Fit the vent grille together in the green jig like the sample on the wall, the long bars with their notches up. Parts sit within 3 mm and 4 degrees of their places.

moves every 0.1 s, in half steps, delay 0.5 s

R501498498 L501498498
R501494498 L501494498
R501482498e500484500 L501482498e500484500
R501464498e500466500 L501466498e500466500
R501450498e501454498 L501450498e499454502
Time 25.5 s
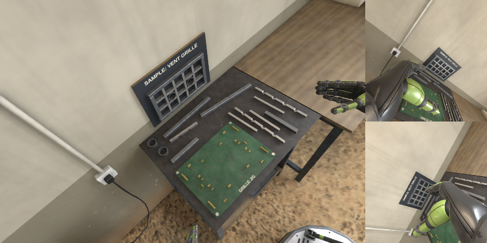C555 R575626345401507510512526596096t515488623i521606624m504606625r487607622l472604602e685637346 L490665267541519589591503458096t515512623i521394624m504394625r487393622l472396602e526716175

R501446498e500452497 L501446498e496452502
R501448498e501456498 L503448500e496452502
R503458500e500460500 L503456500e500458500
R503460500e502460501 L501458498e501460498
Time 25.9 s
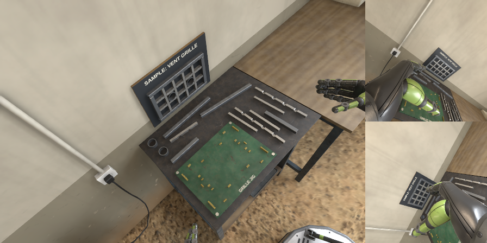C555 R575624345401507510512526596096t515488623i521606624m504606625r487607622l472604602e685636346 L490663267541519589591503458096t515512623i521394624m504394625r487393622l472396602e525714175

R501458498e500458500 L501458498e501458498
R501458498e500458500 L501458498e500460500
R502462497e500462503 L501462498e503464500
R502474497e499470504 L501474498e507472497
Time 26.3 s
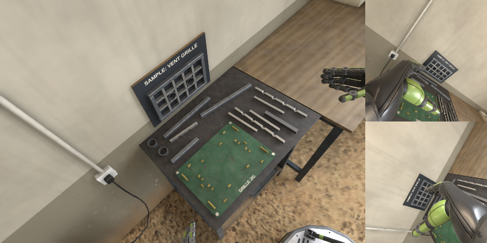C555 R575613345401507510512526596096t515488623i521606624m504606625r487607622l472604602e685626345 L490652267541519589591503458096t515512623i521394624m504394625r487393622l472396602e525704175

hold
R503498500
hold
hold
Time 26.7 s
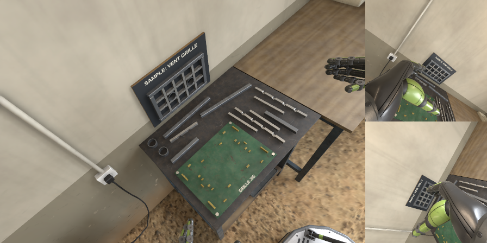C555 R575604345401507510512526596096t515488623i521606624m504606625r487607622l472604602e685615346 L490642267541519589591503458096t515512623i521394624m504394625r487393622l472396602e525693175

hold
B501500499
B507502495
B517504489
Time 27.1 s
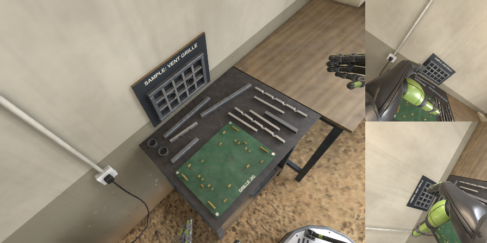C555 R575603345401507510512526596096t515488623i521606624m504606625r487607622l472604602e685614346 L490641267541519589591503458096t515512623i521394624m504394625r487393622l472396602e526692175

B527507483
B536509477
B544510472
B550511467
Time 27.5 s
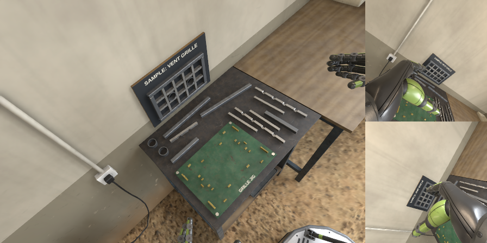C555 R575602345401507510512526596096t515488623i521606624m504606625r487607622l472604602e685614346 L490641267541519589591503458096t515512623i521394624m504394625r487393622l472396602e525692175

B554512464
B558513462
L503498499 B559513462
B561513459
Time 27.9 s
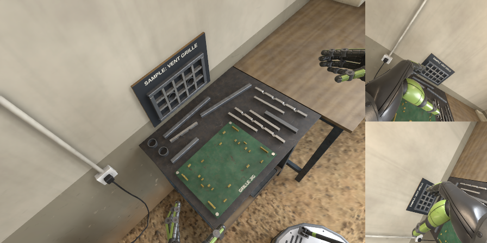C555 R568602353402507517518526595096t515488623i521606624m504606625r487607622l472604602e677613347 L478641281547519586588503452096t515512623i521394624m504394625r487393622l472396602e506692187

B557513463
B551513467
B545511471
B538509476
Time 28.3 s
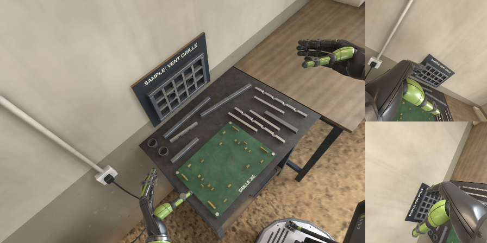C555 R559603368404507526527527592096t515488623i521606624m504606625r487607622l472604602e669614348 L462641304555519581583503444096t515512623i521394624m504394625r487393622l472396602e486692202

B530506481
B520504486
B510502493
hold
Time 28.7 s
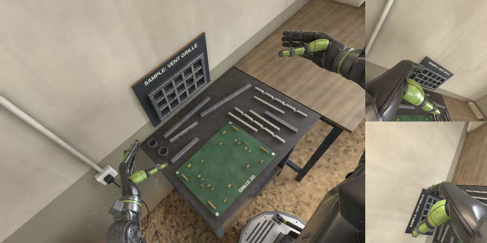C555 R548602378408507537538525589096t515488623i521606624m504606625r487607622l472604602e655614351 L445641327564518574575503434096t515512623i521394624m504394625r487393622l472396602e454692231

hold
hold
hold
hold
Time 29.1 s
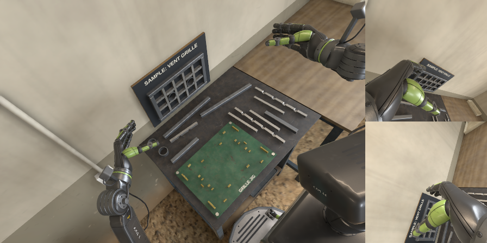C555 R546603388409507541542526587096t515488623i521606624m504606625r487607622l472604602e651614353 L441642341567519571572503431096t515512623i521394624m504394625r487393622l472396602e446692241

hold
hold
hold
R503498497 E501503
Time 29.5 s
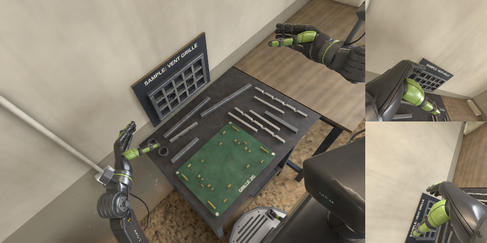C555 R547602386409507541542526587096t515488623i521606624m504606625r487607622l472604602e651614353 L442641339567519572572503431096t515512623i521394624m504394625r487393622l472396602e445692241

L501498498 E510520
E522545
E532564
E531563
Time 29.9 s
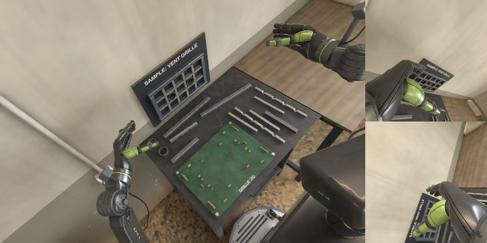C555 R547603387409507541542526587096t515488623i521606624m504606625r487607622l472604602e651614353 L441641340567519572572503431096t515512623i521394624m504394625r487393622l472396602e445692241

E521542
hold
hold
hold
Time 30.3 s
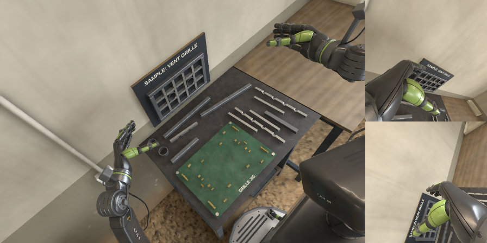C555 R546603387409507541542526587096t515488623i521606624m504606625r487607622l472604602e651614353 L441641340567519572572503431096t515512623i521394624m504394625r487393622l472396602e445692241

hold
hold
hold
Rt500508501i500493501m500492500r500492500l500494503
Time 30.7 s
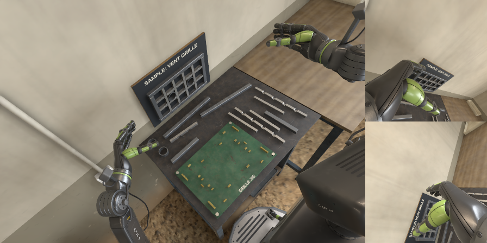C555 R547603387409507541542526587096t515488623i521606624m504606625r487607622l472604602e651614353 L441641340567519572572503431096t515512623i521394624m504394625r487393622l472396602e445692241

R503500497t500512501i500488501m500488500r500488500l500491505
Rt500512501i500486501m500488500r500488500
R501500498t500512500i500488500m500488500r500488500l501494503
Rt500512500i500489500m500488500r500488500l501491503
Rt500513500i500489500m500488500r500488500l501490502
Rt500512500i500489500m500488500r500488500l500489501 L501498498
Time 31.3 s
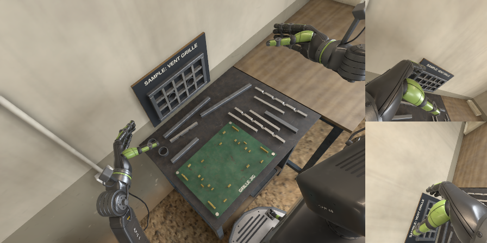C555 R547603387409507541542526587094t515492624i521601625m504602625r488602622l472601604e651614353 L441641340567519572572503431096t515512623i521394624m504394625r487393622l472396602e445692241

Rt500511500i500488500m500488500r500488500l500488500
R502496496t500509500i500488500m500488500r500488500l500488500
R503496495t500509500i500488500m500488500r500488500l500488500
Rt500509500i500494500m500495500r500495500l500490500
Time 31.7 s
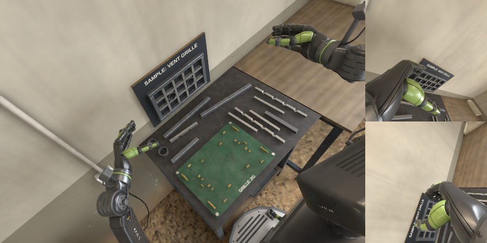C555 R547603387409507541542526587063t515508624i521585626m504586625r488586622l473590609e651614353 L441641340567519572572503431096t515512623i521394624m504394625r487393622l472396602e445692241

Rt500503500i500496500m500495500r500495500l500495500
Rt500504500l500497500
Rt500503499i500497499m500498499
Rt500503500i500499500m500499500
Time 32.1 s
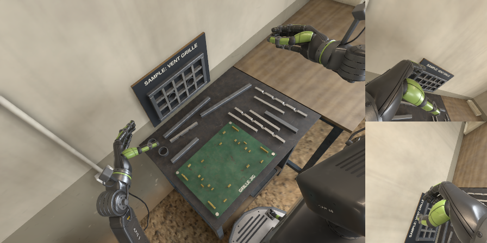C555 R547603387409507541542526587036t515520624i521570626m504571625r488571622l473575609e651614353 L441641340567519572572503431096t515512623i521394624m504394625r487393622l472396602e445692241

R501502498497498503500t501510497i500494498m500497499
R496508498489496506500t500499500i500501500m500501500
R494516499480492510500t500499500i500501500m500500501e504508500
R490522498473490516500m500501501e508510497
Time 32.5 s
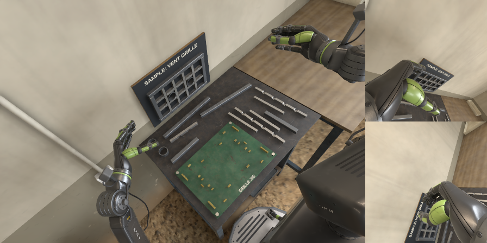C555 R547603387409507541542526587024t515527625i521565626m504565625r488565622l473568609e651614353 L441641340567519572572503431096t515512623i521394624m504394625r487393622l472396602e445692241

R486526496465488523500t500499501e509514500
R483530494454486527500e510518502
R480530491447484533500e510522502
R480528486438484539500e511528505
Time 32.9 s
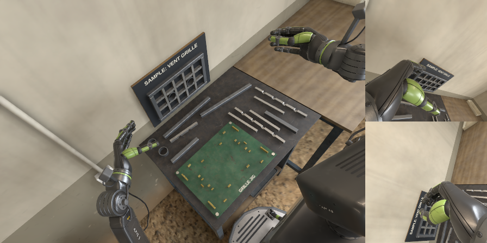C555 R546605387408506538538535586019t515530624i521563625m504565625r488565622l473567609e651615353 L441641340567519572572503431096t515512623i521394624m504394625r487393622l472396602e445692241

R478520485430484547500e513530506
R478510485422486554500e512534508
R479500488413486559500e509536509
R483490494406488564500e508540510
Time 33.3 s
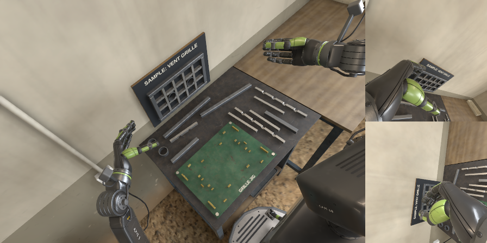C555 R542611386404497528519567572020t515529624i521564625m504565626r488565622l473567609e653619353 L441641340567519572572503431096t515512623i521394624m504394625r487393622l472396602e445692241

R489478506399490570500e508544512
R494468522391494573500e504544515
R503464541385496577500e501546518
R513470563381500579500e498548519
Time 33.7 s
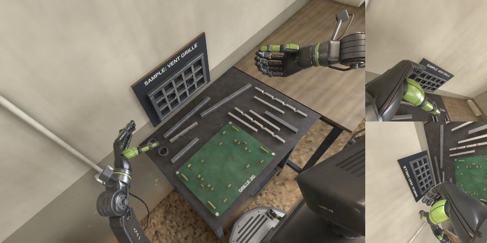C555 R538614383406478525486594532020t515529624i521564625m504565626r488565622l473567609e655624354 L441641340567519572572503431096t515512623i521394624m504394625r487393622l472396602e445692241

R521482587379504580500
R530500607375508579500
R535526620375512579500
R536558627374518576500
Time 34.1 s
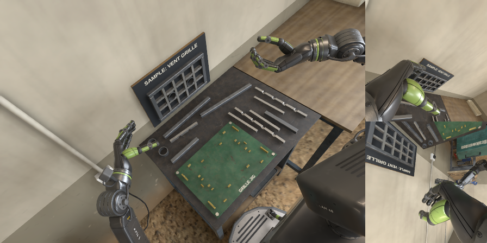C555 R536608388422457547439569461020t515529624i521564625m504565626r488565622l473567609e657632357 L441641340567519572572503431096t515512623i521394624m504394625r487393622l472396602e445692241

R537592625376524572500
R535624614379530565500
R532650597383536558500
R528670573387540549500e473534525 Le499500502
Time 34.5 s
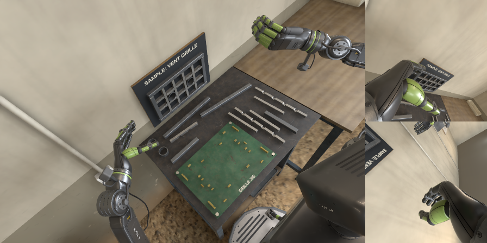C555 R544608413449484585424462447020t515529624i521564625m504565626r488565622l473567609e655644362 L441641340567519572572503431096t515512623i521394624m504394625r487393622l472396602e445692241

R528682544393544541500e473524525
R529688518395552535500e470522526
R529682494406552522500e469522525
R535656481422552512500e472516522
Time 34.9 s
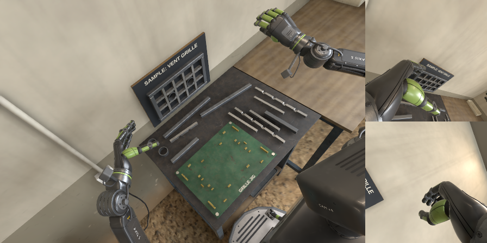C555 R551631436460534585451413512020t515529624i521564625m504565626r488565622l473567609e652649365 L441641340567519572572503431096t515512623i521394624m504394625r487393622l472396602e445692241

R547632475436556505500e474514519
R555610472449556501500e477512516
R556594469458552496500e482514511
R554574470467548491500e481510513
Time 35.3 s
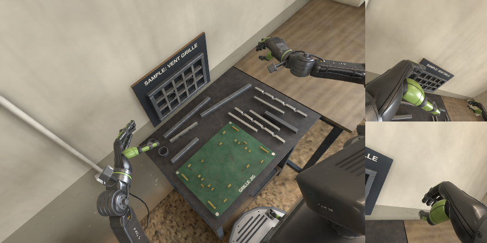C555 R557672444466578552493443582020t515529624i521564625m504565626r488565622l473567609e647655370 L441641340567519572572503431096t515512623i521394624m504394625r487393622l472396602e445692241

R549560470474542490500
R542546471480536491500
R535536472483530490500
R528526478486524491500
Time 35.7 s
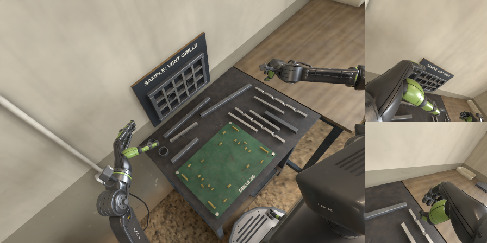C555 R568700438476594524532484593020t515529624i521564625m504565626r488565622l473567609e643658373 L441641340567519572572503431096t515512623i521394624m504394625r487393622l472396602e445692241

R518516484492516494500
R511508490495510496500
R505502494
hold
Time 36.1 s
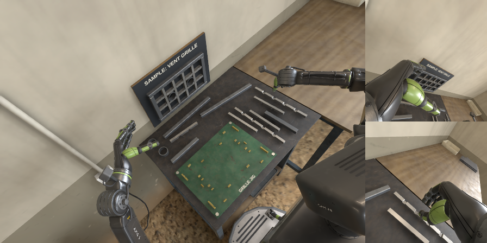C555 R579714431489599510560499580020t515529624i521564625m504565626r488565622l473567609e639660375 L441641340567519572572503431096t515512623i521394624m504394625r487393622l472396602e445692241

hold
hold
hold
hold
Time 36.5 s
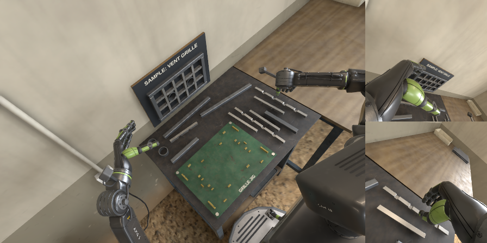C555 R582717428492599507567500575020t515529624i521564625m504565626r488565622l473567609e638661376 L441641340567519572572503431096t515512623i521394624m504394625r487393622l472396602e445692241

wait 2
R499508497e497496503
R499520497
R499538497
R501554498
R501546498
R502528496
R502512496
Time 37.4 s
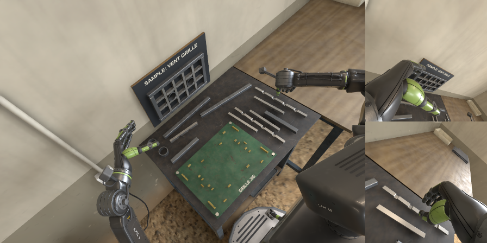C555 R582718428492599507566500575020t515529624i521564625m504565626r488565622l473567609e638661376 L441641340567519572572503431096t515512623i521394624m504394625r487393622l472396602e445692241

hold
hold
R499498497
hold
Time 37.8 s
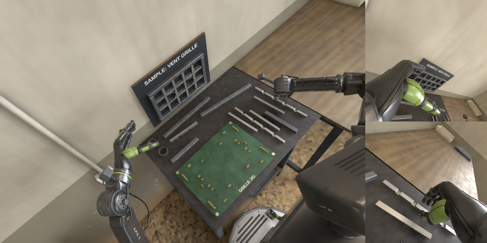C555 R582728429492599507566500575020t515529624i521564625m504565626r488565622l473567609e637663376 L441641340567519572572503431096t515512623i521394624m504394625r487393622l472396602e445692241

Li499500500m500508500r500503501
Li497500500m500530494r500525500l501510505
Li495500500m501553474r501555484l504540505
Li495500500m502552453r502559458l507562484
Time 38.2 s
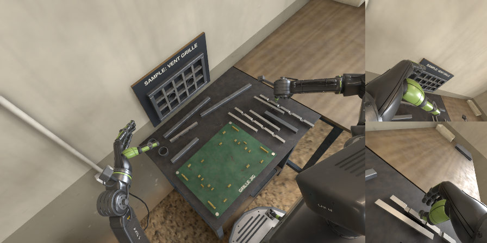C555 R582729428492599507566500575020t515529624i521564625m504565626r488565622l473567609e637664376 L441641340567519572572503431096t515512623i521394624m504394625r487393622l472396602e445692241

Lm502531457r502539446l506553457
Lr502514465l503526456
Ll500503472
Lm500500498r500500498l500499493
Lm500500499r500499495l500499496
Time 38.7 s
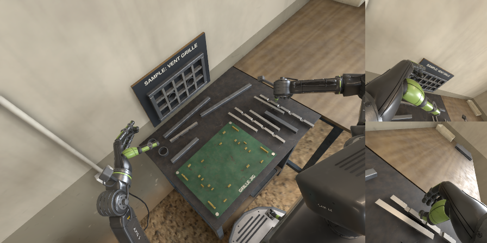C555 R582730428492599507566500575020t515529624i521564625m504565626r488565622l473567609e637664376 L441641340567519572572503431087t515512623i518395624m504426618r488421621l473409608e445692241

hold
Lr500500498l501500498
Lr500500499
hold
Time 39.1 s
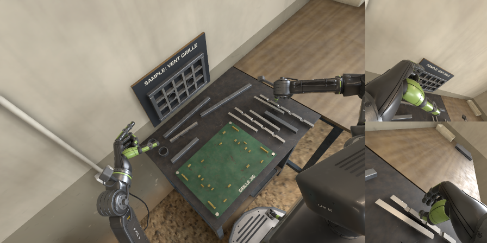C555 R582730428492599507566500575020t515529624i521564625m504565626r488565622l473567609e637664376 L441641340567519572572503431072t515512623i515395624m506456576r490460571l478462564e445692241

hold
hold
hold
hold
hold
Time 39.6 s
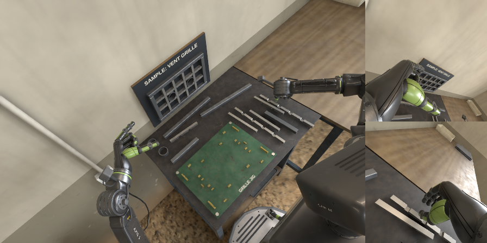C555 R582730428492599507566500575020t515529624i521564625m504565626r488565622l473567609e637664376 L441641340567519572572503431072t515512623i515395624m506456575r490460566l479461560e445692241

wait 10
R502496496t500501500m500498499r500499500l500499500 L499500497501500498500t500499501i500502501
R505494485t500504499i500499500l500498500 L497504497500502487500t500488502i500517502
R513494467500502500500t501509498i500496499m500497499 L494510495500504476500t500488501
R523490442500504500500t500503499i500499500m500499500r500499500 L491514491499506469500t500487501i500513500
R529490428500506500500t500507498i500497499m500498499 L491516491501508465500t500492500i500509499
R523498440t499495502i500501501m500501501 L491516491500508462500i500511500
R513508467t499495502 L490516493500506462500t500497498i500512500
Rm500501501 L491518496500506462500t500492499i500512500
R500502496t500498500 L491518496500506462500t500489500i500510500
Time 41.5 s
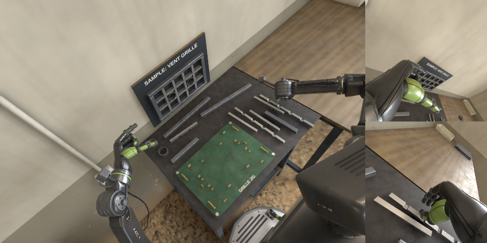C555 R583729425492599507567500574015t515533624i521563625m504563625r488564622l473566609e638663375 L441642340570513571571497430057t515505624i515409626m506456575r490460566l479461560e446693241

L492518494500508462500t500488500i500505500
L493516492500508462500t500489500i500504500
L494516493501508465500t500490500
L494516493501506465500t500498500i500505499
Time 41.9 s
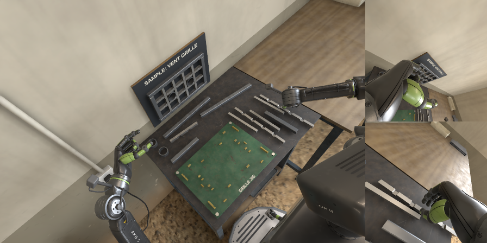C555 R587729414493599508569500573014t515533624i521562625m504562625r488563622l473565609e644661372 L439645338574493567564478427042t515496625i515421625m506456575r490460566l479461560e449697241

L494518495500506462500t501485497i502518495m500500498r500500498l500499498
L494516495500508462500t500496499i500504499m500500499r500501500l500499500
L493516492500508462500t501482496i502514496m500500498r500500498l500500498
L493516492500506462500t499504502i498489503m500500501r500500501l500500501
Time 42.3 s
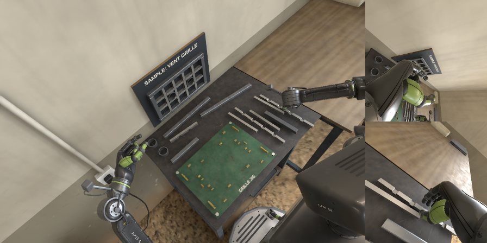C555 R587730414493599507569500573017t515531624i521562626m504563626r488563622l473565609e644661372 L437649338573473563552461424025t515483624i515430625m506457575r490460566l479461560e452701241

R501498498 L494518493500506462500
L496516494499508464500t499509502i498488503l500500501
L494516493499508464500e522518506
L494514493502506463500i500499500
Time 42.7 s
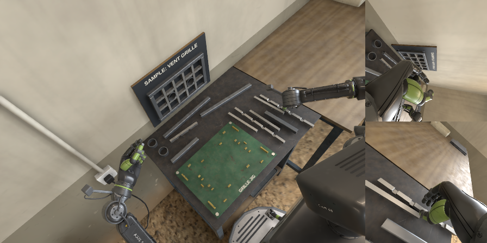C555 R587730414493599507569500573017t515531624i521562626m504563626r488563622l473565609e644661372 L435652337566454560535449422007t516471623i517443623m506457573r490460565l479461559e455705241

L496516494502506463500
L496516494500506462500
L497514492500506467500
L497510492500506471500
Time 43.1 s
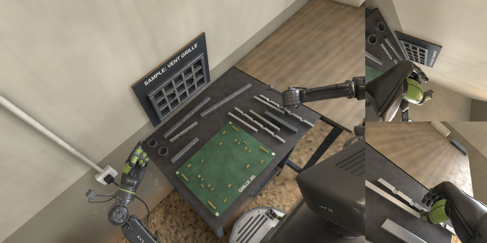C555 R587730414493599507569500573017t515531624i521562626m504563626r488563622l473565609e644661372 L433655336552436557514441421015t515474625i515432626m506456574r490460566l479461559e460710241

L498504495501504483500
L499500497
hold
hold
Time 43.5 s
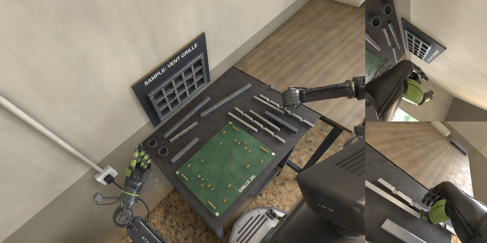C555 R588730414493599507569500573017t515531624i521562626m504563626r488563622l473565609e644661372 L432658335537425555496439421016t515475624i515432626m506456574r490460566l479461559e464713241

hold
hold
L500496496
L501496494
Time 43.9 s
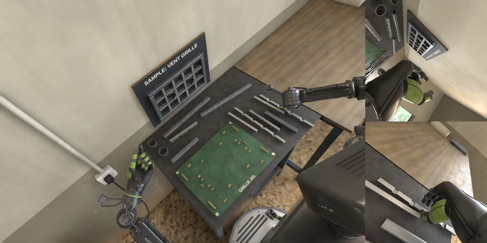C555 R588730414493599507569500573017t515531624i521562626m504563626r488563622l473565609e644661372 L431660334528420554485441421016t515475624i515432626m506456574r490460566l479461559e466714240

hold
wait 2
R501504498
R501512498
R502518496
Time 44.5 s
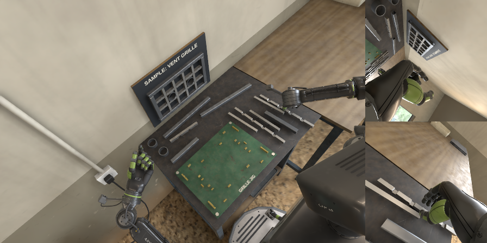C555 R587730414493599507569500573017t515531624i521562626m504563626r488563622l473565609e644661372 L431659334528420554485441421016t515475624i515432626m506456574r490460566l479461559e465714240

R503516499
R504512502502500501500
R507512503
R511514505
R512518508t502506500i500494500m500494500r500495500l500495500
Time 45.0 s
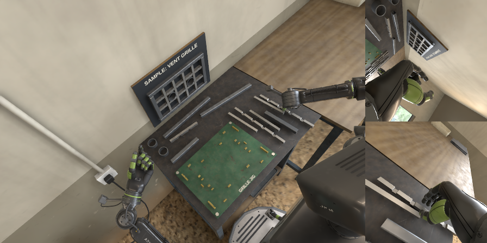C555 R588732414493599507569500573017t515531624i521562626m504563626r488563622l473565609e643661372 L431659334528420554485441421016t515475624i515432626m506456574r490460566l479461559e466714240

R514522509t501506500
R515526507t502508500i500494500m500494500r500495500l500495500
R515526507t502511499i500494500m500494500r500494500l500495500
Ri500494500m500494500r500495500l500495500
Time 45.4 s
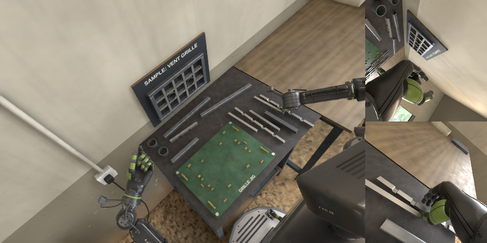C555 R588733414492599508568500573018t514529624i521562626m504563626r488563622l473565609e644661372 L431659333528420554485441420016t515475624i515432626m506456574r490460566l479461559e466714240

R510528502t502514498i500495499m500495499r500494500l500495500
Rt502515498l500496500
Rt500504499i500498499r500495500l500495500
Rt501508498i500497500m500499500r500495500l500494500 L501498503
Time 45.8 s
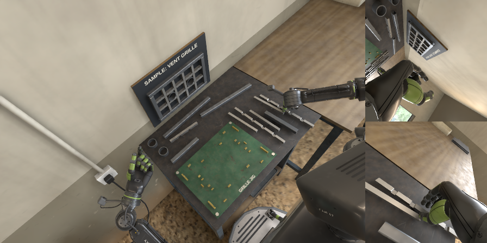C555 R589733415490599508568501573016t513525626i521556626m504556626r488558622l472560609e644661371 L430659333528420553485441420016t515475624i515432626m506456574r490460566l479461559e466714240

Rt502513496i499494498m500497499
R507518503t502519493i499491496m500496498
R507508503i499493497
R507490503
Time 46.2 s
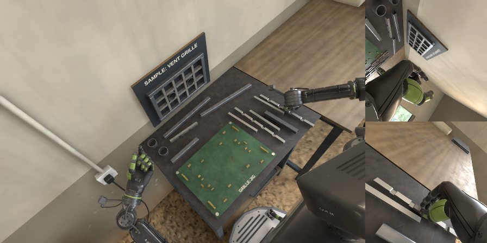C555 R590733416491599508569501573001t514535625i521550625m504551625r487551622l472553609e645661371 L431659333528420553485441420016t515475624i515432626m506456574r490460566l479461559e466714240

R503464499
R493442492503496499500r501497498
R470450469503482499500m501497499r500502499l500504500 L501498494500500500500
R447470447503470499500t503513495r500502499 L499498493
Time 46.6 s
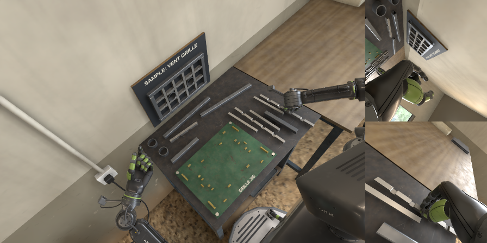C555 R590733416491599508569500573000t514537624i521547624m504550624r487547622l472549609e644661371 L430659333528420554485441420016t515475624i515432626m506456574r490460566l479461559e465714240

R433488436501464498500
R430496437500462500500
R430498437500460500500e475518517
R431498435502460501500t502510497i500494498m500498499r500501500e469518519
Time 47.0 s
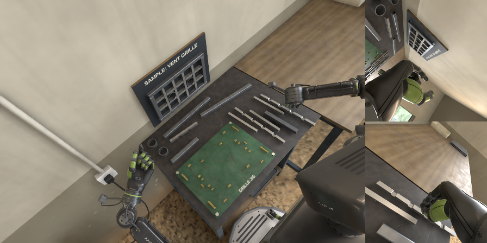C555 R589726415492599508567500574000t514541623i520549625m504549624r488546621l472549609e646659371 L431659334528421554485441421016t515475624i515432626m506456574r490460566l479461559e465714240

R431496435502460501500t501501500i501499500m499500500r500502501e464518521
R433496436502462501500t501500500i501500500m499501500e462524520
R430496437502462501500
R430498437500462500500t501502499
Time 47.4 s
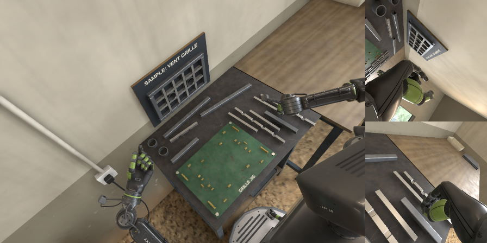C555 R573724400491599506541499591000t514541623i520549625m505549624r488549621l472553609e641662374 L431659334528421554485441421016t515475624i515432626m506456574r490460566l479461559e465714240

R431498435500462500500
R431496435502460501500i500501500
R433496436502460501500
R432496438500462500500e432520514
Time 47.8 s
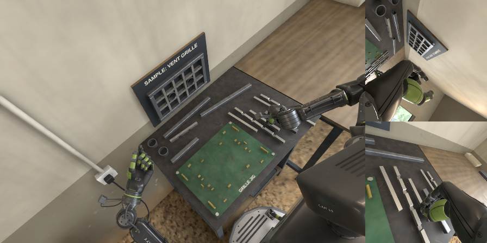C555 R559724389489599505517497599000t514539624i521549625m504549624r488550622l472553609e635666377 L431659334528421554485441421016t515475624i515432626m506456574r490460566l479461559e465714240

R432496438500462500500
R430496437501460503500
R431498435501462503500
R433498436500462500500e426514503
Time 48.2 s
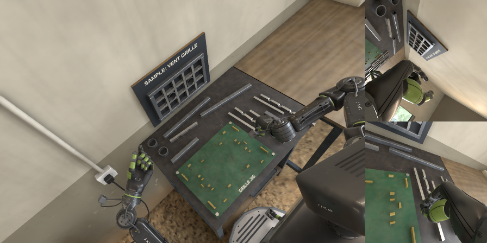C555 R544724375489599502488496599000t514538624i521547625m504550624r488550622l472553609e623673381 L431659334528421554485441421016t515475624i515432626m506456574r490460566l479461559e465714240

R432498438500462500500e427508501
R433498440502462501500e429508496
R442506444502466501500e442512493
R453514454502472501500e455512492
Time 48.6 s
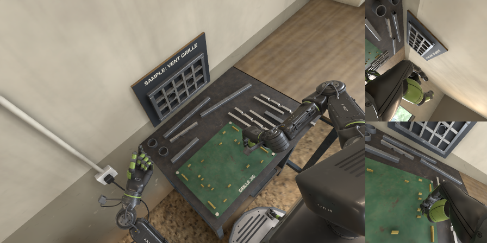C555 R529723362489599500460496591000t514538624i521547624m504550624r488550622l472553609e609678383 L430659334528421554485441421016t515475624i515432626m506456574r490460566l479461559e465714240

R473524472499484502500e479512493
R492524489499494502500
R503516499
hold
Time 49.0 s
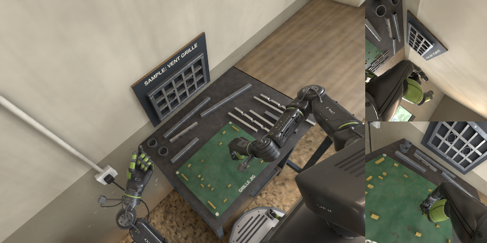C555 R514724349490599498436495577000t514538624i521547624m504550624r488550622l472553609e592681383 L430659334528421554485441421016t515475624i515432626m506456574r490460566l479461559e465714240

hold
Rt501503499
Ri500502500
hold
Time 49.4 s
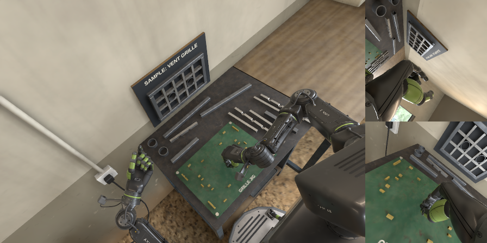C555 R508729344490599497428495570000t514538624i521547624m504550624r488550622l472553609e586683381 L430659333528421554485441421016t515475624i515432626m506456574r490460566l479461559e465714240

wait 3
R515498511500506500500t501502499i501505501m500501500r500501500l500501500 L505500498499502488500
R528496524500514500500t501498500i501511503m500506501r500506500l500506500 L508504497498504477500
R548494540498524499500t501494501i501515502m500511501r500511500l500510500 L510508498496504470500
R560494550498532499500t501492501i501515501m500512501r500511500 L510506498498504466500
R568494558500538500500i500510499r500508500l500507500e563486507 L512506497499504464500
R568494558500538500500t500497500i500505499l500504500e562482505 L512508497496504465500
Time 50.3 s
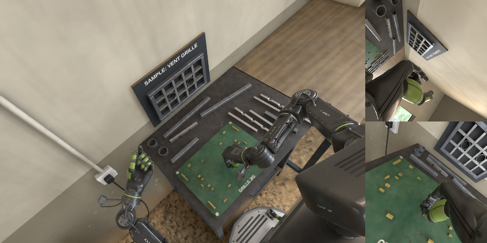C555 R509729345490599497429495570000t514538624i521547624m504550624r488550622l472553609e588684381 L430659334527420554485441421016t515475624i515432626m506456574r490460566l479461559e466715240

R566492557500538500500e563480503 L510508498496506465500
R566494557498538499500i499500500 L506506496498506466500
R566494557498538499500t500501500i499499500 L509506495499504464500
R568494558498536499500 L509506495497504463500
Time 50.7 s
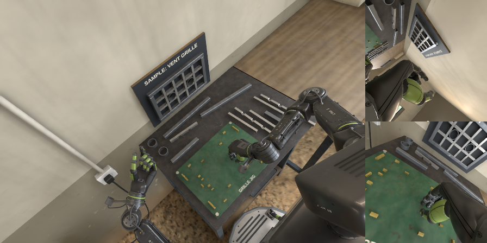C555 R519728354489599498444496583014t515532624i522561626m504561625r488561622l472562609e600682382 L431661333510417555469445423016t515475624i515432626m506456574r490460566l479461559e470717237

R568494558500536500500 L509506495496504465500
R566494557500538500500 L509506495498504466500
R566494557500538500500e552468489 L508504497498504466500
R566494557499536497500e549464490 L508504497496506465500
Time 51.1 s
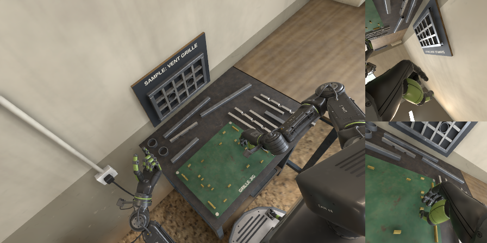C555 R532727365488599500466496594018t515530624i522564626m504563626r488563622l472565609e610679382 L432663333493418557454452425016t515475624i515432626m506456574r490460566l479461559e472719235

R566492557499536497500 L507504494496506465500
R564492556500538500500 L507506494499504464500
R566492557500538500500 L507504494499504464500
R566494557498538499500 L506504496498504466500
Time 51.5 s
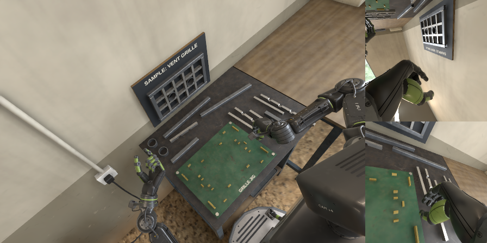C555 R548726379488599502497497600017t515531624i521563626m504563626r488564622l472565609e627672379 L433665333471425559439466428016t515475624i515432626m506456574r490460566l479461559e475721230

R566494557498538499500 L506504496496504470500
R564492556500536500500 L506502496497504474500
R566492557501536498500 L503500495499502484500
R564494556501536498500
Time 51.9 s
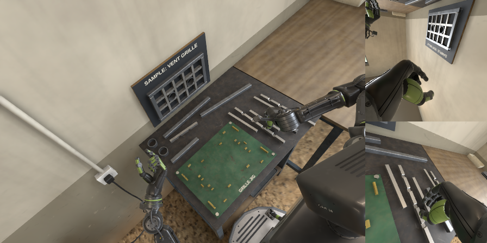C555 R563725392489599505524498597017t515531624i521563626m504563626r488564622l472565609e637665376 L434667332455436562430482431016t515475624i515432626m506456574r490460566l479461559e475720225

R558506551500534500500
R547520542500528500500
R529528522500516500500
R513528506
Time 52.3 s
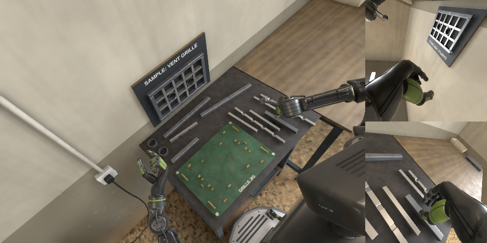C555 R575724403491599506547499588017t515531624i521563626m504563626r488564622l472565609e642662373 L435668332445448565426495433016t515475624i515432626m506456574r490460566l479461559e473718221

R501516498
R499504497501500498500
hold
L501498498
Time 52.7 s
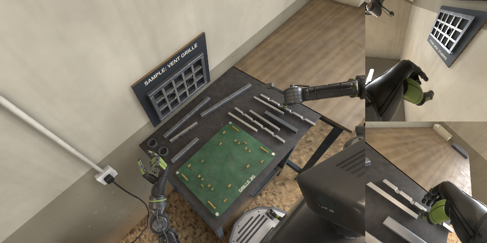C555 R588726415492599508568500573017t515531624i521563626m504563626r488564622l472565609e645660371 L435668332444449565426496433016t515475624i515432626m506456574r490460566l479461559e473718220

hold
hold
R498498495
hold
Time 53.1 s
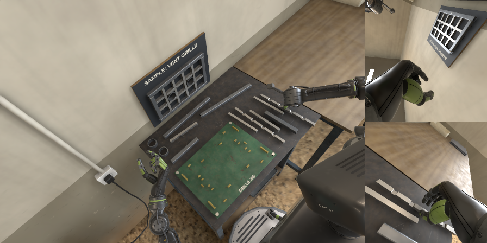C555 R589730415493599508569499573017t515531624i521563626m504563626r488564622l472565609e645661371 L435668332444449565426496433016t515475624i515432626m506456574r490460566l479461559e473718220

hold
R499496497
hold
hold
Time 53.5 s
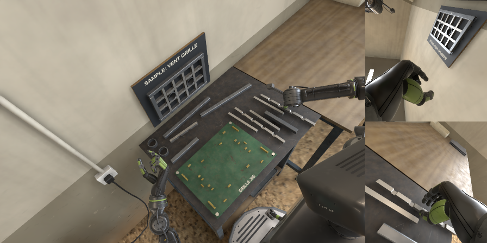C555 R589730415493599508569499573017t515531624i521563626m504563626r488564622l472565609e644661371 L435668332444449565426496433016t515475624i515432626m506456574r490460566l479461559e473718220

R501504498
R502512496
R502516496500498500500
R501518498
R501516498499498502500
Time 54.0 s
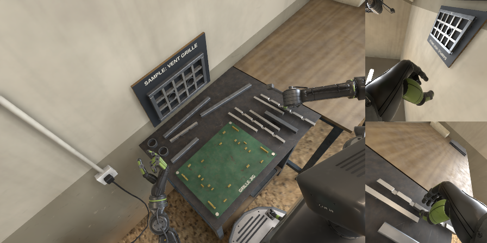C555 R589730415493599508569499573017t515531624i521563626m504563626r488564622l472565609e644661372 L435668332444449565426496433016t515475624i515432626m506456574r490460566l479461559e473718220

R501514498t500504500i500494500m500494500r500495500l501494500
R503508499
R503506499t500504500i500494499m500494499r500495500l500494500
Rt500504500i500499499m500494499r500495500l500495500
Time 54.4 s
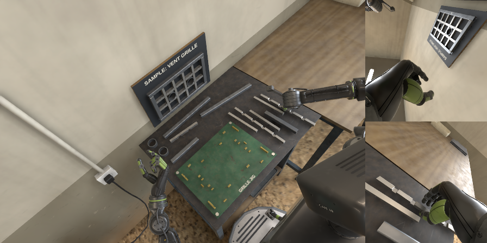C555 R589733415493599508568499573017t515531624i521563626m504563626r488564622l472565609e644662372 L435668332444449565426496433016t515475624i515432626m506456574r490460566l479461559e473718220

Rt500504499i500496499m500499499r500493500l500494500
Rt501511496i500493498m501498499
Rt502517494i499489497m501497498
Rt502517494m500496498r500497499
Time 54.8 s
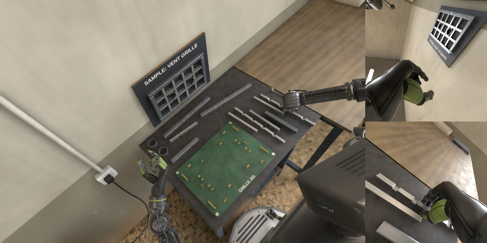C555 R589736415492599507568500574010t515534624i521559626m504558626r488559622l473559609e644662372 L435668332444449565426496433016t515475624i515432626m506456574r490460566l479461559e473718220

Rm500495498r501496498
hold
R501496498i500490496
R499484497502500501500t501517494m500496499r500497499
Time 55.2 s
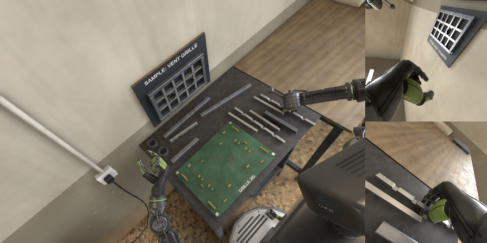C555 R589736415492599507568500574008t515535624i521558626m504557625r487554622l473554609e644662372 L435668332444449565426496433016t515475624i515432626m506456574r490460566l479461559e473718220

R499470497
R497446496502498501500
R492432489500494500500
R470446470501484498500
R448468451502472501500e490500507
R434486438502464501500e483506512
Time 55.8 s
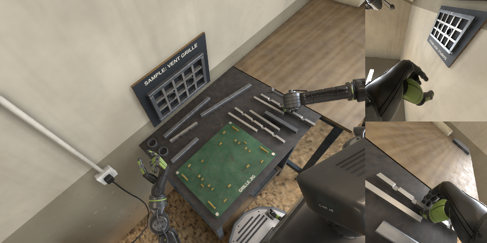C555 R589735415492599507567500574007t515535624i521558626m504556625r487554622l473553609e644662372 L435668332444449565426496433016t515475624i515432626m506456574r490460566l479461559e473718220

R432490438502462501500e478512514
R431494435500462500500e470520517
R431494435500462500500e467524518
R431494435502460501500e463524518
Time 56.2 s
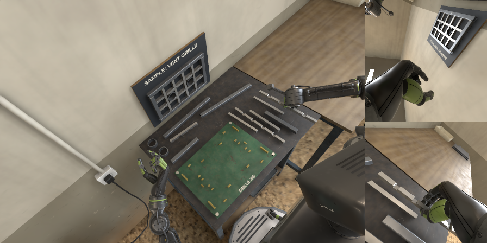C555 R585725411492599507561499579007t516535624i521558626m504556626r487553622l473553609e646659371 L435668332444449565426496433016t515475624i515432626m506456574r490460566l479461559e473718220

R431494435502460501500
R431494435502462501500
R431494435502462501500t500517494r501497498
R433494436500462500500
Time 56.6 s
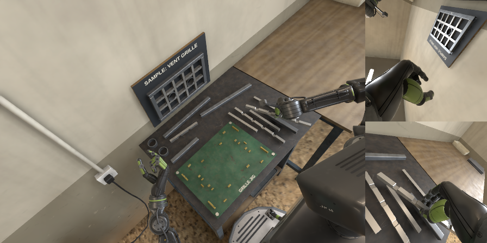C555 R570724398490599505537499593007t516535624i521558626m504556626r487553622l473553609e641662374 L435668332444449565426496433016t515475624i515432626m506456574r490460566l479461559e473718220

R433496436500462500500e441526517
R433494436502462501500e437524517
R430494437502462501500r500498499e433524515
R431494435500462500500e431526510
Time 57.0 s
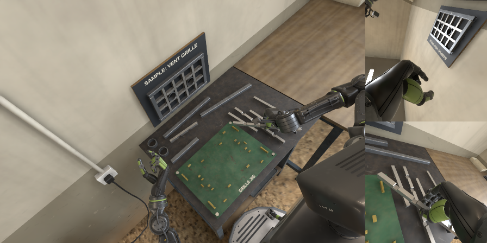C555 R555724385489599504509497600007t516535624i521558626m504556626r487553622l473553609e632668378 L435668332444449565426496433016t515475624i515432626m506456574r490460566l479461559e473717220

R432494438502462501500e432520508
R433494436501462503500e431516506
R433494436501460503500e433514502
R433494436500460500500e430510498
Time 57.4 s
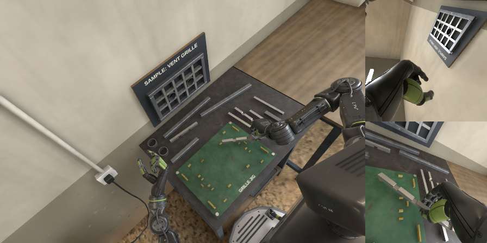C555 R540724372489599501480496598007t516535624i521558626m504556626r488553621l473553609e619674382 L435668332444449565426496433016t515475624i515432626m506456574r490460566l479461559e473717220

R434496438500462500500e429508496
R442504444502468501500e439510494
R454514457502474501500e455512492
R474520475499484502500e479510493
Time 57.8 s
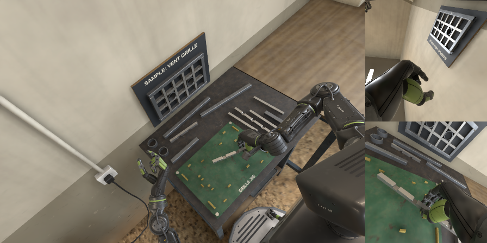C555 R525723358489599499453496588007t515535624i521558626m504556626r487553621l473553609e604679383 L434668332444449565426496433016t515475624i515432626m506456574r490460566l479461559e473718220

R493522490
R503512499
hold
hold
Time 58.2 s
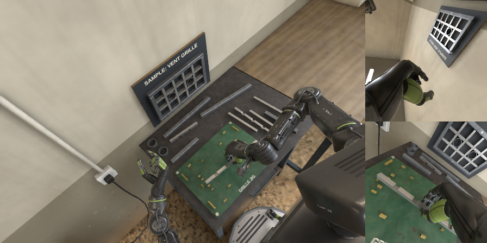C555 R511725346490599497432495573007t515535624i521558626m504556626r487554621l473553609e589682382 L434668332444449565426497433016t515475624i515432626m506456574r490460566l479461559e473717220

hold
Rt499517494
hold
R504496500
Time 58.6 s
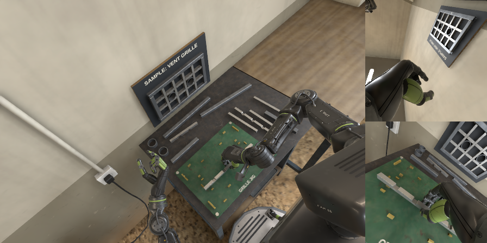C555 R509729344490599496429495570007t515535624i521558626m504556626r487554621l473553609e587684381 L434668332444449565426496433016t515475624i515432626m506456574r490460566l479461559e473717220

hold
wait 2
R502508501499496497500
R504518502497494496500
R504520502
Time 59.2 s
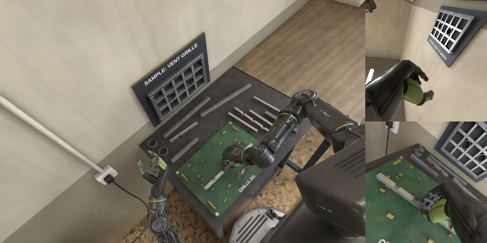C555 R509729344490599496429495570007t515535624i521558626m504556626r487554621l473553609e587684381 L434668332444449565426496433016t515475624i515432626m506456574r490460566l479461559e473717220

R503516499
R501512498
R501506498
hold
hold
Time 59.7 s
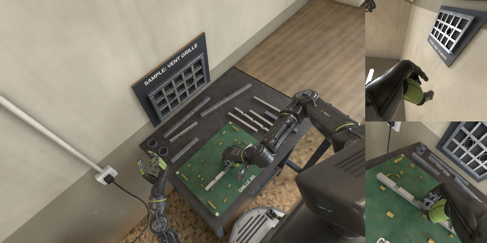C555 R509731344492600495427497568007t515535624i521558626m504556626r487554621l473553609e588685381 L434668332444449565426496433016t515475624i515432626m506456574r490460566l479461559e473718220

R503498499t499513496i499493498m501497499r501498499
R503496499t500504499i500497500m500499500r500499500
R503488499t500499500i500501500m500501500r500501500l500501500
R503476499t500497500i500503500m500503500r500503500l500504500
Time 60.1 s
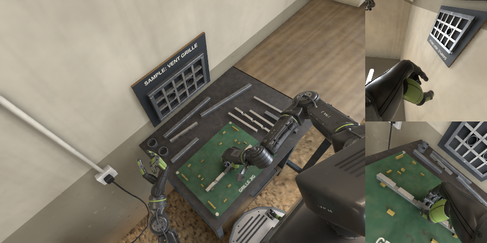C555 R509735344492600495427498568007t515535624i521558626m504556626r487554621l473553609e589686380 L434668332444449565426496433016t515475624i515432626m506456574r490460566l479461559e473718220

R505454504500496500500t500495499i500505499m500505499r500505500l500506500
R510438511501492498500t500499500i500501500m500503500r500505500l500506500e509458519
R520450523501480498500t500499500i500502500m500504500r500507500l500507500e540448523
R530474536500470500500i500501500r500505500l500507500e575450519
R536490546500464500500l500505500
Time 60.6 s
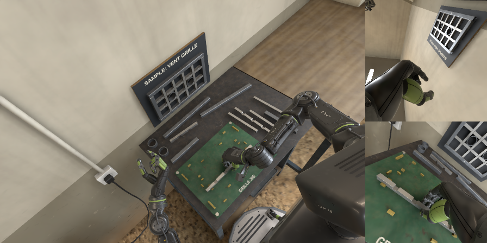C555 R509734344491599494427498568010t515533625i521559626m504557626r487555622l473554609e589686381 L434668332444449565426496433016t515475624i515432626m506456574r490460566l479461559e473718220

R539496545500462500500
R537498544500462500500
R536500545500462500500
R534498545500464500500
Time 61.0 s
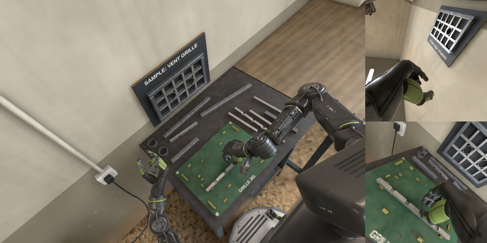C555 R512724348493600494420498560016t515531624i521562626m504562626r487561621l473562609e592678384 L434668332444449565426497433016t515475624i515432626m506456574r490460566l479461559e473717220

R534498545500464500500
R536498546500462500500
R535498547500462500500
R534498545500464500500
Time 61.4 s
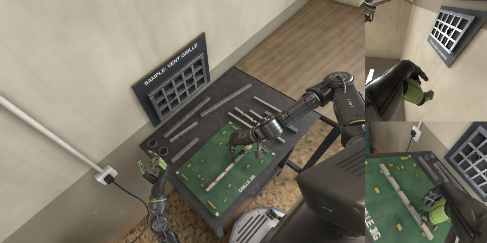C555 R520723358495600492407498536017t515531624i521563626m504563626r487563622l473565609e612669385 L435668332444449565426496433016t515475624i515432626m506456574r490460566l479461559e473718220

R534498545501462498500
R535498543501462498500
R535498543500462500500
R535498543500462500500
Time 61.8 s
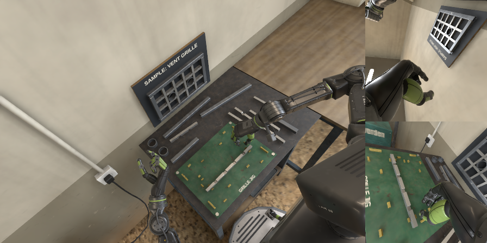C555 R527723368498600491400499509017t515531624i521563626m504563626r487563622l473565609e625662383 L435668332444449565426496433016t515475624i515432626m506456574r490460566l479461559e473718220

R533498542500462500500e494494504
R533498542500462500500e489496506
R533498542501462498500
R535500543501462498500
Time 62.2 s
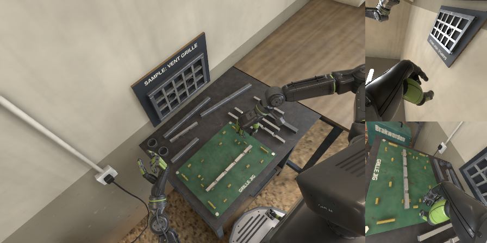C555 R536723379501600491402499479017t515531624i521563626m504563626r487563622l473565609e630659381 L435668332444449565426496433016t515475624i515432626m506456574r490460566l479461559e473718220

R534500545500462500500
R532512539500464500500
R529524533501468498500
R518530519501480498500
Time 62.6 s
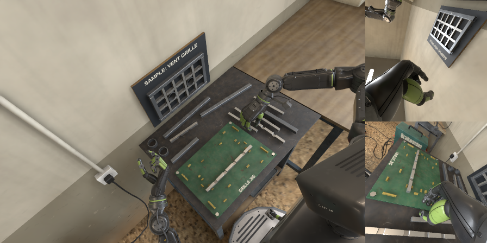C555 R542723387503600491410499456017t515531624i521563626m504563626r487563622l473565609e629659381 L435668332444449565426496433016t515475624i515432626m506456574r490460566l479461559e473718220

R507528508
R503518499
R501506498
hold
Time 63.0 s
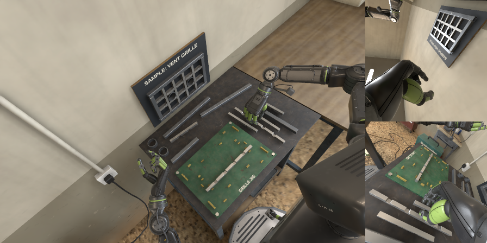C555 R550725396506600492425499434017t515531624i521563626m504563626r487563622l473565609e625660383 L435668332444449565426496433016t515475624i515432626m506456574r490460566l479461559e473717220

hold
hold
hold
R499496497
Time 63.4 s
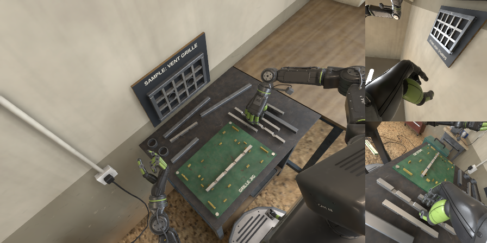C555 R551730398507599493429500429017t515531624i521563626m504563626r487563622l473565609e622663383 L435668332444449565426496433016t515475624i515432626m506456574r490460566l479461559e473717220

R497496496
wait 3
R502504496
R502510496500498500500
R502514496
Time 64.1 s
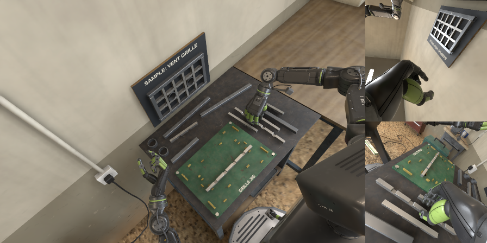C555 R551730398507599493429500429017t515531624i521563626m504563626r487563622l473565609e622663383 L435668332444449565426496433016t515475624i515432626m506456574r490460566l479461559e473717220

R502516496
R501514498
R501512498501500498500
R498506495
R495500491
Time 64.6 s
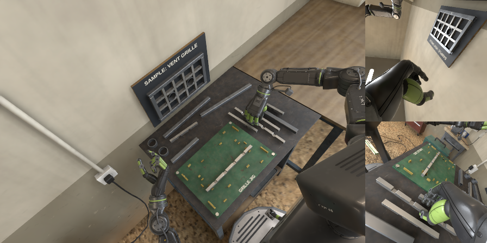C555 R551732398507599493430500429017t515531624i521563626m504563626r487563622l473565609e622664383 L435668332444449565426496433016t515475624i515432626m506456574r490460566l479461559e473717220

R493498492
R494498493
R503498499
R509498504i500494500m500495500r500495500l500495500
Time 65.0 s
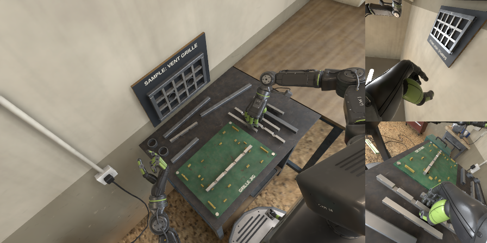C555 R551735398508599493430501429017t515531624i521563626m504563626r487563622l473565609e621665384 L435668332444449565426496433016t515475624i515432626m506456574r490460566l479461559e473717220

R508504506
R505510503i500494500m500494500r500495500l500495500
Ri500499499m500494500r500495500l500494500
Rm500495500r500495500l500495500
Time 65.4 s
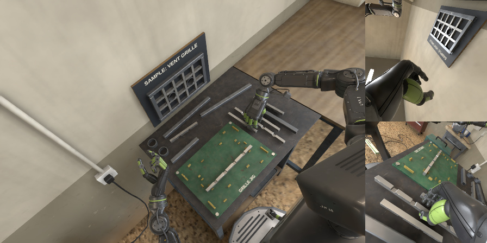C555 R550735397508599493430501429018t515530624i521563626m504562625r487563622l473565609e621665384 L435668332444449565426496433016t515475624i515432626m506456574r490460566l479461559e473717220

Ri500497499m500499499r500493500l500493500
Rt501506499i500494499m500499499
Rt501512497i499491498m500497498
Rt502517495i499491497m500496498r501497499
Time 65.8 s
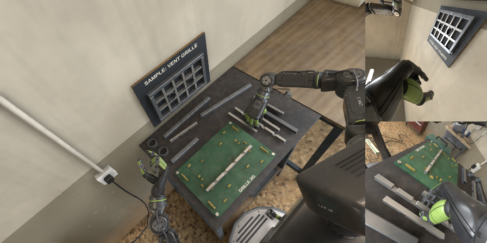C555 R552736398508599493430501429012t515531624i521558626m504557626r487558622l472560609e621666383 L435668332444449565426496433016t515475624i515432626m506456574r490460566l479461559e473717220

Ri499491497r501496498
Rt501517495i500490497m501495498l500498500
R501486498
R501470498i499490496e504484502
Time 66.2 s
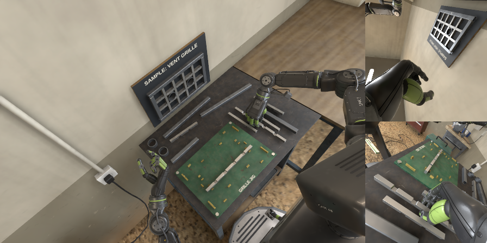C555 R552736398508599493430501429009t515531624i521556625m504555625r487552622l472553610e621666383 L435668332444449565426496433016t515475624i515432626m506456574r490460566l479461559e473717220

R497448496500502500500i499489496e508472502
R491432491500506500500e514476498
R479446479502518501500e514484498
R466468469502530501500
R458486463499538502500
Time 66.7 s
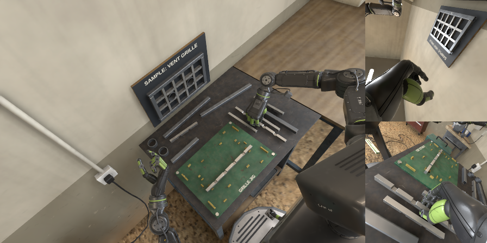C555 R552735398508599493430501429007t516533624i522555626m504554625r487552622l472551609e621665383 L435668332444449565426496433016t515475624i515432626m506456574r490460566l479461559e473718220

R456490462499540502500
R457494460499538502500
R457494460501538503500
R457494460501538503500
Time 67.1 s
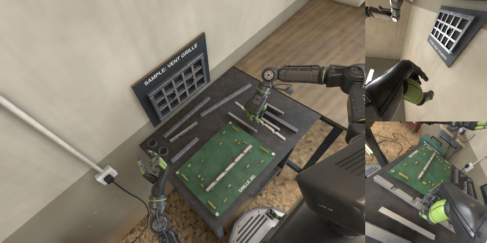C555 R549725396507599493424501436007t516532625i522555626m504554625r487551622l472550609e624661383 L435668332444449565426496433016t515475624i515432626m506456574r490460566l479461559e473717220

R456494462499538502500t500517494r500498499
R458494463500538500500
R457494460500540500500e481490509
R457494460501540503500
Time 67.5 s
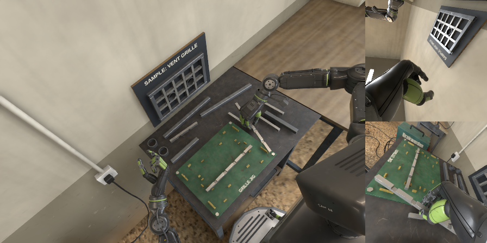C555 R539724388504600491409500460007t516532624i522555626m504554625r488551622l472550609e626660382 L435668332444449565426496433016t515475624i515432626m506456574r490460566l479461559e473718220

R457494460501538503500
R457494460499538502500
R459494461499540502500
R458494463499540502500
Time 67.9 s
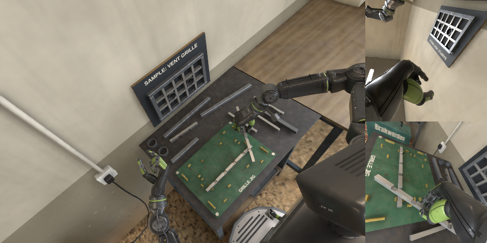C555 R529724380501600491401499487007t516533624i522555626m504554625r487551622l472550609e625660383 L435668332444449565426496433016t515475624i515432626m506456574r490460566l479461559e473718220

R456494462501538503500
R456494462502538501500
R456494462500540500500
R456494462499540502500
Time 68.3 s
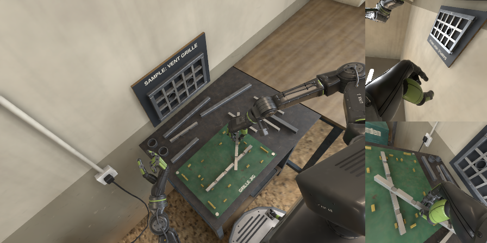C555 R519724371496600491402498519007t516533624i522555626m504554625r487551622l472550609e617661385 L435668332444449565426496433016t515475624i515432626m506456574r490460566l479461559e473718220

R458496463501538503500e416528496
R461504464501536503500i498488495e416528490
R468514470500530500500e427530486
R482522481500518500500e456526486
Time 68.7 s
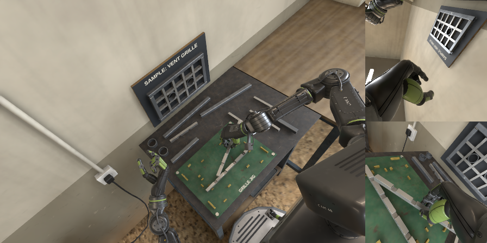C555 R510724365494600493410497542007t516533624i522555626m504554625r487551622l472550609e608666387 L435668332444449565426496433016t515475624i515432626m506456574r490460566l479461559e473718220

R494524493e485520491
R503512499e497506497
hold
hold
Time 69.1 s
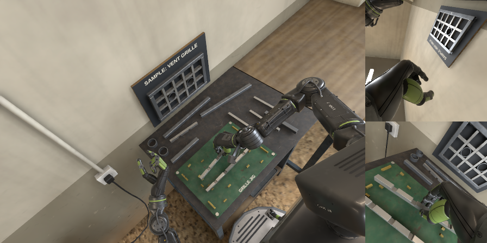C555 R501725357490599496424496565007t516533624i521555626m504554625r487551621l472550609e590673386 L434668332444449565426496433016t515475624i515432626m506456574r490460566l479461559e473717220

hold
R501496498t500517494m500497499r501499500
hold
R502500501499502502500
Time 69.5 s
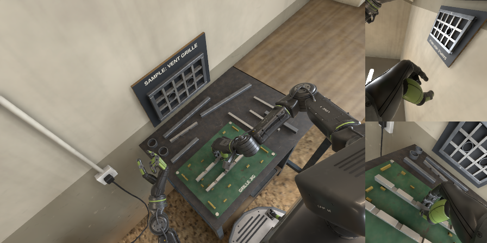C555 R499729356490599496428496569007t515533624i521555626m504554625r487551621l472550609e585677384 L434668332444449565426496433016t515475624i515432626m506456574r490460566l479461559e473717220

R500508504497502501500
R500514504497502501500
R499516502
R503514499
R503510499
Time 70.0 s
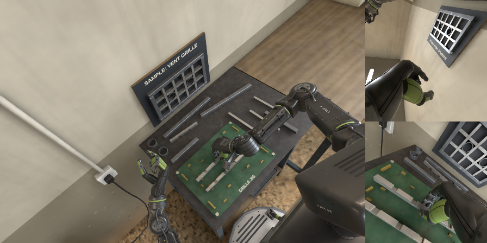C555 R499730356490599496428495569007t515533624i521555626m504555626r488552622l472550609e585677384 L434668332444449565426496433016t515475624i515432626m506456574r490460566l479461559e473717220

R503504499
hold
hold
R501498498t500509498i500494498m500498499r500499499
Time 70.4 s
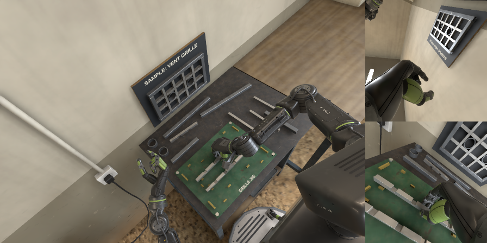C555 R499734357490599495429496570007t515533624i521555626m504555626r488552622l472550609e585679383 L434668332444449565426496433016t515475624i515432626m506456574r490460566l479461559e473717220

R501496498t500499500i500499500m500499500r500499500
R501488498t500498500i500502500m500502500r500502500l500502500
R503476499t500496500i500504500m500505500r500505500l500505500
R505454504t500495500i500511500m500511500r500512500l500513500
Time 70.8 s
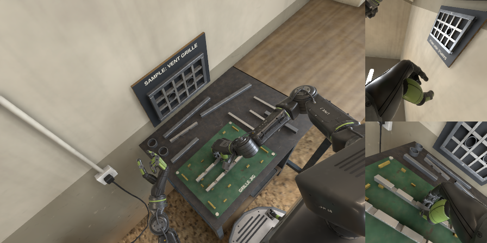C555 R499735357489599495429496570007t515533624i521555626m504555626r488552622l472550609e586680383 L434668332444449565426496433016t515475624i515432626m506456574r490460566l479461559e473717220

R506440516t500497500i500507500m500507500r500509500l500511500e507462514
R511452547498502499500t500496500i500509500m500509500r500512500l500512500e527456517
R518474579498504499500t500498500l500508500
R525490598498506499500t500499500l500507500
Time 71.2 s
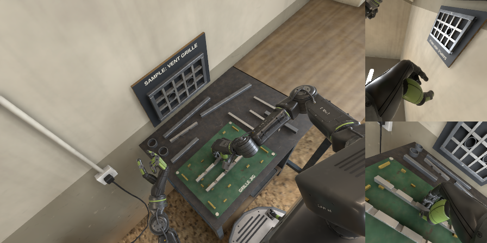C555 R498733356489599495429496570011t515530625i521556626m504555626r488553622l472551609e585680383 L434668332444449565426496433016t515475624i515432626m506456574r490460566l479461559e473718220

R525494602500506500500
R525498602501506498500
R523498601501506498500
R522498600500508500500
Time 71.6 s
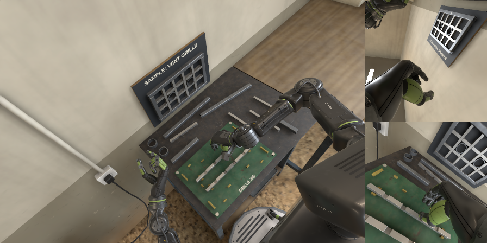C555 R501723366490599494430497571027t515525625i521567626m504567626r488567622l472567609e591671386 L434668332444449565426497433016t515475624i515432626m506456574r490460566l479461559e473718220

R522498600500508500500e526482501
R523498601498506499500
R524496600501506498500
R523496601501506498500
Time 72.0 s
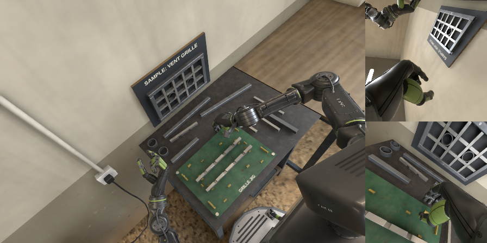C555 R506723388490599494433498574028t515525625i521569626m504568626r488569622l472570609e602668387 L435668332444449565426496433016t515475624i515432626m506456574r490460566l479461559e473718220

R522496600500506500500
R522498600500506500500
R523500597501508498500
R520510584e477500502
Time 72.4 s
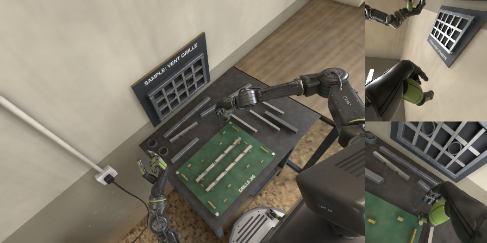C555 R510723407491599494436499577028t515525625i521569626m504569626r488569622l472570609e606665387 L435668332444449565426496433016t515475624i515432626m506456574r490460566l479461559e473717220

R515524567500504500500e475504502
R509530537
R505530513
R501516498
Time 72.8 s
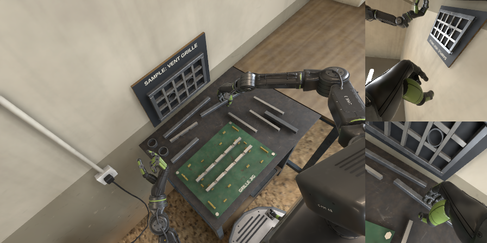C555 R515722429491599494440500580028t515525625i521569626m504569626r488569622l472570609e606664387 L435668332444449565426496433016t515475624i515432626m506456574r490460566l479461559e473717220

hold
R501498498
hold
hold
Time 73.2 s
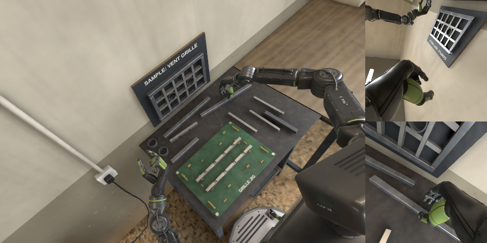C555 R518728441492599493442501581028t515525625i521569626m504569626r488569622l472570609e602665387 L435668332444449565426496433016t515475624i515432626m506456574r490460566l479461559e473718220

R500510496
R501522494t500507500i500493500m500494500r500494500l500495500
R503528495500502500500
R502526496i500492500m500494500r500494500l500494500
R500514496t500505499i500497499m500494499r500494499l501494500
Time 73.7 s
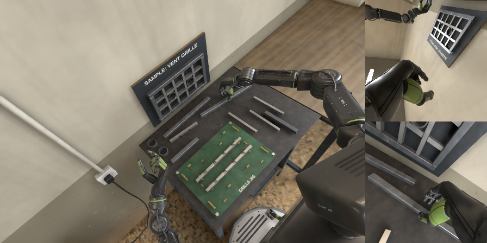C555 R518729442492599494442500581028t515525625i521569626m504569626r488569622l472570609e601666387 L435668332444449565426496433016t515475624i515432626m506456574r490460566l479461559e473717220

R500504496t500500499m500494500r500494500l501494500
Rt500505498i500494498m500498499r500493500l500493500
Rt501512497i500491498m500498499
Rt502520494i499489497m500498498r500497499
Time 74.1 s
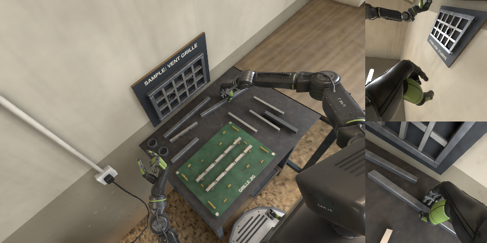C555 R518734441491599494443500582018t515530625i521564626m504563626r488564622l472566609e600669387 L435668332444449565426496433016t515475624i515432626m506456574r490460566l479461559e473718220

R501496498t502520494m500497498r500496498
R501486498
R501470498
R499446497502500501500
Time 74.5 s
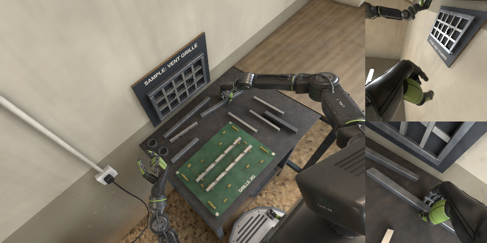C555 R518736441492599494443500582017t515529624i521562626m504560626r487559622l473560610e600669387 L435668332444449565426496433016t515475624i515432626m506456574r490460566l479461559e473718220

R501434487i500488496r501497499
R501444454502498501500
R500468419500496500500
R499486398500494500500e535490496
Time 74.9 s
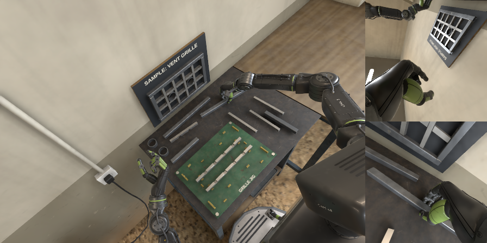C555 R518735441492599494442501582015t515531624i520561626m504561625r487558622l472557609e600669387 L435668332444449565426496433016t515475624i515432626m506456574r490460566l479461559e473718220

R499492394502494501500e529496496
R500494390e524500496
R500496390500496500500t500518494i500489496e515506496
R499496389500494500500e508506497
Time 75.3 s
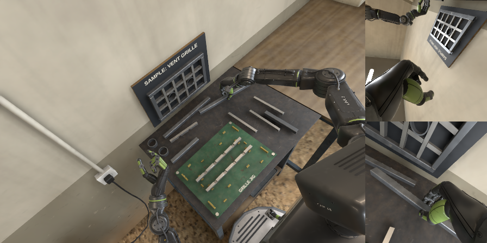C555 R518725437491599495442499582015t516531624i521562626m504560625r487558622l472557609e605665387 L435668332444449565426496433016t515475624i515432626m506456574r490460566l479461559e473718220

R499496389499494502500e501506498
R500496392500494500500
R500496392500494500500
R500496390500494500500
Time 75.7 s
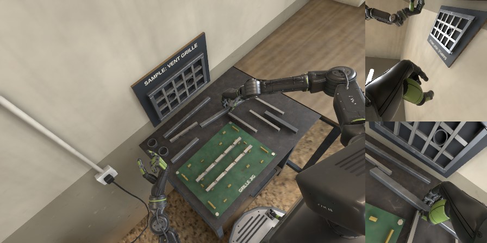C555 R518723412491600496439498579015t516531624i521562626m504560625r487558622l472557609e613664386 L435668332444449565426496433016t515475624i515432626m506456574r490460566l479461559e473718220

R500496390500494500500
R500496390500494500500e459518503
R499496389499494502500e449522501
R500494392500494500500e439528498
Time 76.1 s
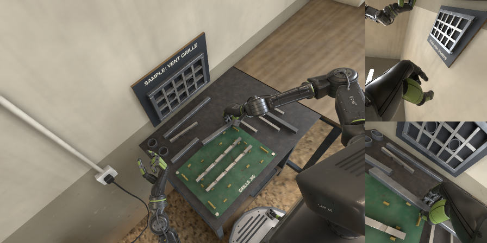C555 R517723389491599496436497577015t516531624i521562626m504560625r487558622l472557609e612667386 L435668332444449565426496433016t515475624i515432626m506456574r490460566l479461559e473718220

R502496391500494500500e428534493
R509496391500494500500e425536490
R516498395e426540483
R520508414500496500500t499518495i499489497m500498500r501496498e441540479
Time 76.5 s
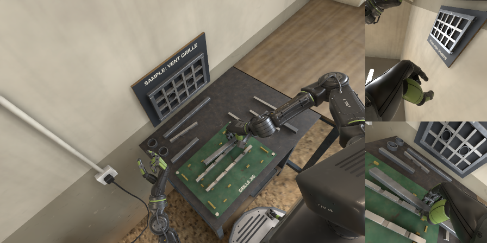C555 R517723366490599496433496574015t516531624i521562626m504560625r487558622l472557609e604671386 L435668332444449565426496433016t515475624i515432626m506456574r490460566l479461559e473717220

R518520438e462540478
R513526467e484528486
R508524488e501514494
R503516499
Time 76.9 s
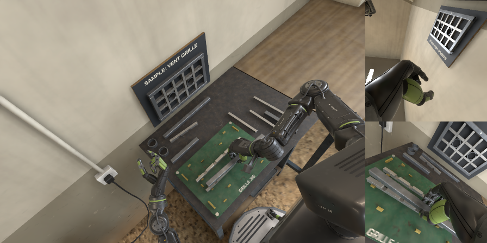C555 R517723346490599496430496571015t516531624i521562626m504560625r487558622l472557609e592677384 L434668332444449565426496433016t515475624i515432626m506456574r490460566l479461559e473718220

hold
hold
hold
hold
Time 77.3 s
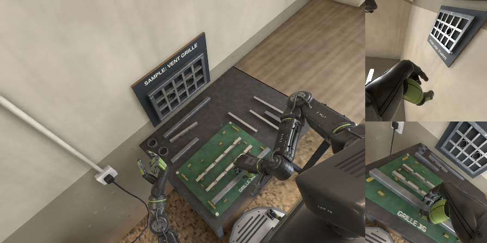C555 R520728331490599496429495570015t515531625i521562626m504561626r488558622l472557609e583686380 L434668332444449565426496433016t515475624i515432626m506456574r490460566l479461559e473717220

hold
R504496500
hold
hold
R502498501
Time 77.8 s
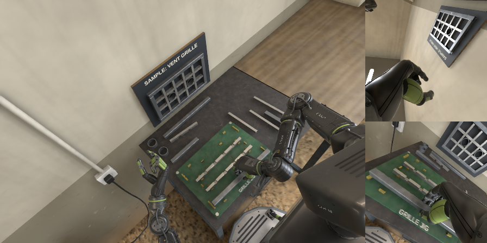C555 R520729332490599496429496570015t515531625i521562626m504561626r488558622l472557609e584686380 L434668332444449565426496433016t515475624i515432626m506456574r490460566l479461559e473717220

hold
R500498500500498500500
R500506500494494499500
R499514502489492499500
R502516501493494501500
R503514499
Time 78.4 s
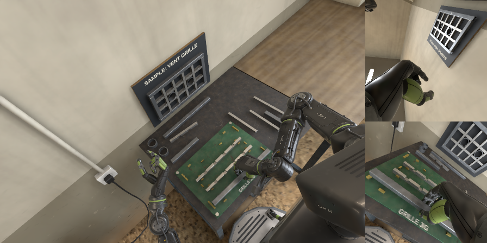C555 R520729332490599496429496570015t515531625i521562626m504561626r488558622l472557609e584686380 L434668332444449565426496433016t515475624i515432626m506456574r490460566l479461559e473717220

R504512497499500502500
R503508497
R503504497t499518494r500496498
hold
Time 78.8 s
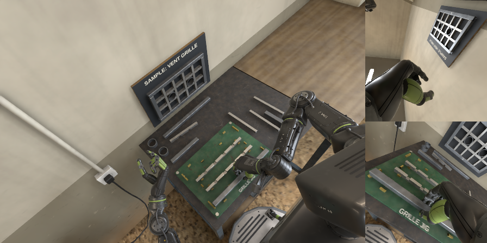C555 R520731332491599492426499568015t515531625i521562626m504561626r488558622l472557609e587685381 L434668332444449565426497433016t515475624i515432626m506456574r490460566l479461559e473717220

hold
Rt499509497i500494498m500499499r500498499
R503496499t500499500i500499500m500499500r501500500
R503488499t500498500i500502500m500502500r500502500l500502500
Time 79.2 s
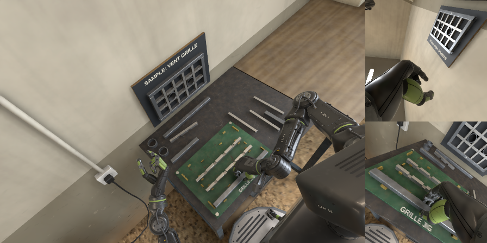C555 R520734332490599491426499567015t515531625i521562626m504561626r488558622l472557609e590687380 L434668332444449565426496433016t515475624i515432626m506456574r490460566l479461559e473717220

R503476499t500496500i500504500m500504500r500504500l500505500
R503452499t500493500i500508499m500508500r500506499l500512500e484474510
R500448500t500495500i500506499m500506500r500509500
R497468501t500498500i500503499l501508500
R500490500i500499500l500504500
Rr500501500
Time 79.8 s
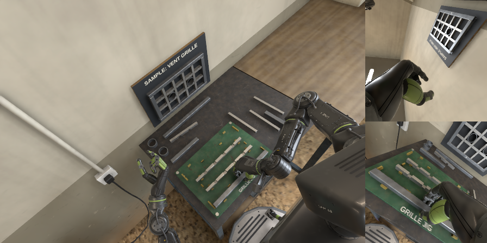C555 R520733332490599491426499567019t515529625i521564627m504562626r488560622l472558609e589686381 L434668332444449565426496433016t515475624i515432626m506456574r490460566l479461559e473717220

hold
hold
hold
Rt504502500i500504500
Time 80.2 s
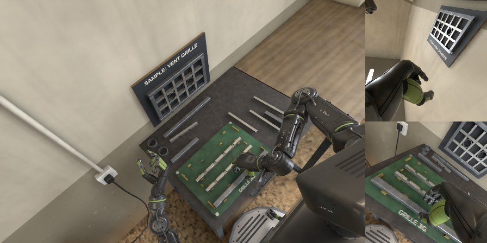C555 R520726332490599491426499567030t515524625i521570625m504569626r488568622l472569610e587682382 L434668332444449565426496433016t515475624i515432626m506456574r490460566l479461559e473718220

Rt528515497i501518501m500512503r500505501l500501500
Rt547534485i503547492m500542502r498525502l497511499
Rt547552468i505565475m500570487r496553493l493523496
Rt521560457i504552474m501566476r495565478l490540485
Rt496549462i503525483m501544474r497546479l492538481
Rt485529477i501508492r499521485l496525484
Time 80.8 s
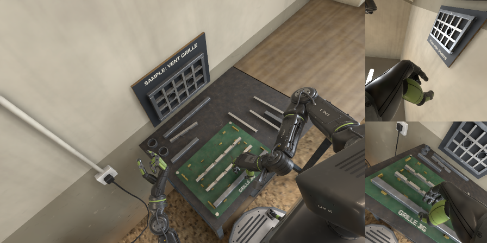C555 R520725332490599491426499567029t516525625i521569626m504569626r488569622l472571610e587682382 L434668332444449565426496433016t515475624i515432626m506456574r490460566l479461559e473718220

Rt489511492i501501499m500505495
Rt496498504i501494506m500476517r500494504l500500499
Rt494489514i502486512m500419519r503446519l502477513
Rt487482518i502475518m501392480r506404494l511435507
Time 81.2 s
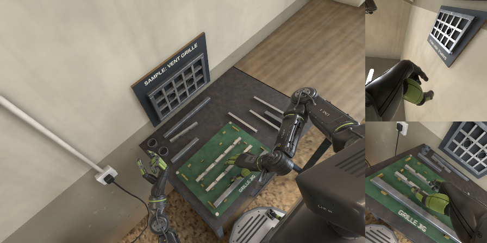C555 R520725332490599491426499567044t571575596i525633607m504635618r484620617l465594605e587682382 L434668332444449565426496433016t515475624i515432626m506456574r490460566l479461559e473717220

Rt478480514i502479513m501417443r507409454l516422475
Rm501465447r503451439l511445454
Rt490492503i500492503r500490460l507482460
Rt496497500m500500493r501501487l503500482
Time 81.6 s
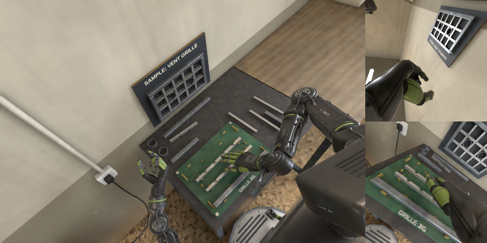C555 R520725332490599491426499567026t557602575i527639602m505648608r483639603l461619590e587682382 L434668332444449565426496433016t515475624i515432626m506456574r490460566l479461559e473717220

Rt499498501m500501495r500501496l501501493
R497500505t499499500l501500498
R492500518503500499500l500500498
R481498540504502500500
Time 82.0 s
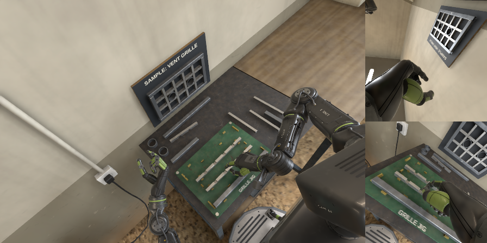C555 R520725332490599491426499567000t536582594i529614620m505540572r489536573l475537574e587682382 L434668332444449565426496433016t515475624i515432626m506456574r490460566l479461559e473717220

R469498563504504500500l500500499
R458500580506506501500e518470513
R457500588508506502500e515470511
R456500590508506502500e509476509
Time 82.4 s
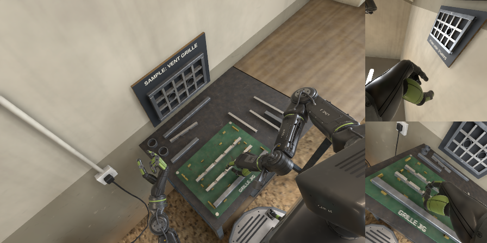C555 R519726333490599491426499567000t533579595i529610621m505540564r490538559l478537555e588681382 L434668332444449565426496433016t515475624i515432626m506456574r490460566l479461559e473718220

R454500589508506502500e504482506
R455500587508504502500e498486504
R454498589508504502500e492486503
R456500590508506502500e484488501
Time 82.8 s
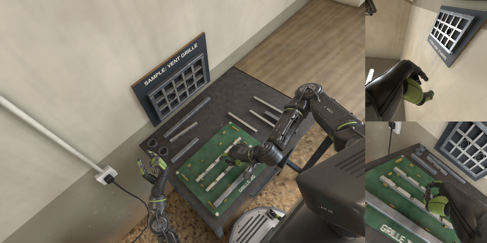C555 R513726345490599494428497569000t533578595i529610621m505540564r490538558l478537554e590678384 L434668332444449565426496433016t515475624i515432626m506456574r490460566l479461559e473717220

R455500587510506502500
R455500587510506502500
R454500589508506502500
R455500587508506502500e466494497
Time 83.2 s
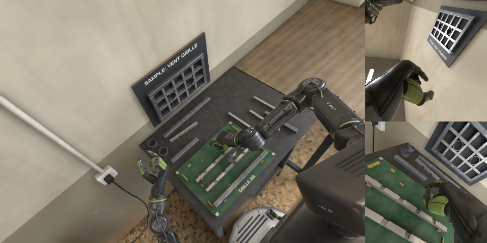C555 R502726367490599501431492572000t533578595i529610621m505540564r490538558l478537554e591672386 L434668332444449565426496433016t515475624i515432626m506456574r490460566l479461559e473718220

R457504584508504502500e462494496
R457510573508504502500e460500492
R459518560
R466522546
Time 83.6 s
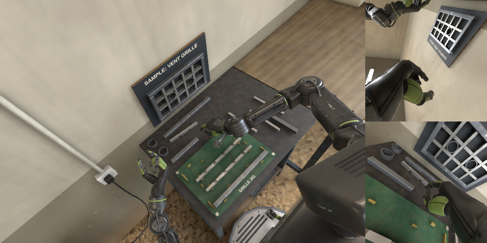C555 R494726384490599507433488574000t533578595i529610621m505540564r490538558l478537554e588671386 L434668332444449565426496433016t515475624i515432626m506456574r490460566l479461559e473717220

R475520530
R485514517502500501500
hold
R500500500
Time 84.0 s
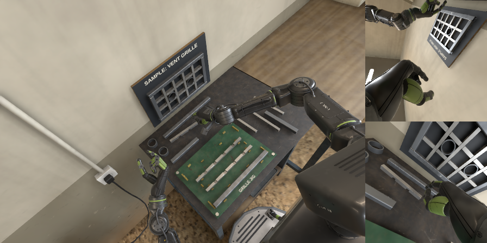C555 R484728403490599512436484575000t533578595i529610621m505540564r490538558l478537554e580670385 L434668332444449565426496433016t515475624i515432626m506456574r490460566l479461559e473717220

hold
hold
R496504505
R488510512
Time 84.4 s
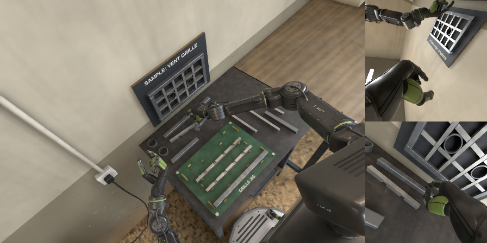C555 R478732411490599513436484575000t533578595i529610621m505540564r490538558l478537554e574672383 L434668332444449565426496433016t515475624i515432626m506456574r490460566l479461559e473717220

R483514517
R485516517
R490518511
R498518504
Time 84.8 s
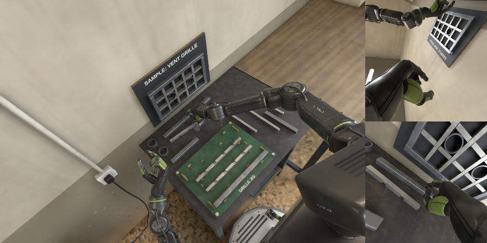C555 R478732411490599513436483575000t533578595i529610621m505540564r490538558l478537554e573673383 L434668332444449565426496433016t515475624i515432626m506456574r490460566l479461559e473717220

R508512493498500499500
R515504487495500497500i500499501
R518492484494500495500
R517480482494500495500
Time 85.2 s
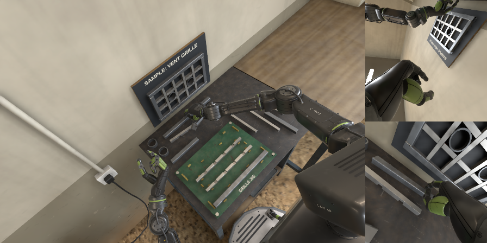C555 R474736415490599513436484575000t533578595i529610621m505540564r490538558l478537554e569674381 L434668332444449565426497433016t515475624i515432626m506456574r490460566l479461559e473717220

R510458489e506472511
R503438499499500497500
R499442502
R499458502
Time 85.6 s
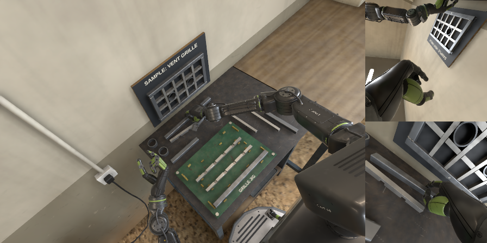C555 R476738413492599510436487576000t533578595i529611621m505540564r490538558l478537554e570675381 L434668332444449565426496433016t515475624i515432626m506456574r490460566l479461559e473717220

R502480501i500501500
hold
hold
hold
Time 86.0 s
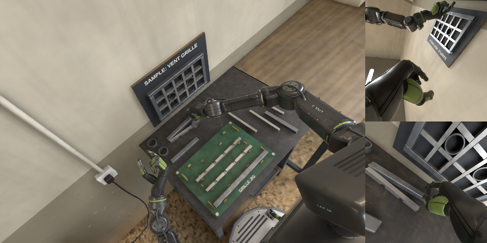C555 R477729411493599509436489576000t533578595i529609622m505540564r490538558l478537554e571670382 L434668332444449565426496433016t515475624i515432626m506456574r490460566l479461559e473718220

Rt500493508i499499500m500499504r500499501
Rt497472523i496498501m500499521r500496511l501498504
Rt490438531i494497502m499526552r499509546l502498527
Rt487424521i494497502m499559555r497546562l498521550
Rt486439507r498570548l491558546
Rt490464497i498498501m499539510r498562518l493569521
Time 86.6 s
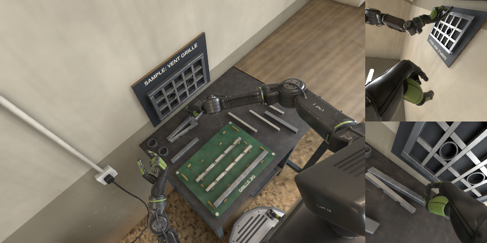C555 R477726412494599508436490576000t533578595i529610622m505540564r490538558l478537554e571668383 L434668332444449565426496433016t515475624i515432626m506456574r490460566l479461559e473718220

Rt494484496m500520500l497544500
Rt498493498m500511500r500511498l500518493
Rl500506497
R502496501t500507502i500496502m500494500r500495500l500495502
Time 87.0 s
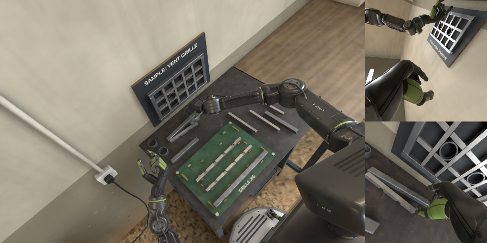C555 R477726412494599508436490576044t525525626i523608623m505561615r489544603l479535582e571668383 L434668332444449565426496433016t515475624i515432626m506456574r490460566l479461559e473718220

R490494507494494499500t500518502i500488502m500488500r500488500l500489504
R477490516487486500500i500487501m500489500r500488500l500489504
R465496523482480501500t500511500i500488500m500488500r500488500l500487501
R458508529480478500500t500509499i500491499m500488500r500488500l500492499
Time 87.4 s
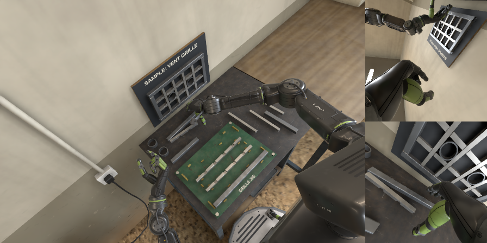C555 R477726412494599508436490576096t515489623i521606624m504606625r487606622l472598605e571668383 L434668332444449565426496433016t515475624i515432626m506456574r490460566l479461559e473718220

R468520522487484500500t500511500i500490500m500488500r500488500l500493499
R483526512t500511500i500489500m500488500r500488500l500491499
R497518505499498502500t500511500i500488500m500488500r500488500l500495500
Rt500509500i500488500m500489500r500488500l500495500
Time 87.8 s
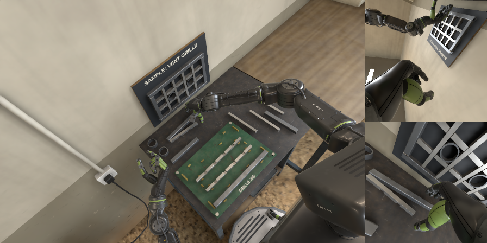C555 R473725414494600501431495572074t515505625i521593626m504595626r487595621l473586610e567667382 L434668332444449565426496433016t515475624i515432626m506456574r490460566l479461559e473718220

Rt500508500i500493500m500494500r500495500l500497500
Rt500503500i500494500m500496500r500495500
R503498497t500500499i500498500
Rt500505498i500495499m500497499
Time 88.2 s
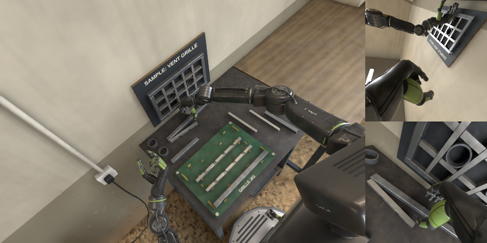C555 R467729417494600492424500565051t515515625i521582626m504579626r487582622l473577609e559669377 L434668332444449565426497433016t515475624i515432626m506456574r490460566l479461559e473718220

Rt500503499i500498499m500499499
R504498497t500509499i500496499m500498499
Rt501513497i499494499m500497499
Rt501514497i499493499m500496499
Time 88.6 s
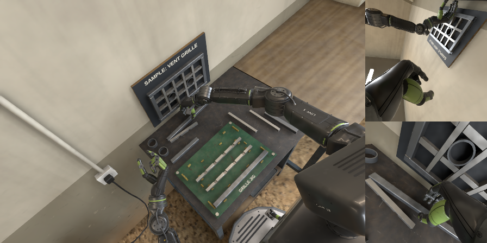C555 R467730418494599492424500565031t515524625i521570626m504569626r487571622l473571609e558670377 L434668332444449565426496433016t515475624i515432626m506456574r490460566l479461559e473718220

Rt500493502i500503501m500502501
R504496497t499488503
R504502497
R503514499
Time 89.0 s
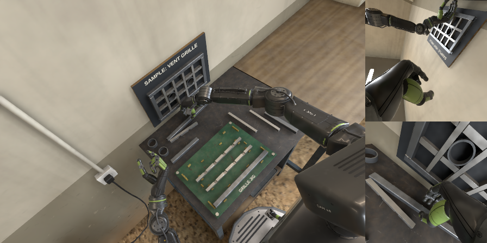C555 R467730418494599492424500565024t515528623i521567625m504568625r487569622l473571609e559670377 L434668332444449565426497433016t515475624i515432626m506456574r490460566l479461559e473718220

R503524499t500505500i500495500m500495500r500495500l500495500
R503526499t500505500i500495500
R503520499501502503500t500505500i500495500m500495500r500495500l500495500
R503510497t500504500i500500499m500495500r500495500l500495500
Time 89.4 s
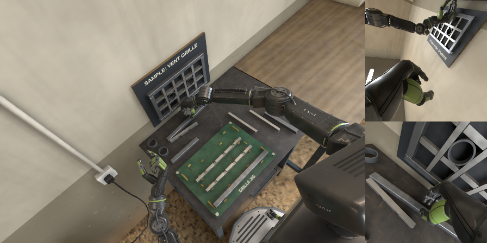C555 R467730418494599492424500565024t515528624i521567625m504568625r487569622l473571609e559670377 L434668332444449565426496433016t515475624i515432626m506456574r490460566l479461559e473718220

Rt500499500m500495500r500495500l500495500
Rt500502499i500497499m500499499r500494500l500495500
Rt501508497i500493499m500498498r500496500
Rt501516495i500491498m500498498r500498499
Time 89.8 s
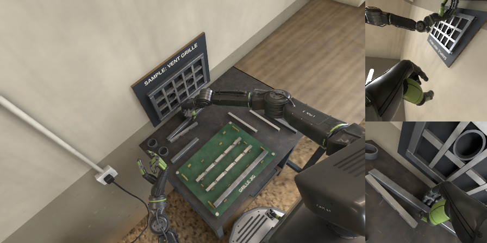C555 R467734418494599492424500565020t515530624i521565626m504565625r487565622l473567609e558673376 L434668332444449565426497433016t515475624i515432626m506456574r490460566l479461559e473718220

R503492499t501517495i499491498m500497499r500497499
R504480497m500497499
R504460497500500500500
R505440494i500490497e510466516
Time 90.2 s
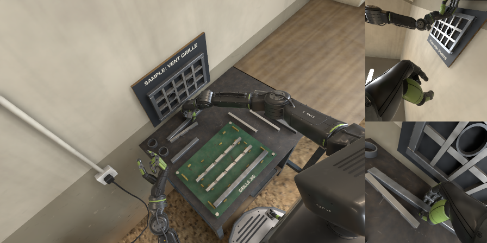C555 R467736418493599493425499566018t515530624i521564625m504562626r487560622l472561609e558674376 L434668332444449565426496433016t515475624i515432626m506456574r490460566l479461559e473718220

R514438474r501497499
R529454443502502501500
R541476416
R546488402502502501500
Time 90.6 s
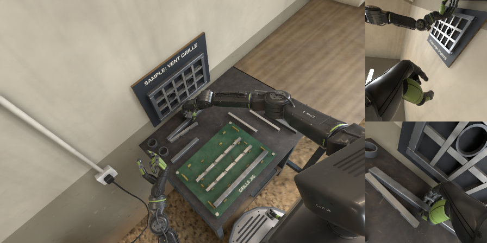C555 R468735418493599492425500566015t516532624i521563625m504562625r487559622l472560609e559673376 L434668332444449565426496433016t515475624i515432626m506456574r490460566l479461559e473718220

R547494398501504503500
R547496398e540506510
R547496398500504500500e528502506
R545496398500504500500e519508502
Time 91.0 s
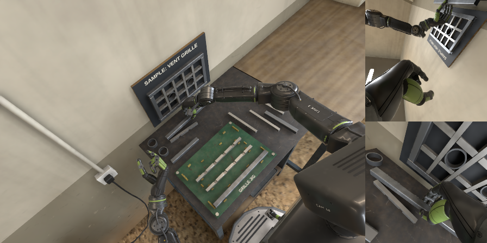C555 R471724409493600494425499566015t516532624i521563625m504562625r488559622l472560609e570667383 L434668332444449565426496433016t515475624i515432626m506456574r490460566l479461559e473718220

R542500405e513514500
R534512421500502500500e504516497
R525522446t499514495
R513526473
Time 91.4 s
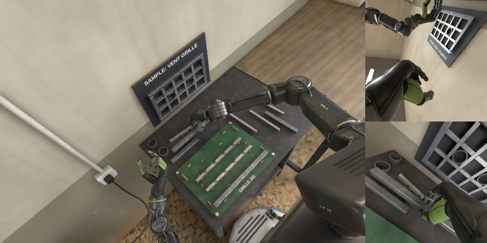C555 R479723391491599495427497568015t516532624i521563625m504562625r488559622l472560609e578668385 L434668332444449565426496433016t515475624i515432626m506456574r490460566l479461559e473718220

R503520493
R501510498
R501500498
hold
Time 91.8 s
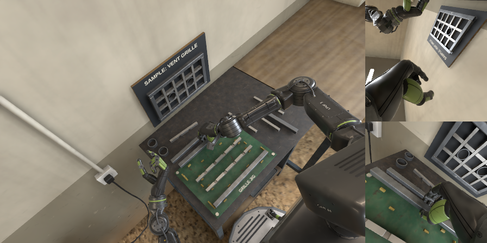C555 R488724372490599496428495570015t516532624i521563625m504562625r488559622l472560609e581670385 L434668332444449565426497433016t515475624i515432626m506456574r490460566l479461559e473718220

hold
hold
hold
R500496500
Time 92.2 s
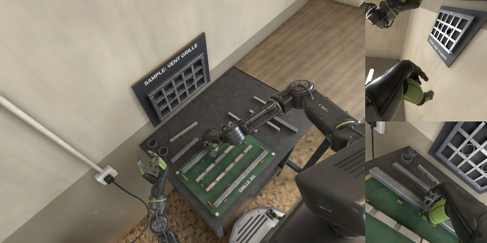C555 R489729368490599496428496570015t515532624i521563625m504562625r488559622l472560609e581673384 L434668332444449565426496433016t515475624i515432626m506456574r490460566l479461559e473717220

hold
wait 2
R503504499498496504500
R503514499497494505500
R504518500498496504500
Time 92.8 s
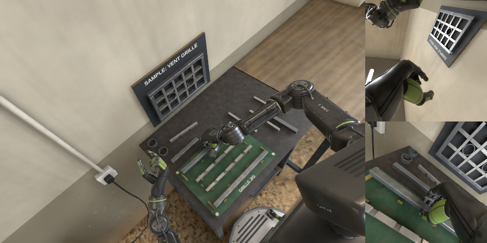C555 R489729368491599496428496570015t515532624i521563625m504562625r488559622l472560609e580673384 L434668332444449565426496433016t515475624i515432626m506456574r490460566l479461559e473717220

R502516501
R500512500
R499508502
hold
hold
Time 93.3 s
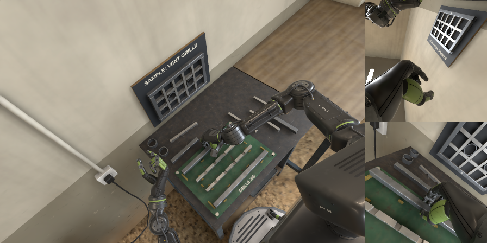C555 R488731368489599495427495568015t515532624i521563625m504562625r488559622l472560609e582674384 L434668332444449565426496433016t515475624i515432626m506456574r490460566l479461559e473717220

Ri500490497m500498500
hold
R500498500t499511497i500493498m500499500
Rt500504499i500498499r500499500
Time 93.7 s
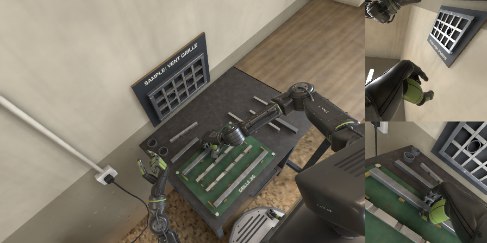C555 R488734369488599494426495568015t515532624i521563625m504562625r488559622l472560609e582676384 L434668332444449565426496433016t515475624i515432626m506456574r490460566l479461559e473717220

R503496499t500499500i500501500m500501500r500501500l500501500
R503492499t500497500i500504500m500504500r500504500l500504500
R503484499t500496500i499505500m500505500r500505500l500505500
R503466499
R500450500i500502500m500503500r500507500l500507500e500472509
R494444508t500499500l500507500e496466509
R487446514t500499500l500505500e490468507
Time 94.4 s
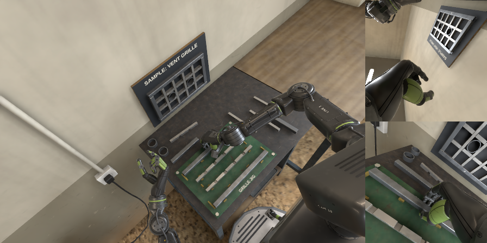C555 R488734369488599494427495568018t516530624i521564625m504562626r488560622l472560609e582676384 L434668332444449565426496433016t515475624i515432626m506456574r490460566l479461559e473718220

R486460516m500501500e491476505
R488476512
R494488508
hold
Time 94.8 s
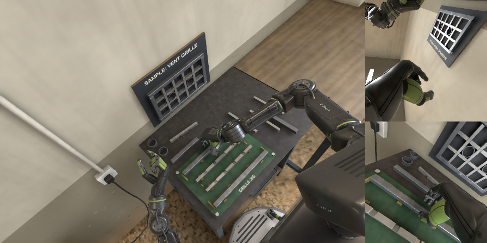C555 R488725369488599494426495568026t515526624i521568625m504567625r488568622l472569609e582671385 L434668332444449565426496433016t515475624i515432626m506456574r490460566l479461559e473717220

hold
hold
Rt500498501i500502501
R501498498t500491502i499511502m500492494r500495497l500499500
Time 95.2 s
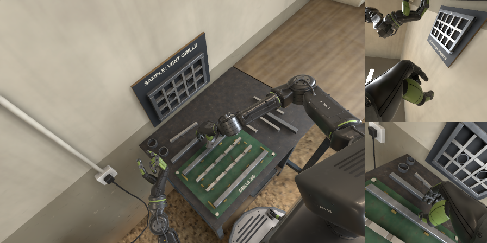C555 R485719372488599494427495568027t515526624i521568625m504568625r488569622l472570609e580667386 L434668332444449565426497433016t515475624i515432626m506456574r490460566l479461559e473718220

Rt500478502i497525502m501481478r501481485l503487495
Rt500469499i495532498m502476460r502470464l507471479
Rt500471497i495526496m501485459r502478454l507470461
Ri498514496m500496474r501491461l504484460
Ri498505498m501500488r501499482l500497472
Rm501500495r500501493l500500490
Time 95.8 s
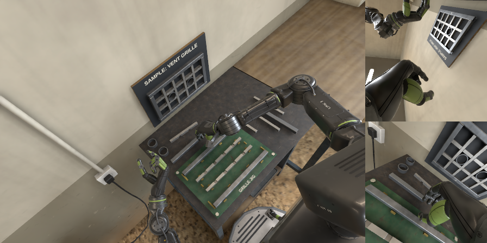C555 R485719372488599494427495568031t515523625i521571626m504566624r488568621l472570609e580667386 L434668332444449565426496433016t515475624i515432626m506456574r490460566l479461559e473718220

Rr500500498l500500498
Rl500500498
R498498504499500502500t500510501i500483502r500500499
R490500513496502505500t500511501i500482502
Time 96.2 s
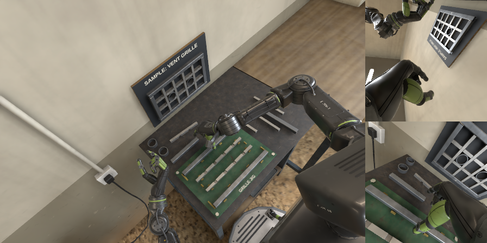C555 R485719372488599494427495568070t515489623i516605624m505544578r490540570l479538568e580667386 L434668332444449565426496433016t515475624i515432626m506456574r490460566l479461559e473718220

R478502527491506509500t500514501i500485501
R462506544487512514500t500512500i500489500
R450508556482516516500t500513500i500489500
R442508563480518519500t500513500i500489500e476514491
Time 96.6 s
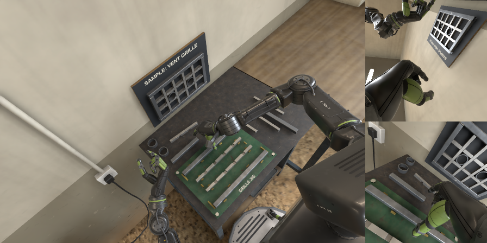C555 R485719372488599494427495568072t515488623i515605624m507544574r490540567l479539562e580667386 L434668332444449565426496433016t515475624i515432626m506456574r490460566l479461559e473718220

R440508567480518519500t500512500i500488500
R441508565480518519500t500510500i500488500
R446514559480516519500t500509500i500492500
R458528549485514517500t500509500i500494500
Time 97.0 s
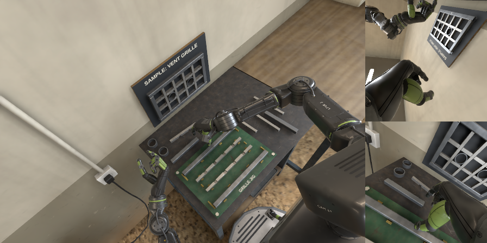C555 R479720378482598489430495571047t515503624i515586625m507544574r490540566l478539560e579669385 L434668332444449565426496433016t515475624i515432626m506456574r490460566l479461559e473718220

R474536532490510511500i500498500
R489534515t500503499i501492498r500501499l500500499
R498522504t500503500i500498500r500501500
Rt500503499i500496499
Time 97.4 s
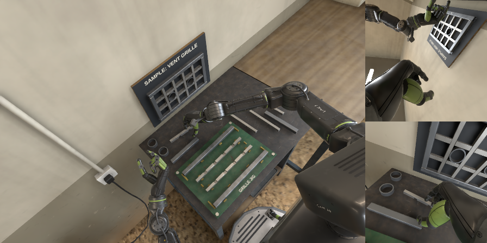C555 R466722391467592478440498580025t515518624i515571626m507544574r490540566l478539560e573673382 L434668332444449565426496433016t515475624i515432626m506456574r490460566l479461559e473718220

Rt500510498i501492498m500500498r500500498l501501498
R501498498t500501500i500499500m499500500r500499500l501500500
Rt500505499i500496499m500500499r500500499l501500500
Rt500497501i499507501m500500501r500500501l500500501
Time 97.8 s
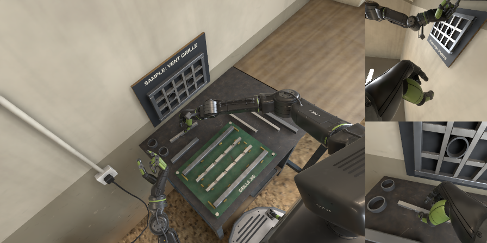C555 R459729399459587473446500584013t515526624i515565625m507544574r490540566l478539560e568678379 L434668332444449565426496433016t515475624i515432626m506456574r490460566l479461559e473718220

R503504499i499505501m500500501l500500501
R504516497
R504524497t500504501i500498501
R503528499i501496500e493508492
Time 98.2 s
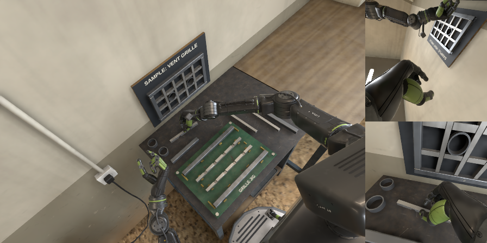C555 R459730399458587473446500584003t515532623i516558624m507544573r490540565l479539558e567679378 L434668332444449565426496433016t515475624i515432626m506456574r490460566l479461559e473718220

R501522498i501495500e494506493
R501510498t500505500i501494500e495504496
Rt499505500e499502497
Rt500502499i500498499
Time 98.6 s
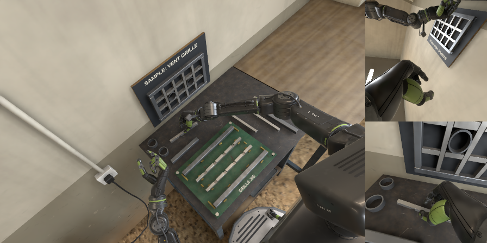C555 R459732399458587473446500584009t515530624i515564625m506544574r490540566l479539559e567679378 L434668332444449565426496433016t515475624i515432626m506456574r490460566l479461559e473718220

R504498497t501506498i501494498m500500499r500500499l500500499
Rt501510496i501490496m500500497r500500497l500500497
R503492499t501511496i502489496l501500497
R503480499t501511497i502488496m500500497r500500497
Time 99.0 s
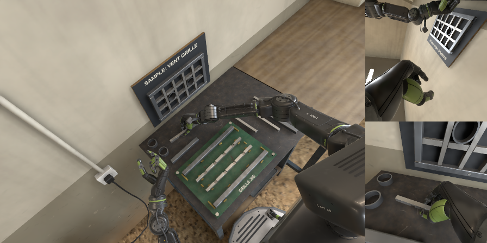C555 R459737399458587473446500584002t515534625i516559626m506544574r490540566l479539560e566681377 L434669332444449565426497433016t515475624i515432626m506456574r490460566l479461559e473718220

R503460499m500500497r500500497l501501497
R504440497499498502500m500500497
R508438488499490502500m500500497r500500497
R515454472500476500500m500500497r500500497l500500498
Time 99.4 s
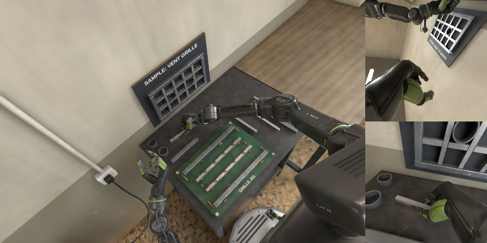C555 R459737399458587473446500584001t515536624i516559626m506544573r490540565l479539558e566681377 L434668332444449565426496433016t515475624i515432626m506456574r490460566l479461559e473717220

R521476459500466500500e522482515
R522490453500462500500t502511496m500500497r500501497l500500498e519488511
R524496454500462500500e519496507
R523496451499462502500e514502504
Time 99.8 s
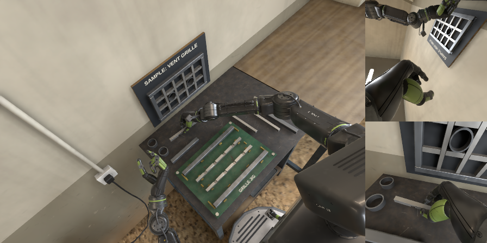C555 R459728398458587472445500583000t515536625i516558626m506544569r490540561l479540555e569677379 L434668332444449565426497433016t515475624i515432626m506456574r490460566l479461559e473717220

R522494453499462502500m500501498r499501499l500501499
R523496451500462500500
R522496453500462500500
R522496453500462500500i501489496m500500499r500502499l500501499
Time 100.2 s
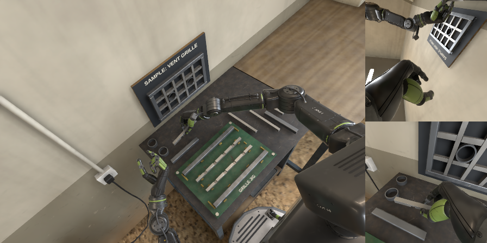C555 R463724389467587463426500568000t515536624i516558626m506544566r490541558l479540552e573675382 L434668332444449565426496433016t515475624i515432626m506456574r490460566l479461559e473718220

R520494452500460500500
R521496450500460500500
R521496450498462499500
R523496451498462499500
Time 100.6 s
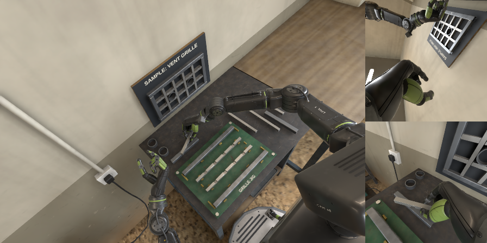C555 R468724379478587456410500545001t515536624i516558626m506545564r490542557l478541551e576676382 L434668332444449565426496433016t515475624i515432626m506456574r490460566l479461559e473717220

R521494450500462500500
R521496450500462500500
R521496450500462500500
R521496450500462500500e479500493
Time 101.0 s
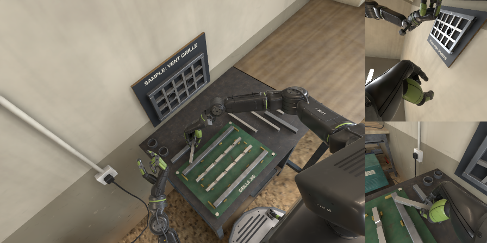C555 R471724369490587451402500521001t515536624i516558625m506545563r490543556l478542550e575678381 L434668332444449565426496433016t515475624i515432626m506456574r490460566l479461559e473717220

R521496450500462500500t503511497e477498492
R521494450500462500500e474500490
R523496451498462499500e475502488
R523496451498462499500
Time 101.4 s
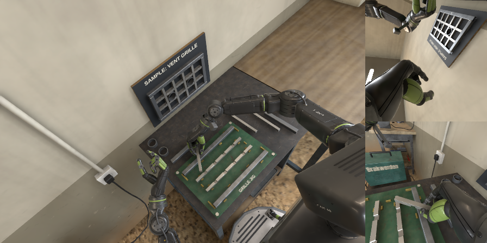C555 R476724359504587450400501493001t515536624i516558625m506545563r490543556l478542550e573680380 L434668332444449565426496433016t515475624i515432626m506456574r490460566l479461559e473717220

R521500450500462500500
R520506452500464500500
R517514464500472500500
R509518480500486500500
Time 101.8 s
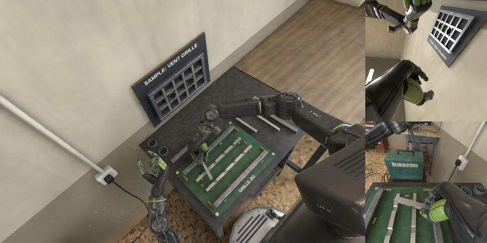C555 R481724348518587454406501465001t515536624i516558625m506545563r490543556l478542550e568680378 L434668332444449565426496433016t515475624i515432626m506456574r490460566l479461559e473717220

R506516492
R503508499
hold
hold
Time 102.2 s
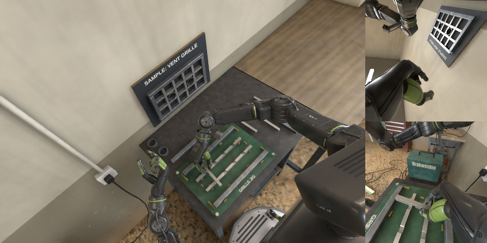C555 R485725338530586460420501440001t516536625i516558625m506545563r490543556l478542550e563681375 L434668332444449565426497433016t515475624i515432626m506456574r490460566l479461559e473718220

hold
R503498497503498503500
R503500497506496507500
R505504498
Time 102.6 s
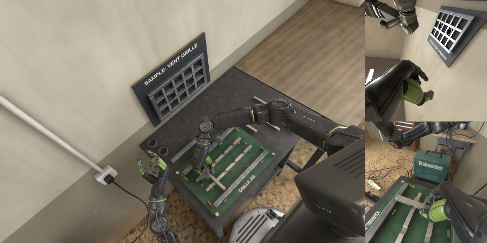C555 R486729335533586462424501435001t516536625i516558625m506545563r490543556l478542550e561683373 L434668332444449565426497433016t515475624i515432626m506456574r490460566l479461559e473717220

R504506500
R503510499
R503514499
R503516499
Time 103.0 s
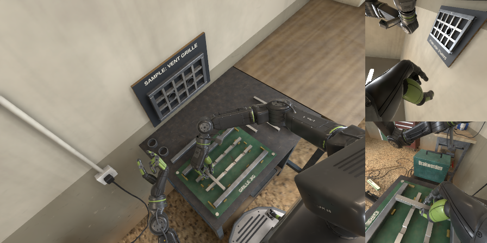C555 R486729335532588464425500434001t516536625i516558625m506545563r490543556l478542550e561683373 L434668332444449565426497433016t515475624i515432626m506456574r490460566l479461559e473717220

R502516501
R502512501
R503508499
R503502499
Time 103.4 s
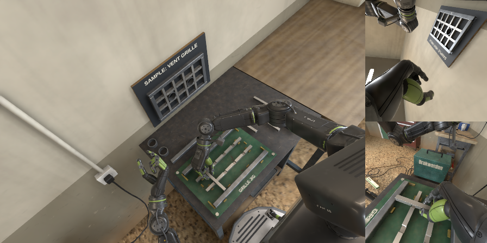C555 R486731335531588465425500434001t516536625i516558625m506545563r490543556l478542550e562684373 L434668332444449565426497433016t515475624i515432626m506456574r490460566l479461559e473717220

hold
hold
Rt500506498i501495498
R503496499t501500500i500499500
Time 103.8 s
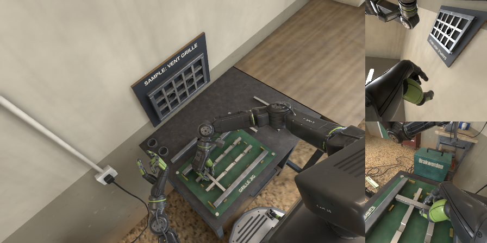C555 R486735335531588465425500434001t516536625i516558625m506545563r490543556l478542550e561686372 L434668332444449565426497433016t515475624i515432626m506456574r490460566l479461559e473718220

R503488499t500498500i500502500
R504476500t500496500i499504500
R507452503502500501500t500494500i499506500m500500502r500499502l500499501e506474516
R517436510503500503500t500498500i500503500m500501504e517466525
R545446527511500510500t500493500i500506500m500499506r500498506l501498505e553470538
R574470545517500517500t499495500m500497506r500499504l501499504e588480543
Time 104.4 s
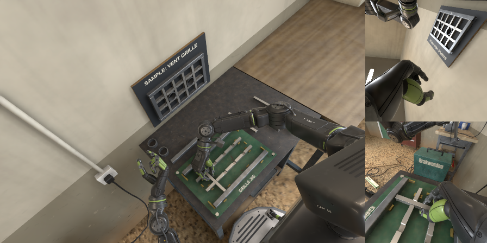C555 R486735335531588465425500434002t516535625i516559626m506545563r490543556l478542550e561686372 L434668332444449565426497433016t515475624i515432626m506456574r490460566l479461559e473718220

R589486555521500521500m500498506l501499506e609484540
R593494556523500522500m500500505r500498504e615482532
R592496554522500519500m500500502l500499504
R592496554522500519500m500500502r500499503l500500502
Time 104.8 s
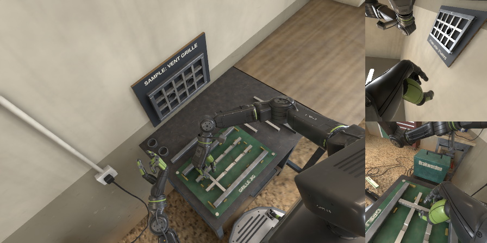C555 R488725336529590467425500434010t516530625i515564626m507545565r490542557l478541551e563681375 L434668332444449565426497433016t515475624i515432626m506456574r490460566l479461559e473717220

R591498556524498520500r500500502
R591498556522498519500r500501501
R591498556522500519500r500501501
R592498554524500520500
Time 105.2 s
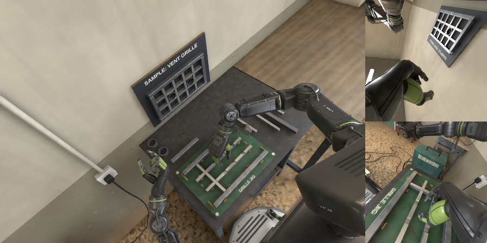C555 R509723350514598484425500434016t515525625i515568626m507543573r490540564l479539558e592676385 L435668332444449565425496433016t515475624i515432626m506456574r490460566l479461559e473718220

R590498553523500522500
R589498555521500521500
R591500556522500519500
R591500556524500520500
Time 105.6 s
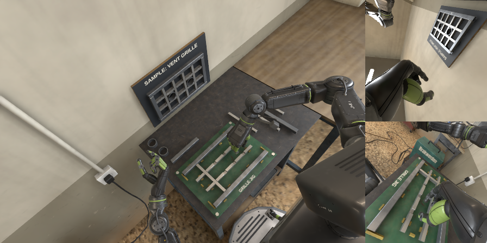C555 R528722363499600502425500434015t515525625i515568626m507543574r490540566l478539559e619672383 L435668332444449565425496433016t515475624i515432626m506456574r490460566l479461559e473718220

R589500555524500520500
R589500555524500520500
R589500555524498520500
R587502554524498520500e540458448
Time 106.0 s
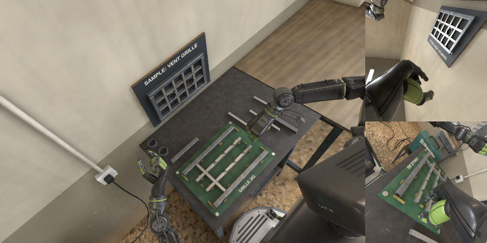C555 R545722374485597517425500434016t515525625i515568626m507543574r490540566l478539559e637665376 L435668332444449565425496433016t515475624i515432626m506456574r490460566l479461559e473718220

R577514549520500518500
R563526540517500515500
R536532521512498508500
R512530508
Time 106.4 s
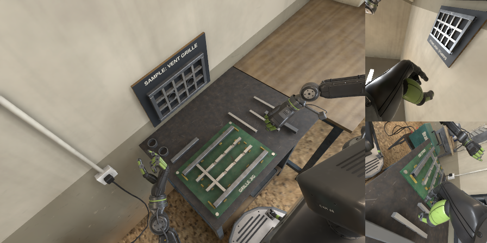C555 R564722386471590533425500434016t515525625i515568626m507543574r490540566l478539559e654650363 L435668332444449565426496433016t515475624i515432626m506456574r490460566l479461559e473718220

R498518499
R499506497500500500500
hold
hold
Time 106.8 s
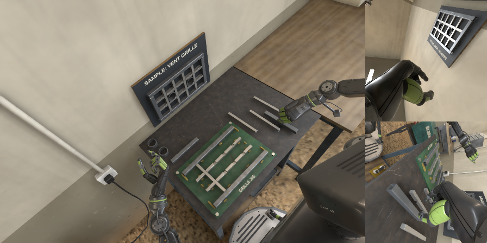C555 R579727397461580545425501434016t515525625i515568626m507543574r490540566l478539559e661645354 L435668332444449565426496433016t515475624i515432626m506456574r490460566l479461559e473718220

hold
hold
R497498497
R495498496
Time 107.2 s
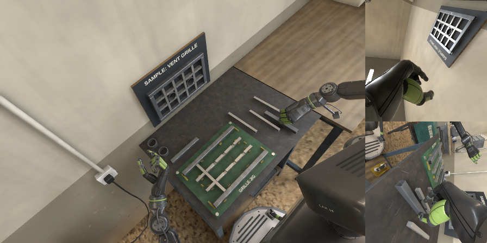C555 R579729397460580545425501433016t515525625i515568626m507543574r490540566l478539559e661646355 L435668332444449565426496433016t515475624i515432626m506456574r490460566l479461559e473718220

hold
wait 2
R499510497
R499522497t500506500i500495500
R499528497
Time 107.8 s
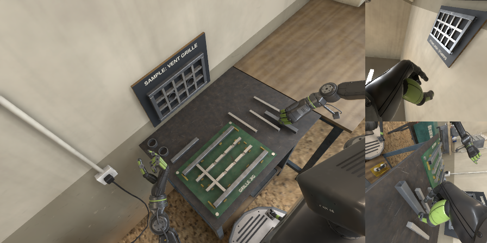C555 R579729397460580545425501433016t515525625i515568626m507543574r490540566l478539559e660646355 L435668332444449565426496433016t515475624i515432626m506456574r490460566l479461559e473718220

R499524497500502500500t500506500i500495500
R499514497t500506500i500494500
Rt500501500i500499500
Rt501505498i501495498
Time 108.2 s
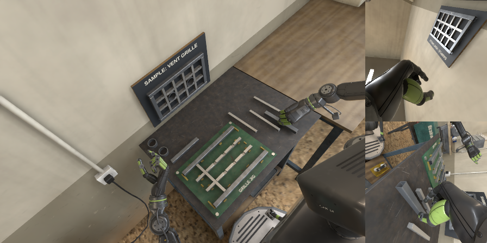C555 R579732397460580545425501433014t515526625i515567626m507543574r490540566l478539559e660647356 L435668332444449565426496433016t515475624i515432626m506456574r490460566l479461559e473718220

Rt501509497i501491497m500500497r500500497l501500498
Rt501512496i502488496
Rm500500497r500500497l501500497
R501486498m500500497r500500497
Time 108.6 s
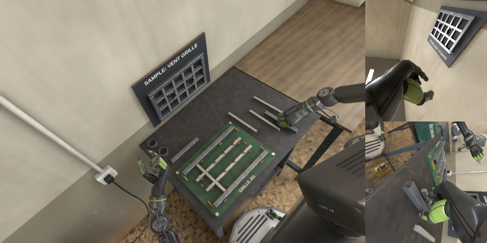C555 R579735397460580546425500434008t515531625i515563626m507543574r490540566l478539559e659648358 L435668332444449565426496433016t515475624i515432626m506456574r490460566l479461559e473718220

R499472497m500500497r500500497l501500498
R497454496m500500497r500500497l500500498
R492442494m500500497r500500497l500500498
R469448481
R442466469m500500497r500501497l500501498
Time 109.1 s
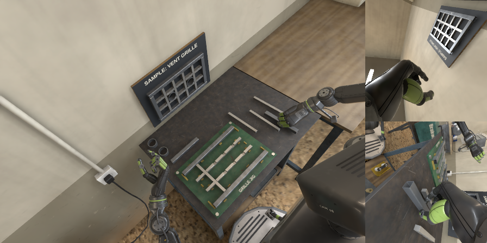C555 R579736397461580546425501434006t515532624i516562625m507543571r490540563l479539557e659648358 L435668332444449565426496433016t515475624i515432626m506456574r490460566l479461559e473718220

R420482458
R411490454
R407494453500502500500m500501498r499501499l500501498
R411494454
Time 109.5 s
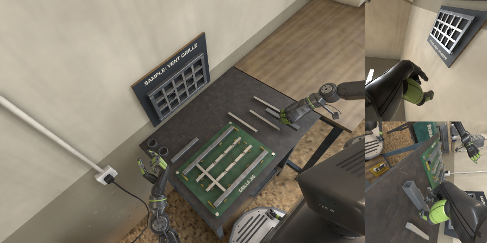C555 R578726396461580546425501434006t515532624i516562625m507543567r490540559l479539554e661645354 L435668332444449565426496433016t515475624i515432626m506456574r490460566l479461559e473718220

R414494453
R414494453499502502500m500501499r500502499
R424500460
R439510470
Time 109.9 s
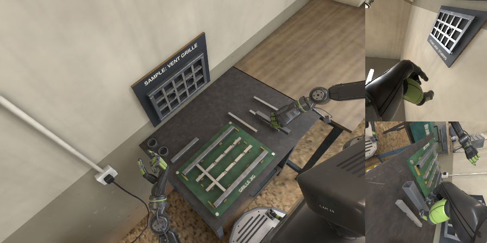C555 R561723388461580546425501434006t515532624i516562625m507543565r490541557l479540552e656649361 L435668332444449565426496433016t515475624i515432626m506456574r490460566l479461559e473718220

R464518479
R487520490
R500514496
hold
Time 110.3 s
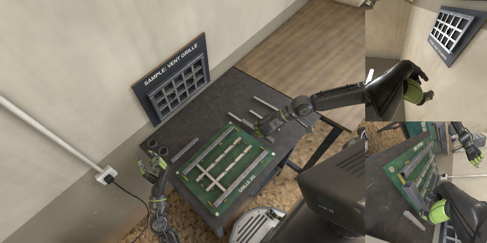C555 R544723380461580546424501435006t515532624i516562625m507545563r490542556l478541551e649658368 L435668332444449565426496433016t515475624i515432626m506456574r490460566l479461559e473718220

hold
hold
hold
hold
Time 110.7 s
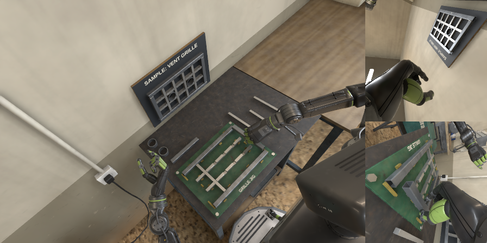C555 R535727375461580546424501435007t515532624i516562625m507545563r490543556l478541551e642666372 L434668332444449565426496433016t515475624i515432626m506456574r490460566l479461559e473718220

R503496499
hold
hold
R501498498
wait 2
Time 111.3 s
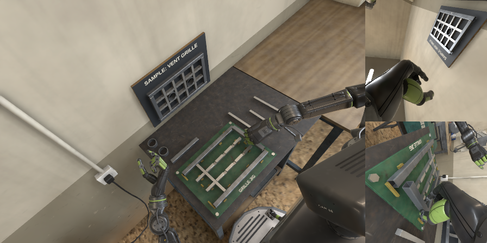C555 R535727375461580546424500435007t515532624i516562625m507545563r490543556l478541551e642667372 L435668332444449565426496433016t515475624i515432626m506456574r490460566l479461559e473718220

R503498499499500502500
R504500502498502504500
R504504502
R501504498
R499508497
R501512498
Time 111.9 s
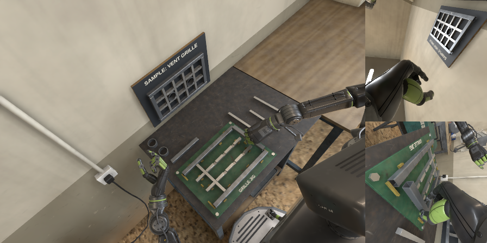C555 R535727376461580546424500435007t515532624i516562625m507545563r490543556l478541551e642667372 L435668332444449565426496433016t515475624i515432626m506456574r490460566l479461559e473718220

R500510496
R496506494
R496508494
R499510497
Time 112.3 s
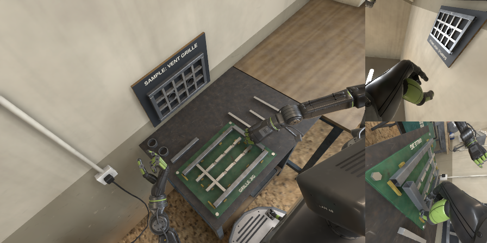C555 R535729376460580546423499436007t515532624i516562625m507545563r490543556l478541551e642667372 L435668332444449565426496433016t515475624i515432626m506456574r490460566l479461559e473718220

R501508498
R502506496
hold
hold
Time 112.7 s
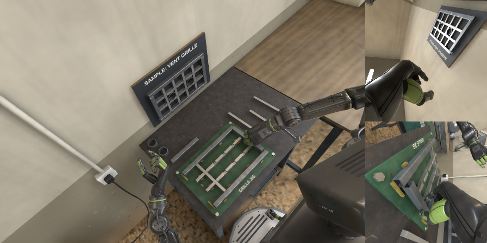C555 R535731376460580546423499436007t515532624i516562625m507545563r490543556l478541551e642668372 L435668332444449565426496433016t515475624i515432626m506456574r490460566l479461559e473718220

hold
hold
Rt501507498i501493498
R499496497t500501500i500499500
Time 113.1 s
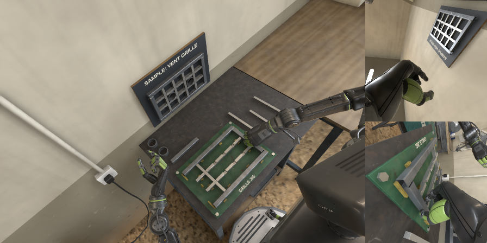C555 R535734376460580546423499436007t515532624i516562625m507545563r490543556l478541551e641669372 L435668332444449565426496433016t515475624i515432626m506456574r490460566l479461559e473718220

R499490497t500498500i500502500
R501480498t500496500i500504500
R504458502t500496500i500504500
R510446507t500500499i500499500m500500501r500499501l500500501
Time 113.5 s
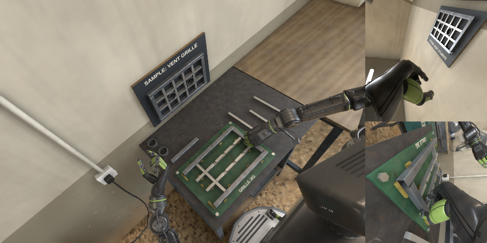C555 R535734376460580546423499436007t515532624i516562625m507545563r490543556l478541551e641669372 L435668332444449565426496433016t515475624i515432626m506456574r490460566l479461559e473718220

R530456530t500501500i500498500m500499505r500498503l500499503
R550474550501500498500m500498507r500497505
R563488564m499499507r500498506l501498506
R565498568l500500504
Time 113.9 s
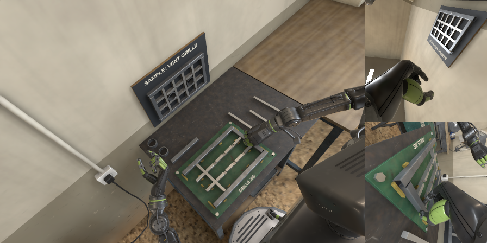C555 R535729376460580546423499436012t515528624i516566625m507545563r490543556l478541551e642667372 L435668332444449565426496433016t515475624i515432626m506456574r490460566l479461559e473718220

R567500569m499501503l500500502
R564502565501498498500i499500500m500500502r500500502l500500502
R553512556m500500502r500500502
R541528541503500499500m500500502r500500502
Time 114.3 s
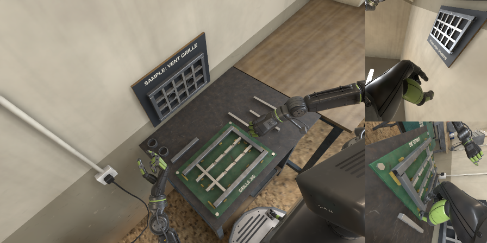C555 R542723383461580546423500436010t515529624i516564625m507543568r490541560l478540553e647660370 L435668332444449565426496433016t515475624i515432626m506456574r490460566l479461559e473718220

R521532521m500500502r500500502l501500501
R506528505l501500501
R502516496
R500504496
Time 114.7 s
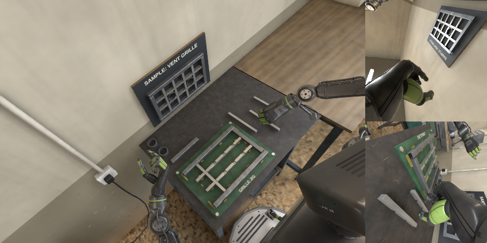C555 R557723398461580546424500435010t515529624i515564625m506544572r490540564l478540557e653653365 L435668332444449565426496433016t515475624i515432626m506456574r490460566l479461559e473718220

R499496497500500500500
hold
R499500497
R499510497
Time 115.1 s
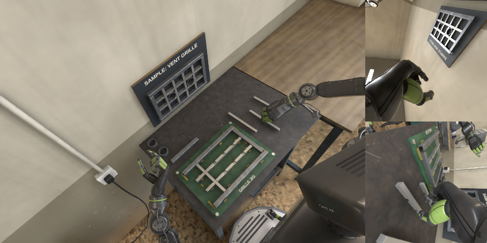C555 R561730402461580547424501435010t515529624i515564625m506543574r490540566l479539559e652654365 L435668332444449565426496433016t515475624i515432626m506456574r490460566l479461559e473718220

R499520497t500505500i501495500
R499526497
R499526497t500505500i501495500
R500516496t499504500i500495500
Rt499504500i500495500
Rt500501500i500498500
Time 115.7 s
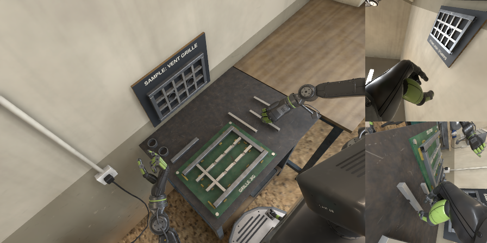C555 R560732402461580546424501435010t515529624i515564625m506543574r490540566l479539559e651656366 L435668332444449565426496433016t515475624i515432626m506456574r490460566l479461559e473718220

Rt501505498i501494498m500500499r500500499
Rt502509497i502490496m500500497r500500497l500500497
R500496500t502511496i502489495
R501484498t501512496i502489496m500500497r500500497
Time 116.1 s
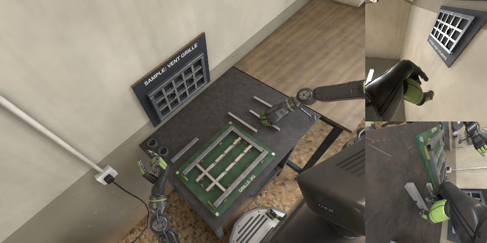C555 R560737402461580546424501435002t515534624i516559626m506544574r490540566l479539559e650657367 L435668332444449565426496433016t515475624i515432626m506456574r490460566l479461559e473718220

R501470498m500500497r500500497l501501498
R497448496t500511497m500500497l501501498
R492436490m500500497r500500497l501501498
R470446466m500500497r500500497l500500498
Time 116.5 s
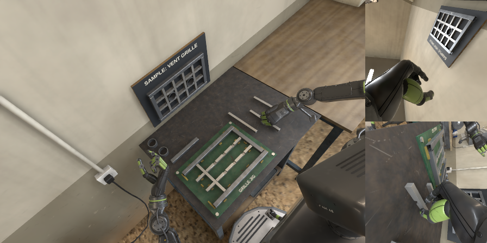C555 R560737402461580546424501435001t515535624i516558626m506544572r490540564l479539558e651657367 L435668332444449565426496433016t515475624i515432626m506456574r490460566l479461559e473718220

R446468442
R431486426m500500497r500501497l500500498
R425490423500498500500
R423492420m500500497l500501498e461536531
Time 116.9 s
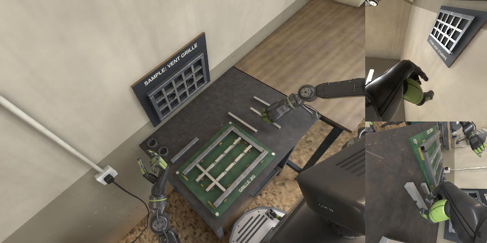C555 R560729402462580546424501435000t516536624i516558625m506544569r490540561l479540555e652655366 L435668332444449565426496433016t515475624i515432626m506456574r490460566l479461559e473718220

R424494421
R423492420m500501498r499501499
R428496422
R438502434
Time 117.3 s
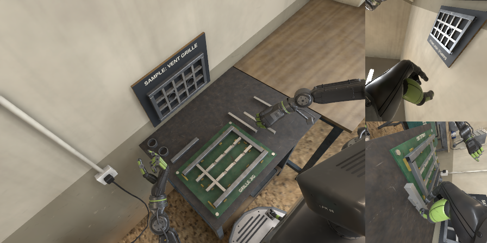C555 R548724390462580546424501435000t515535624i516558625m506544565r490540558l479540553e651656366 L435668332444449565426496433016t515475624i515432626m506456574r490460566l479461559e473718220

R451510449r500502499
R471518467499500502500
R491522487
R502516496
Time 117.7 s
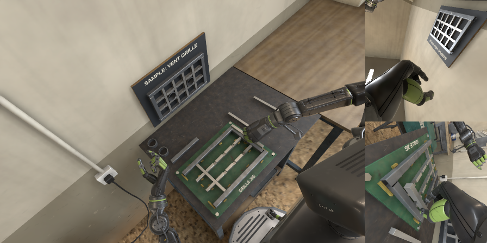C555 R531724374461580546424501435001t515535624i516558625m506545563r490541556l478541551e641665373 L435668332444449565426496433016t515475624i515432626m506456574r490460566l479461559e473718220

hold
hold
hold
R501498498499502502500
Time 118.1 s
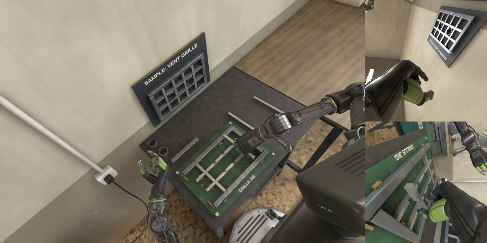C555 R522727365461580546424501435001t515536624i516558625m506545563r490543556l478541551e630677376 L434668332444449565426496433016t515475624i515432626m506456574r490460566l479461559e473718220

R501502498497504503500
R501510498
R501518498
R499520497
R501518498
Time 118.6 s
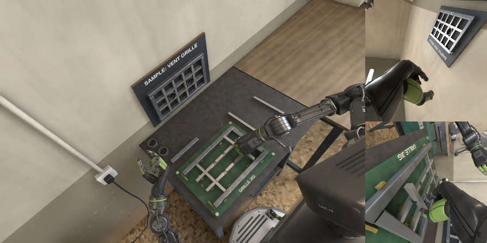C555 R522729364461580546424500435001t515536624i516558625m506545563r490543556l478541551e630678376 L435668332444449565426496433016t515475624i515432626m506456574r490460566l479461559e473717220

R501512498
R501508498
R501502498
hold
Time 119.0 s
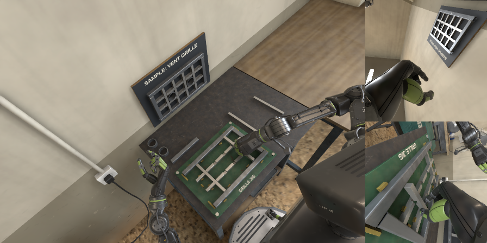C555 R522731365461580545423499436001t515536624i516558625m506545563r490543556l478541551e630679375 L435668332444449565426496433016t515475624i515432626m506456574r490460566l479461559e473718220

hold
R501498498t501506498i501494498
R501496498t501500500i500499500
R501488498t500498500i500502500
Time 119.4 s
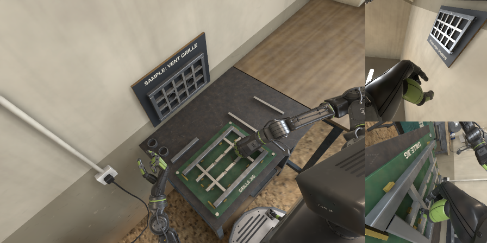C555 R522735365461580545423499436001t515536624i516558625m506545563r490543556l478541551e630681375 L435668332444449565426496433016t515475624i515432626m506456574r490460566l479461559e473718220

R503476499t500496500i500504500
R505454503t499495500i499506500m500500502r500499502l500499502
R512438512i499505500m500497504r500496503l501497503
R531450537502500501500m500500505r500499505l500498505
R553474562502498501500m500498505r500499503
R564492576502498501500m500500507r500501505l500500503
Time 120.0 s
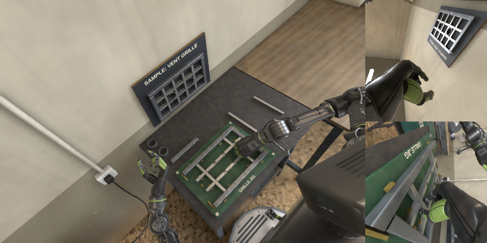C555 R522734364461580545423499436003t516534625i516559626m506545563r490543556l478541551e630681375 L435668332444449565426496433016t515475624i515432626m506456574r490460566l479461559e473718220

R566498581502498501500m500500505r500499505
R566500581503498499500m500501504l501500502
R565498583503498499500r500500502
R564498581502498501500m500500502r500500501l501500502
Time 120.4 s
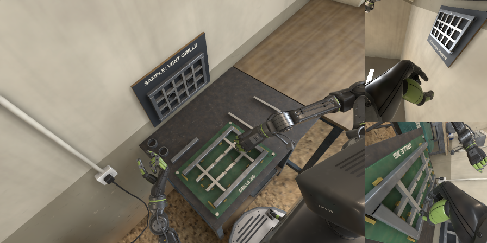C555 R525724368461580546423499436009t515529625i516564626m506543566r490540559l479539554e634673376 L434668332444449565426496433016t515475624i515432626m506456574r490460566l479461559e473718220

R567498580504498502500r500500501
R565498579504496502500
R567498580l500500501
R565498579502498501500
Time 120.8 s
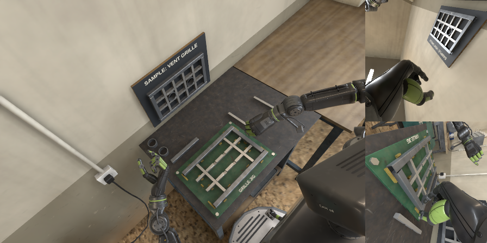C555 R541723388460579546424500435010t515529625i516565626m507543573r490540565l479539557e647659370 L435668332444449565426496433016t515475624i515432626m506456574r490460566l479461559e473718220

R563500578504498502500
R557512568
R544524553503498499500
R524532529
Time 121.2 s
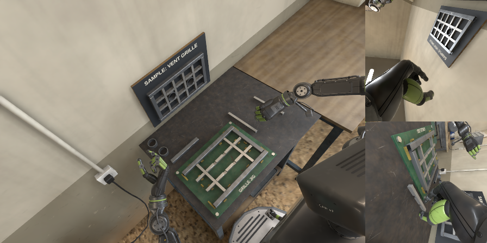C555 R555723405458578547425500433010t515529625i516565626m507543574r490540566l479539559e651655366 L435668332444449565426496433016t515475624i515432626m506456574r490460566l479461559e473718220

R508530510
R501518498
hold
hold
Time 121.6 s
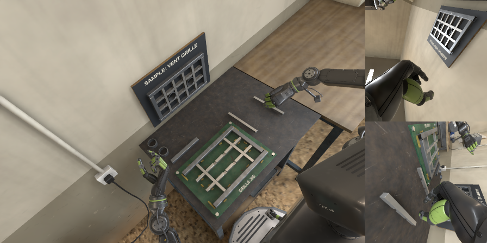C555 R567724420457577547426500433010t515529625i516565626m507543574r490540566l479539560e651655367 L435668332444449565426496433016t515475624i515432626m506456574r490460566l479461559e473717220

hold
R499510497
R499522497t500506500i500494500
R500528496
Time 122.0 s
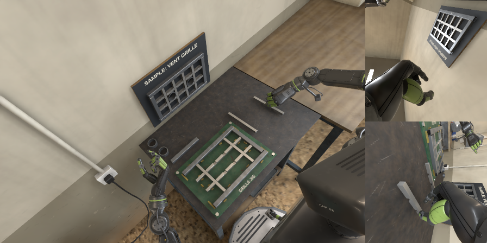C555 R571730424457577547427501432010t515529625i516565626m507543574r490540566l479539560e649659368 L435668332444449565426496433016t515475624i515432626m506456574r490460566l479461559e473718220

R500526496t500506500i500494500
R499514497t500505500i501494500
Rt500505500i500499500
Rt500502499i501495499
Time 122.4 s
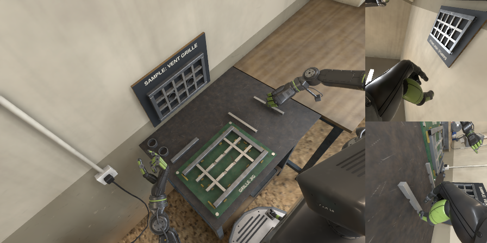C555 R571732424457577547427501432010t515529625i516565626m507543574r490540566l479539560e648660369 L435668332444449565426496433016t515475624i515432626m506456574r490460566l479461559e473718220

Rt501506498i502491497m500500498r500500499l500501499
Rt501510496i502486495m500500497r500500497l501500497
R499496497t501511496m500500497
R502484496t501512496m500500497r500500497l501500497
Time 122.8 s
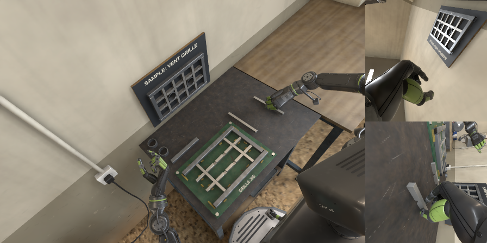C555 R570736424457577547427501432001t515535625i516560627m507543574r490540566l479539560e647661369 L435668332444449565426496433016t515475624i515432626m506456574r490460566l479461559e473718220

R500468496m500500497r500500497l501500497
R498446495m500500497r500500497
R491432487m500500497r500500497l500500498
R469446462m500500497r500500497l500500498
R446470435
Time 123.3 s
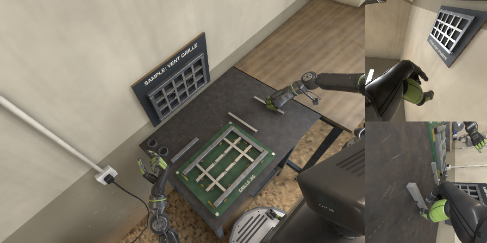C555 R570736424457577547427501432000t515536624i516558626m507544572r490540564l479539557e647661369 L435668332444449565426496433016t515475624i515432626m506456574r490460566l479461559e473718220

R434486419499502502500m500500497r500501498l500501498
R430490414
R429494412
R429496412500500500500m500501498r499501499l500501499
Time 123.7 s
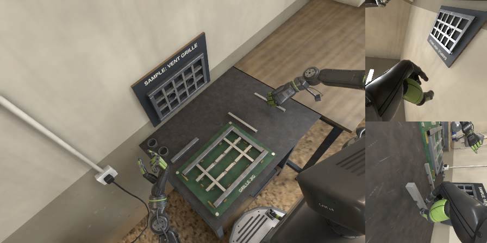C555 R569726422457577548426501432000t515535624i516557626m507544568r490540560l479539554e650656367 L435668332444449565426496433016t515475624i515432626m506456574r490460566l479461559e473718220

R431494415
R432494418e472520522
R434494419500502500500r500501499l500501500
R434492419
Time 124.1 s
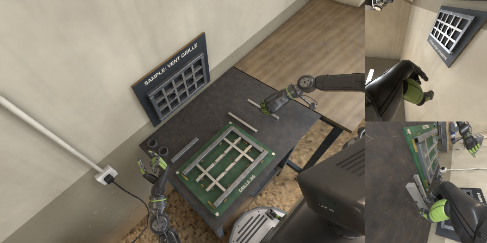C555 R555724405457577548426501433000t515535624i516557626m507544565r491541558l479540552e650656367 L435668332444449565426496433016t515475624i515432626m506456574r490460566l479461559e473718220

R435494417
R431494415
R430494412501502503500
R430494414
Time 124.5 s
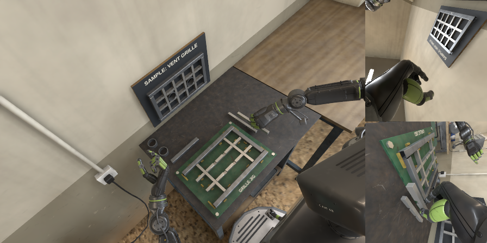C555 R542724390458577548426501433001t515535624i516557626m507545563r490541557l478541551e646660370 L435668332444449565426496433016t515475624i515432626m506456574r490460566l479461559e473718220

R436500424500502500500
R446508435500502500500
R466518455
R487524476
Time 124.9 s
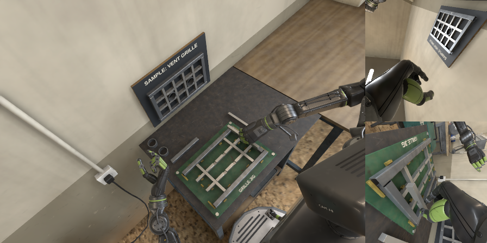C555 R525723371458577548425501434001t515535624i516557626m507545563r490542556l478542551e632673377 L435668332444449565426496433016t515475624i515432626m506456574r490460566l479461559e473718220

R501520494
hold
hold
hold
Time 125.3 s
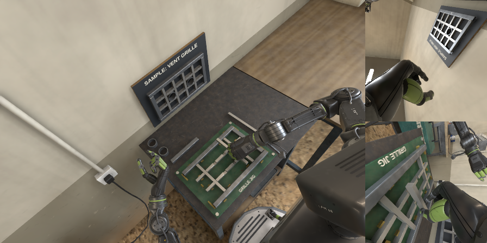C555 R513724357459577549424501435001t515536624i516557626m507545563r490542556l478542551e619685377 L434668332444449565426496433016t515475624i515432626m506456574r490460566l479461559e473718220

hold
R499498497498500499500
R499502497496500498500
R499512497496500498500
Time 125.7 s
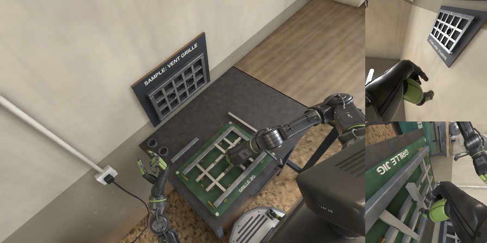C555 R511729354458577549424501435001t515536624i516557626m507545563r490542556l478542551e617689376 L435668332444449565426496433016t515475624i515432626m506456574r490460566l479461559e473718220

R501518498
R503520499
R503518499
R501514498
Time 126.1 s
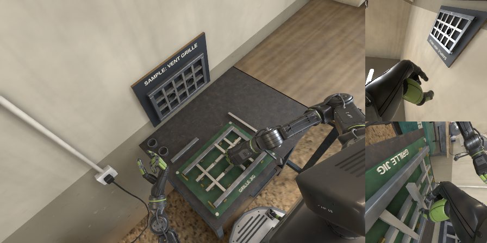C555 R511729354459577549424501435001t515536624i516557626m507545563r490542556l478542551e617689376 L434668332444449565426496433016t515475624i515432626m506456574r490460566l479461559e473718220

R501508498
R501502498
R501500498 L501498498
hold
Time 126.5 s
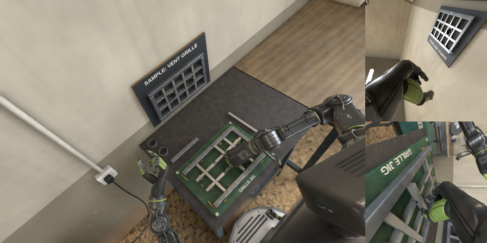C555 R510733354459578547424500435001t515536624i516557626m507545563r490542556l478542551e617690375 L434668332444449565426496433016t515475624i515432626m506456574r490460566l479461559e473718220

hold
Rt501509497i501492497r500501499 L500504496500498487500
R501496498t500503499i500497499r500501500 L500512491499496473500
R503488499t500499500i500501500r500499500 L501516489500494467500
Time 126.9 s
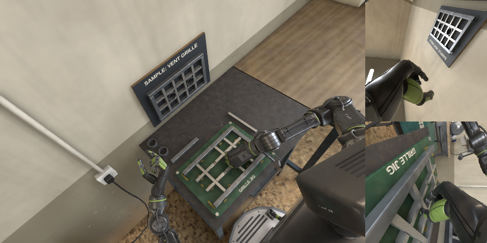C555 R510735354459578547424500435001t515535624i516557626m507545563r490542556l478542551e617691375 L435668332444449565426496433016t515475624i515432626m506456574r490460566l479461559e473718220

R503476499t500497500i500503500r500499500 L501516487499492464500
R505452504t500495500i500505500 L499516488497492463500
R508438515t500495500i499506500m500498503r500499504l501498502 L499516488497494463500
R522450543i499504500m500498505l501497503 L499516488499494464500
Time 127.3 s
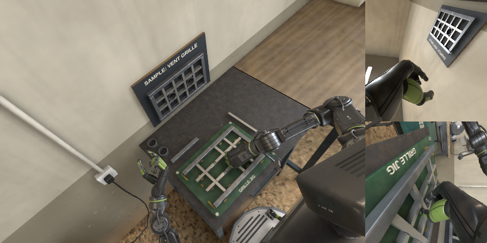C555 R510735354459578547424500435001t515535624i516558626m507545563r490543556l478542551e617691375 L434670331438455565427503432016t515475624i515432626m506456574r490460566l479461559e472716218

R534474573m500499507r500499507l500498505 L499518488499492464500
R544490591 L498518490498492462500
R547498594498498499500r500500504l500500502 L498516490498492462500
R546498596m499500502l501500502 L496516489497492463500
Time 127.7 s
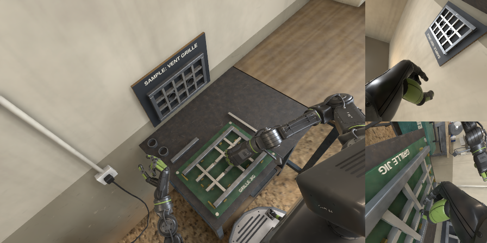C555 R511728355459578547424500435007t515531625i516561626m507545563r490542556l478542551e617689376 L433674329427472562433519429016t515475624i515432626m506456574r490460566l479461559e468711212

R544498595m499500502r500500502 L494518489497492463500
R545498594l500500502 L494516489499492464500
R546500592501500498500m500500502l500500502 L497516488500494462500e485478495
R539512578m500500502 L497516488498494462500
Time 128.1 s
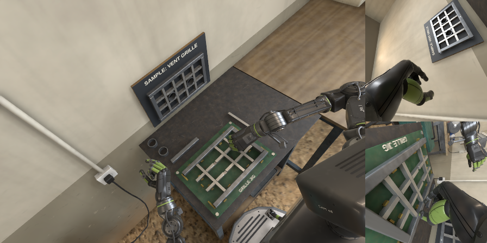C555 R520723373459578547425500434010t515529625i515565626m507543570r490540564l478539556e629673378 L432680327418498557446537425016t515475624i515432626m506456574r490460566l479461559e460702206

R530524563 L494516489497492463500
R518532537500498500500m500501501 L492518488497492463500
R508532512 L492516488498492462500
R501518498 L492516488498492462500
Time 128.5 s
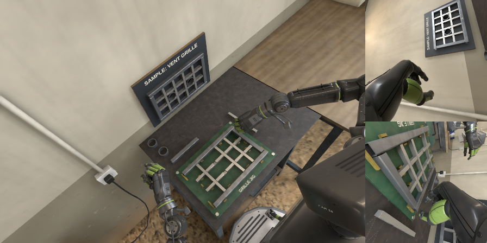C555 R529723394460579547425500434010t515529625i515565626m506543572r490540566l479539559e636666376 L431685325418522553462549421016t515475624i515432626m506456574r490460566l479461559e457697205

R502504496 L492518488500492462500
L492516488499492464500
L492516488497494463500
L492518488497494463500
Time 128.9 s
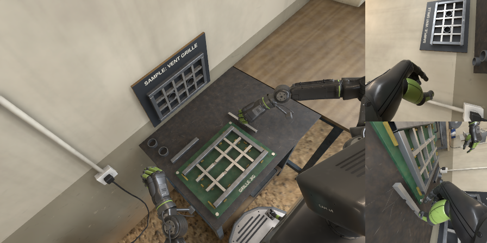C555 R534729403459579546425500433010t515529625i515565626m506543574r490540566l479539559e636667376 L429690322425545548481555419016t515475624i515432626m506456574r490460566l479461559e454693204

L490520489498492462500
L490518489498492462500
L492518490497492463500
L492518488497492463500
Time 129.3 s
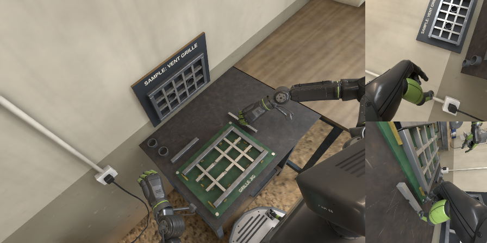C555 R534730403459579546425500433010t515529625i515565626m506544574r490540566l479539559e636668376 L428694320435563544499557418016t515475624i515432626m506456574r490460566l479461559e453691204

L491520487500492462500
L490520489500492462500
L490520489497494463500
L490520489497494463500
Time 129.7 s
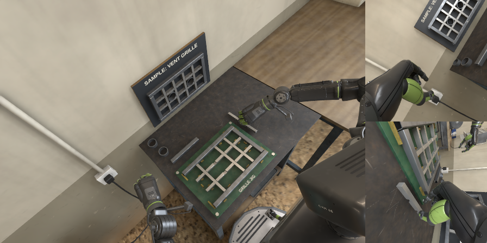C555 R534730403459579546425500434010t515529625i515565626m506544574r490540566l479539559e636668376 L426700318456581539521551417016t515475624i515432626m506456574r490460566l479461559e451686203

L491520487498492462500
L491520487498492462500
L490520489499492464500
L490522489499492464500
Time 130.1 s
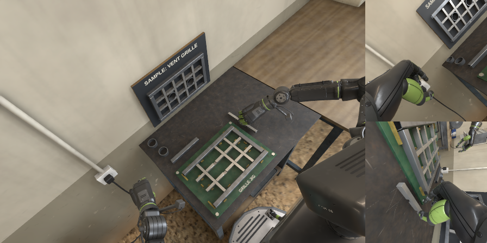C555 R534730403459579546425500433010t515529625i515565626m506544574r490540566l479539559e636668376 L425705316475590536537543418016t515475624i515432626m506456574r490460566l479461559e450684203

L491524487498494462500
L491524487498494462500
L492522490497492463500
L493520490498494466500
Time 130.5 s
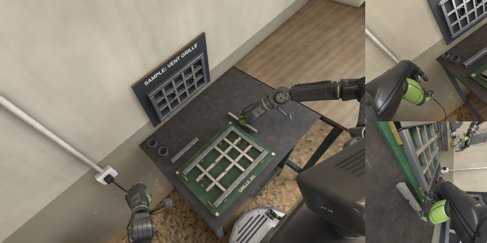C555 R534730403459579546425500434010t515529625i515565626m506544574r490540566l479539559e636668376 L424710314499594534552529420016t515475624i515432626m506456574r490460566l479461559e449681203

L493518490498494471500
L497510492499496484500
hold
L501498498500500500500
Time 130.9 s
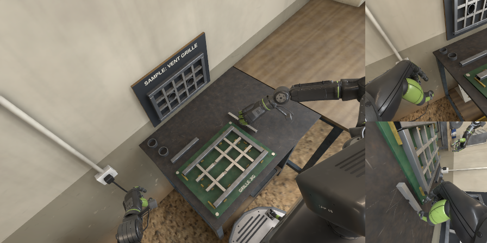C555 R534730403459579546425500434010t515529625i515565626m506544574r490540566l479539559e636668376 L422716311527591533563509423016t515475624i515432626m506456574r490460566l479461559e448682204

hold
hold
hold
hold
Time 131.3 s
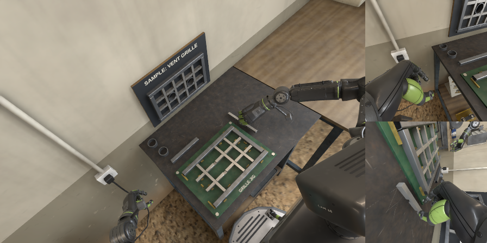C555 R534730403459579546425500434010t515529625i515565626m506544574r490540566l479539559e636668376 L422718310538587533566500425016t515475624i515432626m506456574r490460566l479461559e448683205

hold
L503498499
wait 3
R501510498
R501524498t500506500i501494500
R501530498
R501526498i501494500
R501514498t500505500i501494500
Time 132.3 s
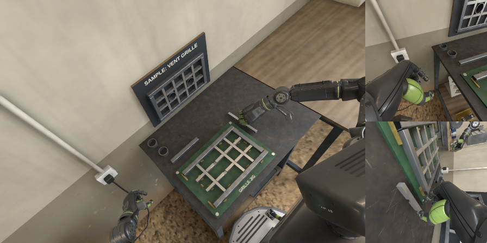C555 R534730403459579546425500434010t515529625i515565626m506544574r490540566l479539559e636668376 L422718310538587533566500425016t515475624i515432626m506456574r490460566l479461559e448683205

Rt500505500i500499500
Rt500502499i500496499
Rt501506497i501492497m500500499r500500499l500500499
Rt501510496i502487496m500500497r500500497l501500497
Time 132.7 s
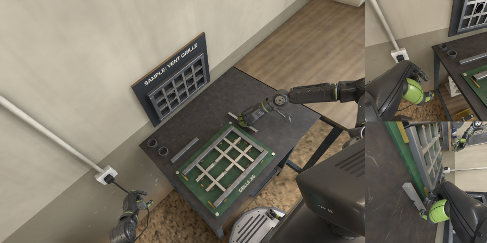C555 R534736403459579546425500433003t515534625i516560626m506544574r490540566l479539559e635670376 L422718310538587533566500425016t515475624i515432626m506456574r490460566l479461559e448683205

Ri502488496
R503484499t501511497m500500497r500500497
R503468499m500500497r500500497l501500498
R499446497m500500497l500500498
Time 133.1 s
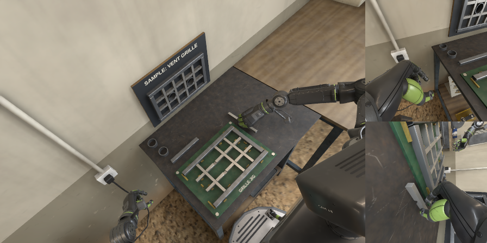C555 R534736403459579546425501433001t515535625i516559626m506544574r490540566l479539559e635671376 L422718310538586533566500425016t515475624i515432626m506456574r490460566l479461559e448683205

R493436486m500500497r500500497l500500498 L501498498
R476448458m500500497r500500497l500500498e497478507
R461472427e483490512
R450486408m500500497r500501497l500501498e469510514
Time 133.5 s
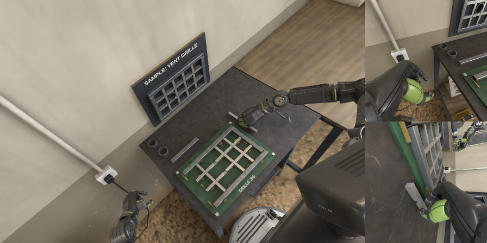C555 R534735403459579546425501433000t515535624i516557626m506544571r490540563l479539556e635670376 L422718310538587533566500425016t515475624i515432626m506456574r490460566l479461559e448683205

R446492402
R445496400500502500500
R446494402m500501498r499501499l500501499
R446492402
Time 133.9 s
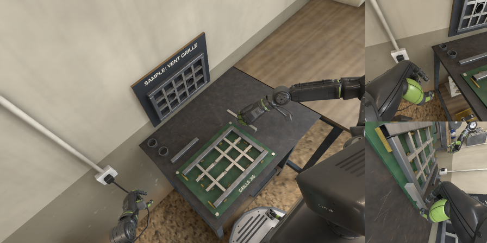C555 R530725397459579546425501434000t515535624i516557626m506544567r490540559l479539554e636666376 L422718310538587533566500425016t515475624i515432626m506456574r490460566l479461559e448683205

R445492404
R446494402499502502500m500500499r500502499l500501499
R449496406
R456504415
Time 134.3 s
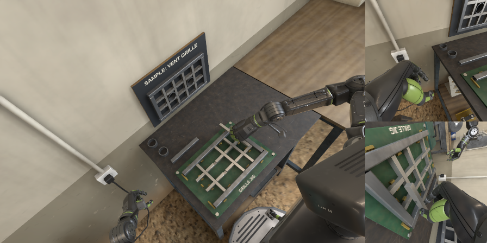C555 R518724376460579547425501434001t515535624i516557626m506544565r491541557l479540552e629670379 L422718310538586533566500425016t515475624i515432626m506456574r490460566l479461559e448683205

R463512432
R481520460
R496522485
R503514497
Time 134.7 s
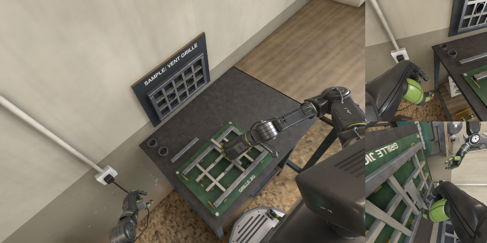C555 R506724356460579547424500435001t515535624i516557626m506545563r490543556l478541551e613683380 L421718310538587533566500425016t515475624i515432626m506456574r490460566l479461559e448683205

hold
hold
hold
R502498501497500503500
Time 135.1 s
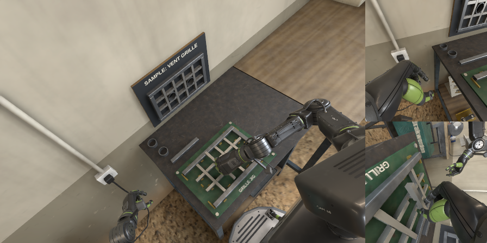C555 R499727344460579547424501435001t515535624i516557626m506545563r490543556l478542551e600694376 L421719310538586533566500425016t515475624i515432626m506456574r490460566l479461559e448683205

R502502501494500504500
R504510502495500502500
R503518499
R503522499
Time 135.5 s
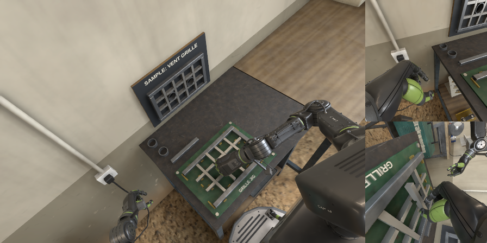C555 R499729344460579547424501435001t515535624i516557626m506545563r490543556l478542551e600695376 L421718310538586533566500425016t515475624i515432626m506456574r490460566l479461559e448683205

R503518499
R503512499
R503510499
hold
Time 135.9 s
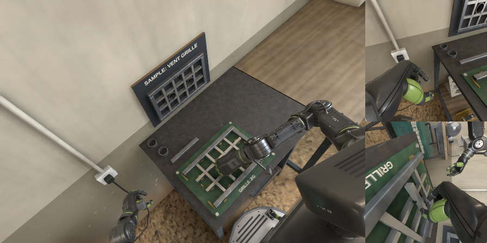C555 R499731344459580544424497435001t515535624i516557626m506545563r490543556l478542551e601695375 L421718310538586533566500425016t515475624i515432626m506456574r490460566l479461559e448683205

hold
hold
R502498501t501506498i501495498 L511498514
R502496501t500499500i500499500 L521500530
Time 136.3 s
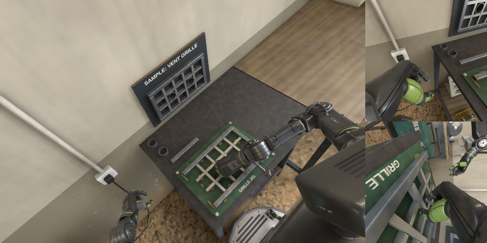C555 R499735344459580544424498435001t515535624i516557626m506545563r490543556l478542551e602697374 L421718310538586533566500425016t515475624i515432626m506456574r490460566l479461559e448683205

R502488501t500498500i500502500 L535500554
R504478502t500496500i499504500 L547502575
R506456505t500494500i499507500m500500502r500499502l500499501 L554502587
R512440512t500496500i499506500m500497504r500496504l501498505 L557502591
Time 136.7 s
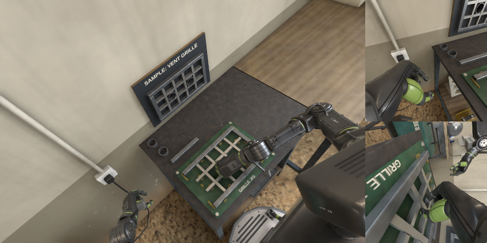C555 R499735344459580544424498435001t515535624i516557626m506545563r490543556l478542551e602697374 L421719310538586533566500425016t515475624i515432626m506456574r490460566l479461559e448683205

R528446539t500498500m500500505r500499505l500499504 L557502591
R545470565m500498505r500499503l501498504 L556504588
R555484581m500500506r500501504l500499504 L558502589
R558492584i500499500m500500505l501499504 L557502591
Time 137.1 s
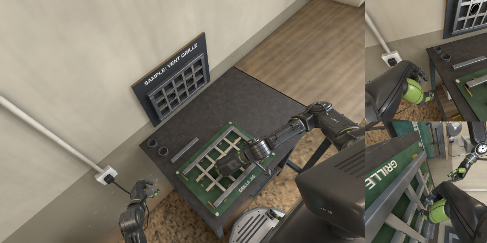C555 R499731345459580544424497435007t515531625i516561626m506545563r490543556l478542551e602695375 L431719325538586533566500424016t515475624i515432626m506456574r490460566l479461559e447691218

R558494589m500501504r500501503l500501503 L555502590
R556494588r500500502l501500502 L554504587e519508586
R554492587m500500502l500500501 L550512578
R555494585r500499501 L542518566
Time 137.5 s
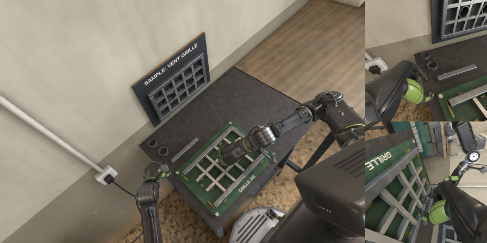C555 R505723354459580544424497435010t515529625i515565626m507543568r490541561l478539555e609687379 L441721342538586533565500424016t515475624i515432626m506456574r490460566l479461559e448696231

R555494585r500499501 L526526539
R556494583 L511526514
R554492583 L501518498
R552492582
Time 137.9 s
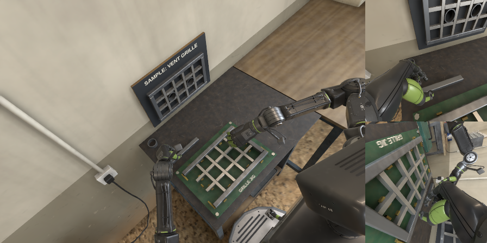C555 R518721373459580544424497435010t515529625i515564626m507544573r490541564l479539559e626674379 L453722362538586533565500424016t515475624i515432626m506456574r490460566l479461559e452700250

R553494584
R553494584
R552494582 L501498498
R550492576
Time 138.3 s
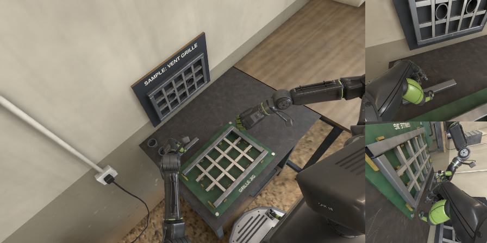C555 R530720392459580544424497435010t515529625i515564626m507543574r490540566l478539559e637664376 L457727369538587533565500424016t515475624i515432626m506456574r490460566l479461559e457702259

R537494557
R523496535
R511496514
hold
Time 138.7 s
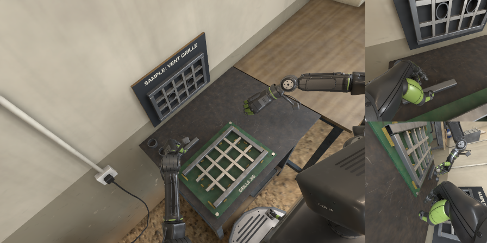C555 R542719410459580544424497435010t515529625i515564626m507543574r490540566l478539559e641662374 L457727369538587533566500424016t515475624i515432626m506456574r490460566l479461559e457702259

hold
R499498497
L501500498
L501508498
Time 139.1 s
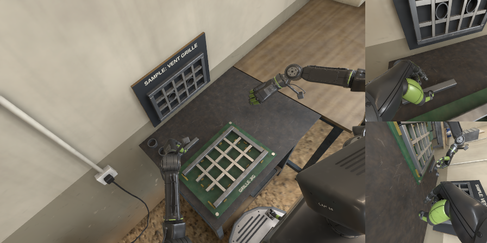C555 R549718422458580544424496435010t515529625i515564626m507543574r490540566l478539559e642662373 L457727369538587533566500424016t515475624i515432626m506456574r490460566l479461559e457702259

L503516497
L504524497
L503528499502502501500t500495500i500505500
L501526498
L501522498t500495500i500506500
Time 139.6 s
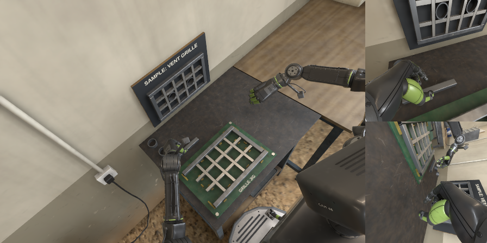C555 R549718422459580544424497435010t515529625i515564626m507543574r490540566l478539559e642662373 L457728369538586533566500424016t515475624i515432626m506456574r490460566l479461559e457702259

L502512496t500496500i500506500
Lt500501500i501506500
L499498497t500498500i500504499
Lt500493498i501507497m500500498r500500499l500500499
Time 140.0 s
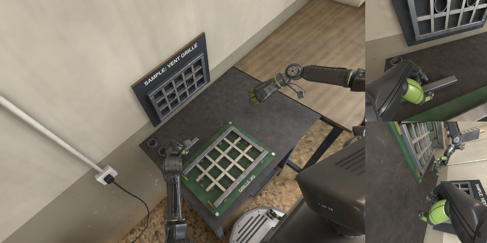C555 R549718422459580544424497435010t515529625i515564626m507543574r490540566l478539559e642662373 L458734370538586533565500424013t515473624i515434626m506457574r490460566l479461559e458704259

Lt501487496i501509496m500500497r500500497l501500497
L499496497t501487496i502510496
L499484497i502511497m500500497r500500497
L499470497m500500497r500500497l501500498
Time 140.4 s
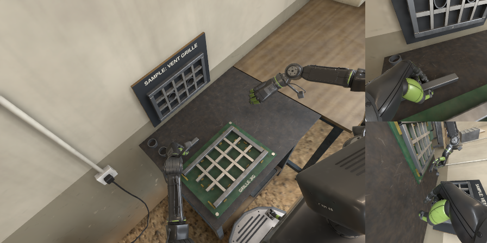C555 R549718422459580544424497435010t515529625i515564626m507543574r490540566l478539559e642662373 L458736370538586533565501424009t515472625i515439626m506457574r490460566l479461559e459705258

L500450496501502498500m500500497l500500498
L502438490500506500500m500500497r500500497l500500498
L505448480500518500500m500500497r500500497l500500498
L510468469500530500500
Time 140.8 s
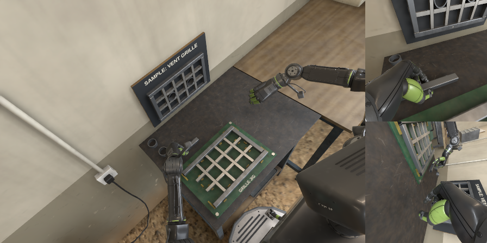C555 R549718422459580544424497435010t515529625i515564626m507543574r490540566l478539559e642662373 L458736369538586533565500424007t515469624i516439625m506456572r490460563l479461557e459705258

L511486461501536498500t502489497m500500497r500499498l500499498
L511492461501538498500
L511496461500538500500
L511496461500538500500m500499498r499499499l500499499
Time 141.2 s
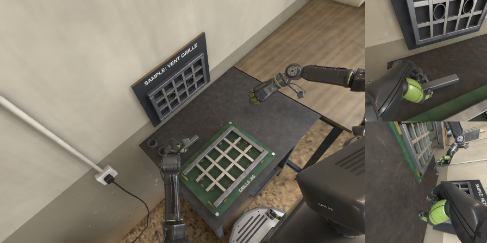C555 R549718422459580544424497435010t515529625i515564626m507543574r490540566l478539559e642662373 L458726368539586532562501422007t515469624i516439626m507456568r490460560l479461555e457702258

L514496460501538498500
L512496459501538498500
L511496461500538500500r500499499l500499499
L511496461500538500500
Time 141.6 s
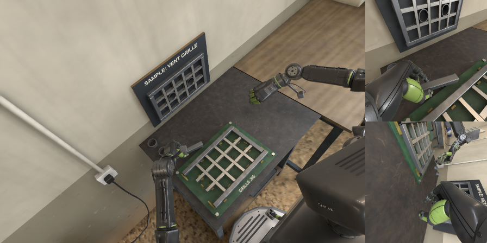C555 R549718422459580544424497435010t515529625i515564626m507543574r490540566l478539559e642662373 L461723359547586519537501407007t515469624i516439626m507456565r490459558l479460552e452698253

L514496460500538500500
L514496460500538500500
L513496462500538500500
L513496462501538498500
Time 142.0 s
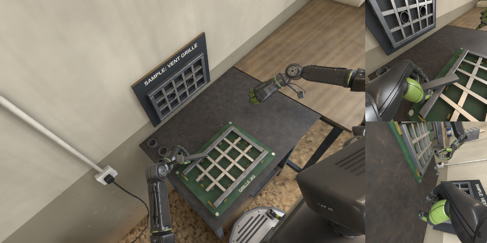C555 R549718422459580544424497435010t515529625i515564626m507543574r490540566l478539559e642662373 L464723351550586505509501400007t515469624i516439626m507455563r490459557l478459552e450697250

L516496461499538497500
L514498460498538499500e494488508
Re496494505 L514498460500538500500
L513496462500538500500
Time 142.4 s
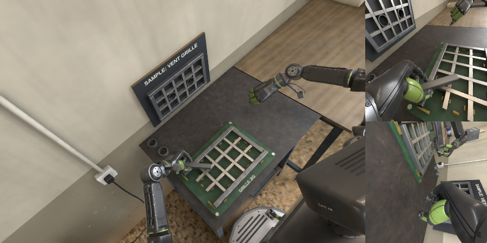C555 R549718422459580544424497435010t515529625i515564626m507543574r490540566l478539559e642662373 L467723343549587493485501401007t515469624i516439626m507455563r490458556l478458551e449696250

L516496461500538500500
L516498461500538500500
L514504460500536500500
L512510464500532500500
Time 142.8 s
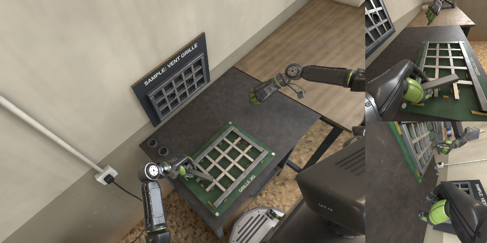C555 R549718422459580544424497435010t515529625i515564626m507543574r490540566l478539559e642662373 L470723335546586479458501409007t515469624i516439626m507455563r490458556l478458551e448694251

L508516477498522499500
L505520489498510499500
L502514496
hold
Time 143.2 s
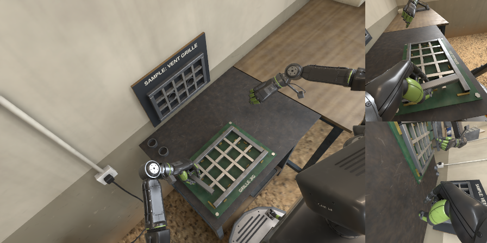C555 R549718422459580544424497435010t515529625i515564626m507543574r490540566l478539559e641661374 L473723326537587466432501427007t515469624i516439626m507455563r490458556l478458551e448693253

L499498497
hold
hold
hold
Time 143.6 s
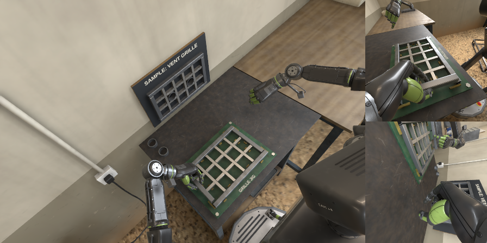C555 R549718422459580544424497435010t515529625i515564626m507543574r490540566l478539559e641661374 L474727323534586462425500434007t515469624i516439626m507455563r490458556l478458551e449694254

L496502494505496498500
L494508493508492497500
L494514493505494498500
L498516495
L503514499t503489497r500499499
L505510503
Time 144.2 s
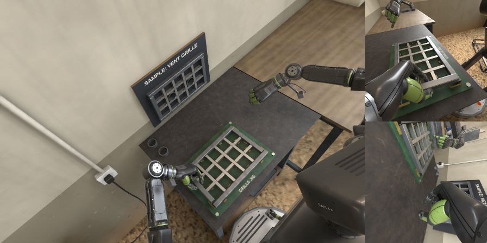C555 R549718422459580544424497435010t515529625i515564626m507543574r490540566l478539559e641661374 L474727323534586462425500434007t515469624i516439626m507455563r490458556l478458551e449694254

L504508502
L503510499
L501508498
L501504498
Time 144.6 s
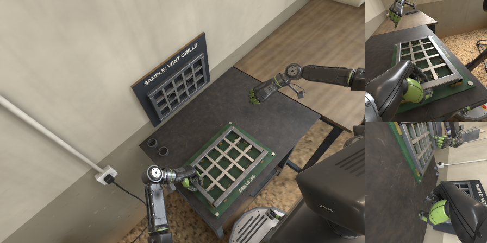C555 R549718422459580544424497435010t515529625i515564626m507543574r490540566l478539559e641661374 L473731322536587467427504431007t515469624i516439626m507455563r490458556l478458551e450697251

hold
L499500497
hold
hold
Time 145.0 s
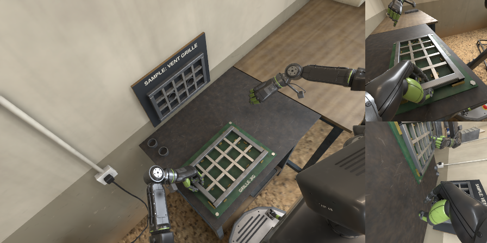C555 R549718422459580544424497435010t515529625i515564626m507543574r490540566l478539559e641661374 L474733323536587466427504431007t516469624i516439626m507455563r490457556l478458551e450697251

L497488496499502497500
L495480496498502495500
L496480498
L499490497498502499500
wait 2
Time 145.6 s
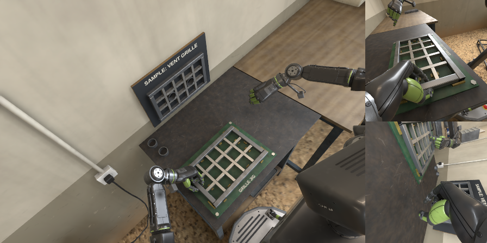C555 R549718422459580544424497435010t515529625i515564626m507543574r490540566l478539559e641661374 L474734323536587467427504431007t516469624i516439626m507455563r490457556l478458551e450697251

L500498496504504500500
L500498496508506502500
L502502496506504501500t500489497i501512496
L504504500
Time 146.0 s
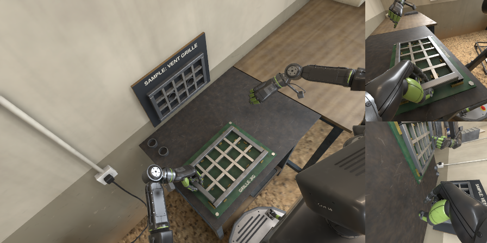C555 R549718422459580544424497435010t515529625i515564626m507543574r490540566l478539559e641661374 L473731323538586465426505432007t517469624i516439626m507455563r490457556l478458551e450696252

L504508502
L502510501
L501508498
L499504497
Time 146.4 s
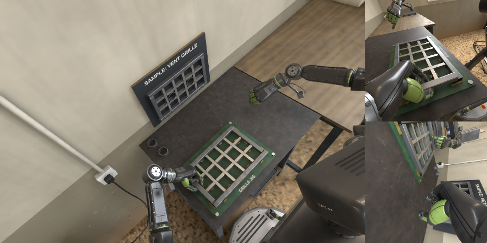C555 R549718422459580544424497435010t515529625i515564626m507543574r490540566l478539559e641661374 L473731322536587466424506435007t517469624i516439626m507455563r490457556l478458551e450697252

hold
hold
Lt501495499i501506498
L501498498t501500500i500501500
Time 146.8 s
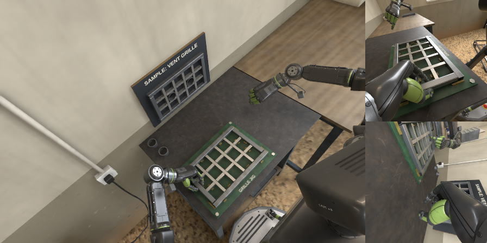C555 R549718422459580544424497435010t515529625i515564626m507543574r490540566l478539559e641661374 L474733323536587467424507435007t516469624i515439626m507455563r490457556l478458551e451697253

L501488498t500502500i500498500
L499476497t500504500i500495500
L492452503503498503500t500505500i500492500m500500502r500501502l500501501
L485440513507496510500t499504500i499494500m500499504r500503503l501502505
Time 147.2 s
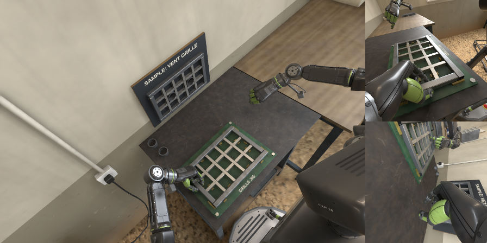C555 R549718422459580544424497435010t515529625i515564626m507543574r490540566l478539559e641661374 L474734323536587467424507435007t516470624i515439626m507455563r490457556l478458551e451698253

L468454531514494517500t499514500i499485500m500500505r500502506l500501503
L454478547519492526500t500513500i500486500m500500505r500501504l501502506
L446492554520490529500t500511500m500503505r500500503e491474520
L445494556521488530500m500501506r500499504e492476518
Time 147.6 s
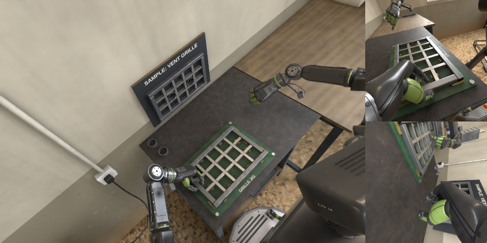C555 R549718422459580544424497435010t515529625i515564626m507543574r490540566l478539559e641661374 L473729324536588467425506435014t516474624i516435626m507455563r490457556l478458551e450696253

L445496556523488531500l500500502
L446496554523488531500r500500502
L446496554523488531500r500500502l500500501
L446496554521488530500
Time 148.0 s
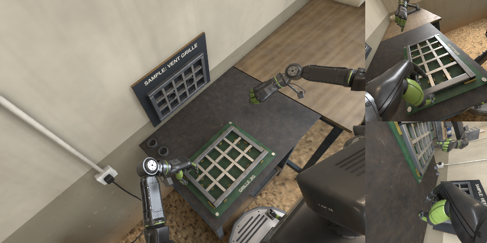C555 R549718422459580544424497435010t515529625i515564626m507543574r490540566l478539559e641661374 L466723332524595478427502431033t515486625i515421626m507455569r490460561l478460556e448692255

L445498556521488532500r500500501
L445498556522490532500
L446498554523490531500
L446498554523488531500
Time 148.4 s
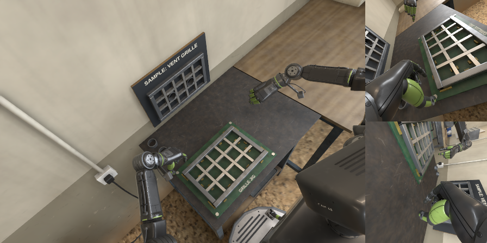C555 R549718422459580544424497435010t515529625i515564626m507543574r490540566l478539559e641661374 L451723347501600497434498425037t515489624i515418626m507456574r490459565l478461559e447687260

L445498556522488532500
L447500557522488532500
L447500557523488531500
L448504555523490531500
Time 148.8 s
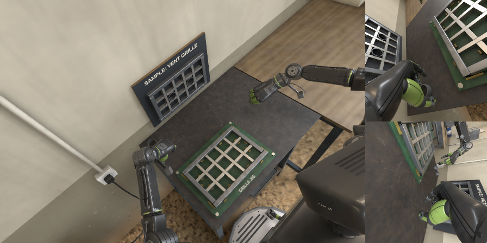C555 R549718422459580544424497435010t515529625i515564626m507543574r490540566l478539559e641661374 L440722358481598510440496420037t515489624i515418626m507456574r490459566l478461559e447686263

L450512552521490530500
L457524544517490525500
L475532526513494515500
L492534507
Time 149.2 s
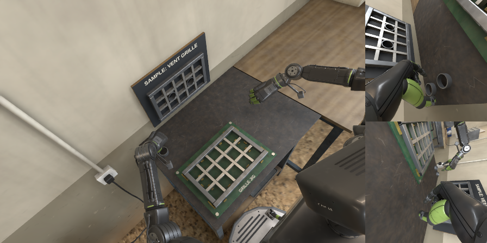C555 R549718422459580544424497435010t515529625i515564626m507543574r490540566l478539559e641661374 L426722373456587523450498414037t515489624i515418626m507456574r490459566l478461559e450686270

L499522497
L502506496
L502498496499500502500
hold
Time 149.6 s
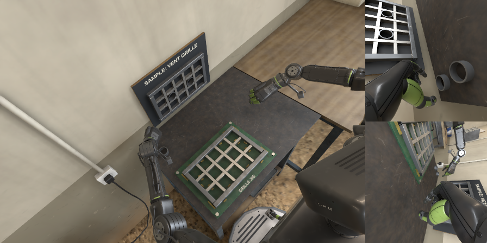C555 R549718422459580544424497435010t515529625i515564626m507543574r490540566l478539559e642661374 L417726383441575530455500411037t515489624i515418626m507456574r490459566l478461559e454687276

hold
L499510497
L499522497503500499500t500495500i500505500
L502530496
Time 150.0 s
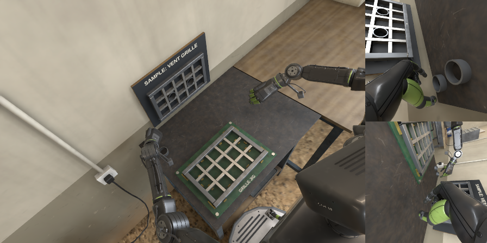C555 R549718422459580544424497435010t515529625i515564626m507543574r490540566l478539559e642661374 L417729383440574530455500411037t515489624i515418626m507456574r490459566l478461559e455688276

L502526496i500505500
L502516496t500496500i500506500
Lt500496500i500501500
L502498496t499500500i500502500
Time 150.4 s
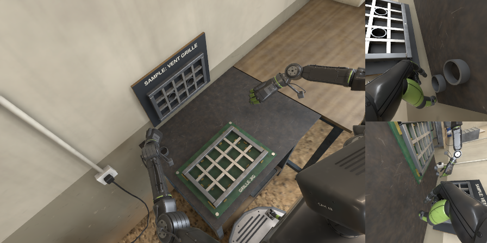C555 R549718422459580544424497435010t515529625i515564626m507543574r490540566l478539559e642661374 L416731384440574530455501411036t515488624i515419626m507456574r490459566l478461559e456689277

Lt500496499i500506499m500500499
Lt501492499i501511498m500500497r500500497l501500498
L501496498t501488499i501512498
L501486498t501488498m500500497r500500497l501499497
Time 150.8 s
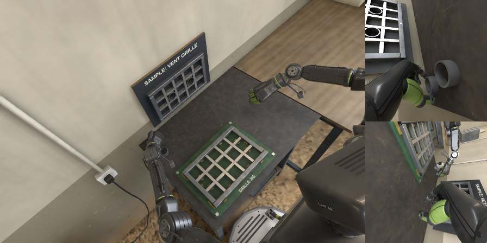C555 R549718422459580544424497435010t515529625i515564626m507543574r490540566l478539559e642661374 L417735384440574531455501411029t515484625i515424626m507456574r490459566l478461559e457690277

L502470496t501487498i501512498m500500497r500500497l501500497
L500450496m500500497
L506438492500504500500m500500497r500500497l500500498
L531448477498514499500m500500497r500500497l500500498e474488470
L555468462497526496500
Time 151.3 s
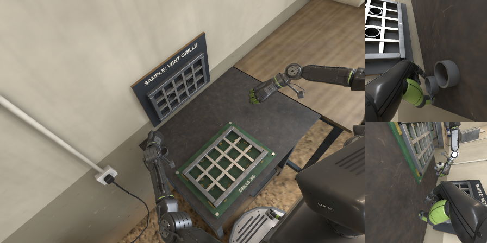C555 R549718422459580544424497435010t515529625i515564626m507543574r490540566l478539559e642661374 L417735384440574531455501411028t515483625i515426625m507456571r490459563l479461558e457690277

L572486450495532496500m500500497r500499497l500499498
L578494446495536497500
L581498445495538497500
L581498445495538496500m500499498r499499499l500499499
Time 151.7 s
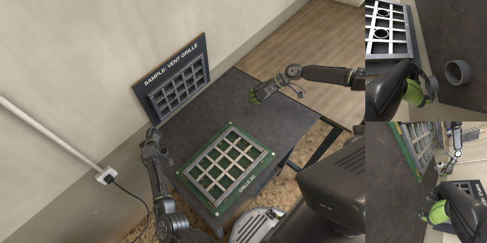C555 R549718422459580544424497435010t515529625i515564626m507543574r490540566l478539559e642661374 L417727383440574531454501411027t515483624i515426625m507456568r490459561l479461555e455688275

L583498446495538496500
L580498447495538496500
L580498447495538496500
L580498447495538496500
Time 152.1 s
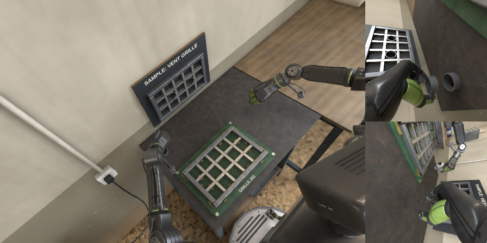C555 R549718422459580544424497435010t515529625i515564626m507543574r490540566l478539559e641661374 L432723374449576541436499423027t515483624i515426625m507456565r491459557l479460552e449690263

L582498448495538496500
L582498448495538496500
L580498447495538497500
L580500447495538497500
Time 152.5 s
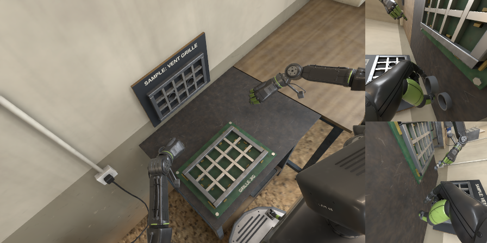C555 R549718422459580544424497435010t515529625i515564626m507543574r490540566l478539559e641661374 L449722363463578551418498443028t515483624i515426625m507455563r490458556l478459552e447692253

L580498447494536495500e497498492
L578498450494536495500
L569506457495532496500
L556514464497526497500
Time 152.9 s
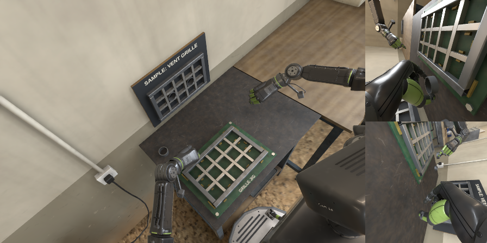C555 R549718422459580544424497435010t515529625i515564626m507543574r490540566l478539559e641661374 L469722351482581556404499471028t515483624i515426625m507455563r490458556l478459552e446693246

L532520478498516499500
L511522490
L502514496
L499504497
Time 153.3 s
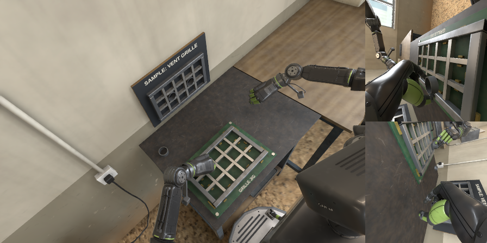C555 R549718422459580544424497435010t515529625i515564626m507543574r490540566l478539559e641661374 L485722342497583556400500494028t515483624i515426625m507455563r490458556l478459552e446692245

hold
hold
hold
Lt499488498r500499499l500499499
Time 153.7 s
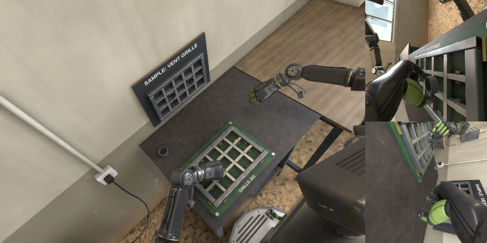C555 R549718422459580544424497435010t515529625i515564626m507543574r490540566l478539559e641661374 L493727337504584555400501507028t515483624i515426625m507455563r490458556l478459552e448695244

hold
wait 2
L498500499498500499500
L500504500496500498500
L502506501
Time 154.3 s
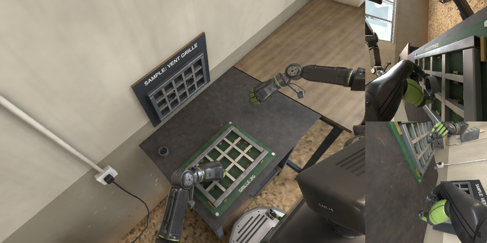C555 R549718422459580544424497435010t515529625i515564626m507543574r490540566l478539559e641661374 L493727337504584555400501507028t515483624i515426625m507455563r490458556l478458551e448695244

L501508498
L500506500
L501502503
L500504500507500499500t502488498
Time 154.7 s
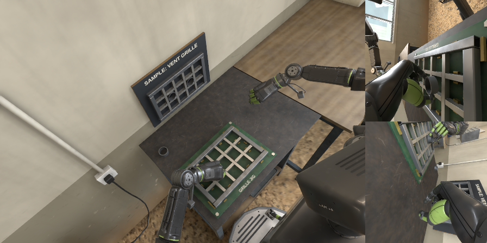C555 R549718422459580544424497435010t515529625i515564626m507543574r490540566l478539559e641661374 L493728337505584554400501507028t514483624i515426625m507455563r490457556l478458551e448695245

L501506494515500500500
L499510488520500500500
L499508488522500499500
L498504490516500499500
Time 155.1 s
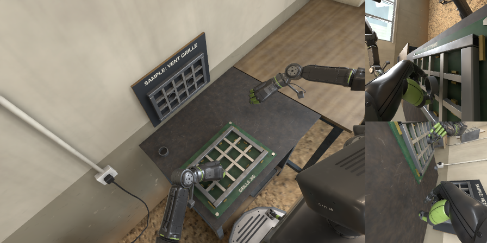C555 R549718422459580544424497435010t515529625i515564626m507543574r490540566l478539559e641661374 L493729338505584553400502507028t514483624i515426625m507455563r490457556l478458551e448696246

hold
hold
hold
L501498498t500491499i502509499
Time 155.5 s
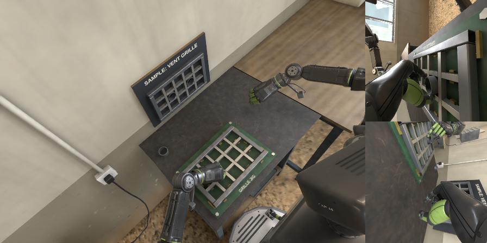C555 R549718422459580544424497435010t515529625i515564626m507543574r490540566l478539559e641661374 L493731338505579560400501507028t515483624i515426625m507455563r490457556l478458551e449698241

L501496498t500497500i501503500
L499488497t500501500i500499500
L498476499t500503500i499497500
L488460503500496500500t500505500i499495500
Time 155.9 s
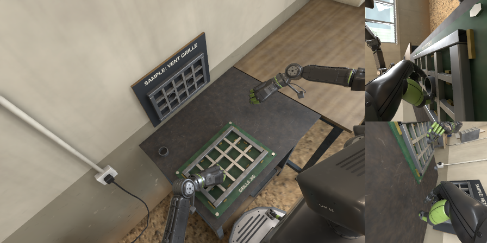C555 R549718422459580544424497435010t515529625i515564626m507543574r490540566l478539559e641661374 L493731337505575566400501507028t515483624i514426625m507455563r490457556l478458551e450699237

L473450512500488500500t500505500i500493500m500501505r500502504l500502503
L445464527500478500500i500495500m500501506r500501504l501503505
L422486541500470500500m500500506r500502507l501502506
L410496546500466500500m500500506r500501505
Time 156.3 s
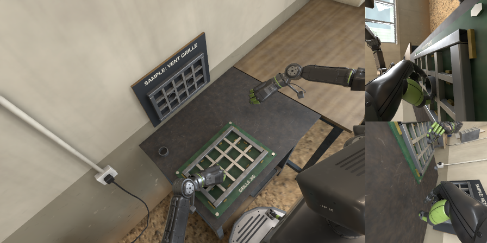C555 R549718422459580544424497435010t515529625i515564626m507543574r490540566l478539559e641661374 L493730337505575566400501507030t515484624i515424626m507455563r490457556l478458551e449698238

L409496548500466500500m500501505r500500504l500500504
L409496548502464501500m500501504r500500502l500500502
L409496548502464501500r500500502l500500502
L410496546499464502500r500500502e495486531
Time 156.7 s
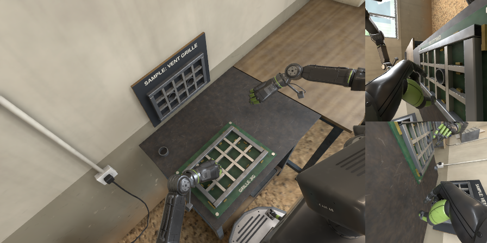C555 R549718422459580544424497435010t515529625i515564626m507543574r490540566l478539559e641661374 L484723342498575566400501495037t515489624i515418626m507456568r490459559l478460554e447695240

L409494548499464502500t500499500r500500502
L409496548501466503500
L412500547502466501500
L421510543502468501500
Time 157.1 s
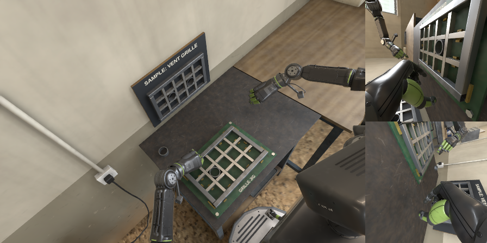C555 R549718422459580544424497435010t515529625i515564626m507543574r490540566l478539559e641661374 L464722353481575563405501470037t515489624i515417626m507457573r490459564l478461559e447694245

L436522534501474503500
L463530518501486503500
L488530503
L499520497500498500500
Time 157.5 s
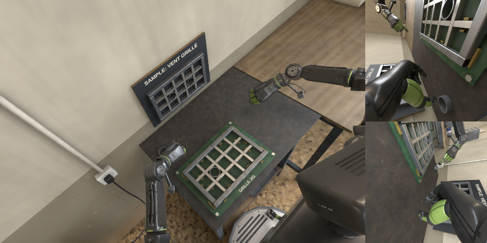C555 R549718422459580544424497435010t515529625i515564626m507543574r490540566l478539559e641661374 L444722364466576556415501447037t515489624i515417626m507457574r490460566l478460559e447691253

hold
hold
hold
L499510497
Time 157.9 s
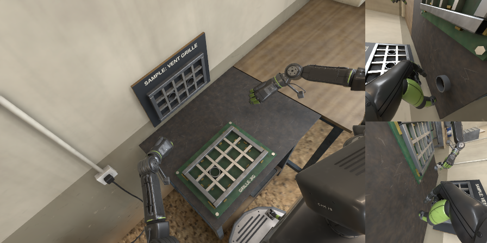C555 R549718422459580544424497435010t515529625i515564626m507543574r490540566l478539559e641661374 L432727370457575550424501435037t515489624i515417626m507457574r490460566l478460559e449692259

L500522496502500501500t500495500i501505500
L502528496
L501526498i500505500
L501516498t500496500i500505500
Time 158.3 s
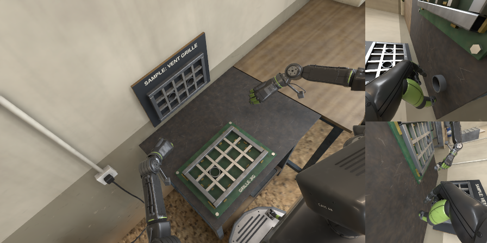C555 R549718422459580544424497435010t515529625i515564626m507543574r490540566l478539559e642661374 L432729370457576550425501434037t515489624i515417626m507457574r490460566l478460559e449692259

Li500505500
Lt500496500i500502500
Lt500497499i500504499r500500499
Lt501493499i501508499m500500498r500500497l501500498
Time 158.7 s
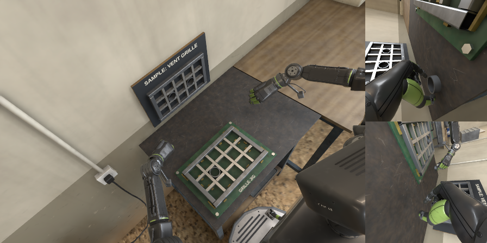C555 R549718422459580544424497435010t515529625i515564626m507543574r490540566l478539559e641661374 L432735370457575550425501434030t515484624i515422626m507457574r490460566l478460559e451695259

L499496497t501489499i502513498m500500497
L499486497t501489499m500500497r500500497l501500497
L502472496t500488498i501512498m500500497r500500497
L503450497t500487498m500500497l501500498
L509438495500504500500m500500497r500500497l500500498
L536448493498512499500m500500497l500500498
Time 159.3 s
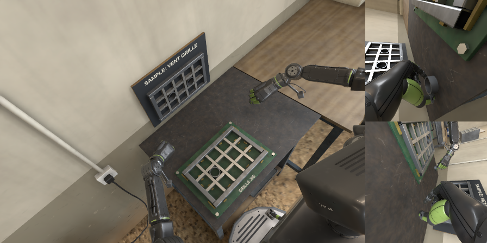C555 R549718422459580544424497435010t515529625i515564626m507543574r490540566l478539559e641661374 L432735370457575550425501434028t515483624i515424625m507457573r490459565l478460559e451695259

L568468487496518498500
L592486483495524497500t501488498m500500497r500499497l500499498e497498492
L597494481495526497500
L601496483495528497500
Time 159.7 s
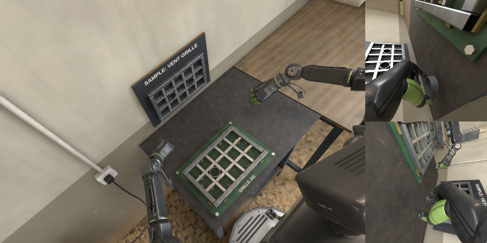C555 R549718422459580544424497435010t515529625i515564626m507543574r490540566l478539559e641661374 L432730370457575550425501434027t515483624i515426625m507457569r490460562l479460556e450693258

L601496481495528497500m500499498r500499498l500499498
L603496482495528497500
L601496483495528497500
L601496483495530497500m500499499r499498499
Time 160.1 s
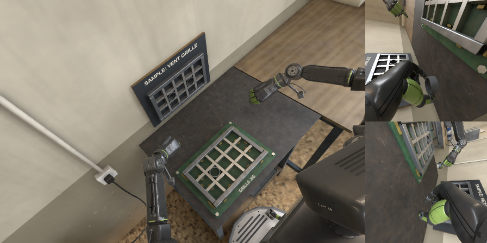C555 R549718422459580544424497435010t515529625i515564626m507543574r490540566l478539559e641661374 L445723368464577553417500444027t515483624i515426625m507456566r490460559l479460554e448691257

L602496484495530497500
L602496484495528497500
L601496483495528497500
L599496482495528497500
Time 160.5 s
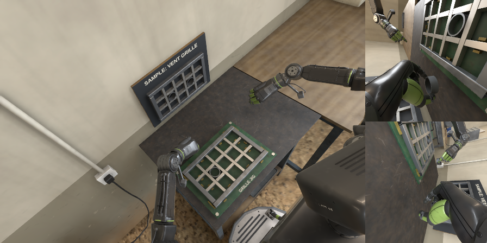C555 R549718422459580544424497435010t515529625i515564626m507543574r490540566l478539559e641661374 L467723364476579556408499462027t515483624i515426625m507456563r490458556l478459551e449693257

L596498483495528497500
L586504485495524497500
L568512487496518498500
L539520492498510499500
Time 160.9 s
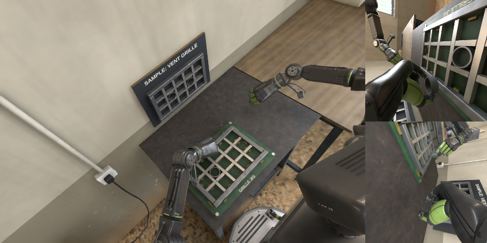C555 R549718422459580544424497435010t515529625i515564626m507543574r490540566l478539559e641661374 L493722361491582556401499485028t515483624i515426625m507455562r490457556l478458551e453695263

L513522495
L502514496
hold
hold
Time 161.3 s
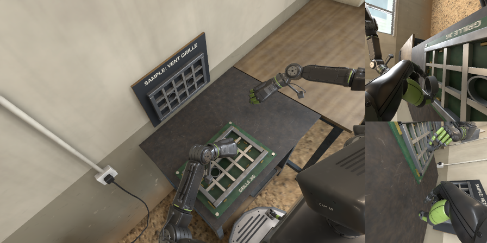C555 R549718422459580544424497435010t515529625i515564626m507543574r490540566l478539559e641661374 L513723358502584554400500504028t515483624i515426625m507455562r490457556l478458551e457697270

hold
L500500500498500499500
L499502502
L500506500
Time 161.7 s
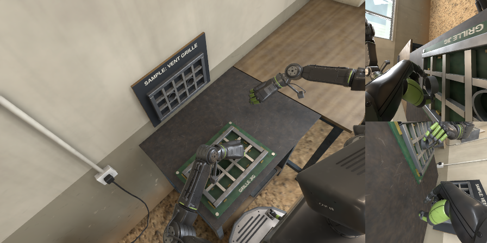C555 R549718422459580544424497435010t515529625i515564626m507543574r490540566l478539559e641661374 L516727357504585553400500507028t515483624i515426625m507455562r490457556l478458551e459698270

L501508498
L500506500
L501500503
L500502500507500499500
L501506494516500499500
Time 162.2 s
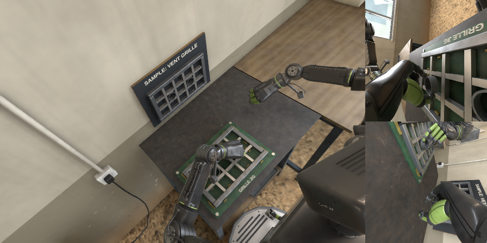C555 R549718422459580544424497435010t515529625i515564626m507543574r490540566l478539559e641661374 L516728358504585552400501507028t515483624i515426625m507455562r490457556l478458551e459698270

L499510488521500499500
L500508487522500499500
L500504491
L500500496504500500500
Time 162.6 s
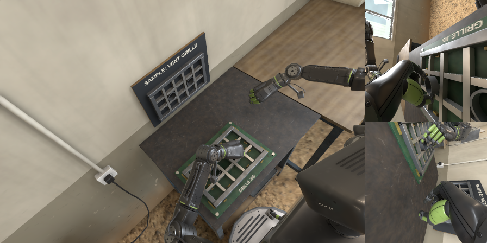C555 R549718422459580544424497435010t515529625i515564626m507543574r490540566l478539559e641661374 L516729358504585552400501507028t515483624i515426625m507455562r490457556l478458551e460699271

hold
hold
Lt501491499i501509499
L499494497t500497500i500503500
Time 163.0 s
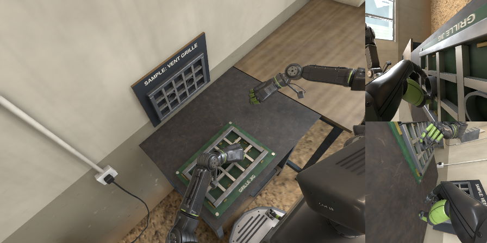C555 R549718422459580544424497435010t515529625i515564626m507543574r490540566l478539559e641661374 L516731358505577563400501507028t515483624i515426625m507455562r490457556l478458551e460703264

L499486497t500501500i500499500
L497476497t500503500i500497500
L488458488t500505500i500495500
L472442476t500506500i500493500m500501505r500502504l500501504e468470487
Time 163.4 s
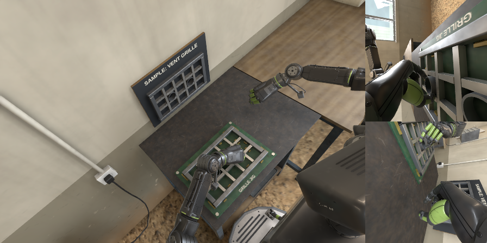C555 R549718422459580544424497435010t515529625i515564626m507543574r490540566l478539559e641661374 L516731358505576565400501507028t515483624i515426625m507455562r490457556l478458551e460703263

L444448459t500504500i500495500m500502507r500501503l500501503
L425464443t500501500i500498500m500501508r500502507l501502506
L415472436m500500506r500501504l501501503
L413474435m500500505r500500504l500500503
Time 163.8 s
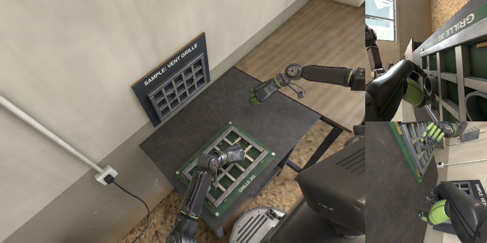C555 R549718422459580544424497435010t515529625i515564626m507543574r490540566l478539559e641661374 L516728357505576565400501507031t515485624i515423626m507455562r490457556l478458551e458701263

L415474436r500500502l500500502
L415472436r500500502
L415472436r500500502
L413472435r500500502l501500501
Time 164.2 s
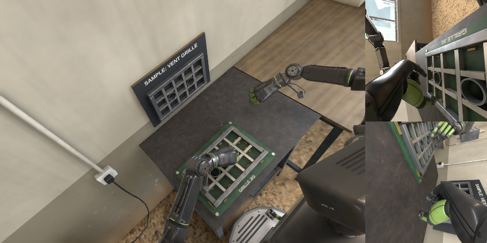C555 R549718422459580544424497435010t515529625i515564626m507543574r490540566l478539559e641661374 L505719350505576565400501506037t515489624i515417626m507457569r490458560l478460555e451696255

L413474435
L415474436r500501501
L417474437500500500500e494462442
L421474441e495462449
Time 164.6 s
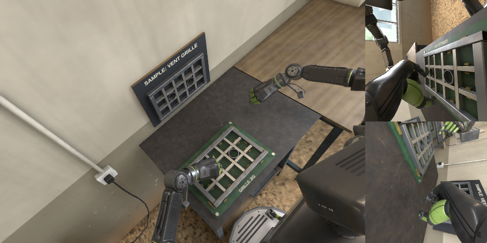C555 R549718422459580544424497435010t515529625i515564626m507543574r490540566l478539559e641661374 L487714336505576565400501507037t515489624i515418626m507457574r490459564l478461558e445691239

L440480454
L461486471
L481494484
hold
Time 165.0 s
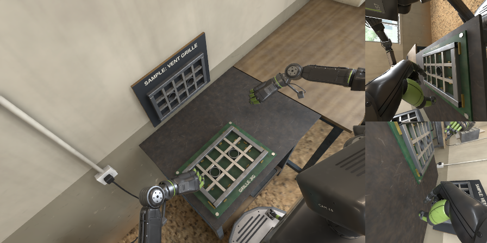C555 R549718422459580544424497435010t515529625i515564626m507543574r490540566l478539559e641661374 L466707321505576565400501507037t515489624i515418626m507457574r490459566l479461559e442681220

hold
hold
hold
hold
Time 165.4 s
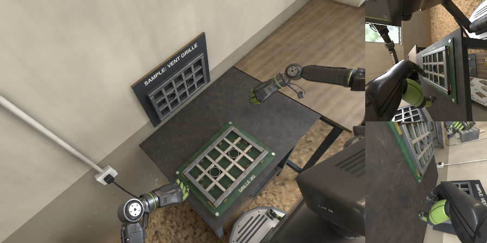C555 R549718422459580544424497435010t515529625i515564626m507543574r490540566l478539559e641661374 L455704313505576565400501507037t515489624i515418626m507457574r490460566l479461559e442678215

L503498499
hold
hold
hold
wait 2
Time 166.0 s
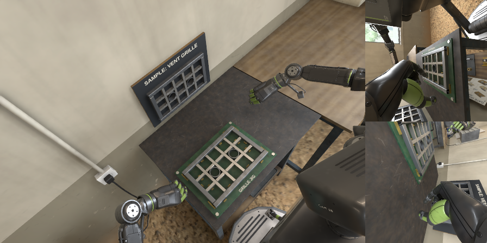C555 R549718422459580544424497435010t515529625i515564626m507543574r490540566l478539559e641661374 L454704313505576565400501506037t515489624i515418626m507457574r490460566l479461559e442677215

hold
hold
hold
hold
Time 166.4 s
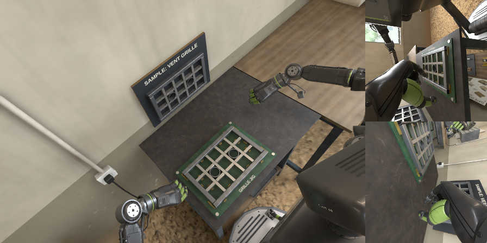C555 R549718422459580544424497435010t515529625i515564626m507543574r490540566l478539559e641661374 L454704313505576565400501506037t515489624i515418626m507457574r490460566l479461559e442677215

hold
hold
hold
hold
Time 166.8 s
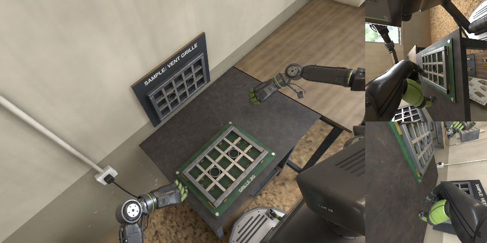C555 R549718422459580544424497435010t515529625i515564626m507543574r490540566l478539559e641661374 L454704313505576565400501506037t515489624i515418626m507457574r490460566l479461559e442677215

done
